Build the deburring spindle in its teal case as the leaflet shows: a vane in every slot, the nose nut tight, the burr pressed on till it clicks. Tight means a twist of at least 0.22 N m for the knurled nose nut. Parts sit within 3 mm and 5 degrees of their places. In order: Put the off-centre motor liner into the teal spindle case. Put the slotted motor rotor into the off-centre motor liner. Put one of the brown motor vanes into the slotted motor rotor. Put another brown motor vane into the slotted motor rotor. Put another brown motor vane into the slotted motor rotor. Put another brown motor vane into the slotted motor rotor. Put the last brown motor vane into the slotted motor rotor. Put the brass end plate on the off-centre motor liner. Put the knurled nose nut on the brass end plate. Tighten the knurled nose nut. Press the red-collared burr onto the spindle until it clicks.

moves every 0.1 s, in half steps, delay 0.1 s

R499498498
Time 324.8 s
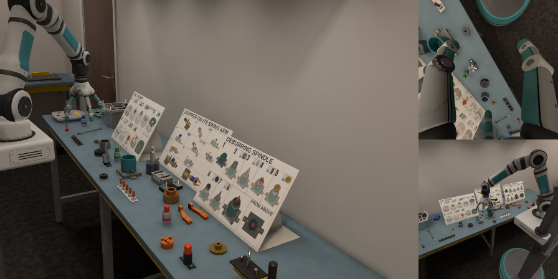C518 R363622700500600500439500579158t500410647i585472647m553573647r447573647l415472647e346503616

R499500510t500504500i496501500m498497500r502497500l504501500
R502506530502500501500t500507500i493502500m496494500r504494500l507502500
R503518549504500499500t500510500i491503500m494492500r506492500l509503500
R503532563504500499500t500510500i490503500m494492500r506492500l510503500
R504542569506500500500t500509500i490503500m494491500r506491500l510503500
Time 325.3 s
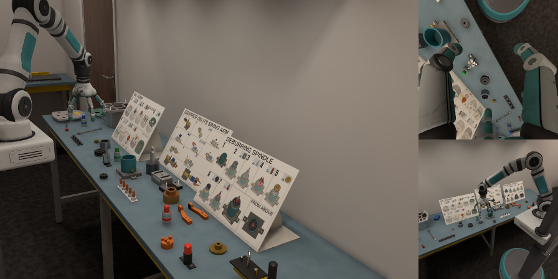C518 R363625708500600501439499579146t500419647i577475647m548566647r452566647l423475647e347506621

R506546570508498500500t500506500i490504500m494491500r506491500l510504500
R506546568508498500500t500505500i490504500m494491500r506491500l510504500
R504546568508500500500t500505500i490504500m493491500r507491500l510504500
R504546568509500498500t500507500i490503500m493491500r507491500l510503500
R504548568509500498500t500508500i489503500m493491500r507491500l511503500
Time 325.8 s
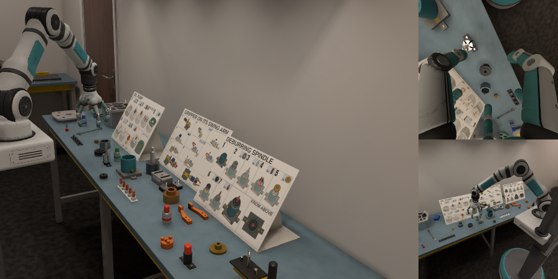C518 R364638728500600507438495579118t500429647i562480647m538553647r462553647l438480647e350518638

R502548567508500500500t500508500i489503500m493491500r507491500l511503500
R502550567508498500500t500508500i489503500m493491500r507491500l511503500
R505550566509498498500t500509500i489504500m493491500r507491500l511504500
R505550566509500498500t500509500i494502500m497496500r503496500l506502500
R503550565508500500500t500509500i495502500m497495500r503495500l505502500
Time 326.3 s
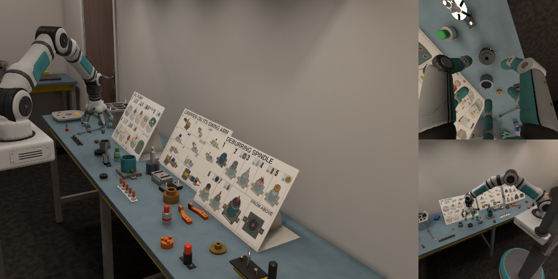C518 R365653748501599513438490578088t500442647i547485647m529540647r471540647l453485647e351536652

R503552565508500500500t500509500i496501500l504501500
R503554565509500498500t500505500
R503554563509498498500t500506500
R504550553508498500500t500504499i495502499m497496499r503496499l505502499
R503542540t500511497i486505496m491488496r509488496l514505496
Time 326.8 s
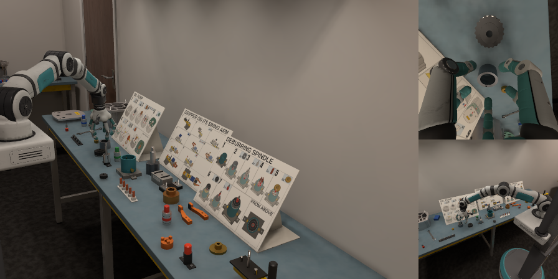C518 R366668766501598519437486576075t500453647i542486647m527536647r473536647l458486647e352560662

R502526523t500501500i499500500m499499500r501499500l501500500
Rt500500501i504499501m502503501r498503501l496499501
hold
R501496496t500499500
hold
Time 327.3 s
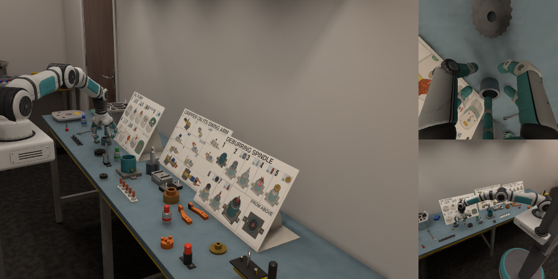C518 R366673771501598520437485576071t500456647i541487647m525535647r475535647l459487647e352573664

hold
R498482491496500499500
R497460482490500499500
R495442472483500502500
R494436461477500502500
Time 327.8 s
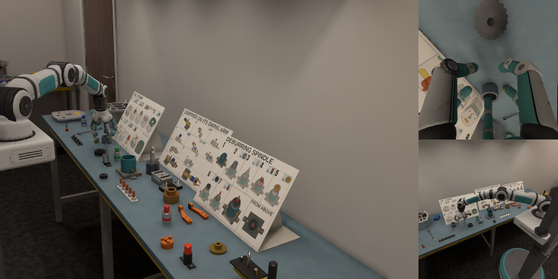C518 R366668769501599515437489577072t500456646i542487647m526535647r474535647l458487647e352571664

R494450461477500500500
R495478467484500500500
R496498476489500501500
hold
hold
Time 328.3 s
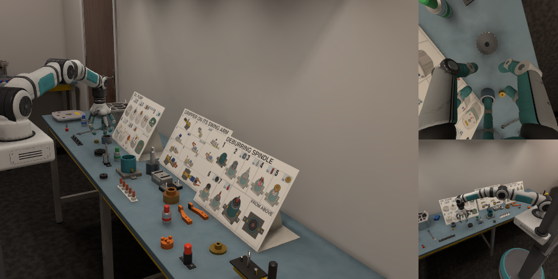C518 R365660761500600500437500578072t500456646i542487647m526535647r474535647l458487647e351568664

hold
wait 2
R500496494
hold
R500496494
hold
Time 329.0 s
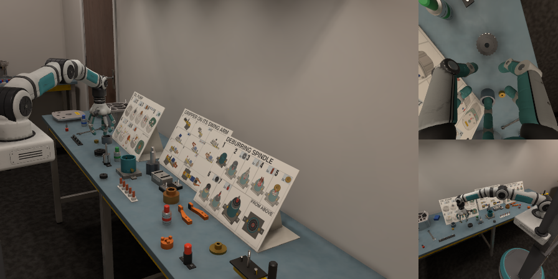C518 R365660761500600500437500578072t500456646i542487647m526535647r474535647l458487647e351568664

R499496496
hold
B505507500
B513518500
B522530500
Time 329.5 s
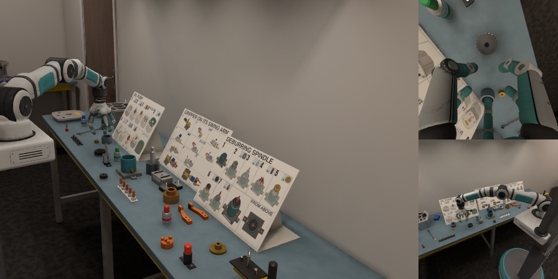C518 R365659762500600500437500578072t500456646i542487647m526535647r474535647l458487647e351567665

B528538500
B530540500
B526536500
B519526500
B509513500
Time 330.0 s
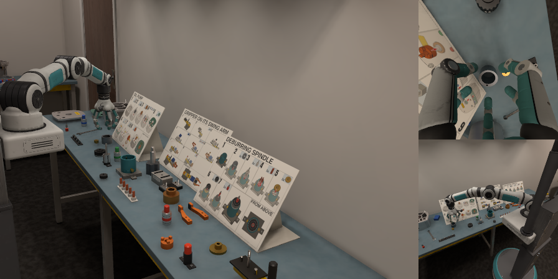C518 R364661788500600499437500578072t500456646i542487647m526535647r474535647l458487647e351568689

hold
hold
hold
hold
hold
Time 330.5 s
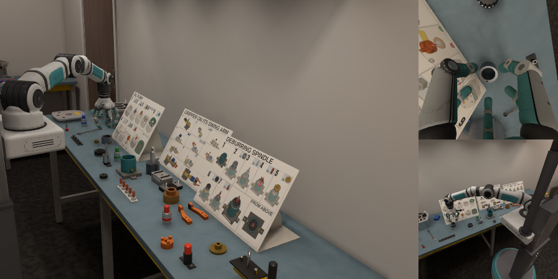C518 R364660789500600500437500578072t500456646i542487647m526535647r474535647l458487647e351566692

hold
hold
R500498492500514500500
R501504490500528500500t500496501i504499500m502503500r498503500l496499500
R501524490500546500500t500495501i505498500m503505500r497505500l495498500
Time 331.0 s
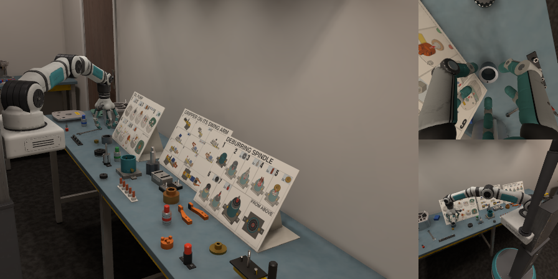C518 R364661789500600500443500582072t500456646i542487647m526535647r474535647l458487647e351567692

R501544488500558500500t500495500
R501550490500554500500
R502540494502542499500
R501522496502524499500
R499506496500508500500
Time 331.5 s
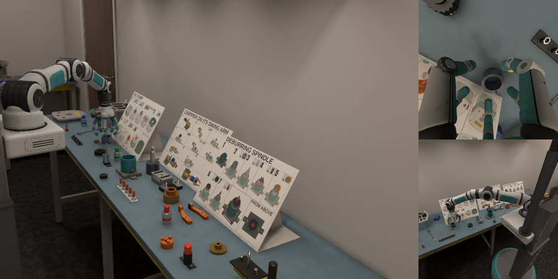C518 R365672788500600500484500599083t500450647i546485647m529540647r471540647l454485647e351571693

hold
hold
R501482498503488503500
R501470502507474504500
R501476511509466505500
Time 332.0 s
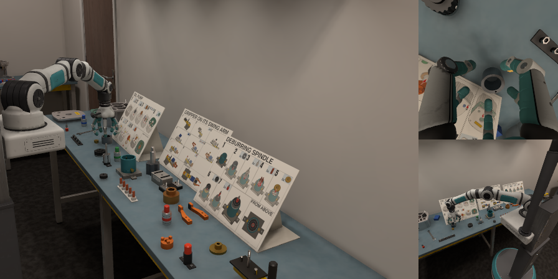C518 R365670788499600501479498598083t500450647i547485647m529540647r471540647l453485647e351571693

R499494518509464505500
R500514516509468505500
R500522508507474504500
R498514499506484502500
R499502498
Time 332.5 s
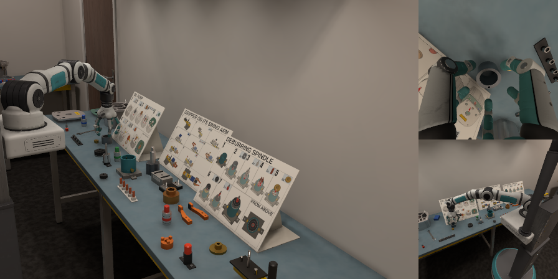C518 R365672792494600507452490587083t500450647i547485647m529540647r471540647l453485647e353573693

hold
hold
R499512498t500502500i498501500m499498500r501498500l502501500
R498528499t500505500i495502500m497495500r503495500l505502500
R496532499t500509500i491503500m495492500r505492500l509503500
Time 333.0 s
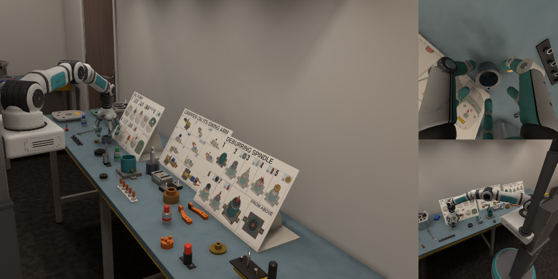C518 R364674792494599508452490587081t500451647i546485647m528539647r472539647l454485647e353573693

R496526499t500511500i489503500m494491500r506491500l511503500
R499516498t500511500i489504500m493490500r507490500l511504500
R499508498t500502499i497501499m498497499r502497499l503501499
Rt500507498i490503497m493491497r507491497l510503497
Rt500512496i483505493m489485493r511485493l517506493
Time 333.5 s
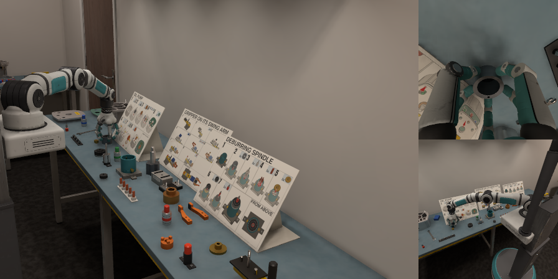C518 R364680793494599508452489587058t500463646i534489647m522529647r478530647l465489647e353580693

Rt500517494i477507490m486481490r515480490l523508490
hold
R502492494t500514494l522507490
R507476483500498500500
R514460471500496500500
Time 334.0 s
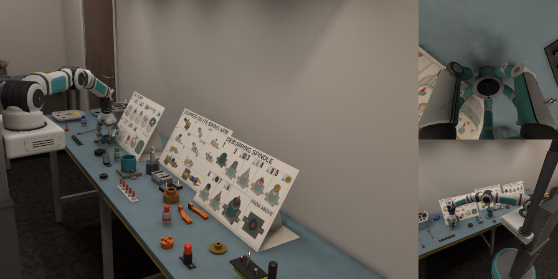C518 R364680792494599508451490587052t500466646i532489646m520527646r480528646l467489646e353580693

R523450453500494500500
R531452434500490500500
R536454421500488500500
R543456406500484500500
R549458397498482499500
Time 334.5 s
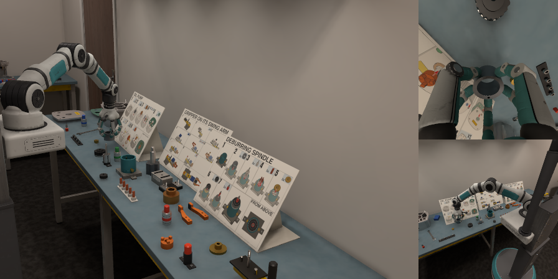C518 R372669776493599508444490582052t500466646i532489646m520527646r480528646l467489646e356554688

R550460394498482499500
R550464394498480499500
R550466394498478499500
R550468394498478499500
R550470394498478499500
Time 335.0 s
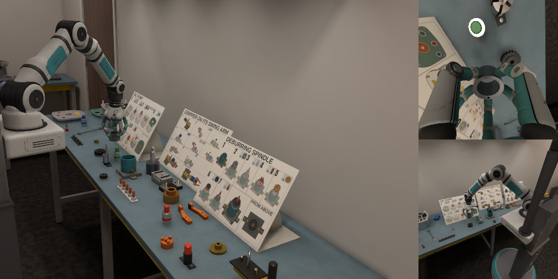C518 R386660748492599506429490570052t500466646i532489646m520527646r480528646l467489646e363531674

R550472394498478499500
R550474394499478498500
R549476391498478499500
R551478392498480499500
R551482392498480499500i479508490m486483490
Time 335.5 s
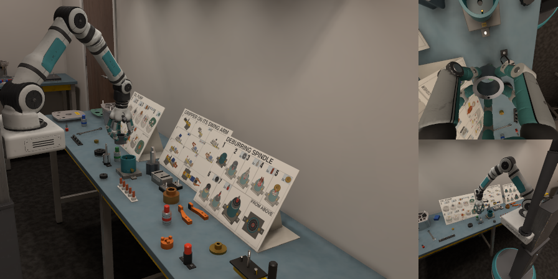C518 R400654718492600504416491554052t500466646i532489646m520527646r480528646l467489646e369517658

R551486392498482499500
R548492395500484500500
R544500402500486500500
R533512424498490499500
R518524457498494499500
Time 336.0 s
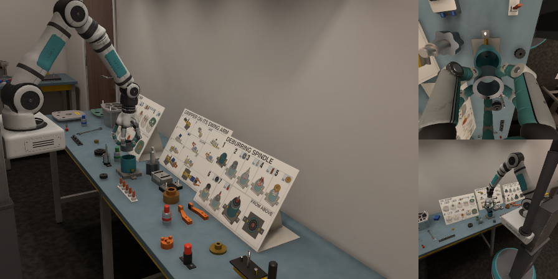C518 R413652691491600503409491540052t500466646i532490646m520527646r479527646l468489646e374510644

R507524483
R502512494
hold
hold
hold
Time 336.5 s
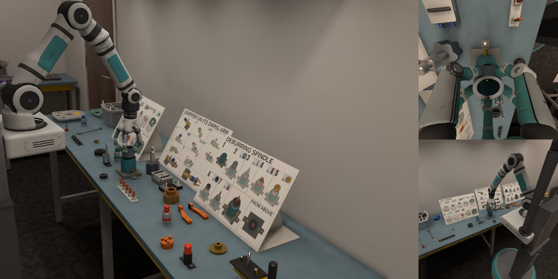C518 R414657687491600502408491539052t500466646i532490646m520527646r479528646l468489646e377512644

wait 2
R501496498
hold
R501496498
Rm486483491r515483490l521508490
hold
R499496498
R498500499
R498504499502498501500
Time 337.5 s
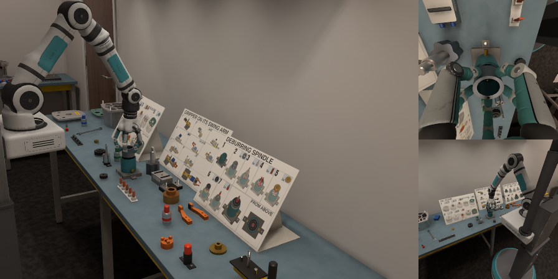C518 R415657687491600502408491539052t500466646i532490646m520527646r480528646l467489646e377512644

R500508500
R501508498
R499506498
R499506496
R499510498
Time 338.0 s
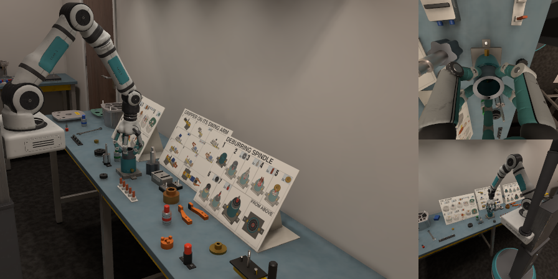C518 R415659688491600503408491538052t500466645i532490646m520528646r480528646l468490646e378513645

R501496498
hold
R499498498
hold
hold
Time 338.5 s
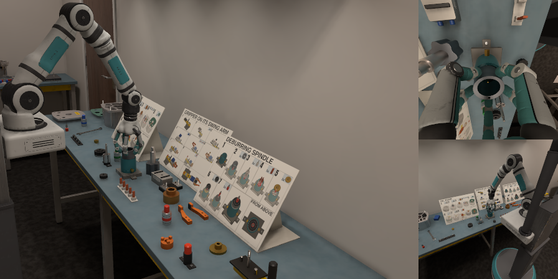C518 R415659688491600503408491538052t500466645i532490646m521528646r480528646l468490645e378514645

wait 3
R497498495500502500500
R497500495
hold
R501502498m484483490r513482490l520507491
R501504498
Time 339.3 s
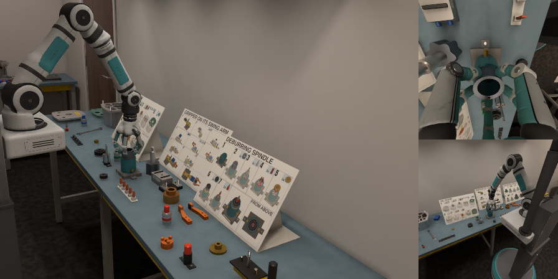C518 R414660688491600503408491539052t500466645i532490646m521528646r480528646l468490645e378514645

R501506498
R501506498499502502500
R501506498
R501506498
hold
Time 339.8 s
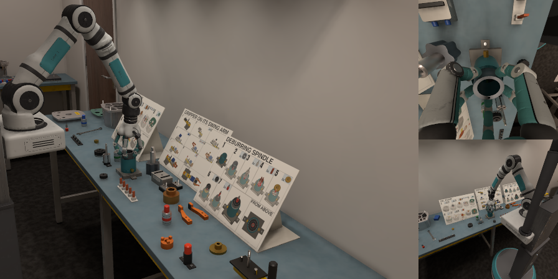C518 R414663688490600502409490539052t500466645i532490646m520528646r480528646l468490646e380515647

hold
hold
Rt500507497i488504495m491490495r508490495l512504496
Rt500501500i499500500m499499500r501499500l501500500
Rt500499500i501500500m500501500r500501500l499500500
Rm500501500
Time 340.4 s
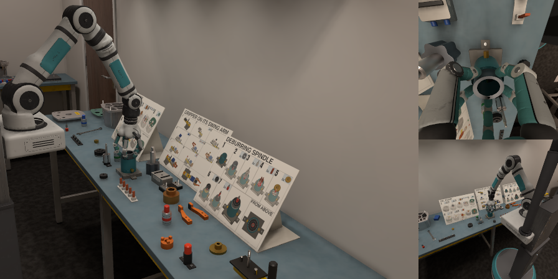C518 R414663688490600502409490539054t500465645i533490646m521528646r479529646l467489646e380516647

Rt500500499m500500499r500500499l500500499
Rt500498500i502499500m502502500r499501500l499499500
Ri503498500r498502500l497499500
Rt500497501i503498500
R496488499t500501501i497501500m498497500r501498500l502501500
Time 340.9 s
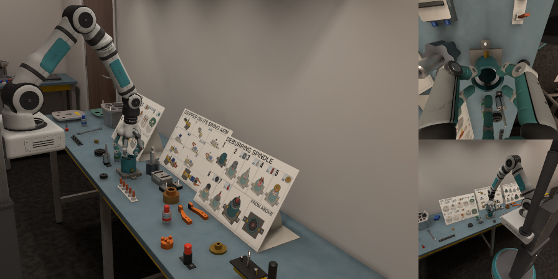C518 R414663688490600502409490539058t500464645i535489646m522530646r478530646l465489646e380516647

R490474506498500499500t500505501i493502501m496494500r504494501l506502501
R473464522499500498500t500509501i490503501m494491501r506492501l510503501
R448464544499500496500t500511500i490503500m494491500r507491500l510503500
R428470559500502494500t500503499i495502498m497496498r503496498l504501498
R417478568498504493500t500509497i488504495m492490495r507490495l512504495
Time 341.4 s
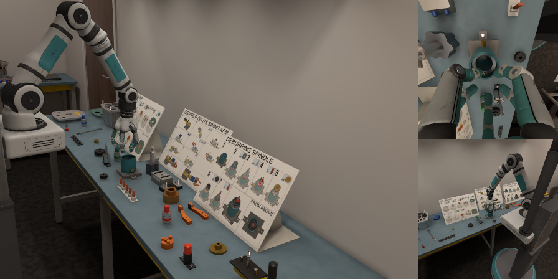C518 R408657693492600501408492540043t500471647i528491647m517523647r483524647l472491647e374512647

R414486572498502493500t500502500i498501500m498498500r501498500l502501500
R414492570500502494500t500503499i497501499m498498499r502497499l503501499
R428502557499502496500t500506497i491503496m495493496r506492496l508503496
R450514538501502498500t500500501i502499502m501502502r499501502l499499502
R473514522501502498500t500502499i497501499m498497499r502497499l503501499
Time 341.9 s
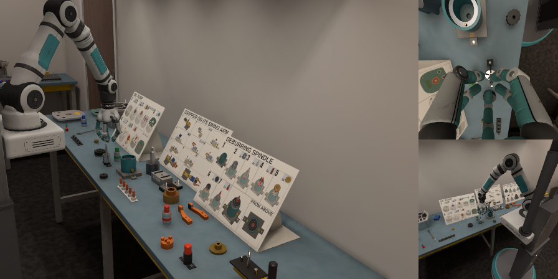C518 R386654712499600499409500542027t500477645i520494644m512517644r488517644l479494644e360511654

R490506506t500506498i492503496m494492496r505493496l509503497
Rt500498501i502499501m501501501r499501501l498499501
Rt500496503i506498503m504506503r496506503l494498503
hold
R499508498t500501501i501500502m501501502r499501502l499500502
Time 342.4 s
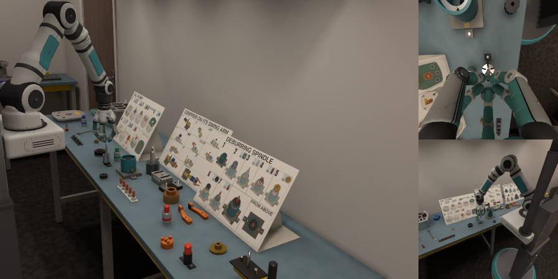C518 R383656715500600499410500543023t500478645i518494644m511515644r489515644l482494644e359513657

R499524498t500505500i497501501r502498501l503501501
R499536498
R501540498t500503499i496501498m498497498r502497498l503501498
R501530498502500501500t500508497i489503495m493491495r506491495l511503495
Rt500501499i498501499m499499499r501498499l502501499
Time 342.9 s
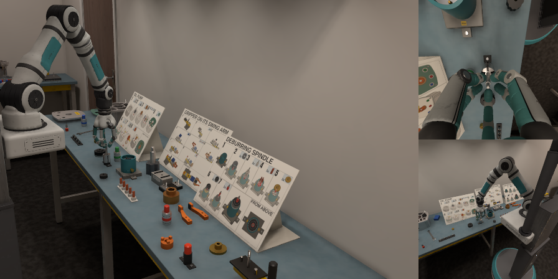C518 R383664715500600499410500543023t500481646i518494646m512516646r489516646l481494646e361517661

Rt500504498i494502497m496495497r504494497l507502497
Rt500496502i505498503m503504503r497504503l495499503
hold
Rt500499502i502499503m502502503r499502503l498499503
Rt500504501i498501501m499498501r502498501l502501501
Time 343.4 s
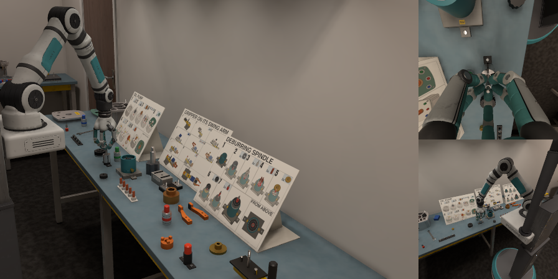C518 R383665715500600500410500543018t500482646i515495645m510514645r490513645l484495645e361518662

Ri496502500l504501500
Rt500505500i495502500m497496500r503496500l505501500
Rt500504500m497496500r502496500l504501500
Rt500503498i496501498m498497498r502497498l504501498
Rt500507496i491503495m495493495r506492495l509503495
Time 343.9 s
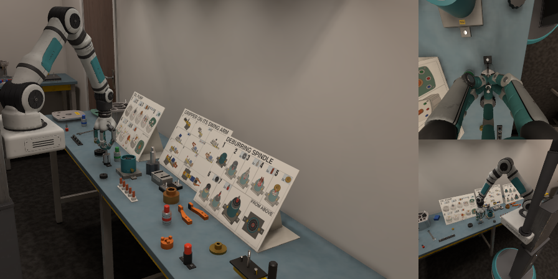C518 R383665715500600500410500543010t500487647i512496647m508511647r492511647l487496647e361518662

Rt500508496i490503494m494492494r506491494l510503494
R499490498
R499478498i491503495
R502462494r506492494
R507452490t500507496i491503494m494492495r507491493l509503494
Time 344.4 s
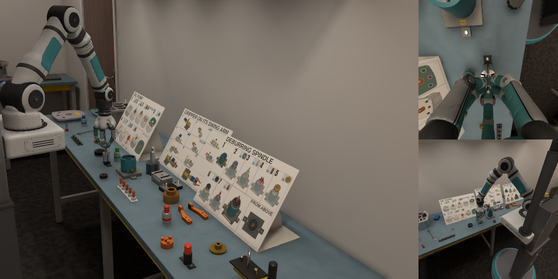C518 R382663715500600500410500543006t500490646i510497646m507509645r493509646l490497646e361517661

R522438479i489503494r507490493l511504494
R542428462t500508495i488504493m493491494r508489493l512504493
R561426446t500509495m493490493r508489492
R571432437
R577444432t500508496i489504493m493491494r507490493l511504494
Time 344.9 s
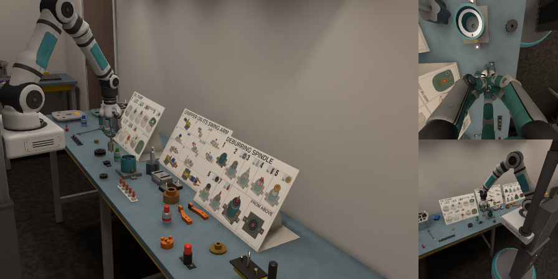C518 R393645706500600501410499543005t500490646i510497646m507509645r494509646l490497646e360507648

R580460427t500507496m494492494l510504494
R577486430i490503494r507491494l509503494
R564518443t500506496i491503494m495493495r506492494l508503494
R542542462i492502495m495494496r505493495l507503495
R520548481t500505497l507503496
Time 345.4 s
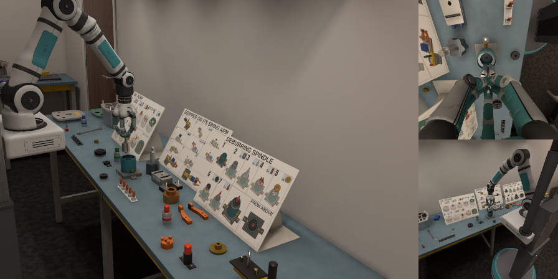C518 R413642689499600500410499543005t500490646i510497646m507509645r493509646l490497646e366504637

R507536491t500507496i490503494m494492494r507490493l510503494
R499516496t500509495i488504492m493490493r509488491l512504493
hold
hold
Rm492491493
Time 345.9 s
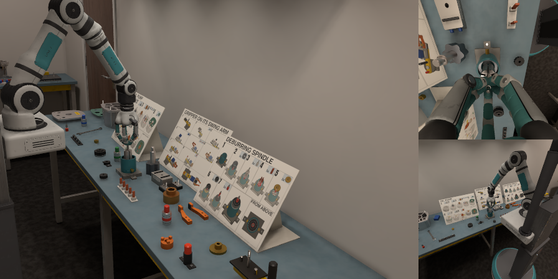C518 R414649688500600500410500543005t500490646i510497645m507509645r494509646l490497646e371507640

R501498498500498500500
R501502498498496499500
R499506496
R499508496
R501508496
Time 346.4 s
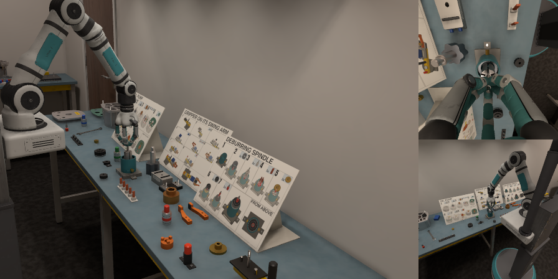C518 R414651687500600499409500541005t500490646i510497645m506509645r493509646l490497646e371508641

R501508498t500508495i489504493m493491493r508489492l511504493
R501508498
R499508498
R499508498
R499506498t500509495i488504493m492490493r509488491l512505493
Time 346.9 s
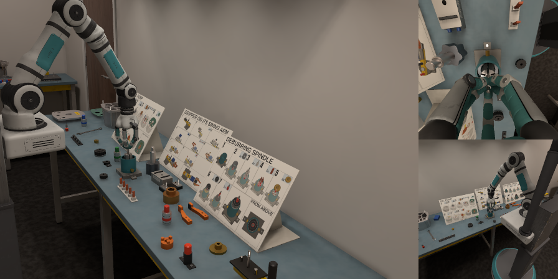C518 R414654688500600499409500541005t500490646i510497645m506509645r493509646l490497646e373509643

R501506498i488504492l512505492
R501508498
R501508496
R499508498
R499508498t500508495i489504493m493491493r509489492l511504493
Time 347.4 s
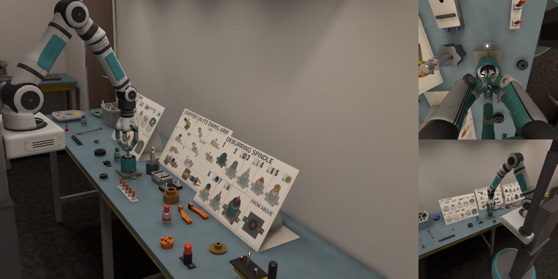C518 R415657688500600499409500541005t500490646i510497645m506509646r493509646l490497646e374511644

R499508498
R499506498
R499508498
R501508498
R501508498r509488491l511505493
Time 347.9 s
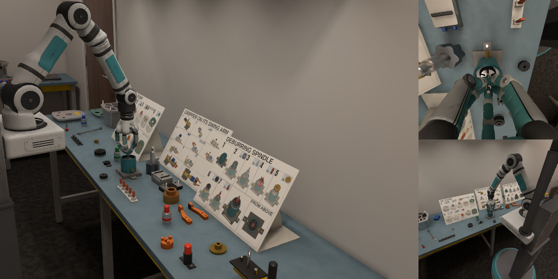C518 R414660688500600499409500541005t500490646i510497646m506509645r494509646l490497646e375513646

R499504498
R499500496
hold
Rt500509495m492490493
hold
Rt500496500i503499500m502502500r498502500l497499500
hold
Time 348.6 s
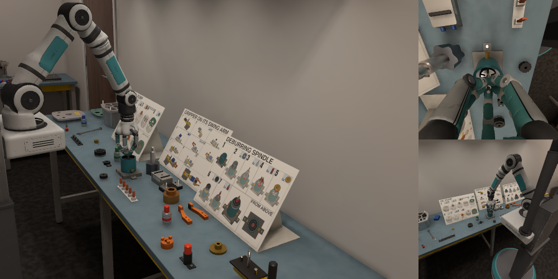C518 R414661688500600499409500541005t500490646i510497646m506509646r494509646l490497646e376513647

hold
Rt500496499i503499500m501503500r499503500l497499500
R499500498t500496500i503499500m501503500r498503500l497499500
Rt500496500i503499500m502503501
Rt500495500i503499500m501501501r498502500l498499501
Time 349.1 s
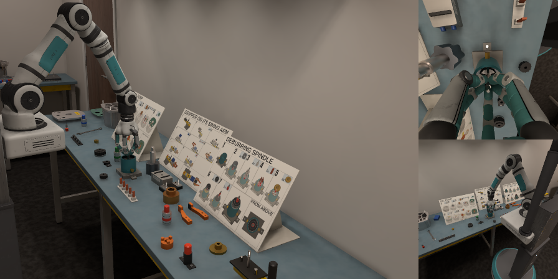C518 R414661688500600499409500541014t500484645i514496645m508512645r492512646l486496645e376513647

Rt500495500i503499500r498502500
Rt500494501i503499500r498502500
Rt500493502i503499500r498502500
Rt500492502i503499500r498502500
Rt500493501i503499500r498502500
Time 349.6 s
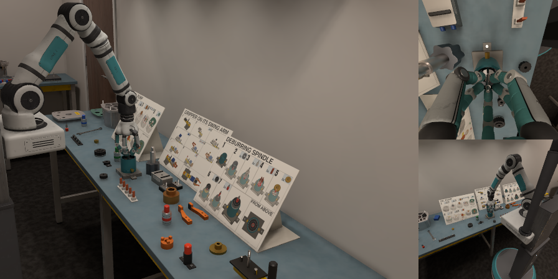C518 R414661688500600499409500541023t500477646i518494645m509513646r489515646l484495646e376513647

Rt500493501i504499500r498503500
R501486498t500479501i512496502r494509501
R501464498t500479501i512496502r493510502
R499446498t500479500i513496502r493510502
R499438496t500479498i513496502r492511502
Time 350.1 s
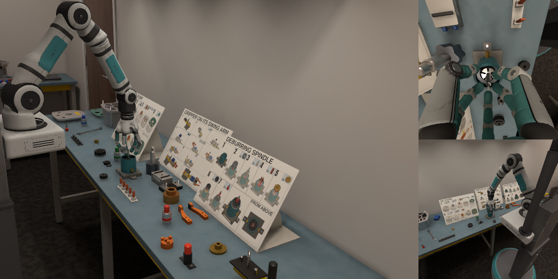C518 R414658688500600499409500541043t500455648i528491647m509513646r484522647l484495646e375512645

R505452483499508502500i513496501r492511501
R512478458499518502500i513496501r493511501
R517502430500532500500i512496500r493511500
R523514409500550500500i512496499r492511499
R524524397500564500500i512496499r492510499
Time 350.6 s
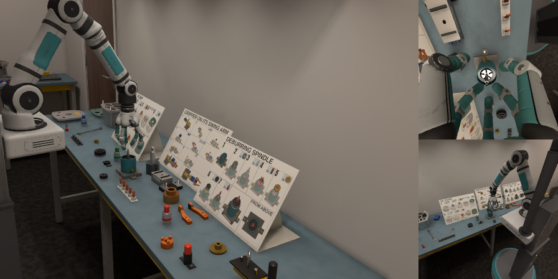C518 R417649679500600499415500553069t500435646i545485649m509513646r473537649l484495646e371506637

R526530391501572498500i512496498r492510498
R526534391501576498500i510497498r493509498
R525536393498580499500i507498499
R525538393498580499500r497504500
R525540393498576499500i501499500
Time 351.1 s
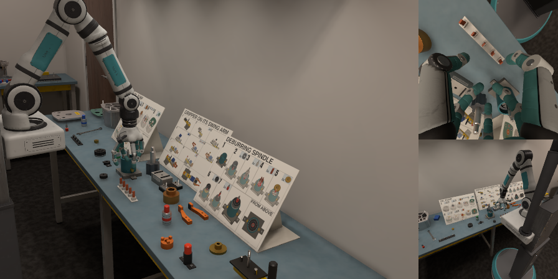C518 R424658651499600500469500595081t500434646i561481646m509513646r462551646l484495646e380507627

R524542397499570498500
R523544403499562498500
R518544420500548500500
R512542447500532500500
R507538473499516498500
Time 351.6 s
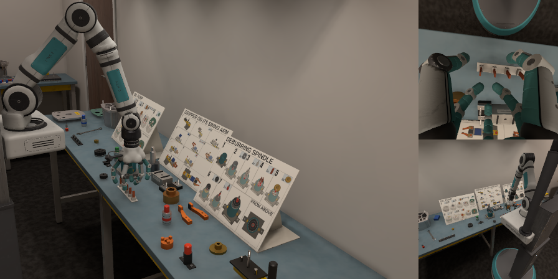C518 R431670625499600501530499595083t500434646i562480646m509513646r461553647l484495646e393513616

R501536490
R499526498
R498510499500500500500
hold
R499498498
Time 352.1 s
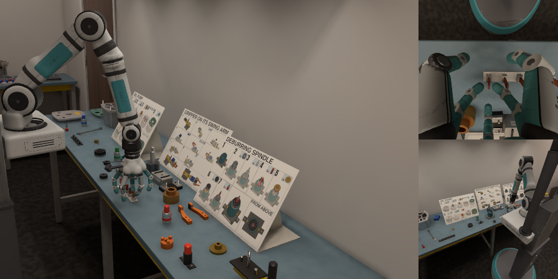C518 R432678621500600500537500593082t500434646i562480646m509513646r461553647l484495646e399519616

hold
hold
R498498501
R496498501498502499500
hold
hold
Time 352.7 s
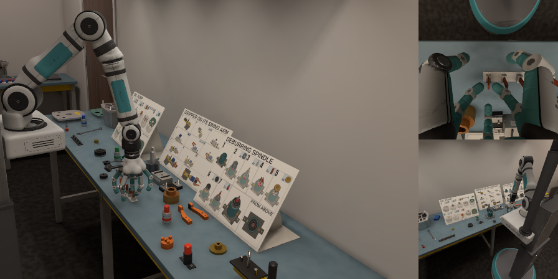C518 R431678621500600500538500593082t500434646i562480646m509513646r461553647l484495646e399519616

hold
Rm495494499l507503499
hold
Rm496494499l507503499
Rm497495499l506502499
hold
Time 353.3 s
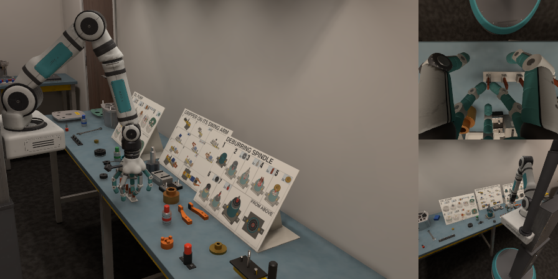C518 R431678621500600500538500593078t500434646i562480646m505508646r461553647l490497646e399519616

Rm497495498l507502498
Rm495493497l508502497
Rm493493496l509503497
Rm492493495l510504495
Rm490493494l510506494
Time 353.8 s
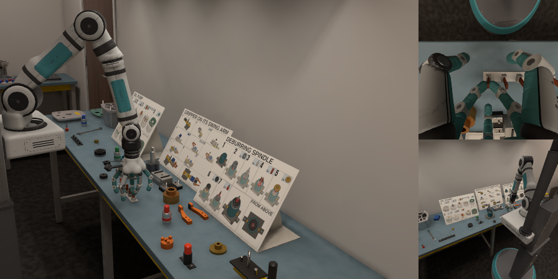C518 R431678621500600500538500593077t500434646i562480646m506505647r461553647l493496647e399519616

Rm488493492l510507492
hold
hold
R498488499
R500472500
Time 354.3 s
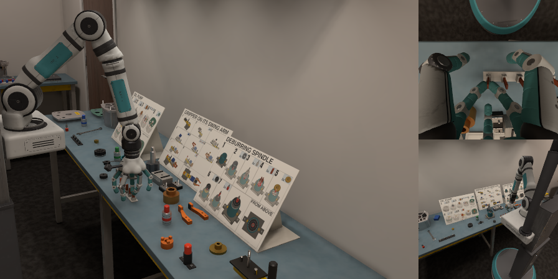C518 R431678621500600500538500593076t500434646i562480646m504506647r461553647l492497647e399519616

R499458498
R496450501502498501500
R494448523502486501500
R489450549500470500500
R482450574500450500500
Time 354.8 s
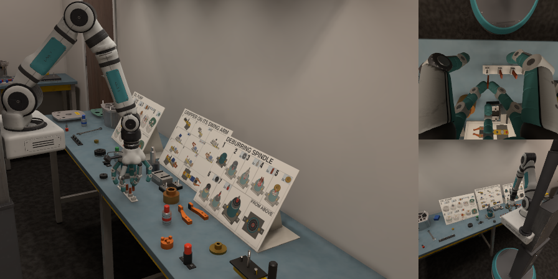C518 R431667623500600500534499594076t500434646i562480646m504506647r461553647l492497647e390511615

R476450593500436500500
R476454603500426500500
R475460605500420500500
R475466605502416501500
R475470607502416501500
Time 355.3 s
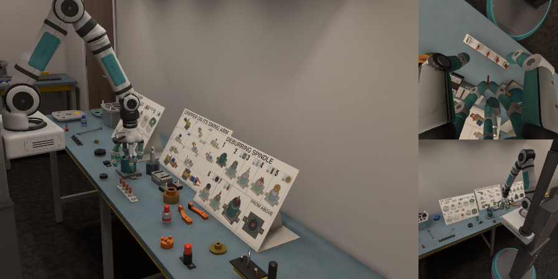C518 R425654648501600499473501596076t500434646i562480646m504506647r461553647l492497647e377505625

R474480609502418501500
R474490609500422500500
R478512596500434500500
R481532578501448502500
R488544544501466502500
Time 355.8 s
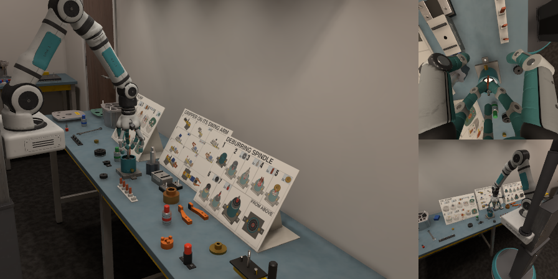C518 R418651678501600499415502553076t500434646i562480646m504506647r461553647l492497647e373507637

R496544515502482501500
R500528500
hold
hold
hold
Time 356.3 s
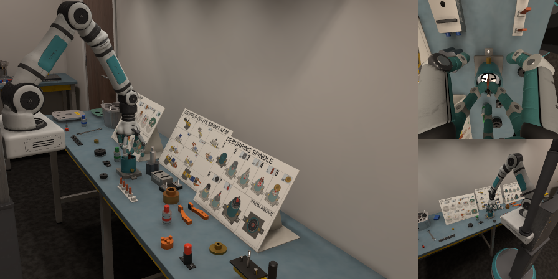C518 R417660684500600500407501537076t500434646i562480646m504506647r461553647l492497647e377512644

R499500498501498498500
R497500497499496496500
R497500497499494496500
R497502497499496496500
R499504498499496498500
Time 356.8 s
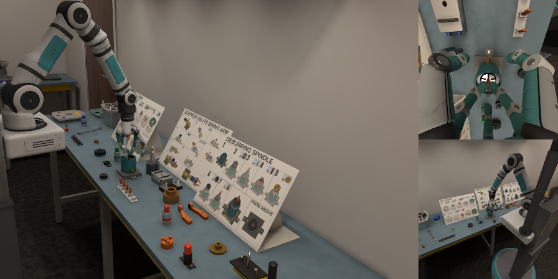C518 R416660684503600499406503535076t500434646i562480646m504506647r461553647l492497647e376512645

R499504498499496498500
R499506498
R499508498
hold
hold
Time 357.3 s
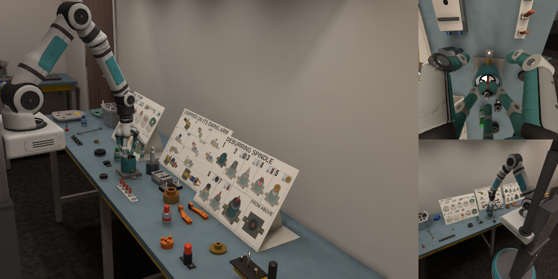C518 R416662684505600498406505532076t500434646i562480646m504506647r461553647l492497647e376513646

hold
R499506498
R499516498
R501518498
R501516498
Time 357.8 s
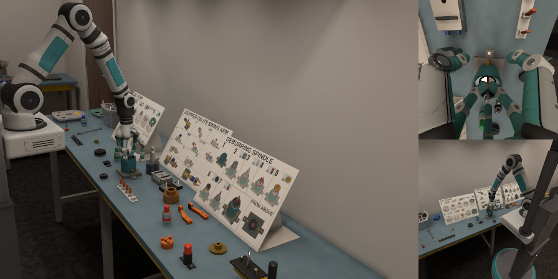C518 R416664684505600498406505532076t500434646i562480646m504506647r461553647l492497647e377514647

R499508498
hold
hold
hold
Rm505506501l493498501
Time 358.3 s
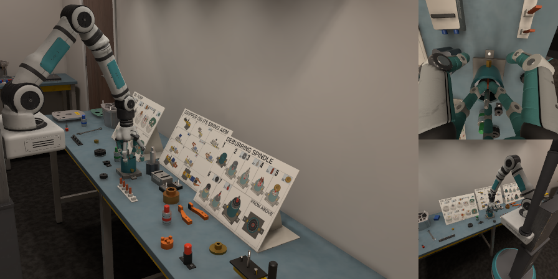C518 R416666684505600498406505532076t500434646i562480646m504506647r461553647l492497647e378515648

hold
Rm505506501l493497501
Rm505506500l493498500
Rm502503499l497499499
Rl499500499
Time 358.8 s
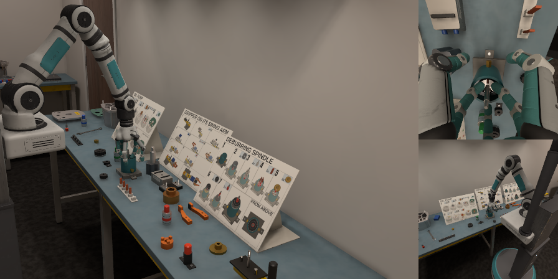C518 R416666684505600498406505532081t500434646i562480646m509512647r461553647l485494647e378515648

Rm501502501l501501500
Rm501502502
hold
Rm502502503
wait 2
R499474498500502500500m502502501
R500446494500506500500m502502500
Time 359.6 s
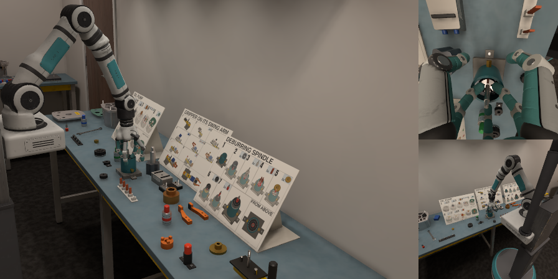C518 R416666684504600498406505533083t500434646i562480646m509513648r461553647l485495647e378515648

R503422480502524499500m500500499
R509416461504546501500m499499498
R514442427504562501500
R519478400502574501500
R521512386503586503500
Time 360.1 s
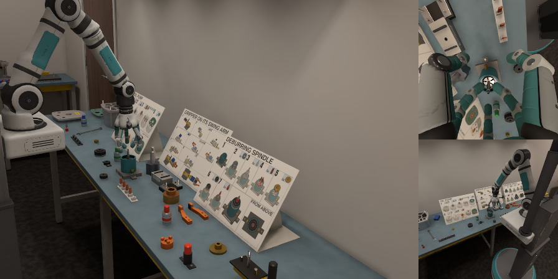C518 R418649673504600499425504566083t500434646i562480646m510513647r461553647l485495647e370505635

R522534384503592503500
R521548386501592502500
R520558391501590502500
R518566397499584502500
R518568405500574500500
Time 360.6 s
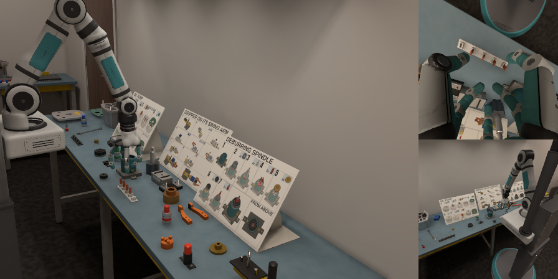C518 R424661642500600500501500600083t500434646i562480646m510513646r461553647l485495647e380506625

R511564428500554500500
R507556452498534499500
R504548478498516499500
R500538494
R498520499
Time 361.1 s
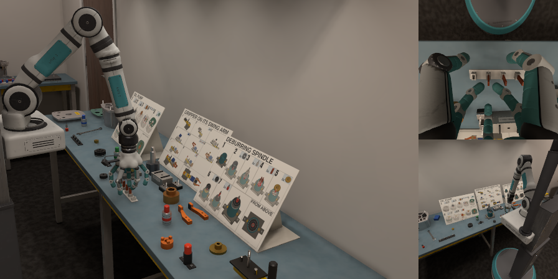C518 R427676629500600500538500593083t500434646i562480646m510513646r461553647l485495647e395516621

hold
hold
hold
hold
Rm495494499l508502499
R499500498
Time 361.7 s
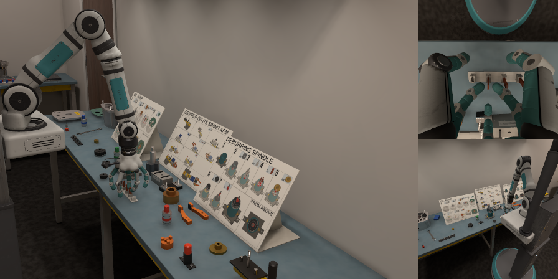C518 R427678629500600500537500593083t500434646i562480646m510513646r461553647l485495647e397518621

Rm496494499l508503498
Rm497495499
Rm497495499l504502499
Rm495493498l505502498
Rm494493497l507503497
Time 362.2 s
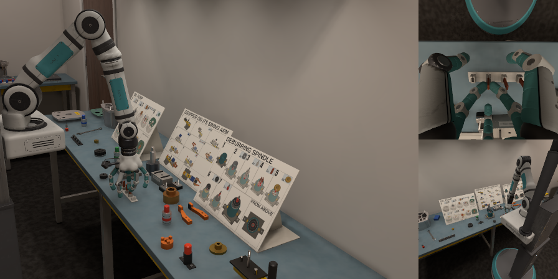C518 R427678629500600500537500593078t500434646i562480646m505507647r461553647l492497647e398518621

Rm493492495l509505495
Rm492491493l511506493
Rl512507492
Rm492494493l513508490
hold
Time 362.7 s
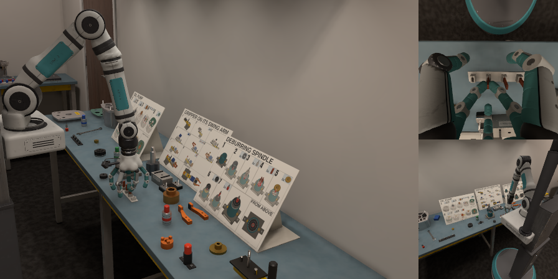C518 R427678629500600500537500593077t500434646i562480646m505505647r461553647l493497647e398518621

hold
hold
R500484500
R500468500
R498454499
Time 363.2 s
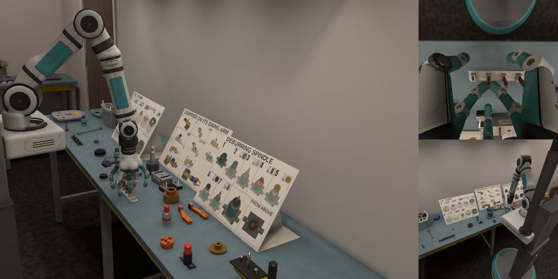C518 R427676629500600500537500593078t500434646i562480646m506507647r461553647l494498646e397517621

R497446503
R490442528500496500500
R482444557500490500500
R477446585500486500500
R472448600500484500500
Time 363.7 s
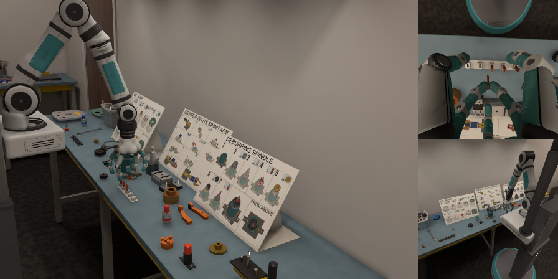C518 R424661638500600500533500595078t500434646i562480646m506507647r461553647l494498645e384508622

R470452608500482500500
R470458610501480502500
R470470614501480502500
R470482614502482501500
R472506602502484501500
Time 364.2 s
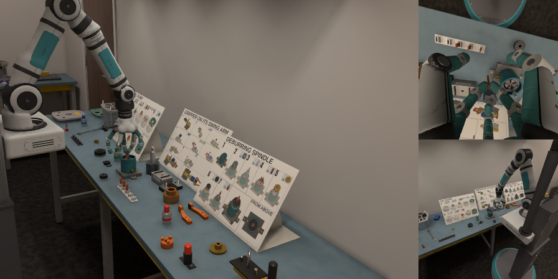C518 R416651668501600499516501599078t500434646i562480646m506507647r461553647l494498645e371504631

R477528585502486501500
R486544550
R495548519502496501500
R499530502
hold
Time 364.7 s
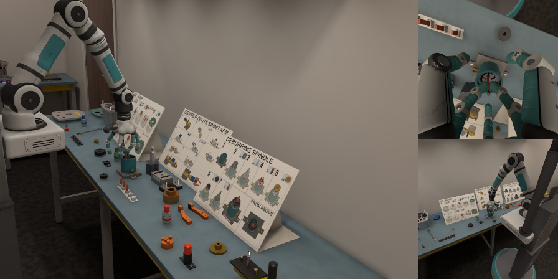C518 R412660684500600499507501600078t500434646i562480646m506507647r461553647l494498645e374511644

R499500496502500501500
hold
hold
R501498498501498502500
R501500498503498503500
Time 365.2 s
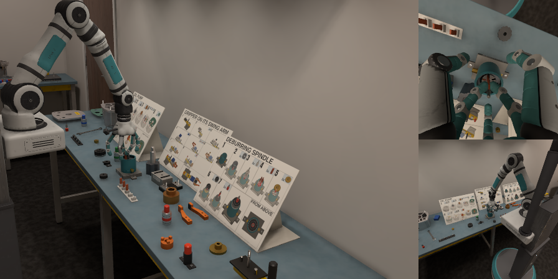C518 R412660684500600500506500600078t500434646i562480646m506507647r461553647l494498645e375511645

R501500496505500504500
R501500496505500504500
R501500496505498504500
R501502498505498504500
R501502498503498503500
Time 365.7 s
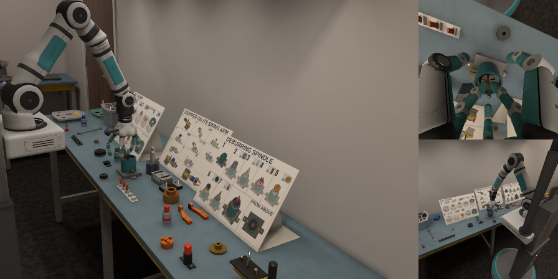C518 R412661684497600504505496600078t500434646i562480646m506507647r461553647l494498645e376512644

R501504498503498503500
R499508496
R499508496
R499504498
R501500498
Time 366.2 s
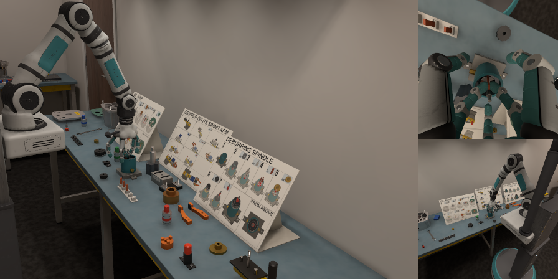C518 R412663684495600505504495600078t500434646i562480646m506507647r461553647l494498645e378513644

hold
hold
R501512498
R501524498
R501518498
hold
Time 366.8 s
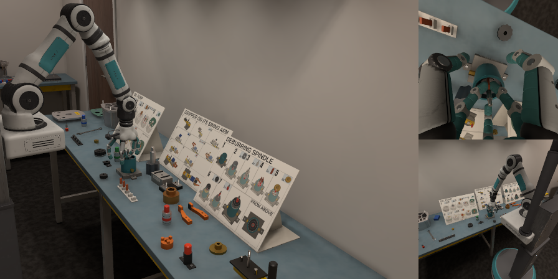C518 R412666684495600505504495600078t500434646i562480646m506507647r461553647l494498645e379515646

hold
hold
Rm505506501l493498501
hold
Rm505506501l493498501
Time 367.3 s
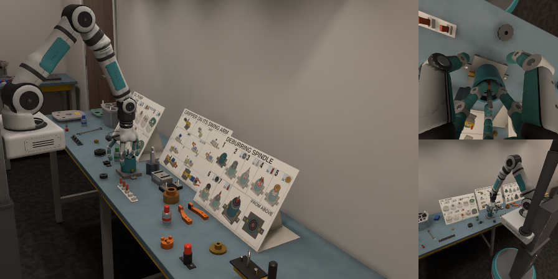C518 R412667684495600505504495600078t500434646i562480646m506507647r461553647l494497645e380515646

Rm504506500l493497500
Rm501502499l495498500
Rm499500499l497499500
Rm498499500l496499502
Rl496499503
Rl496499503
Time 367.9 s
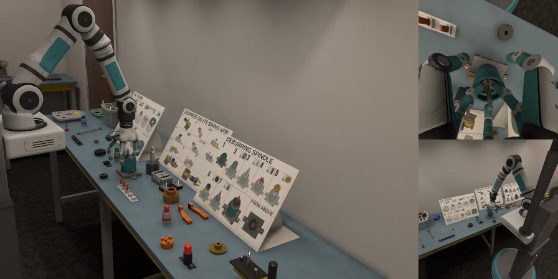C518 R412666684495600505504495600083t500434646i562480646m510513647r461553647l485496646e380515646

Rl497498503
Rl497498503
Rl497497503
R499496498
R499474498l497496501
R501450496l497496499
R500440494500502500500l500500498
R501444488l501502498
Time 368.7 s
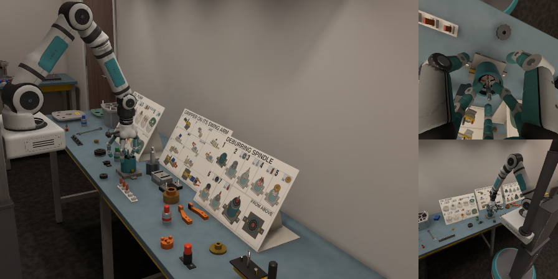C518 R412661684495600506504495600082t500434646i562480646m509513647r461553647l483492648e377512643

R505466466498504499500l502503499
R511494437498510499500
R519516410498516499500l501501500
R521528394496520499500
R521538387495524496500
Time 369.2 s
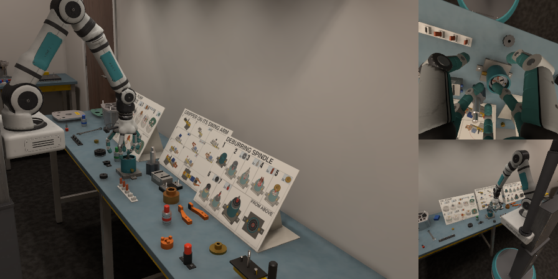C518 R415655672496600505512496599082t500434646i562480646m509513647r461553647l484495646e375507635

R520544389493526496500
R519548393495524496500
R517552401495520496500
R513550425497514497500
R507548452497510497500
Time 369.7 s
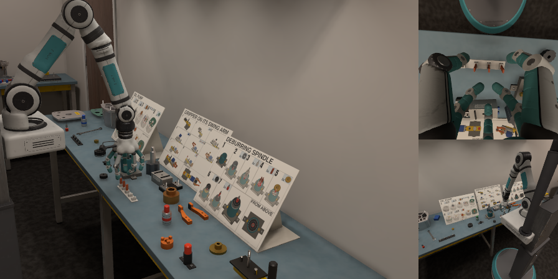C518 R421668643499600501533499594082t500434646i562480646m509513647r461553647l484495647e386511627

R503542476
R500534492
R498520499
hold
hold
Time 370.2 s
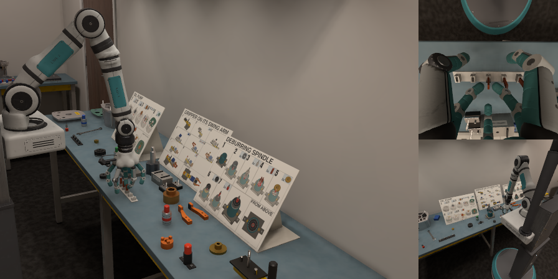C518 R422678637500600500537500593082t500434646i562480646m509513647r461553647l484495647e395518627

hold
R501498498m495494499l507502499
hold
Rm495494499l507503499
Rm497495499l506502499
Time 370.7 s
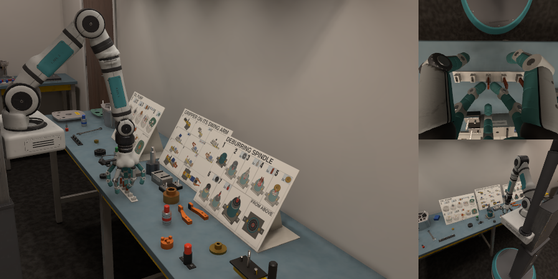C518 R422678637500600500537500593079t500434646i562480646m506509646r461553647l489496646e395518627

hold
Rm497495498l507502498
Rm495494496l509504496
Rm493493495l510505495
Rm491492493l511506493
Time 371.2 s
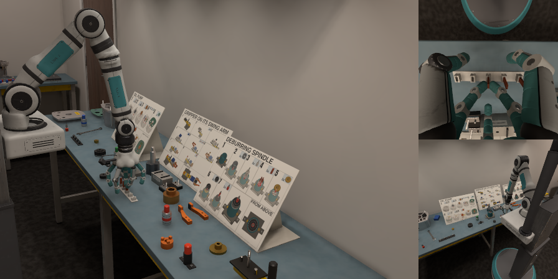C518 R422678637500600500537500593077t500434646i562480646m506506647r461553647l493497647e395517627

Rm489491492l511507492
Rm488491491l510508492
hold
R499498498
R499486498
R498472499
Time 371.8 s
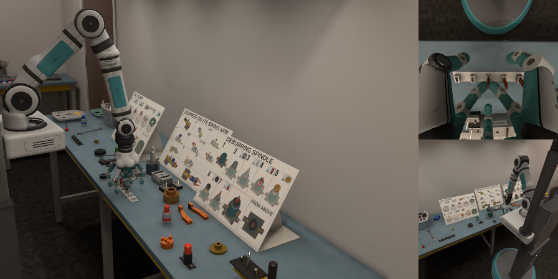C518 R422678636500600500537500593077t500434646i562480646m505506647r461553647l493498646e395517627

R498456499
R496448501500502500500
R486446521500512500500
R473448544500524500500
R460450568500536500500
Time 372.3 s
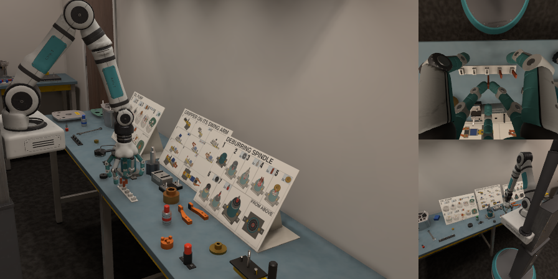C518 R421667638500600500541500591077t500434646i562480646m505506647r461553647l493498646e385509624

R454450585502548501500
R453452595502556501500
R456456600499560502500
R464464606501558502500
R478470608502556501500
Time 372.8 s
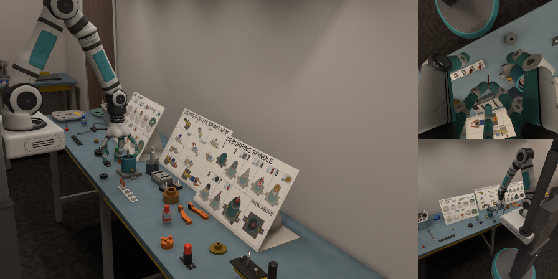C518 R409653662501600499577500564077t500434646i562480646m505506647r461553647l493498646e369503630

R498482603502550501500
R518496592502540501500
R525518561502526501500
R521534531502514501500
R512544510
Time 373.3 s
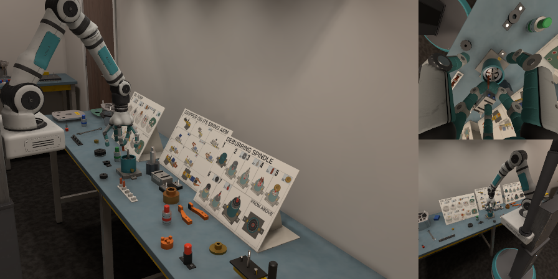C518 R409651687500600499596500527077t500434646i562480646m505506646r461553647l493498646e369507641

R504544499
R499528496
hold
hold
hold
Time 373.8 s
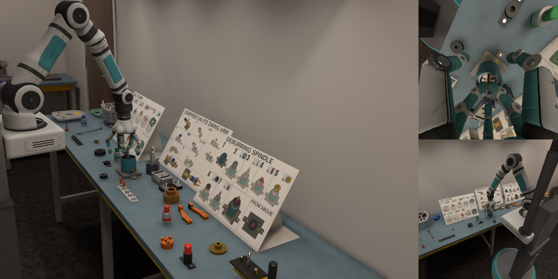C518 R411660689500600499597500525077t500434646i562480646m505506646r461553647l493498646e374512647

R501500498501500502500
R502502499503502505500
R503504497
R501506496501500502500
R499508498
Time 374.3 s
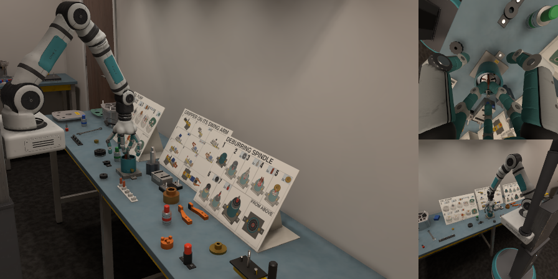C518 R411661689498600501597502524077t500434646i562480646m505506646r461553647l493498646e375513647

R499508498
hold
hold
hold
R501506498
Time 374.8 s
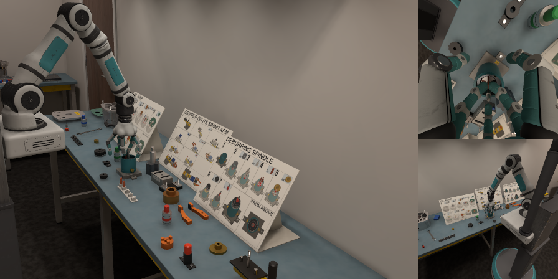C518 R411662689497600501597502524077t500434646i562480646m505506646r461553647l493498646e376514648

R501514498
R501518496
R501516496
hold
hold
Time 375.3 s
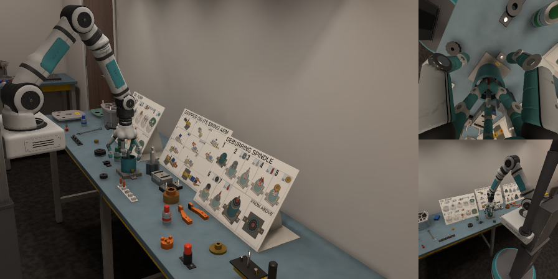C518 R411666689497600501597503524077t500434646i562480646m505506646r461553647l493498646e378516649

R499498498
hold
Rm505506501l493498501
hold
Rm505506501l493498501
Rm505506500l493497500
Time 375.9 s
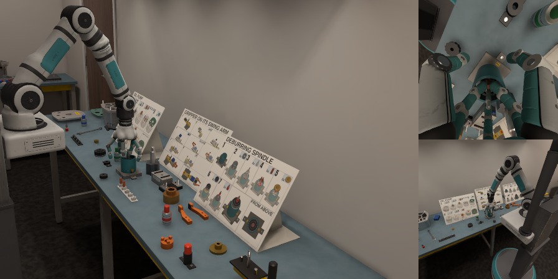C518 R411667689497600501597502524079t500434646i562480646m507509647r461553647l490497647e378516650

Rm502503500l496498500
Rm500501500l498499500
hold
Rl501501500
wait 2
R501474498
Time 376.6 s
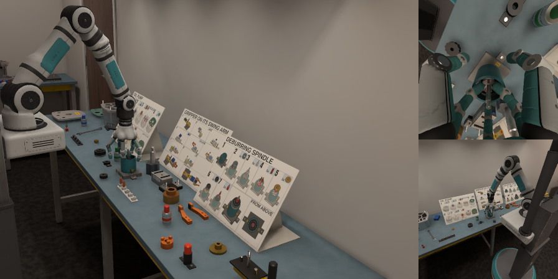C518 R411666689497600501597502524083t500434646i562480646m510513647r461553647l485495647e378516650

R501446498500502500500
R499418496499514502500
R500400492497530503500l499499500
R503396480495552505500
R506408464492570506500
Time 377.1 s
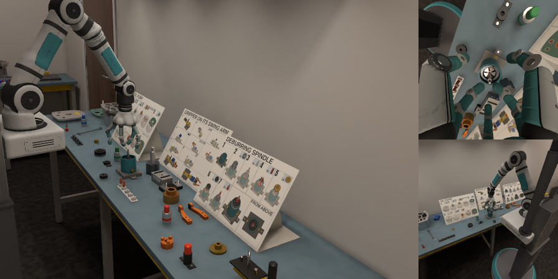C518 R411647688496600500600504508083t500434646i562480646m510513647r461553647l485495647e371508641

R510444442490578506500
R514484427488580505500
R515518423486584505500
R513542425484586506500
R511556428482588503500
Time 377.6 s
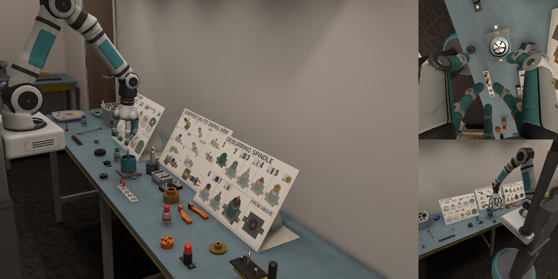C518 R414641671489599495577505436083t500434646i562480646m510513647r461553647l484495647e367502631

R510562432481590501500
R510568434480590499500
R509572436478588498500
R511578439478584498500
R510582442478576496500
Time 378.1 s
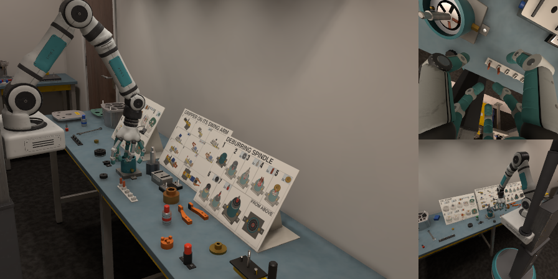C518 R417659653481598489502489401083t500434646i562480646m510513647r461553647l484495647e382510633

R506572456484556498500
R503558474490536497500
R501546488495518496500
R499534496
R499518498
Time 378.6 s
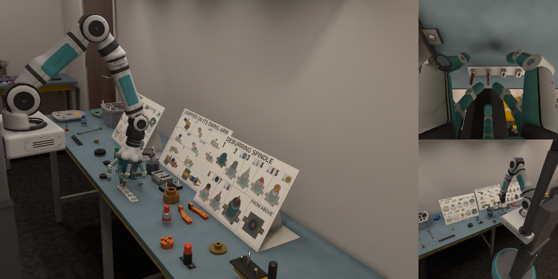C518 R419677645478597486464479409083t500434646i562480646m510513647r461553647l484495647e396522635

hold
hold
hold
Rm495494499l507503499
hold
Rm495493499l507503499
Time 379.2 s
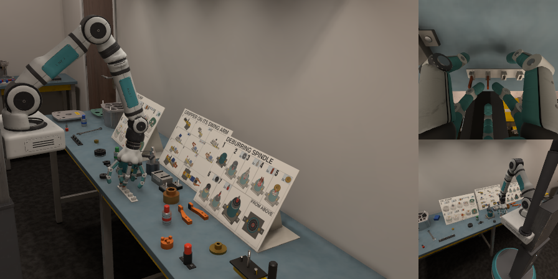C518 R418678645478597486465479409081t500434646i562480646m508511647r461553647l487496647e397523636

Rm497495499l506502499
Rm498497499
Rm497495497l507502498
Rm495493496l509502497
Rm493492494l511503495
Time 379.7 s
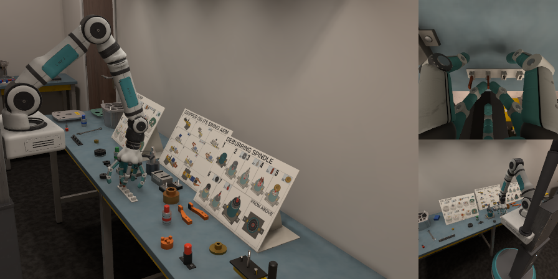C518 R418678645478597486465479409078t500434646i562480646m506507647r461553647l492497647e397523636

Rm491491492l511504493
Rm489491491l511505492
Rm487491490l508506493
hold
R500496500
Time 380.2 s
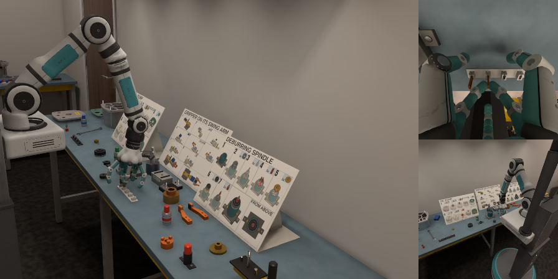C518 R418678645478597486465479409077t500434646i562480646m505505646r461553647l493496646e397523636

R498484499
R499470498
R499456498
R499446504
R500442529500506500500
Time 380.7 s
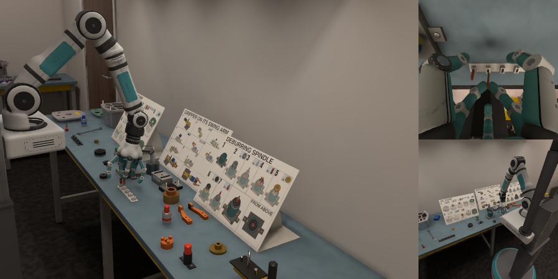C518 R418671645479597486465479409076t500434646i562480646m504506645r461553647l492497646e394519634

R501444556500512500500
R500444583500518500500
R499444599500522500500
R499450608499524502500
R501456608501526502500
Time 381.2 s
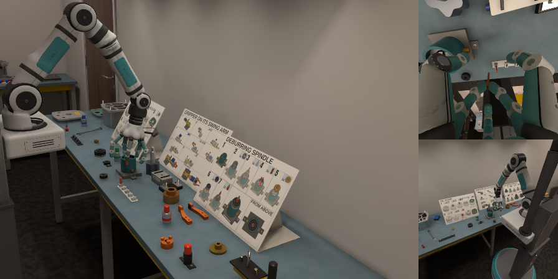C518 R418656666477597489451479415076t500434646i562480646m504506645r461553647l492497646e384513637

R501466600502522501500
R500480583502516501500
R498508553501510502500
R499532525
R500546506
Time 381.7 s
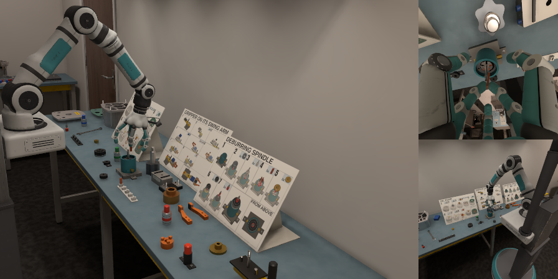C518 R418652688475596493439478424076t500434646i562480646m504506645r461553647l492497646e382516645

R501548498
R501530496
hold
R499498496501500498500
hold
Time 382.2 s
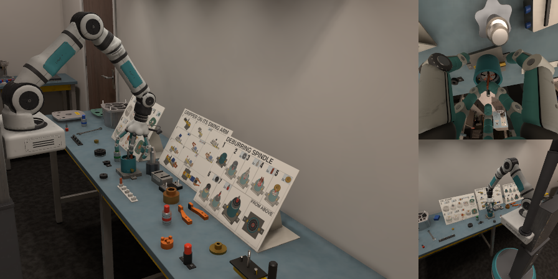C518 R419660689475596493439478424076t500434646i562480646m504506645r461553647l492497646e386521649

hold
R501498498502500501500
R501500498504502499500
R499500496506502500500
R499500496506500502500
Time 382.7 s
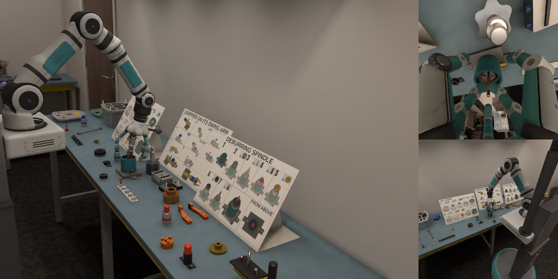C518 R419661689475597495438480424076t500434646i562480646m504506645r461553647l492497646e386521649

R499500496506500502500
R499502496506500500500
R499502496506500500500
R501502498
R501506498502500501500
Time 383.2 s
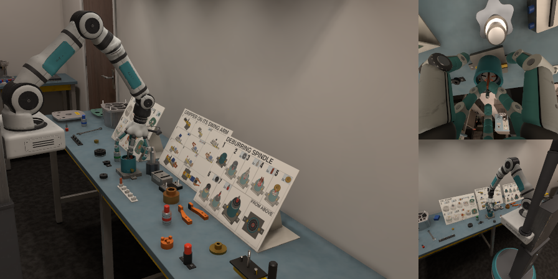C518 R418661688475597500438484423076t500434646i562480646m504506645r461553647l492497646e386520647

R499508498
R499506496
hold
hold
hold
R499510498
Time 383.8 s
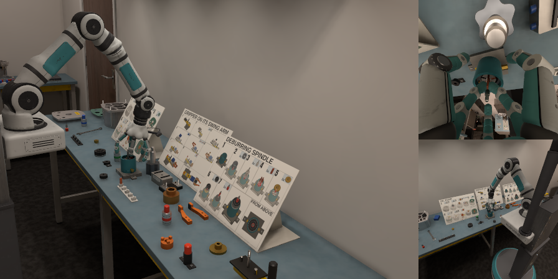C518 R418663688474597501438484423076t500434646i562480646m504506645r461553647l492497646e387521648

R499520498
R499514498
R499502498
hold
hold
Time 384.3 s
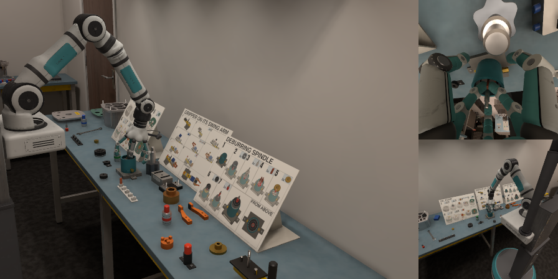C518 R418666688474597501438484423076t500434646i562480646m504506645r461553647l492497646e388523649

Rm505506501l493498501
hold
Rm505506501l493498501
Rm505506500l493498500
Rm502504500l497499500
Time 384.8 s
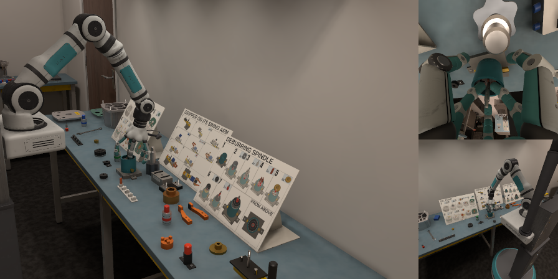C518 R418666688474597501438484423080t500434646i562480646m508510646r461553647l487495647e388523649

Rm501502500l499500499
Rm500500501l501501500
hold
hold
R499476498
R499450498
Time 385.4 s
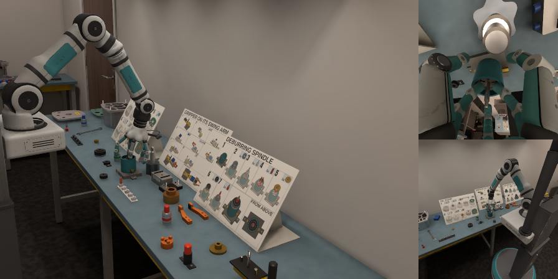C518 R418666688474597501438484423083t500434646i562480646m510513647r461553647l485495647e388523649

R499428496502498499500
R499420489501496496500
R497434472502494494500
R493464450502490492500
R489502428501486488500
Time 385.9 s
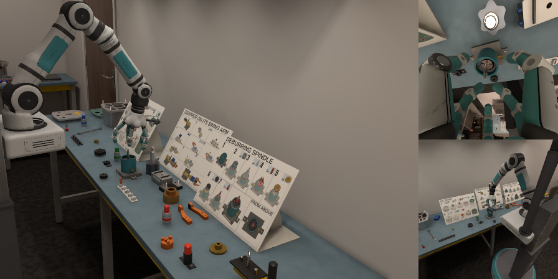C518 R418648684478598501441488420083t500434646i562480646m510513647r461553647l485495647e380512641

R487534413502482486500
R486556409502480484500
R485566411501478482500
R487572420501478482500
R488572430500482484500
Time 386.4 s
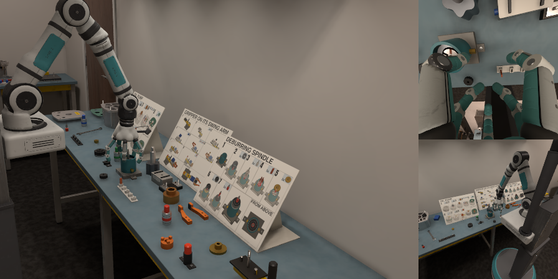C518 R415661662493600501455497411083t500434646i562480646m510513647r461553647l485495647e379509634

R491564450499488489500
R493552471500494494500
R495542486
R497532495
R501518498
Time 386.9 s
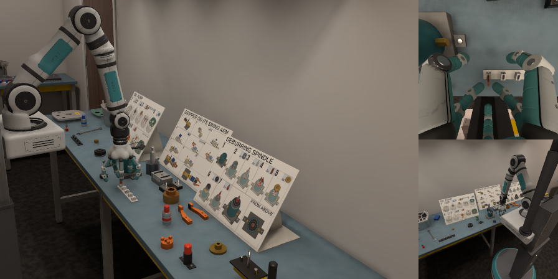C518 R413677652499600500462500407083t500434646i562480646m510513647r461553647l485495647e388516636

hold
R499498498
hold
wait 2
Rm495494499l507502499
hold
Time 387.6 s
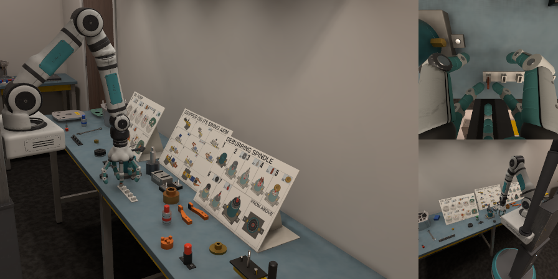C518 R413678652500600500462500407083t500434646i562480646m510513647r461553647l485495647e390517637

Rm495494499l507502499
Rm497495499l506502499
hold
Rm496495498l506503498
Rm494494497l508504497
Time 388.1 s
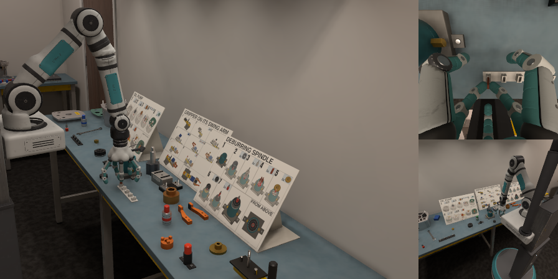C518 R413678653500600500462500408078t500434646i562480646m506507646r461553647l492497647e390517637

Rm493492495l509505495
Rm491492494l511506493
Rm490491491
Rm489492492l509506493
hold
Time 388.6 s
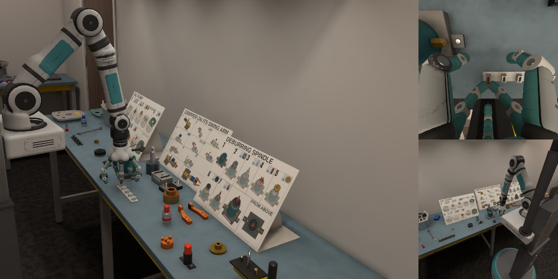C518 R413678652500600500462500408077t500434646i562480646m505506647r461553647l493497647e390517637

R501498498
R501486498
R499470498501498498500
R498456501501492498500
R498444508500484500500
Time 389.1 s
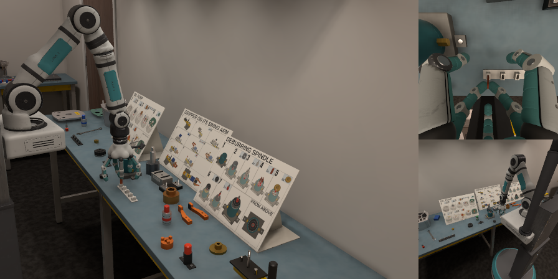C518 R413674652500600500463500407077t500434646i562480646m504506646r461553647l492497647e387515636

R501426525499468502500
R502412546499452502500
R502410567500442500500
R502418582500436500500
R504428592500434500500
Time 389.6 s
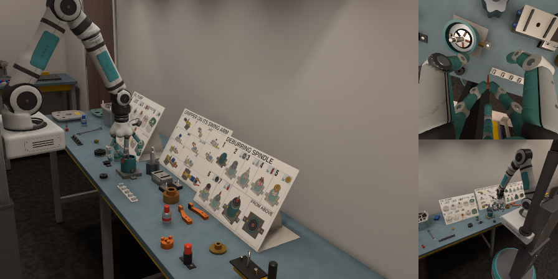C518 R414652665500600500503500400077t500434646i562480646m504506646r461553647l492497647e372504631

R504438597499438502500
R504452592501448502500
R503470580501460502500
R502500552502476501500
R501530525502488501500
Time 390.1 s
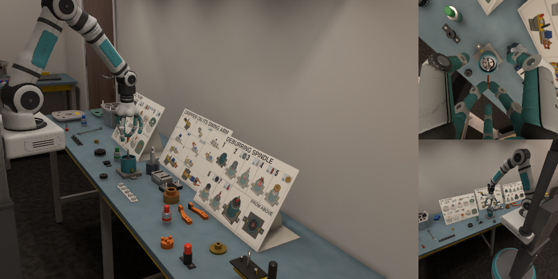C518 R415640690500600499550500414077t500434646i562480646m504506646r461553647l492497647e367504636

R500562506
R500580500
R499574498
R499556496
R499528496
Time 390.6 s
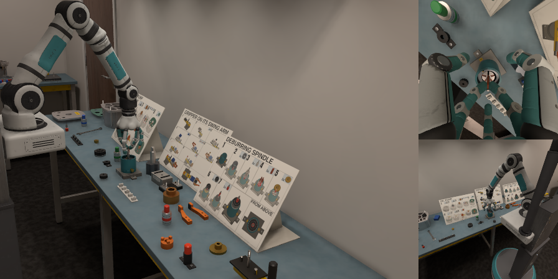C518 R415657692499600500553500415077t500434646i562480646m504506646r461553647l492497647e374512646

R499508496
hold
hold
R499502496502498499500
R499508496502496499500
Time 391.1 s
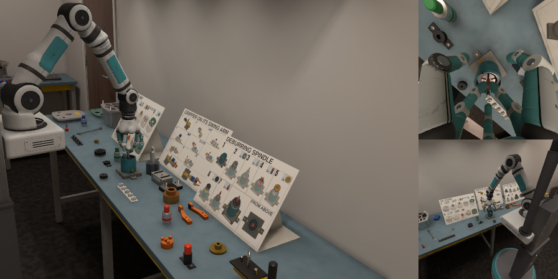C518 R415660692499600500553501415077t500434646i562480646m504506646r461553647l492497647e376514648

R501510496502496501500
R501510498
hold
R499500498
hold
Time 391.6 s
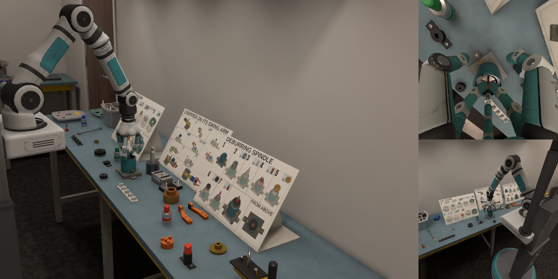C518 R415663691499600501555501416077t500434646i562480646m504506646r461553647l492497647e377515649

hold
R501506496
R501514496
R499516498
R499514498
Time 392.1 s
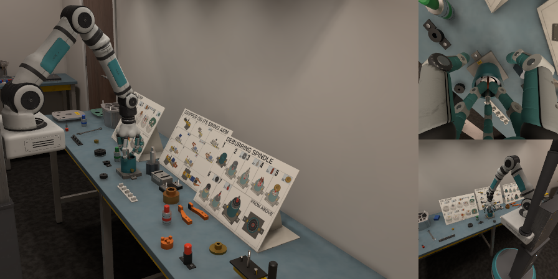C518 R415665691499600501555501416077t500434646i562480646m504506646r461553647l492497647e378516649

R499508496
hold
hold
hold
Rm505506501l493498501
hold
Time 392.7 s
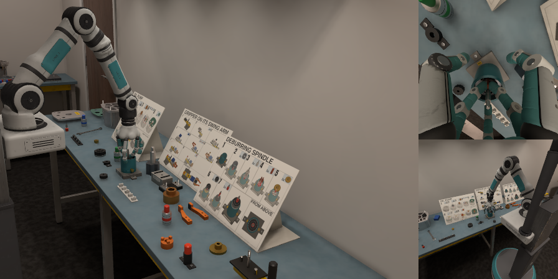C518 R414667691499600501555501416077t500434646i562480646m504506646r461553647l492497647e379517650

Rm505506501l493498501
Rm505506500l493498500
Rm502503499l497499499
Rl499500499
Rm499500500
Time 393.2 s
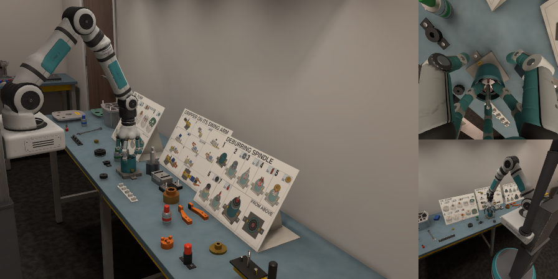C518 R414667691499600501555501416083t500434646i562480646m510513646r461553647l484494647e379517650

hold
hold
R501472498t500505500i496501500m509513500r502498500l485495500
R501442498t500509500i493503500r504495500
R503418490500502500500t500511500i490504500r506492499
R512410478t500511500i489504500r507491499
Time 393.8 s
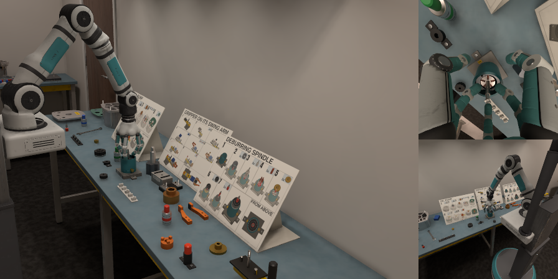C518 R415661691499600501555502416084t500439646i559480646m515521646r462552647l476492646e376514647

R533424447500502500500t500511500i489504500r507491500
R552448417498504499500t500512500i489504500r507491500
R565470402498504499500t500512500i489504500r507490500
R568486396499504498500t500512500i489503500r507490500
R569498393499506498500t500511500i489503500r507491500
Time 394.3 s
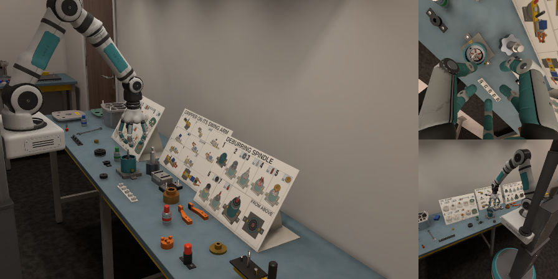C518 R425643675500600501552501415066t500456647i544486647m519526646r472538646l469490646e372505632

R569504393497506497500t500505500i494502500r506491500
R569508394497506497500t500504500i495501500r503496500
R567510394497506497500i496501500r502496500
R567514392497506497500t500503499i496501499m498496499r502498499l504502499
R569516394497506497500t500508497i489504496m493490496r507491496l512504496
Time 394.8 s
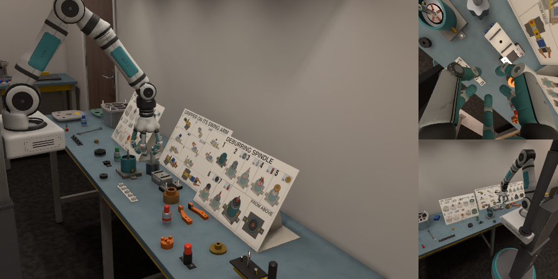C518 R444645647502600500547499412051t500467647i533489647m519526646r480528646l469490646e380506622

R569520394497506497500t500501500i499500500m501500500r501499500l499500500
R569520394497506497500t500498501
R568522396499506498500t500496502m504506502l493498502
R568524396499506496500
R566524396497506495500
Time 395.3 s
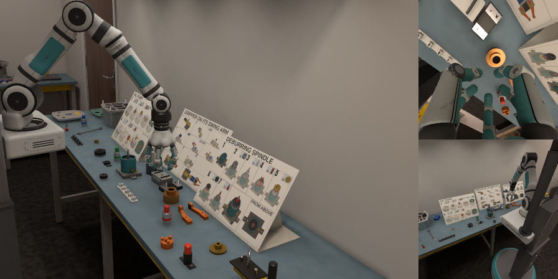C518 R463650618503600499542498409047t500468646i530490646m518525646r482526646l470490646e392512611

R566524396497506497500i501500500
R566526398497508497500
R566528398497508495500
R566528398497506495500
R565528400499506496500
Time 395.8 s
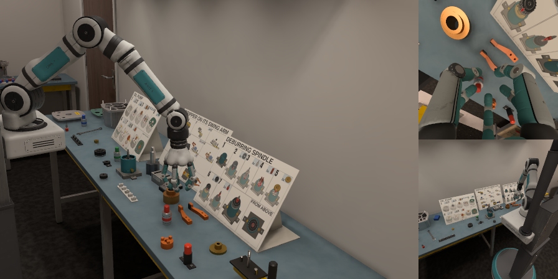C518 R482657590505600497536495407049t500467647i531490646m519526646r481526646l469490646e405524599

R565530400499506496500
R565532400497504497500
R565532402497504497500
R562532403499506496500
R559532408
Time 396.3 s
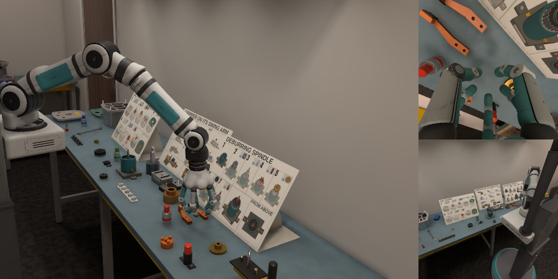C518 R501666562507600496531494405049t500467647i531490646m519526646r481526646l469490646e416544585

R554532417497504497500
R543532433
R532528451499502498500
R516518471
hold
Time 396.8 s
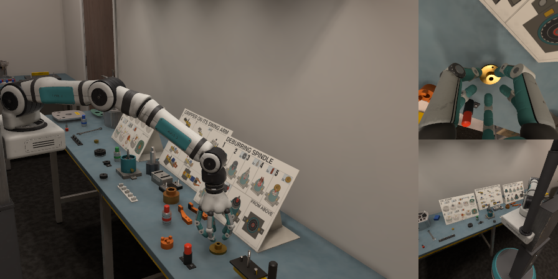C518 R514675541508600495528493404049t500467647i531490646m519526646r481526646l469490646e421572576

hold
R499496502
hold
Rt500501500
R498506501t500505500i497501500m498497500r502497500l503501500
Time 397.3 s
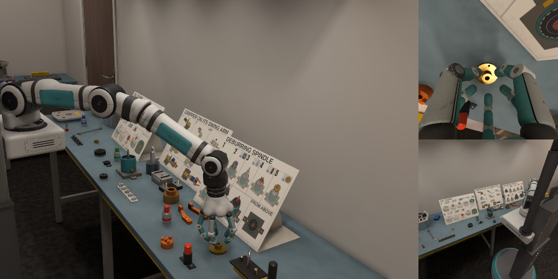C518 R515676540508600495528493404049t500467647i531490646m519526646r481526646l469490646e421575575

R498518501t500508500i493502500m496494500r504494500l507502500
R499524502t500510500i490503500m494492500r506492500l510503500
R499522502t500511500i489504500m493491500r506491500l511503500
R498516499t500505500i490503500m494492500r506492500l510503500
R498508499t500505500i495502500m497496500r503496500l505502500
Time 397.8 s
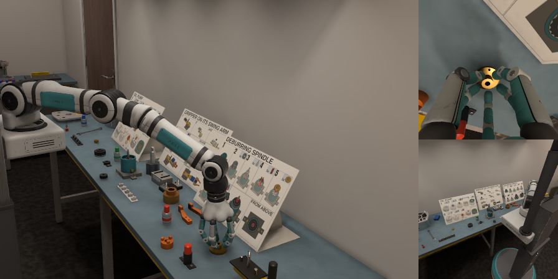C518 R516681540508600495528493404030t500478647i523492647m514519647r486519647l477493647e421580575

R498502499t500502499i499501499m500499499r500499499l501500499
Rt500505497i496501497m498496497r502497497l504501497
Rt500506497i494502496m496494496r504494496l507502496
Ri495501497m496495497r503495497l505502497
Ri495502497m496494496r504495497l506502497
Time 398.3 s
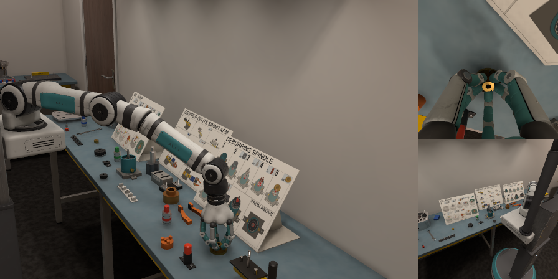C518 R516683540509599495528493404020t500482646i516495645m511515646r489515645l483494645e422582575

Rt500506497i494502497m495493496r504494497l507502497
R496496501
R495494503
R495494503t500506497r504494496l507502496
Ri494502497
hold
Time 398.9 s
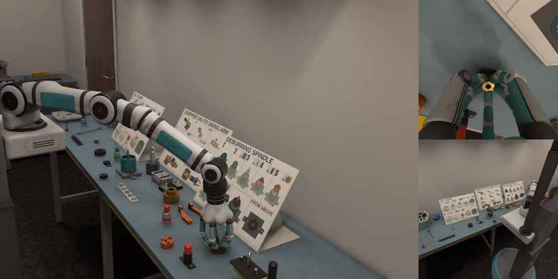C518 R515683540509599495528493404019t500483646i516495645m510515645r490515645l483494645e422580575

hold
R486482515500498500500
R474468534500494500500
R460460553500492500500t500507496i493503496m495493495r504493496l507503496
R448464567500490500500t500508495i491503495m494491494r505492495l508503495
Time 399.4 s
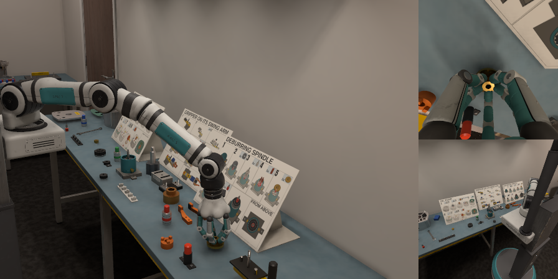C518 R512679545509599495531492405019t500483646i516495645m510515645r490514645l484494645e421571577

R443464580500486500500t500509495i490503494m493490493r506490494l510504494
R436464590499482502500i489503494
R430466597501480502500
R429466601501480502500m493490494
R429466601501480502500t500509495i490504494
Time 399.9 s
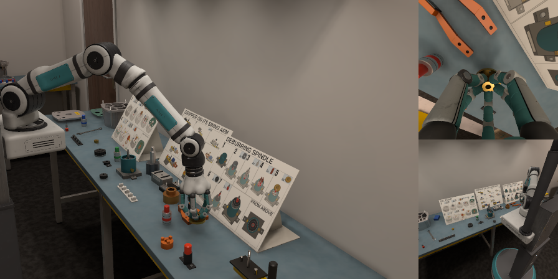C518 R495670569509599496545492411019t500483646i515495644m510514645r490514645l484495645e415543587

R429468599501478502500
R429470599501476502500
R429470601501474502500
R429470601501474502500
R429470599499474502500
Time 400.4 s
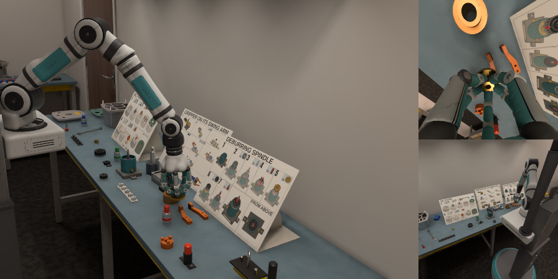C518 R476662596509600498564493423019t500483646i515495644m510514645r490514645l484495645e405524600

R429470599499474502500
R429472601501474502500
R431474601501474502500
R431474599502474501500
R431474599502476501500
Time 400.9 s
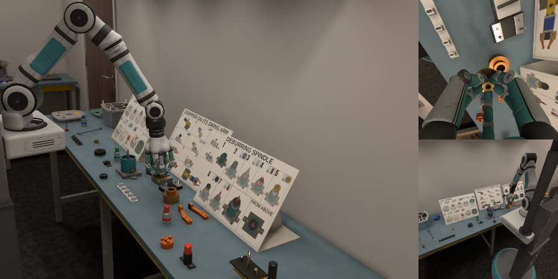C518 R457655624508600500581493442019t500483646i515495644m510514645r490514645l484495645e392512613

R431474601501476502500
R431476601501476502500
R431476601502476501500
R431478601502476501500
R431480601502478501500
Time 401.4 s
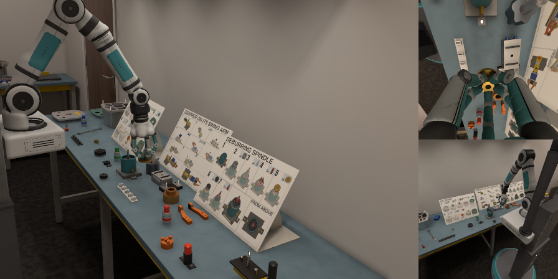C518 R437649652508600502592493462019t500483646i515495644m510514645r490514645l484495645e379505624

R431482599501480502500r507489493l510504495
R431484601501480502500
R435488598502482501500
R440496591502486501500
R454508570502490501500
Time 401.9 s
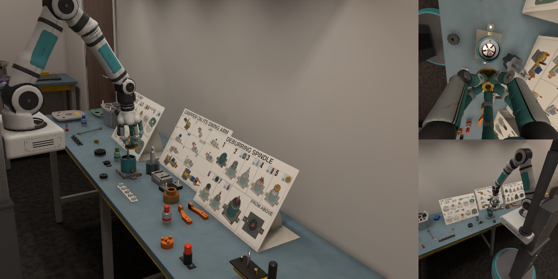C518 R419646680508600503598493480019t500483646i515495644m510514645r490514645l483495645e368503633

R476522541502494501500
R493522517
R499510504
hold
R499496498502500501500
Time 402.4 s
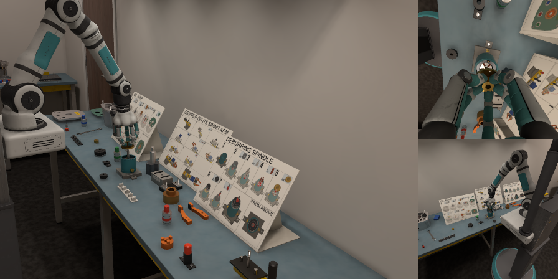C518 R414650688507600504598493483019t500483646i515495644m510514645r490514645l483495645e368506640

hold
hold
R501500496
R501500496498498501500
R503502497
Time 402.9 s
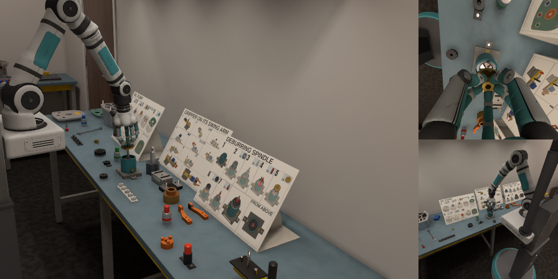C518 R414650688507600504598494483019t500483646i515495644m510514645r490514645l483495645e368506639

R502504499499500502500
R501504498499500502500
R501506496
R501508496
R499508498
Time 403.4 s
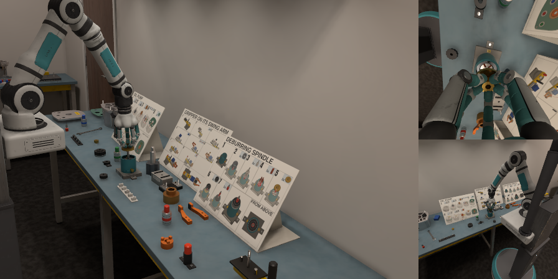C518 R414652688505600503599495484019t500483646i515495644m510514645r490514645l483495645e370507641

R499508498
R499508498
R501506498
R501506496
R499508496
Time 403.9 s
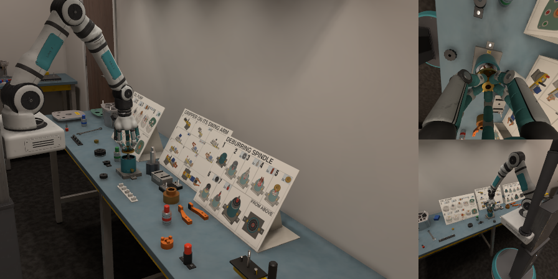C518 R414655688506600503599495484019t500483646i515495644m510514645r490514645l484495645e372509643

R499512496
R501496496
Rm494490494r506489494l508504496
hold
R499498498
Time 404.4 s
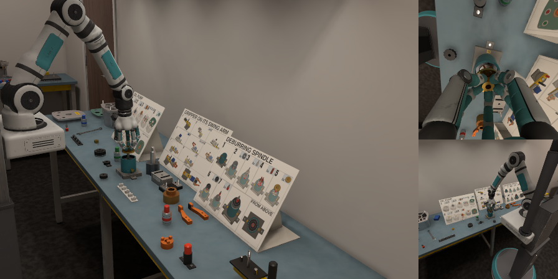C518 R414655688505600503599495484018t500483645i516495644m510514645r490514645l484495645e372509643

hold
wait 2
R497500495
hold
R499502496
R499506496
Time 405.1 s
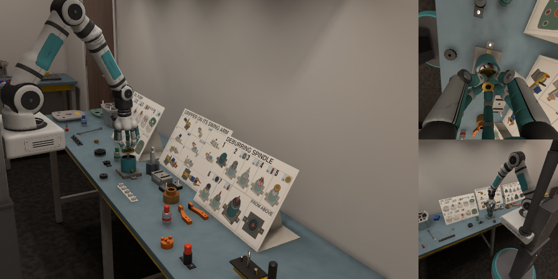C518 R414655688506600503599495484019t500483645i515495644m510514645r490514645l484495645e372509643

R499510496
R499514496
R499496498
R499496496m493490494r507490494l511503494
hold
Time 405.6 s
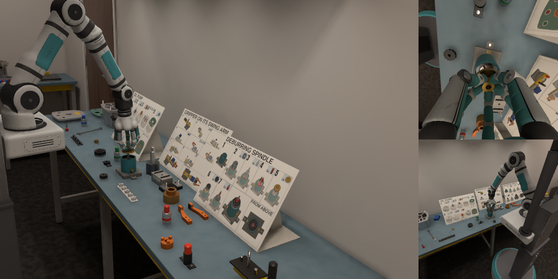C518 R414655688505600503599495484019t500483645i515495644m510514645r490514645l484495645e372509643

hold
hold
hold
R499498498
R499500498
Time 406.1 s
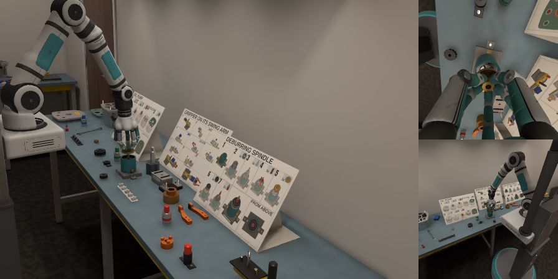C518 R414655688505600503599495484019t500483645i515495644m510515645r490514645l484494645e372509643

R499502498
R501502498
R501502498
R499502496i490503495l511505494
R499502496
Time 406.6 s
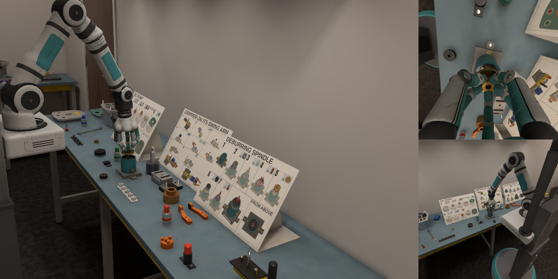C518 R414657688505600503599495484019t500483645i515495644m510515645r490514645l484494645e372510643

R499502498
R501504498
R501504498
R501502498
R499502498
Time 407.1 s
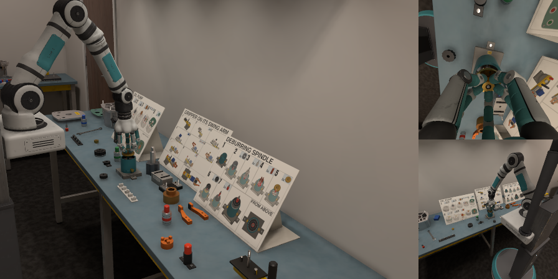C518 R414658688505600503599495484019t500483645i516495645m510515645r490514645l484495645e373510644

R499504496
R499504496
R499502498
R499502498
R501504498
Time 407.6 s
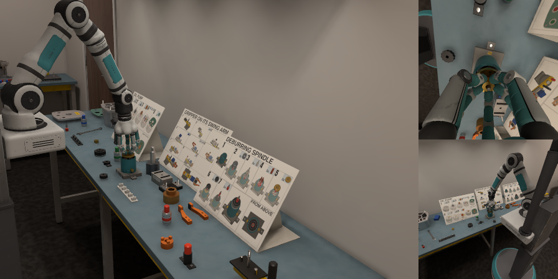C518 R414660688505600503599495484019t500483645i516495645m510515645r490514645l484495645e374511645

R501504498i490504494m494489493r506489493l511504493
R501502498
R499502496
R499502496
R499504498
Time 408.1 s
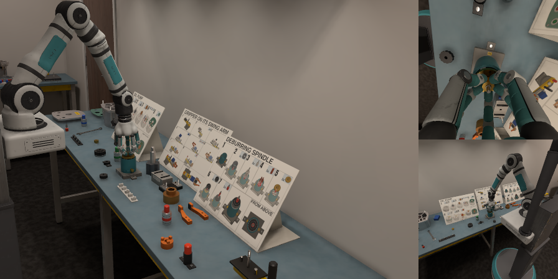C518 R414661688506600503599495484019t500483645i516495644m510514645r490514645l484495645e375512646

R501504498
R501504498
hold
Rt500510495i489504494m494490494r505490494l510504494
hold
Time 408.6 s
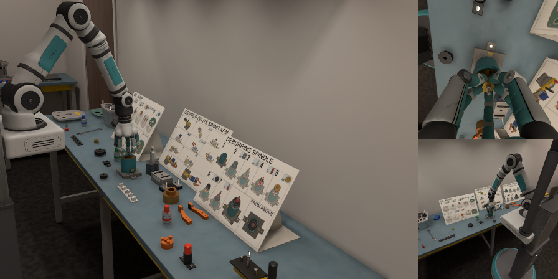C518 R414662688505600503599495484018t500483645i516495644m510514645r490514644l484495644e375513647

R499500498
R501498496
hold
R499496496
R497496495
R499500496
R499502496
R499502496
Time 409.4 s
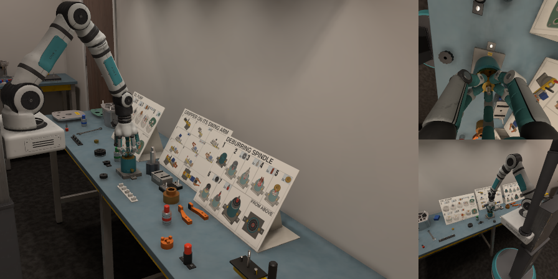C518 R414662688506600503599495484018t500483645i516495645m510514645r490514644l484495644e375513646

hold
R497500495
R497498497
hold
R498498499
R500496500
R500498500i489504493l510503495
R500500500
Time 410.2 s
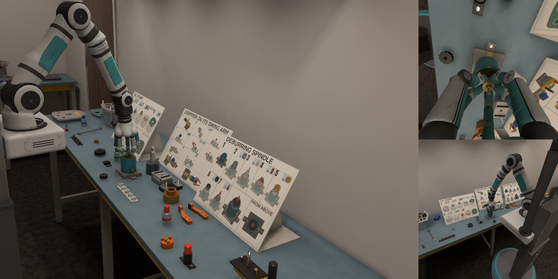C518 R414662688505600503599495484019t500483645i516495645m510515645r490514645l484495644e375513647

R501502498
R501502498
R500502500
R500502500
R499502498
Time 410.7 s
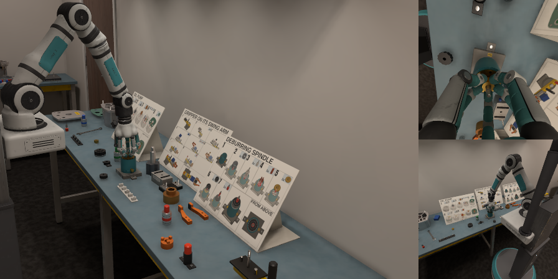C518 R414664688505600503599495484019t500483645i515496644m510515645r490514645l484495645e376513647

R499504498
R499504498
R501504498
R501504498
R499504498i490503494l510505494
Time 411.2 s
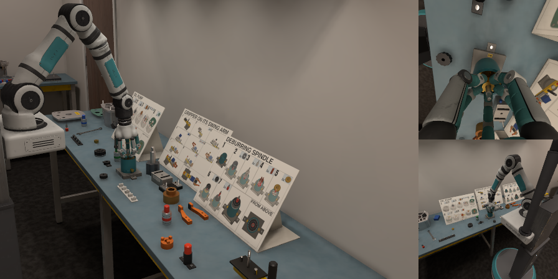C518 R414665688506600503599495484019t500483645i515496644m510515645r489514645l484494645e376514648

R499502498500502500500
R499504498
R499506498
hold
R499504496
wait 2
R501498498
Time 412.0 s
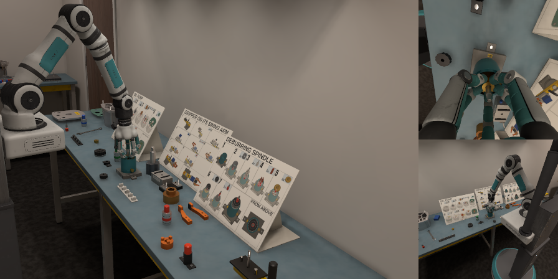C518 R414666688506600503599495484019t500483645i515496644m510515645r490514645l484495645e377515649

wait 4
R499498498i491503496m495490495r507491495
Rt500505498i495501498m497495498r503496498l505502498
R501496498t500499500i499500500m500499500r500499500l500499500
R501496498i500500499m500500499r499500500l499500500
Ri501500499m500500499
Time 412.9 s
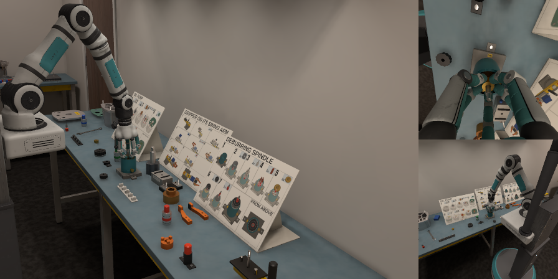C518 R414665688506600503598495483021t500482646i516495645m510515646r489515645l482494646e377515648

Rt500500499i501500499m501501499r500501499l500500499
Rt500499500i502500500m501501500r499501500l499500500
Rm501501500r499501499l499500499
hold
R501498496t500499500i499500500
R502498494i499500500r501499500
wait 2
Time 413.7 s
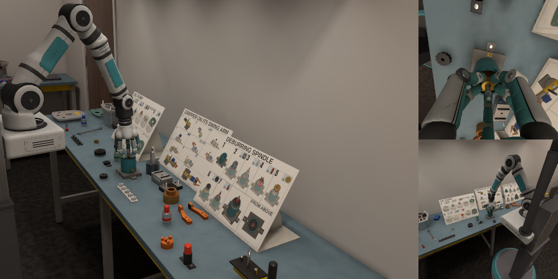C518 R414665688505600503598495483025t500480646i518495644m511517645r488516645l481494645e377514648

hold
R499486496t500497500i503499500m502502500r498503500l497499501
R497472495t500492500i509496501m505506501r495507501l493497501
R497454495t500488501i514495502m507509502r493510502l489496502
R497442497t500487501i515495502m509511502r492512502l487496502
R494442500t500487500i514496501m509511501r492512501l487496501
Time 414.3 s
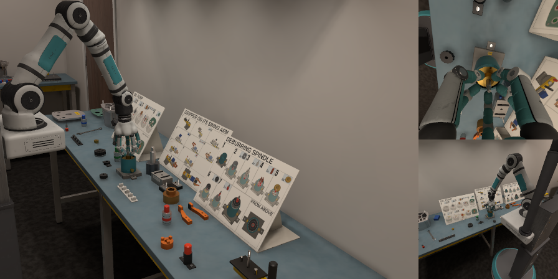C518 R414660688506600503598495483037t500473646i525492645m515521646r485521645l475492646e374511645

R488450507500498500500t500488500i512496500m508511500r492511500l487496500
R471472529500496500500t500488500i512496500m508510500r492511500l488496500
R454494554499494502500t500490500i510496500m507509500r493509500l489496500
R439510572498492501500
R430516582499490502500
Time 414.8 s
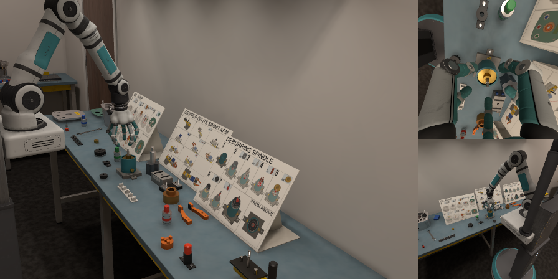C518 R408650694505600503599495486075t500454647i543486646m527537647r473537647l457486647e367507643

R426522587499488504500
R428526586499488504500m500501500
R429530584499488502500
R429532584501488502500
R430536582501488504500
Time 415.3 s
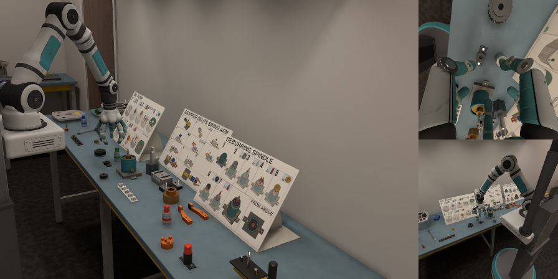C518 R388657718504600501600496497083t500451646i546485646m529540647r471540646l453485647e361515659

R432540581501488504500
R437546578501488504500
R442550569499490502500
R460548547501494502500
R477540525502496501500
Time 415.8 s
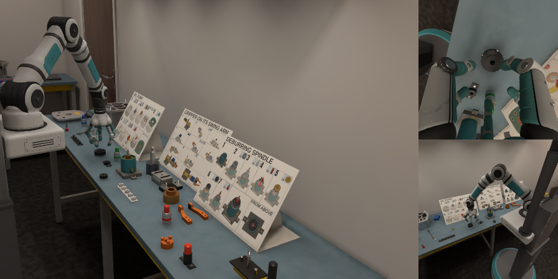C518 R370669741501600499600499508083t500451646i547484646m529540647r471540646l453485647e354529675

R492522508502498501500
hold
hold
hold
R501512498t500501500i499501500m499498500r501499500l502501500
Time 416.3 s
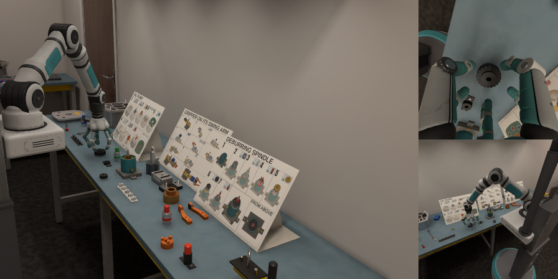C518 R367675744500600500600500510083t500451646i547484646m529540647r471540646l453485647e353534679

R500526500t500505500i496502500m497495500r503496500l505502500
R501530498t500508500i492503500m495493500r505493500l508503500
R501524498t500511500i490503500m494491500r507491500l510503500
R499516498t500511500i489503500m493491500r507491500l511504500
R499506498m495494500l507502500
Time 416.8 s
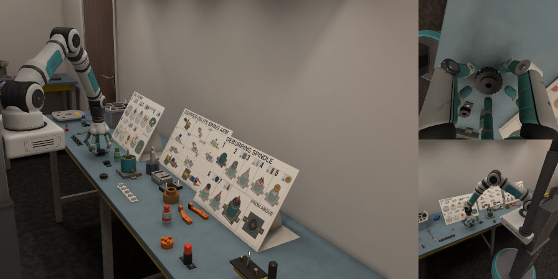C518 R367681744500600500600500509068t500458646i540487646m525534647r475534646l460487647e354539682

Rt500504499i495502499m496495498r503495498l506502498
Rt500501500i500501500m499499500r500499500l501500500
R501498498m498497500l503501500
Rt500504499i494502499m497495499r504495499l505502499
Rt500509497i487504496m492489495r509489496l512504496
Rt500513495i482506493m489485492r512485492l517506492
R501494496500498500500
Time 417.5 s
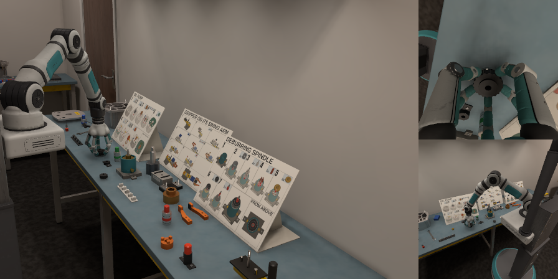C518 R367682745500600500600500509051t500466646i533489646m519526646r479528646l468490646e354540682

R502474492500484500500r511486493l516505493
R508452488500466500500
R520434474502440501500l516504494
R532430459500420500500
R538436452500412500500
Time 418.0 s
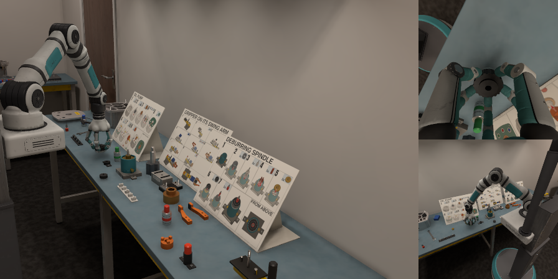C518 R369674742500600501594500535050t500467646i532489646m519526646r480527646l469490646e355532677

R539448450498408499500
R538456452498408499500
R538460452500408500500
R538464452500408500500
R538466452498408499500
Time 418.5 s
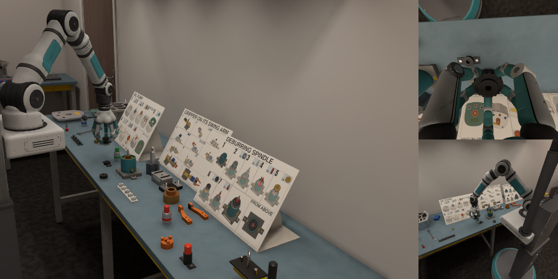C518 R380660729500600501534500594050t500467646i532489646m519526646r480527646l469490646e359520665

R538468452498408499500
R536470452500408500500
R537472450500408500500i484507493m489487493r511487493l516503493
R539474450498408499500
R539476450498408499500
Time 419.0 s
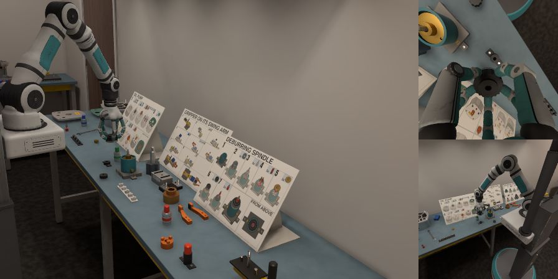C518 R390652717499600500449499586050t500467646i532489646m519526646r480527646l469490646e362513655

R539478450500410500500
R541478449500412500500
R544478446500412500500
R545482444500412500500
R546486440501414498500
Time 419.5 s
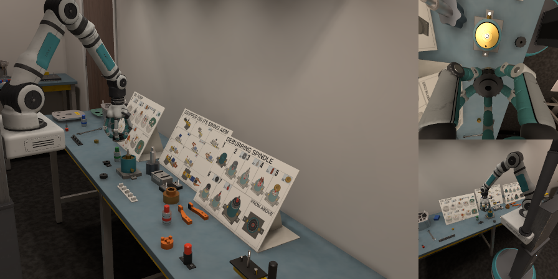C518 R402646703499600499402499518050t500467646i532489646m519526646r480527646l470490646e365508646

R548492439501418498500
R544506446500430500500
R533522455498444499500i484508493r512488494
R518536474498466499500
R505542491
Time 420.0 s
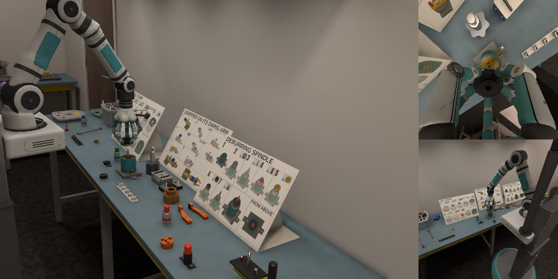C518 R414648689500600499413499450050t500467646i532489646m519526646r480527646l470490646e370507640

R499530498
hold
hold
R501496496
hold
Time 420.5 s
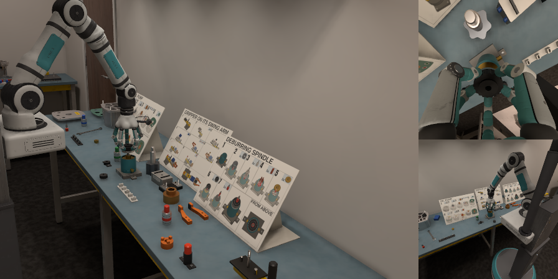C518 R414654688500600499416499446050t500467646i532490646m519526646r480527646l470490646e373510643

hold
R499500498
R501504498
R501506498
R501508498
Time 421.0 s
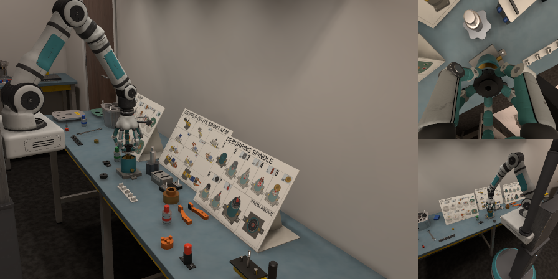C518 R414655688500600499416499446050t500467646i532490646m519526646r480527646l470490646e373510644

R499508498
R499508498
R499508498
R501508498
R501508498
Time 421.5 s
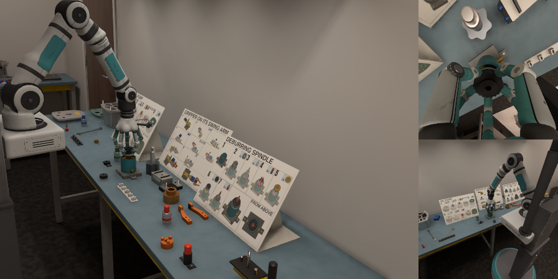C518 R414658688500600499416499446050t500467646i532490646m519526646r480527646l470490646e374511645

R499508496
R499508496r513488493l516502493
R499508496
R501508498
R499508498
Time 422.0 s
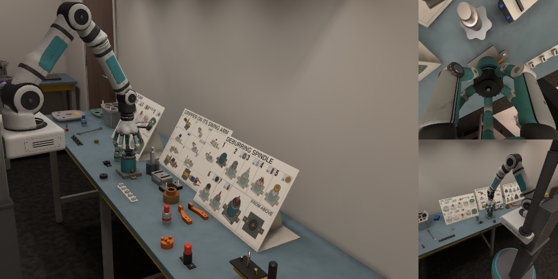C518 R414661688500600499416499446050t500467646i532490646m519526646r480527646l470490646e376513646

R499506496
hold
hold
R501500496500544500500
R501500498500588500500
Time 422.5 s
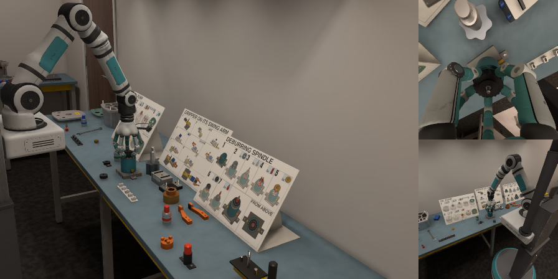C518 R414662688500600499414500450050t500467646i532490646m519526646r480527646l469490646e376514647

R501500496500604500500
R501500496500604500500
R501500496500604500500
R501500496500604500500
R501500496500604500500
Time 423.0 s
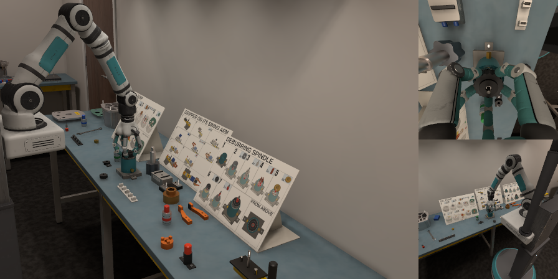C518 R414662688499600500410500543050t500467646i532490646m519526646r480528646l470490645e377514647

R501500496500604500500
R501500496500604500500
R501500496501604498500
R501500496501604498500
R501500498500604500500i483508492l515501494
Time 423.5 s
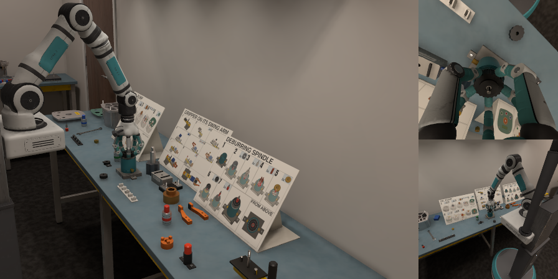C518 R414662688500600500487500599050t500468646i532490646m519526646r481528646l470491645e377514647

R501500498500604500500
R501500496500604500500
R501500496500604500500
R501500498501602498500
R501500498501600498500
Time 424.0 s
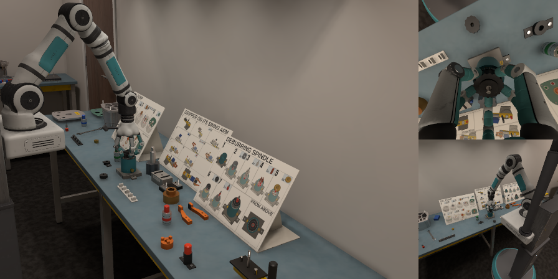C518 R414662688500600500576500566050t500467646i532489646m519526646r481528646l470490645e377514647

R501500498500600500500
R501500498500600500500
R501500496500598500500
R501500496500598500500
R501500498500600500500
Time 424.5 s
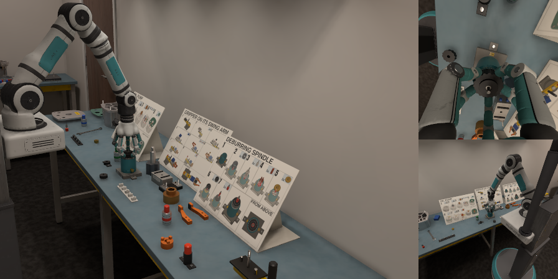C518 R414662688500600500597500477050t500467646i532489646m519526646r481527646l470490645e377514647

R501500498501600498500
R501500498501600498500
R501500498500602500500i484510492m488488493
R501500496500604500500
R501500496500604500500
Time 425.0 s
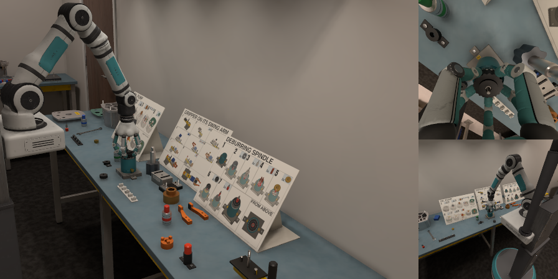C518 R414662688501600500537499407050t500467646i532490646m519526646r480527646l469490645e377514647

R501500498500604500500
R501500496500604500500
R501498496500590500500
R501498498500552500500i484508493m490486493
hold
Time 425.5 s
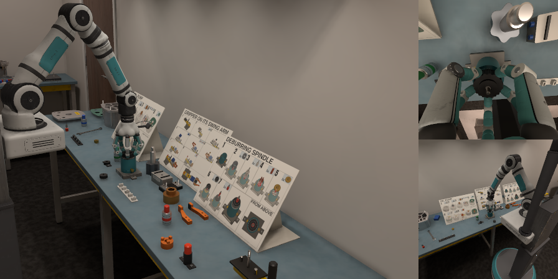C518 R414662688500600499451499413050t500467646i532490645m518527646r480527646l469490645e377514647

hold
R501498496501496498500t500510496i485507493m491488494r512488493l514502495
R501498496502490499500t500504499i493503498m496494498r506495498l506501498
R501498496502474501500t500499500i500500501m501500500r501500500l500501500
R501498496500456500500i501500500r500501500l499500500
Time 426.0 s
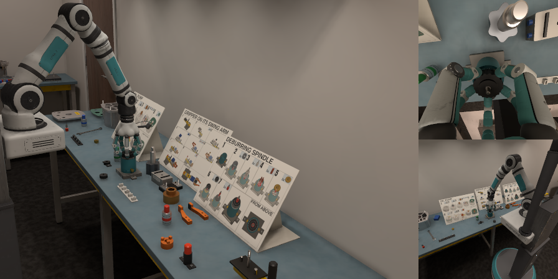C518 R414662688500600500453500412051t500467646i532490646m518527646r479528646l469490646e377514647

R501498498500430500500m501501500
R499498498500408500500t500500499i501500500r501501500
R499498498500400500500t500498500i502499500m501501500r500501500l499500500
R499498498500400500500t500497500i503499500m502502500r499502500l498499500
R499498496500400500500i502499500
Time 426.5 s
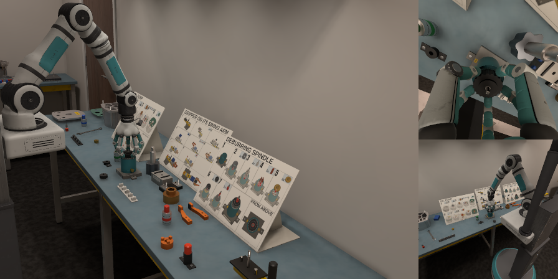C518 R414662688500600500527500404056t500464646i534490646m520529646r478529646l466489646e377514647

R501498496500398500500l498500499
R501498498500398500500m501501500
R501500498500400500500l499500500
R499500498500400500500i501500500m501501500
R499498498500400500500t500499500i501499500m501501500l499499501
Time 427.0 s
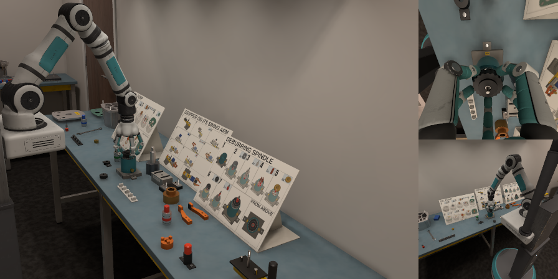C518 R414662688500600500594500467060t500462646i535489646m521531646r477531646l464489646e377514647

R501498498499400502500i502499501m502501500r500501500
R501498498499400502500l499500500
R501498496502398501500l499500500
R499498496502398501500
R499498498500400500500
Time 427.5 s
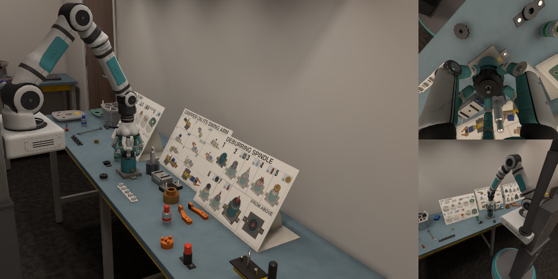C518 R415662688500600500581500559062t500461646i537488647m523532646r477532647l463488646e377514647

R499498498500400500500
R499498498500400500500
R501498498500400500500
R501498498500398500500
R499498498500398500500
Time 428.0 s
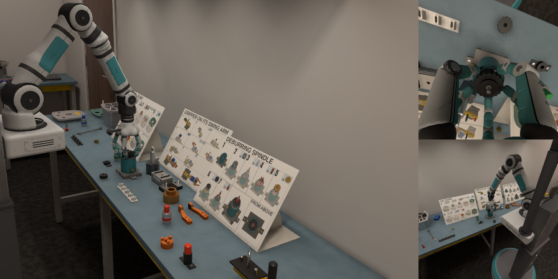C518 R414662688500600500498500600062t500461646i538488647m523532646r477532647l463488646e377514647

R499498498500400500500
R501498498500400500500
R501498498500400500500
R499500496502400501500
R499500496502400501500
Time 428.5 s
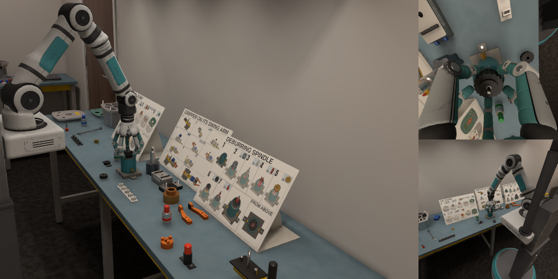C518 R414662688500600500417500556062t500461646i538488647m523532646r477532647l463488646e377514647

R501498498500400500500
R501498498500398500500
R499498498500398500500
R499498496500400500500
R499498498502426501500
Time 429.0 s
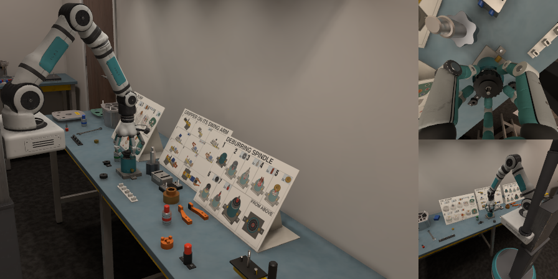C518 R414662688500600500407500464062t500461646i538488647m523532646r477532647l463488646e377514647

R501498498502468501500
hold
hold
Rt500499500i499500499
R499498498501506498500t500502500i496501499m498497500r502497500l503501500
R499498498501514498500t500504501i495502500m497496500r503496500l504501500
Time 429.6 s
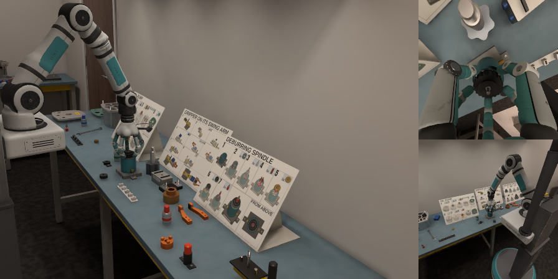C518 R415662688500600500418500443062t500461646i537488647m523532646r477532647l463488646e377514647

R499498498500524500500i496501500
R499498496500540500500t500504500i496501500m497496500r503496500l504501500
R499500496500566500500t500504500i496501500r502497500l501500500
R501498498500588500500t500504498i495502498m497496498r503496498l505502498
R501498498500598500500t500508497i490503496m492491496r506490496l511504496
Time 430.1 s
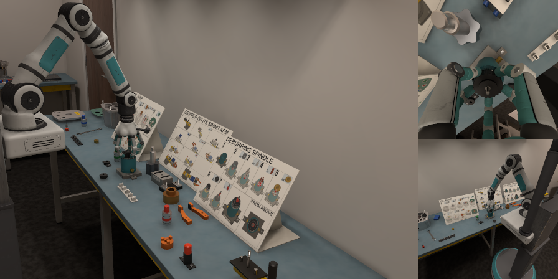C518 R414662688500600500404500474053t500466647i532490646m521527647r480528647l466489647e377514647

R501500498500602500500t500512495i484505493m488486492r510485492l518506493
R501498498500602500500t500512495i484505493m488486492r510485492
R501498498500600500500
R501498498500602500500l515505494
R501498498500604500500m487487493
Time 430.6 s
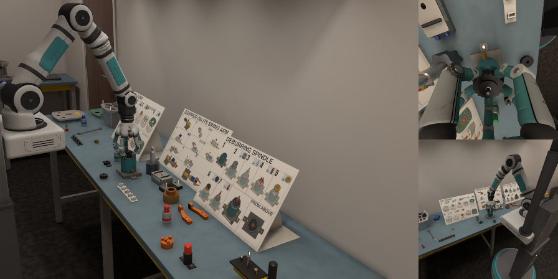C518 R414662688500600499422500563050t500467646i530491646m521526646r481527646l468489646e377514647

R501498498500606500500
R501498498501606498500
R501498498501606498500
R501498496500606500500
R501498496500606500500
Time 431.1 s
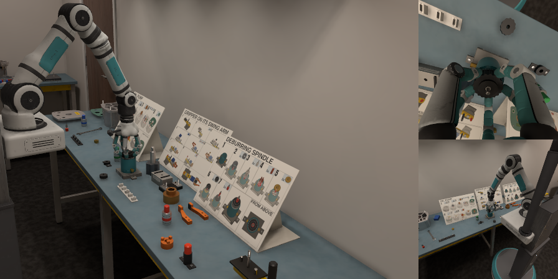C518 R414662688500600500511500599050t500467646i530491646m521526646r481527646l468489646e377514647

R501498496500606500500
R501498496502606501500
R501498496500606500500
R501498496500606500500l515507494
R501498496501602498500
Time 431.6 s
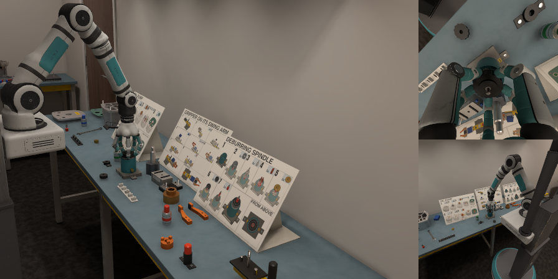C518 R414663688499600500590501543050t500467646i530490646m521526646r481527646l468489646e377514647

R501498496501600498500
R501498496500602500500
R501498496500602500500
R499498496500600500500
R499498496500600500500
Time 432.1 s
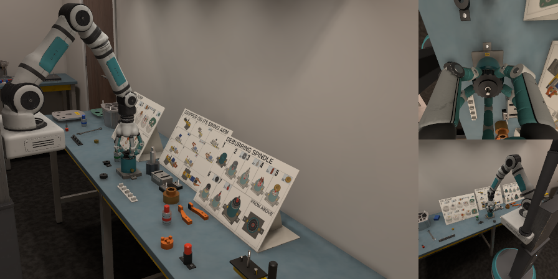C518 R414663688500600500586500450050t500467646i530490646m521526646r481526646l468489646e377514647

R499498496500602500500i485504494m486488493
R499498496500602500500
R499498496500600500500
R499498496500600500500
R499498496500600500500
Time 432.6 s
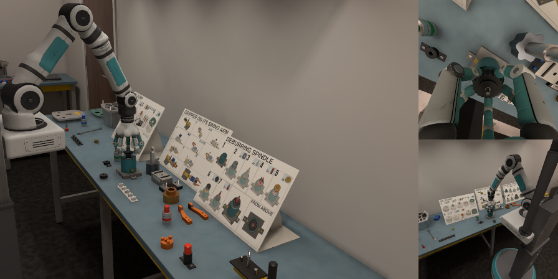C518 R414663688500600500508500400050t500467646i530490646m520526646r481526646l468489646e377514647

R499498496500592500500
R499498498500554500500
R499496498500518500500
hold
hold
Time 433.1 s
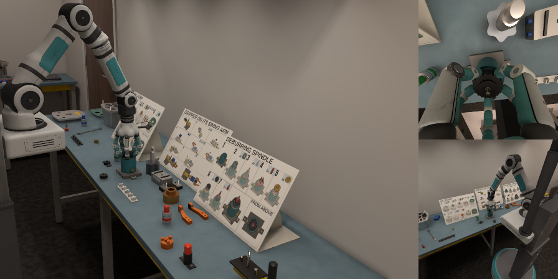C518 R414663688500600500448501414050t500467646i530490646m520526646r481526646l468489646e377514647

R499496498500496500500t500508497i489503496m490491495r507490496l511506496
R499496498500490500500t500502499i497501499m497497499r502497499l503502499
R499496498500474500500t500499500i500499500m501500500r500501500l499500500
R499496498500456500500i501499500m501500500
R499498498500432500500t500499500m500501500r500501500l499500500
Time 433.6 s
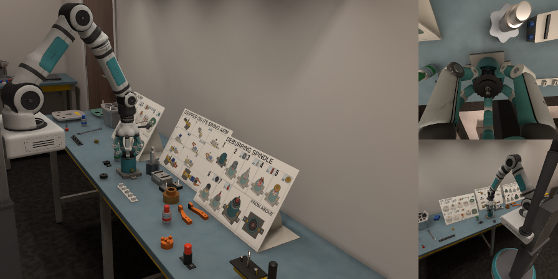C518 R414662688500600500457500410052t500466646i531490646m521527646r480527646l467488646e377514647

R501498498500410500500i500499500m500501500r500501500
R501498496500402500500t500497500i502499500m502503500r498503500l497500500
R501498496500400500500l497500500
R499498498500398500500i501499499l498500500
R499498498500398500500
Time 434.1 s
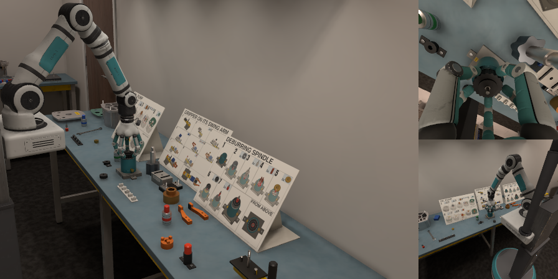C518 R414662688500600500536500407058t500463646i534489646m523530646r478530646l464488646e377514647

R499498498500400500500i502499500
R501498498500400500500t500499500m500501500r499501500
R501498498500400500500
R501500496500400500500t500499500i501499500l499500500
R499500496499400502500t500499500
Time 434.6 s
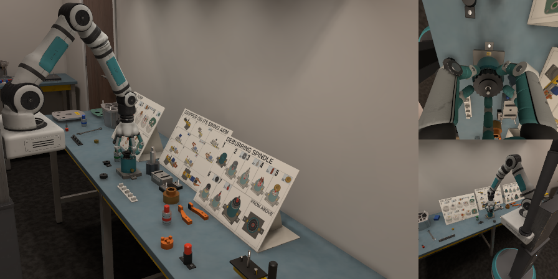C518 R414662688500600500597500476061t500462646i536488646m523531647r477531646l464488646e377514647

R499498498499398502500
R501498498500398500500
R501498498502396501500i501500500
R499498498502396501500
R499498498500394500500
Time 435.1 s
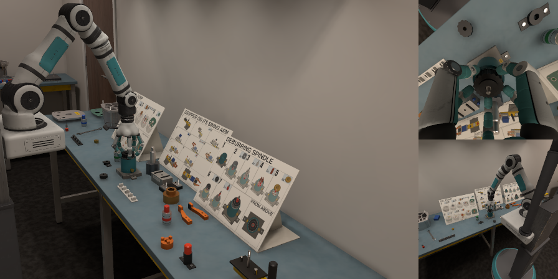C518 R414662688500600500574500567062t500461646i537488646m523531647r477531646l463488646e377514647

R499498498500394500500
R501498498500394500500
R501498496500394500500
R499498498500394500500
R499498498500396500500
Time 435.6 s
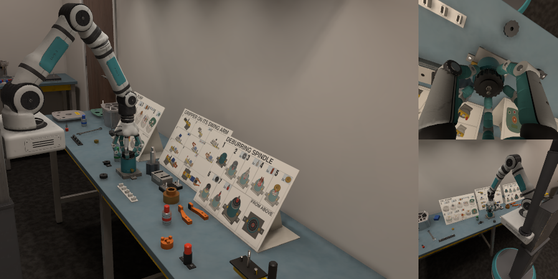C518 R414662688500600500483500598062t500461646i537488646m523531647r477531646l463488646e377514647

R501498498500398500500
R501498498502400501500
R499498498502400501500
R499498496501398498500
R501498496501398498500
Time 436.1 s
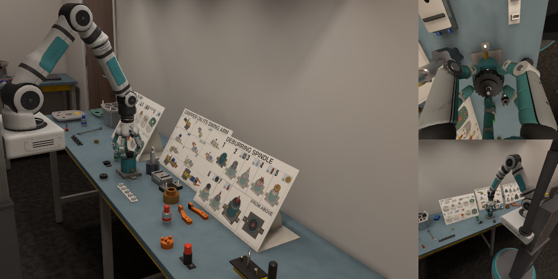C518 R414662688500600500409500541062t500461646i537488646m523531647r477531646l463488646e377514647

R501498498500400500500
R499498498500400500500
R499498498500406500500
R499498498500442500500
hold
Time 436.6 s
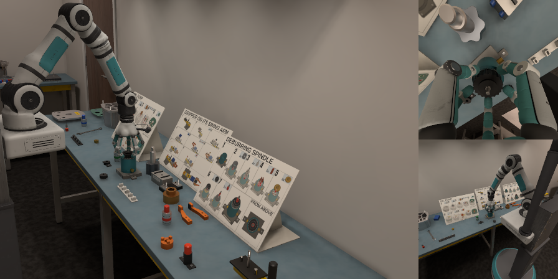C518 R414662688500600500413500450062t500461646i537488646m523531647r477531646l463488646e377514647

R501500496500498500500
hold
Rt500501500m499499500r501499500l501500500
R499498498502506501500t500504500i497501500m497496500r503497500l504501500
R499498498502514501500
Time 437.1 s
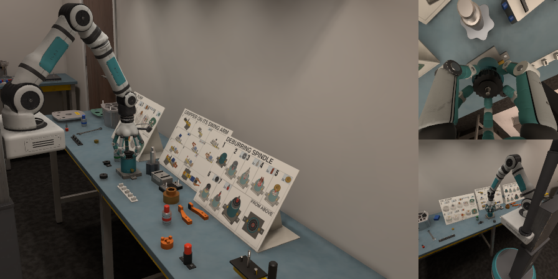C518 R414663688500600500418500443062t500461646i537488646m523531647r477531646l463488646e377514647

R501498498500526500500t500504500i497501500m497496500r502497500l504502500
R501498498500540500500t500504500i497501500m497497500r502496500l504502500
R499498498500566500500t500499500i497501501m499500500r500499500l504501500
R499498498500588500500i497501501r499500500
R501498498500598500500t500501500i499500501m499499500r500499500l501500500
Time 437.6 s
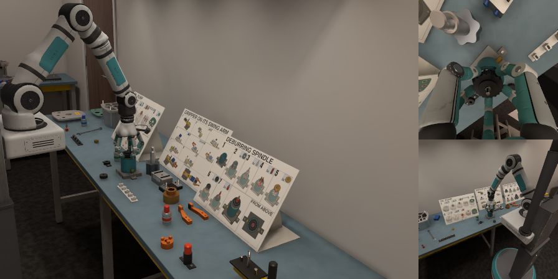C518 R414662688500600500403500474054t500465647i533489646m520528647r480529647l467490647e377514647

R501498496500600500500t500506498i495502497m495493497r504493497l507502497
R499500496500602500500t500511496i487505494m491487494r509487494l514504494
R499500498500602500500t500513495i483507492m488483491r512483492l519505491
R499498498500600500500
R501498498500600500500m488485492r511485493
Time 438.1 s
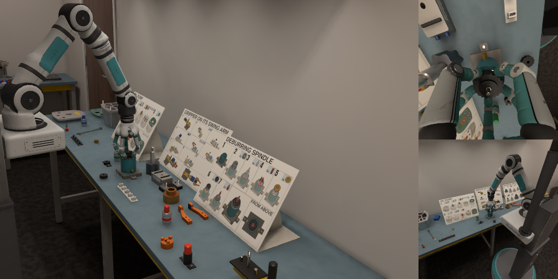C518 R414663688500600500423500563050t500468645i531488646m520526646r480527646l469491646e377514647

R501498496500602500500l518505493
R501498496500602500500
R501498498500600500500i484508493l518504493
R501498498500600500500
R501498498500602500500
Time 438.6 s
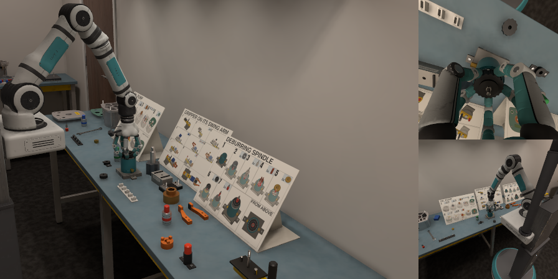C518 R414663688500600500507500600049t500468645i531488646m520526646r481527646l469491646e377514647

R501498498500604500500
R501498498501606498500
R501498496501606498500
R501498496500606500500
R501498496502604501500
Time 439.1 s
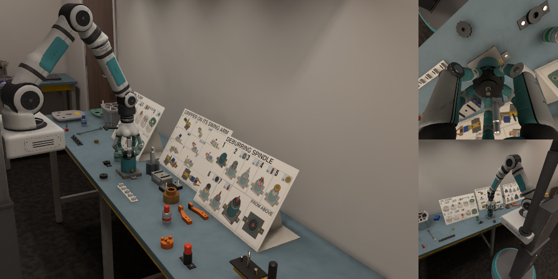C518 R414663688500600500587500548049t500468645i531488646m520526646r481527646l469491646e377514648

R501498496500602500500
R501498498500600500500
R501498498500600500500i485509493m487487493
R501498496501602498500
R501498496501602498500
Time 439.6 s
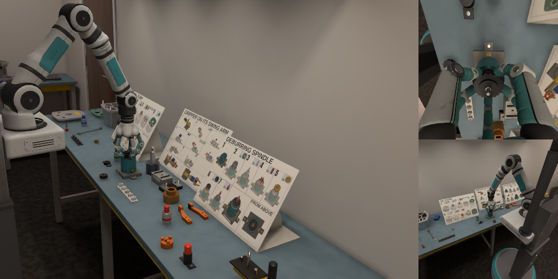C518 R414663688499600500589500455049t500468645i531488646m520526646r480527646l469491646e377514647

R501498496500600500500
R501498496500600500500
R501498496500600500500
R501498496500600500500
R501498496500602500500
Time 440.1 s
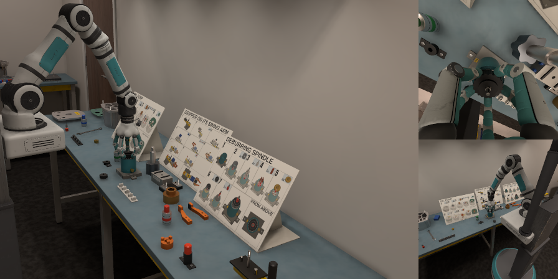C518 R414663688500600500514500401049t500468645i531488646m519526646r480527646l469490646e377514647

R499498496500598500500
R499498496498566499500m489486493r513487493
R501498496498526499500
hold
hold
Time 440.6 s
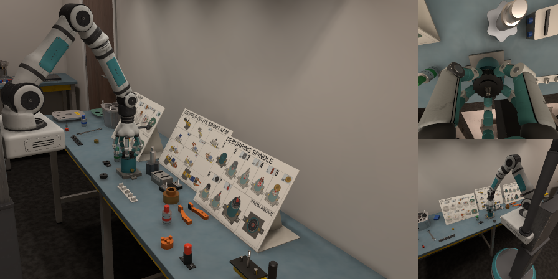C518 R414663688500600500448500414049t500468645i531488646m519526646r480527646l469490646e377514647

R501498498500500500500
hold
hold
hold
R499498498500500500500
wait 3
R501498496500496500500t500509497i488507495m490488494r510489494l515504494
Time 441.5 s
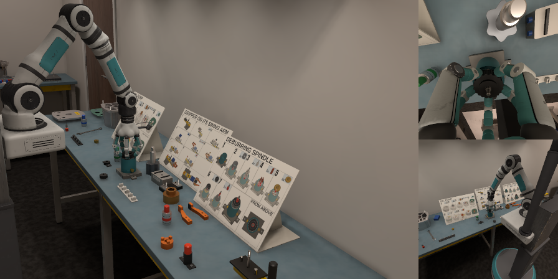C518 R414663688499600500448500415049t500468645i531488646m519526646r480527646l469491646e377514648

R499496496501488498500t500503499i495503498m496495498r504496498l506501498
R499496496501474498500t500499500i500499500m501500500r501500500l500501500
R499498496500456500500i501500500m501500500r500501500l499500500
R501498496500430500500t500499500i501500500m501501500r500501500
R501498496500408500500r500501500l499500500
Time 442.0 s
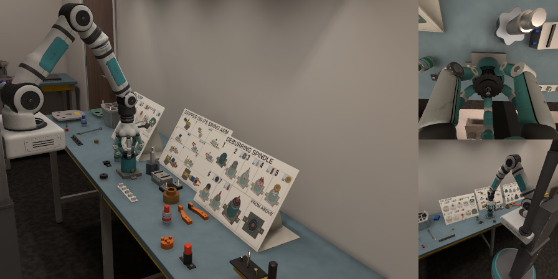C518 R414663688500600500472500404053t500466646i533487646m520527647r479528647l467490647e377514647

R499498498500398500500t500498500i502499500m501502500r499502500l498500500
R499498498500396500500t500497500i503499500m502503500r499503500l497499500
R499498496500396500500i502499500
R501498498500396500500
R501498498500396500500i501500500m501502500l498499500
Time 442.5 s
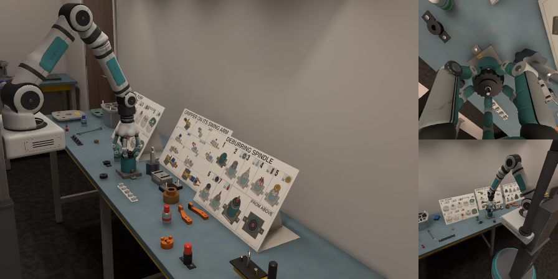C518 R414663688500600500564500423059t500463646i535487646m522530647r477531647l464489647e377514647

R501498498500396500500t500499500i502501500
R499498498499396502500
R499498498499396502500t500498501
R501500496502398501500
R501498496502398501500
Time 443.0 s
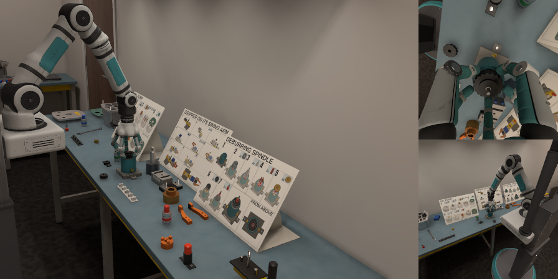C518 R414663688500600500599500511062t500461646i537488646m523532647r477532647l462488647e377514647

R499498498500396500500
R499498498500396500500
R501498498500396500500
R501498498500396500500
R499498498500396500500
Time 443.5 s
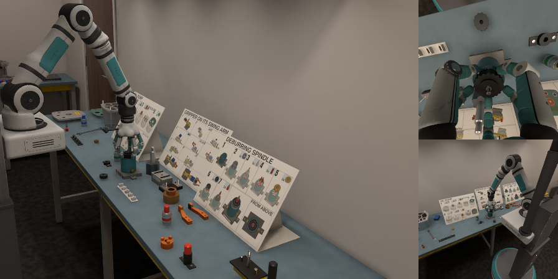C518 R415663688500600500545500589063t500460647i537488646m523532647r477532647l462488647e377514647

R499498498500396500500
R501498498500396500500
R501498498500396500500
R499498496500398500500
R499498496500398500500
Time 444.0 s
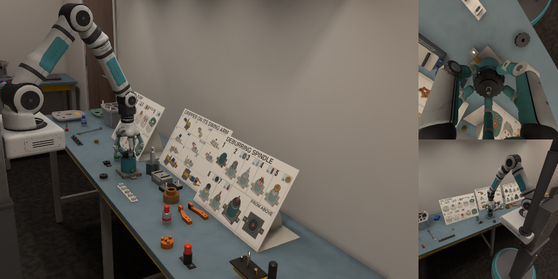C518 R414663688500600499450500587063t500460647i537488646m523532647r477532647l462488647e377514647

R499498498502400501500
R501500498502436501500
R501500498500478500500
hold
hold
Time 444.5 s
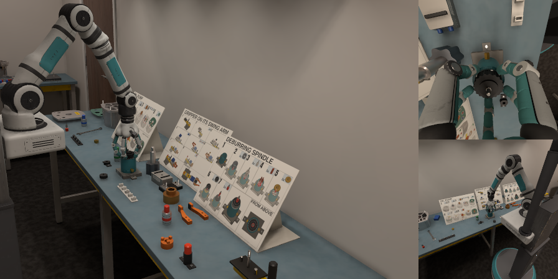C518 R414663688500600500411500545063t500460647i537488646m523532647r477532647l462488647e377514647

R499498496500506500500t500502500m499498500r501498500l502500500
R499498496500514500500t500506500i496502501m497496500r503496500l506501500
R499498498500526500500m497495500r503496500
R501498498501540498500t500506500i496502500m497496500r503496500l506502500
R501498498501566498500t500502499i498500499m499499499r501499499l502501499
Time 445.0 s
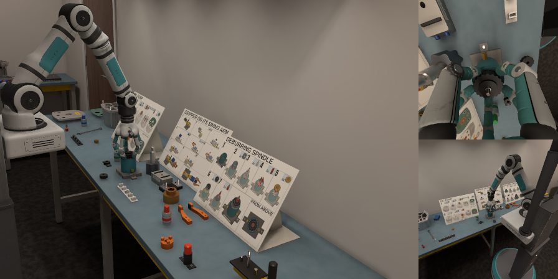C518 R414663688500600500419500558055t500465647i534489647m521528647r480529647l467489647e377514647

R499498498502590501500t500506497i493502497m495494497r504492497l507502497
R499498498502602501500t500511496i487504495m491488494r507486494l514504494
R501498496500604500500t500514494i483506493m489485492r510482492l518505492
R501496496500604500500m490486493r509483492
R501496498500604500500
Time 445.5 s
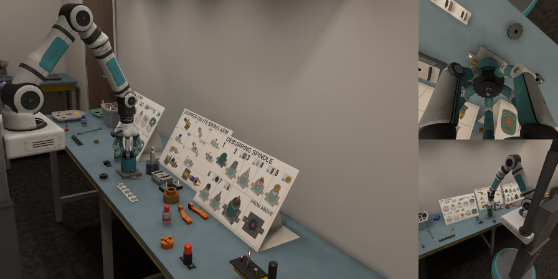C518 R414663688500600500493500600050t500467646i531490646m519527646r481528646l469490646e377514647

R501496498500604500500i485506494r508482492
R501496496500604500500
R501496496500604500500
R501496496500604500500
R501496496500604500500
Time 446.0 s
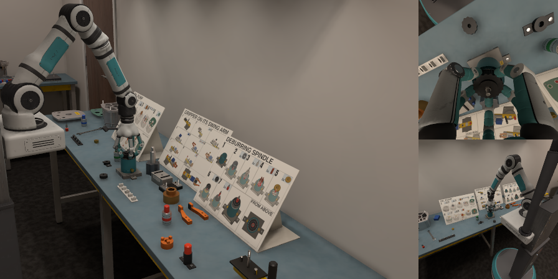C518 R414663688500600499579500561050t500467646i531489646m519526646r481528646l469490646e377514648

R501496496500604500500
R501496496501604498500
R499496496501604498500i485507494r507482493
R499496496500604500500
R501496496500604500500
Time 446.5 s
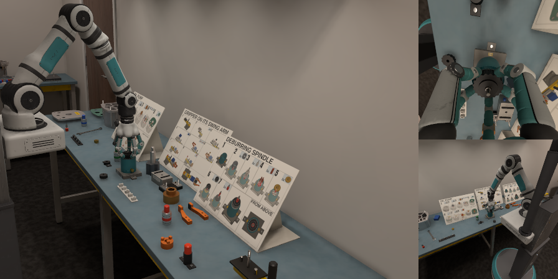C518 R414663688500600500594500467050t500467646i531489646m519526646r481528646l469490646e377514648

R499496496500604500500
R499496498500604500500
R501496498500606500500i486509493m489489494r505481492
R499498498500486500500
Ri489519493m484493494r502480492l520494493
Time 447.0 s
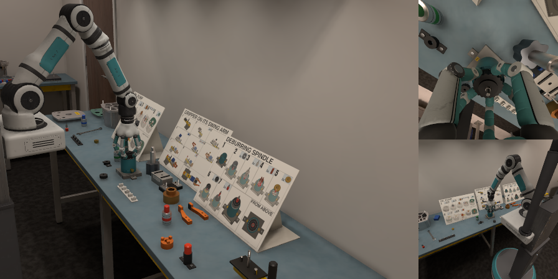C518 R414663688500600500535500406049t500468646i528483645m523522645r482527646l468497646e377514648

Rr508484493
R499498496t500512496i488512494m490488494r513487493l519499493
Rm492487494r515489493l518501493
R499498496500504500500
R500498494500518500500i487510494r516489493l519501493
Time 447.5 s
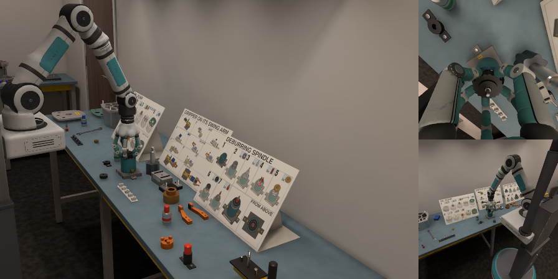C518 R414663688500600500557500418049t500468646i530490646m517527646r476523646l469490646e377514648

R498496493500534500500
R500496494501538498500
R500496494501534498500i487515492m486490493l518496492
R501496496500522500500i487518492m483492493r509486493l518493493
Ri488521492m481493493l518491493
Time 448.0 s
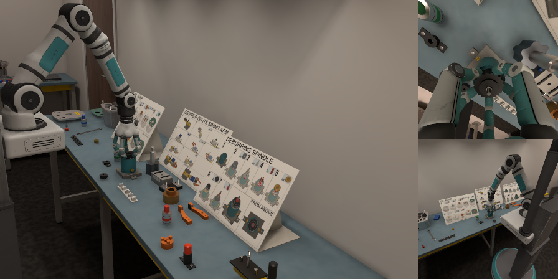C518 R414663688500600500535500406049t500468646i530483646m524523646r483527646l470495645e377514647

Rm479493493r506484493l519490493
hold
Rt500509497i489516494m484493495r505487495l515495495
R502496494500506500500t500503498i496505498m494498498r502495498l506498498
R502494494500504500500t500499500i501500500m501500500r500501500l500501500
R501492496l499500500
R503490497i501501500m501500500r500501500
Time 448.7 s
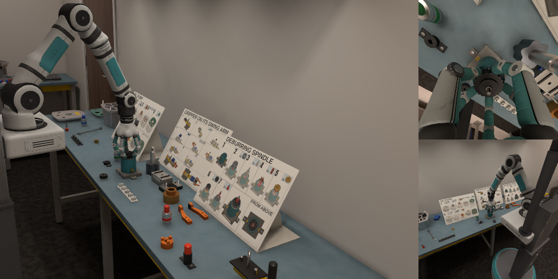C518 R414663687500600500535500406051t500466646i531482646m524524646r482528646l468494646e377514647

R501482496t500500499m501501500r500501500l500500499
R501474496t500499500i502501500m502502500r498502500l498499500
R501472498t500495500i506501500m502506500r496505500l494497500
R499476498t500494500i506503500m500507500r495505500l494495500
R499484498i505503500r496503500l496495500
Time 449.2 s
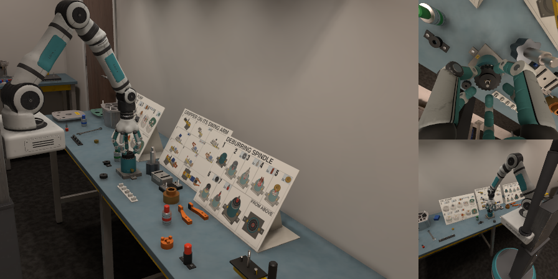C518 R414658687500600500534500406059t500462647i535483646m526527646r480531646l464492646e375512645

Rt500498500i502503500m499504500r497501500
Ri501502500m499502500
hold
R499496498t500501500i500501500m499500500r500499500
R499476498t500504500i496502500m497497500r502496500l503501500
R501452498t500508500i493503500m495494500r505493500l507502500
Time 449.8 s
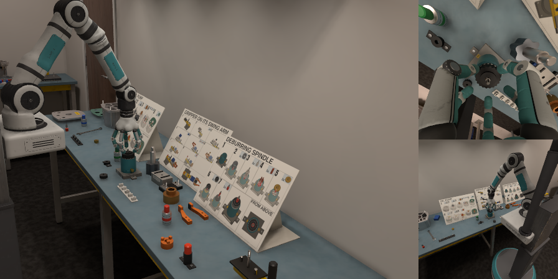C518 R414656687500600500534500406065t500460646i539487646m524532646r476532646l462488646e374510644

R501442496t500510500i490504500m494492500r506491500l510503500
R499446496t500511500i489504500m493491500r507491500l510503500
R499466498t500511500i489504500m493491500r507491500l510503500
Rt500505500r503497500l508502500
R501496498t500504499i495502498m497496498r504495498l505501499
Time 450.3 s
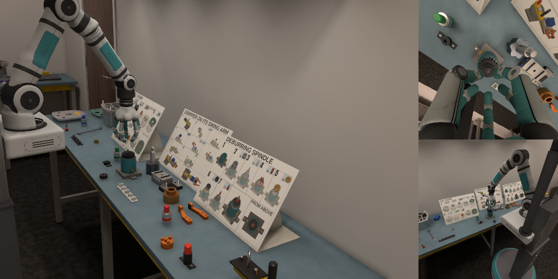C518 R414644687500600500534500406036t500475647i525492647m516522647r485521647l474492646e368505638

Rt500501500i499500500m500499500r501499500l500500501
Rt500503500i497501500m498498500r502497500l501500500
Rt500501500i499500500m500499500r500499500l501500500
Rt500506497i491503496m495493496r505493496l510503496
Rt500501500i499500500m499499500r501499500l502501500 B500502500
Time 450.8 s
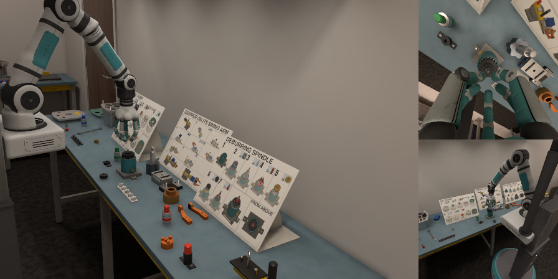C518 R414644687500600500534500406029t500478646i521493646m513518646r487518646l477493646e368505638

Rt500501500i498501500m499499500r501498500l502501500 B501509500
Rt500504498i494502497m496495497r504495497l505502497 B502520500
Rt500500501i502499501m501501501r499501501l499500501 B503532500
Rt500502499i498501499m498498499r502498499l503501499 B504542500
Rt500496502i505498503m503504503r497504503l495498503 B506550500
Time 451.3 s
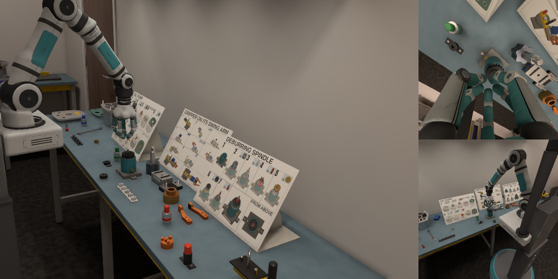C518 R409644696500600500533500406020t500481645i516495644m510514644r490514644l483495644e364505645

Rt500498501i503499502l498499502 B506556500
Rm502502502 B506561501
B506563501
B507563500
B507560500
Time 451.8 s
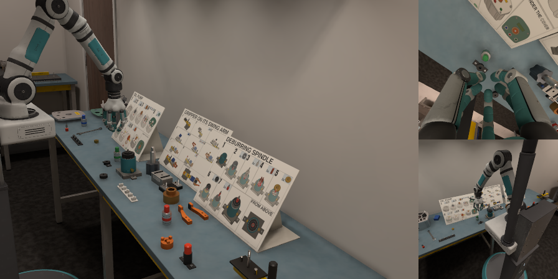C518 R391644724500600500534500406026t500479646i520494646m513517647r488517646l480494647e347505671

B506556500
B505550500
B504542500
B503532500
B502522500
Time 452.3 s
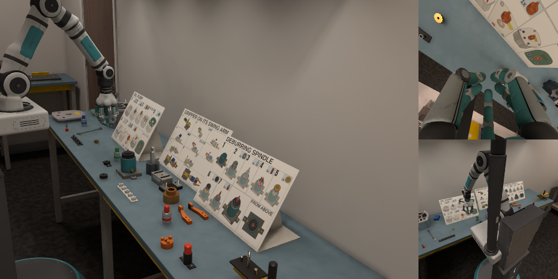C518 R377644748500600500534500406026t500479646i520494646m513517647r488517647l480494647e332505696

B501511500
hold
hold
hold
hold
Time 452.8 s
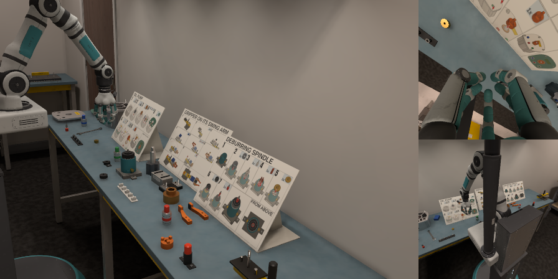C518 R375644751500600500534500406026t500479646i520494646m513517647r488517647l480494647e328505701

hold
hold
hold
R484494512t500499500i501500500m500501500r499501500l499500500
R466492534t500496500i504498500m502504500r497504500l496499500
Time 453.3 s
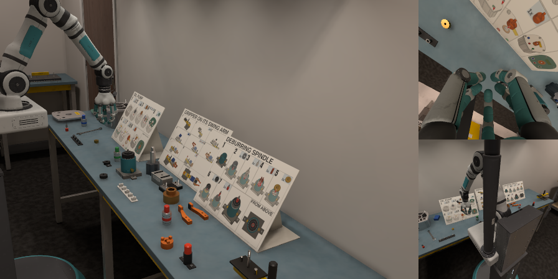C518 R374644751500600500534500406026t500479646i520494646m513517647r488517647l480494647e328505701

R447498556t500495500i505498500m503504500r497505500l495498500
R433506571m503504500r497504500
R424512579
R422516580
R423516583i501500500
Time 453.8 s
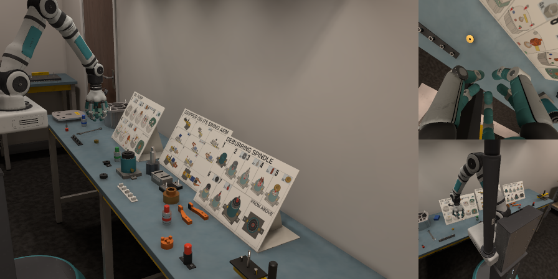C518 R357645770501600499534499406037t500474646i525492646m515521647r484521646l475492647e323507709

R422518580
R422520580
R422520580
R424520581
R423522583
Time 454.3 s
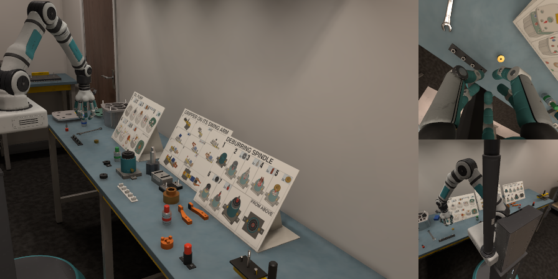C518 R336651793501600499534499406037t500474646i525492647m516522647r484522647l475492647e316514724

R422522580
R422522580
R424524581
R424526581
R424526579
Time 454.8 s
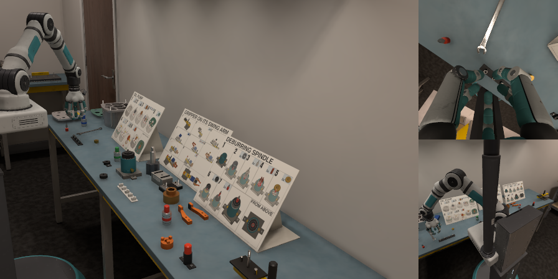C518 R314658816500600499534499406037t500474646i525492647m516522647r484522647l475492647e307527738

R424526579
R425528577
R431530570
R448528552
R468524535
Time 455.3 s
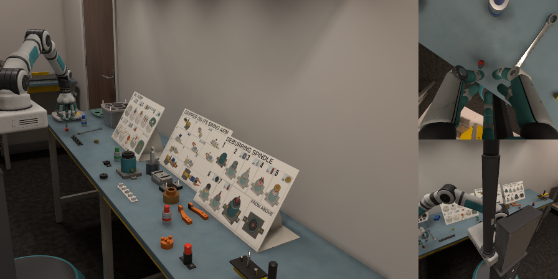C518 R294667837500600499534499406037t500474646i525492647m516522647r484522647l475492647e297547751

R486512515
R496502501
hold
hold
R503520497502502501500t500501500i499500500m499499500r501499500l502501500
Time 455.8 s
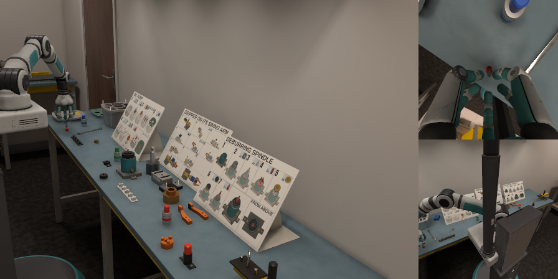C518 R291669841500600500534500406037t500474646i525492647m516522647r484522647l475492647e295553753

R505544497t500505500i495502500m497496500r503496500l506502500
R505550497t500508500i492503500m495493500r505493500l509503500
R501542496t500511500i489503500m494491500r506491500l511504500
R499528496t500511500i489504500m493490500r507490500l506502499
R499512498t500505500i495502500m497495500r503495500l506502499
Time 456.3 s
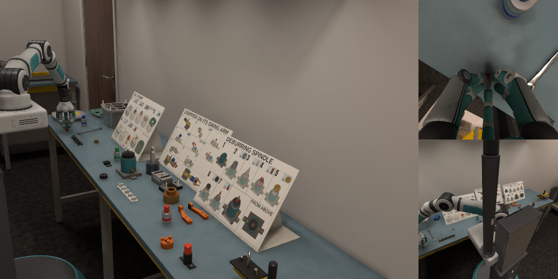C518 R292680841500600500533500406020t500483647i517494647m511515647r489515647l484495647e295560755

R501504496t500504500i495502499m496495499r504495499l505502499
Rt500503498i495502497m497496497r503496497l506502497
Rt500507496i490503494m494492494r506492494l510503494
Rt500509495i487504492m492489492r508489492l514504492
R501494496t500509495i487504492
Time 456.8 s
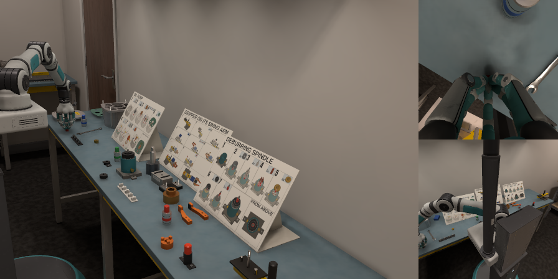C518 R292682840500600500533500406009t500488646i512496646m507510646r493510646l488496646e296561756

R511484482
R524472465
R546464440
R562464418
R574468406
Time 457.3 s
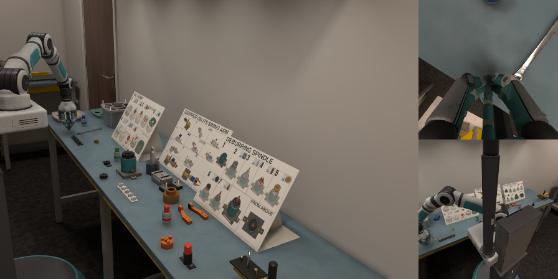C518 R300676831500600501533501406008t500488646i512496646m507510646r493510646l489496646e298551752

R575470402t500509495i486504492m492489492r508489492l514505491
R575470400
R575472400
R577474401
R577474403
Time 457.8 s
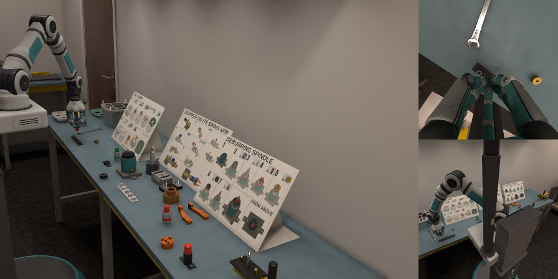C518 R321669805500600501533501406008t500489646i512496646m507510646r493510646l489496646e309529740

R577474403
R575474400
R575474400
R577474401
R577476401
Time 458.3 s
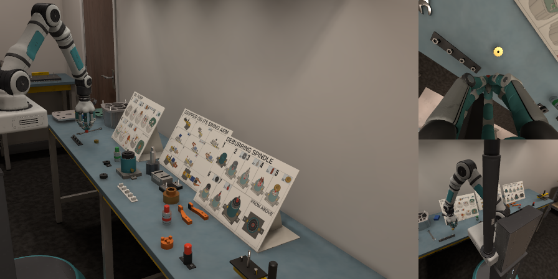C518 R342662778500600501533501406008t500489646i512496646m507510646r493510646l489496646e320516725

R577478401
R577478401
R577476401
R577476401
R577478401
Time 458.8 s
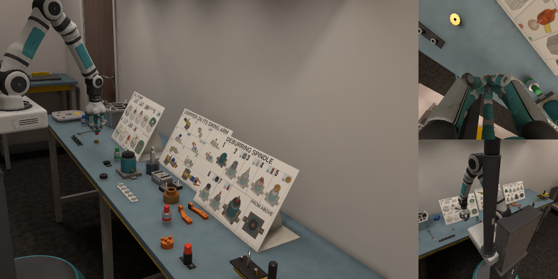C518 R363656751499600501533501406008t500489646i512496646m507510646r493510646l489496646e328508709

R577480401
R579478402
R579480402
R579480402
R579480402
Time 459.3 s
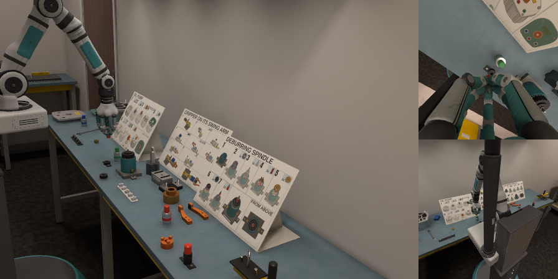C518 R385651724499600501533501406008t500489646i512496646m507510646r493510646l489496646e335505694

R579482402
R580484400
R579484402
R573488408
R564494420
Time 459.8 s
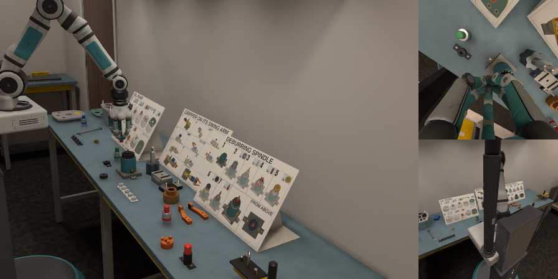C518 R406646697500600501533501406008t500489646i512496646m507510646r493510646l489496646e342506682

R544506448
R522516473
R507512490t500509494i487505491r507489492l515505490
hold
R498498499
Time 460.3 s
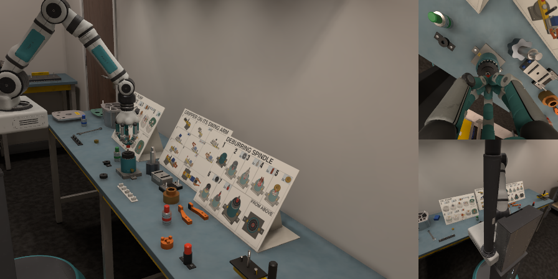C518 R415649687500600501533501406008t500489646i511497646m507510646r493510646l489496646e348509677

hold
Ri488504493
hold
hold
R498498501
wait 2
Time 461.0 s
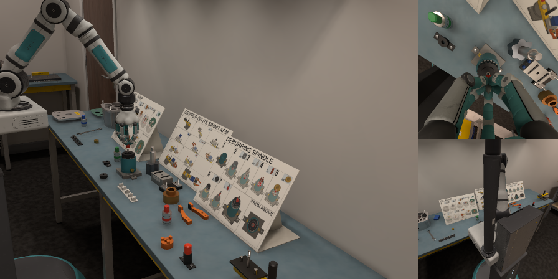C518 R414649688500600500533500406008t500489645i511497645m508510646r493510646l489496646e348509677

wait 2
R498500499498500499500
R498502499496500501500
R498502499
R498502499498500499500
R496504499498500499500
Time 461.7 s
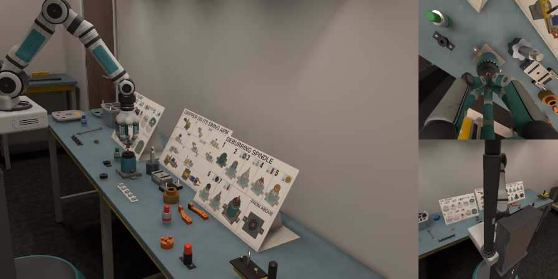C518 R414649688499600498533499406008t500489645i511497645m508510646r493510646l489496646e349510678

R498506499i489503494m491489492r506489493
R498508499
R499510498
R499510498
R498510499
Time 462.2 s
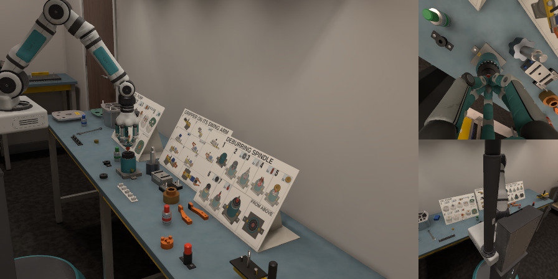C518 R414652688499600497533498406008t500489645i511497645m507510646r493510646l489496646e350511678

R498510499
R498506499
R498498499
hold
hold
hold
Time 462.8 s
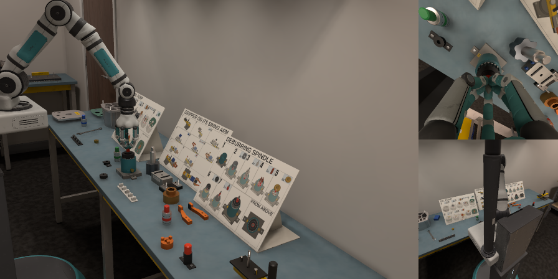C518 R414653688500600497533498406008t500489645i511497645m507510646r493510646l489496646e351511679

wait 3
R499502498
R499504498
R499508498l516505490
R499512498
R498514499
R498518499
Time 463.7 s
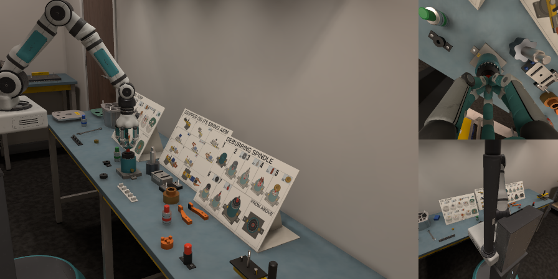C518 R414654688500600497533498406008t500489645i511497645m507510646r493510646l489496646e352512679

R499520498t500509495i487504492m491488491r509489491l514504491
R500498500
R500498500
hold
hold
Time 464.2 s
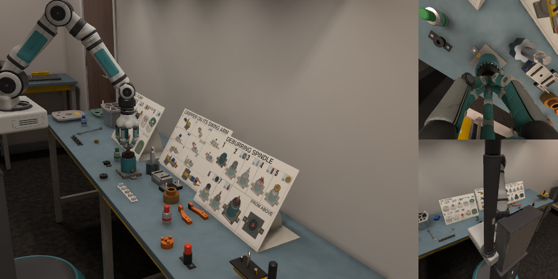C518 R414654688500600497533498406008t500488646i511497645m507510646r493510646l489496645e352512679

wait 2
R497496497
R497492497t500506497i491502495m494492495r506492495l510503495
Rm494491494
Rt500508495i489503493m493490493r507491493l512504493
Rt500509495i487504492m492489492r508489492l514504492
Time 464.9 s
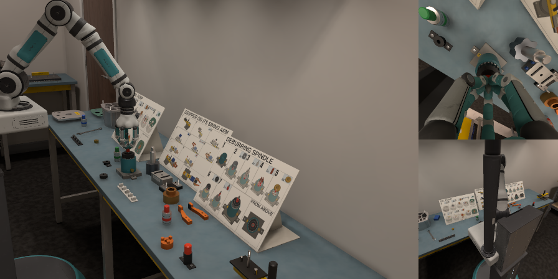C518 R414653688499600497533498406008t500488646i511496646m507510646r493510646l489496646e351511678

Rt500510494i486505491m492488491r508488491l514505491
Rt500507496i489504494m494491494r506491494l511503494
Rt500502499i496501498m498497498r502497498l504501498
R500490500t500499500i501500500m500501500r500501500l499500500
R498486499
R498478499t500499500m501500500r500501500
R498468499i501500500m501501500r499501500l499500500
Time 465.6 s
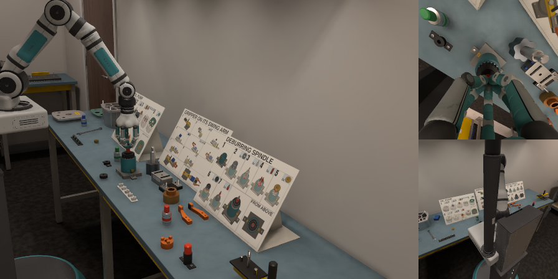C518 R414652688500600497533498406011t500487646i513496646m508511647r492511646l487496647e350511678

R496454499t500497500i503499500m502502500r498502500l497499500
R485436496t500493500i507497500m504506500r496505500l493497500
R472424494502500501500t500489500i510496500m506508500r494508500l490497500
R466428495504500499500t500488500i512496500m507510500r493510500l488496500
R469446493504500499500t500488500i513496501m508510500r492511500l487496500
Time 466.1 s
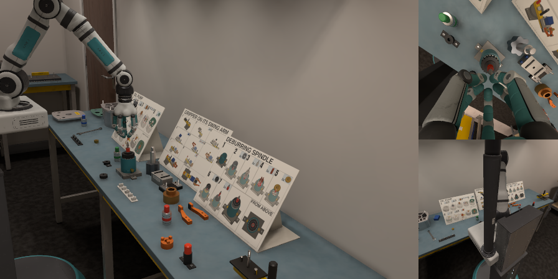C518 R411638687500600498533498406022t500480646i518494646m511515646r489515646l482494646e339504676

R481472495t500488501i513496501m508511501r492511501l488496501
R494490498t500488501i512496501m508510501r492510501l488496501
Rt500488500i512496500m507510500r493510500l488496500
Rm505508500l491497500
Rm503505500r497505500
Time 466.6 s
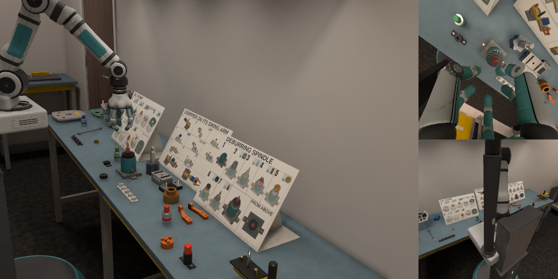C518 R407630687500600500533500406059t500462647i536488647m522530647r478530647l465489647e332500675

Rt500498500
Rm501501500
hold
hold
hold
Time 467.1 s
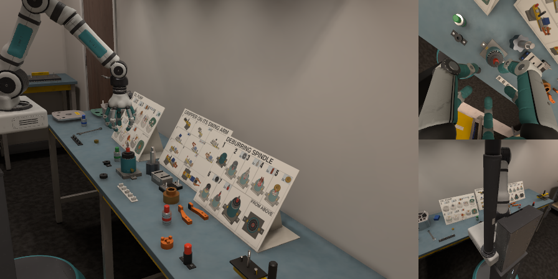C518 R407630687500600500533500406070t500457646i541487646m525535647r475535647l460487647e332500675

hold
hold
hold
hold
hold
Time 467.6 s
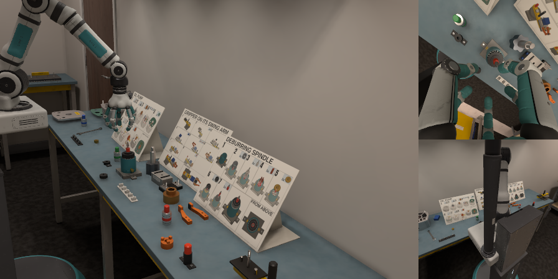C518 R407630687500600500533500406070t500457646i541487646m525535647r475535647l460487647e332500675

done
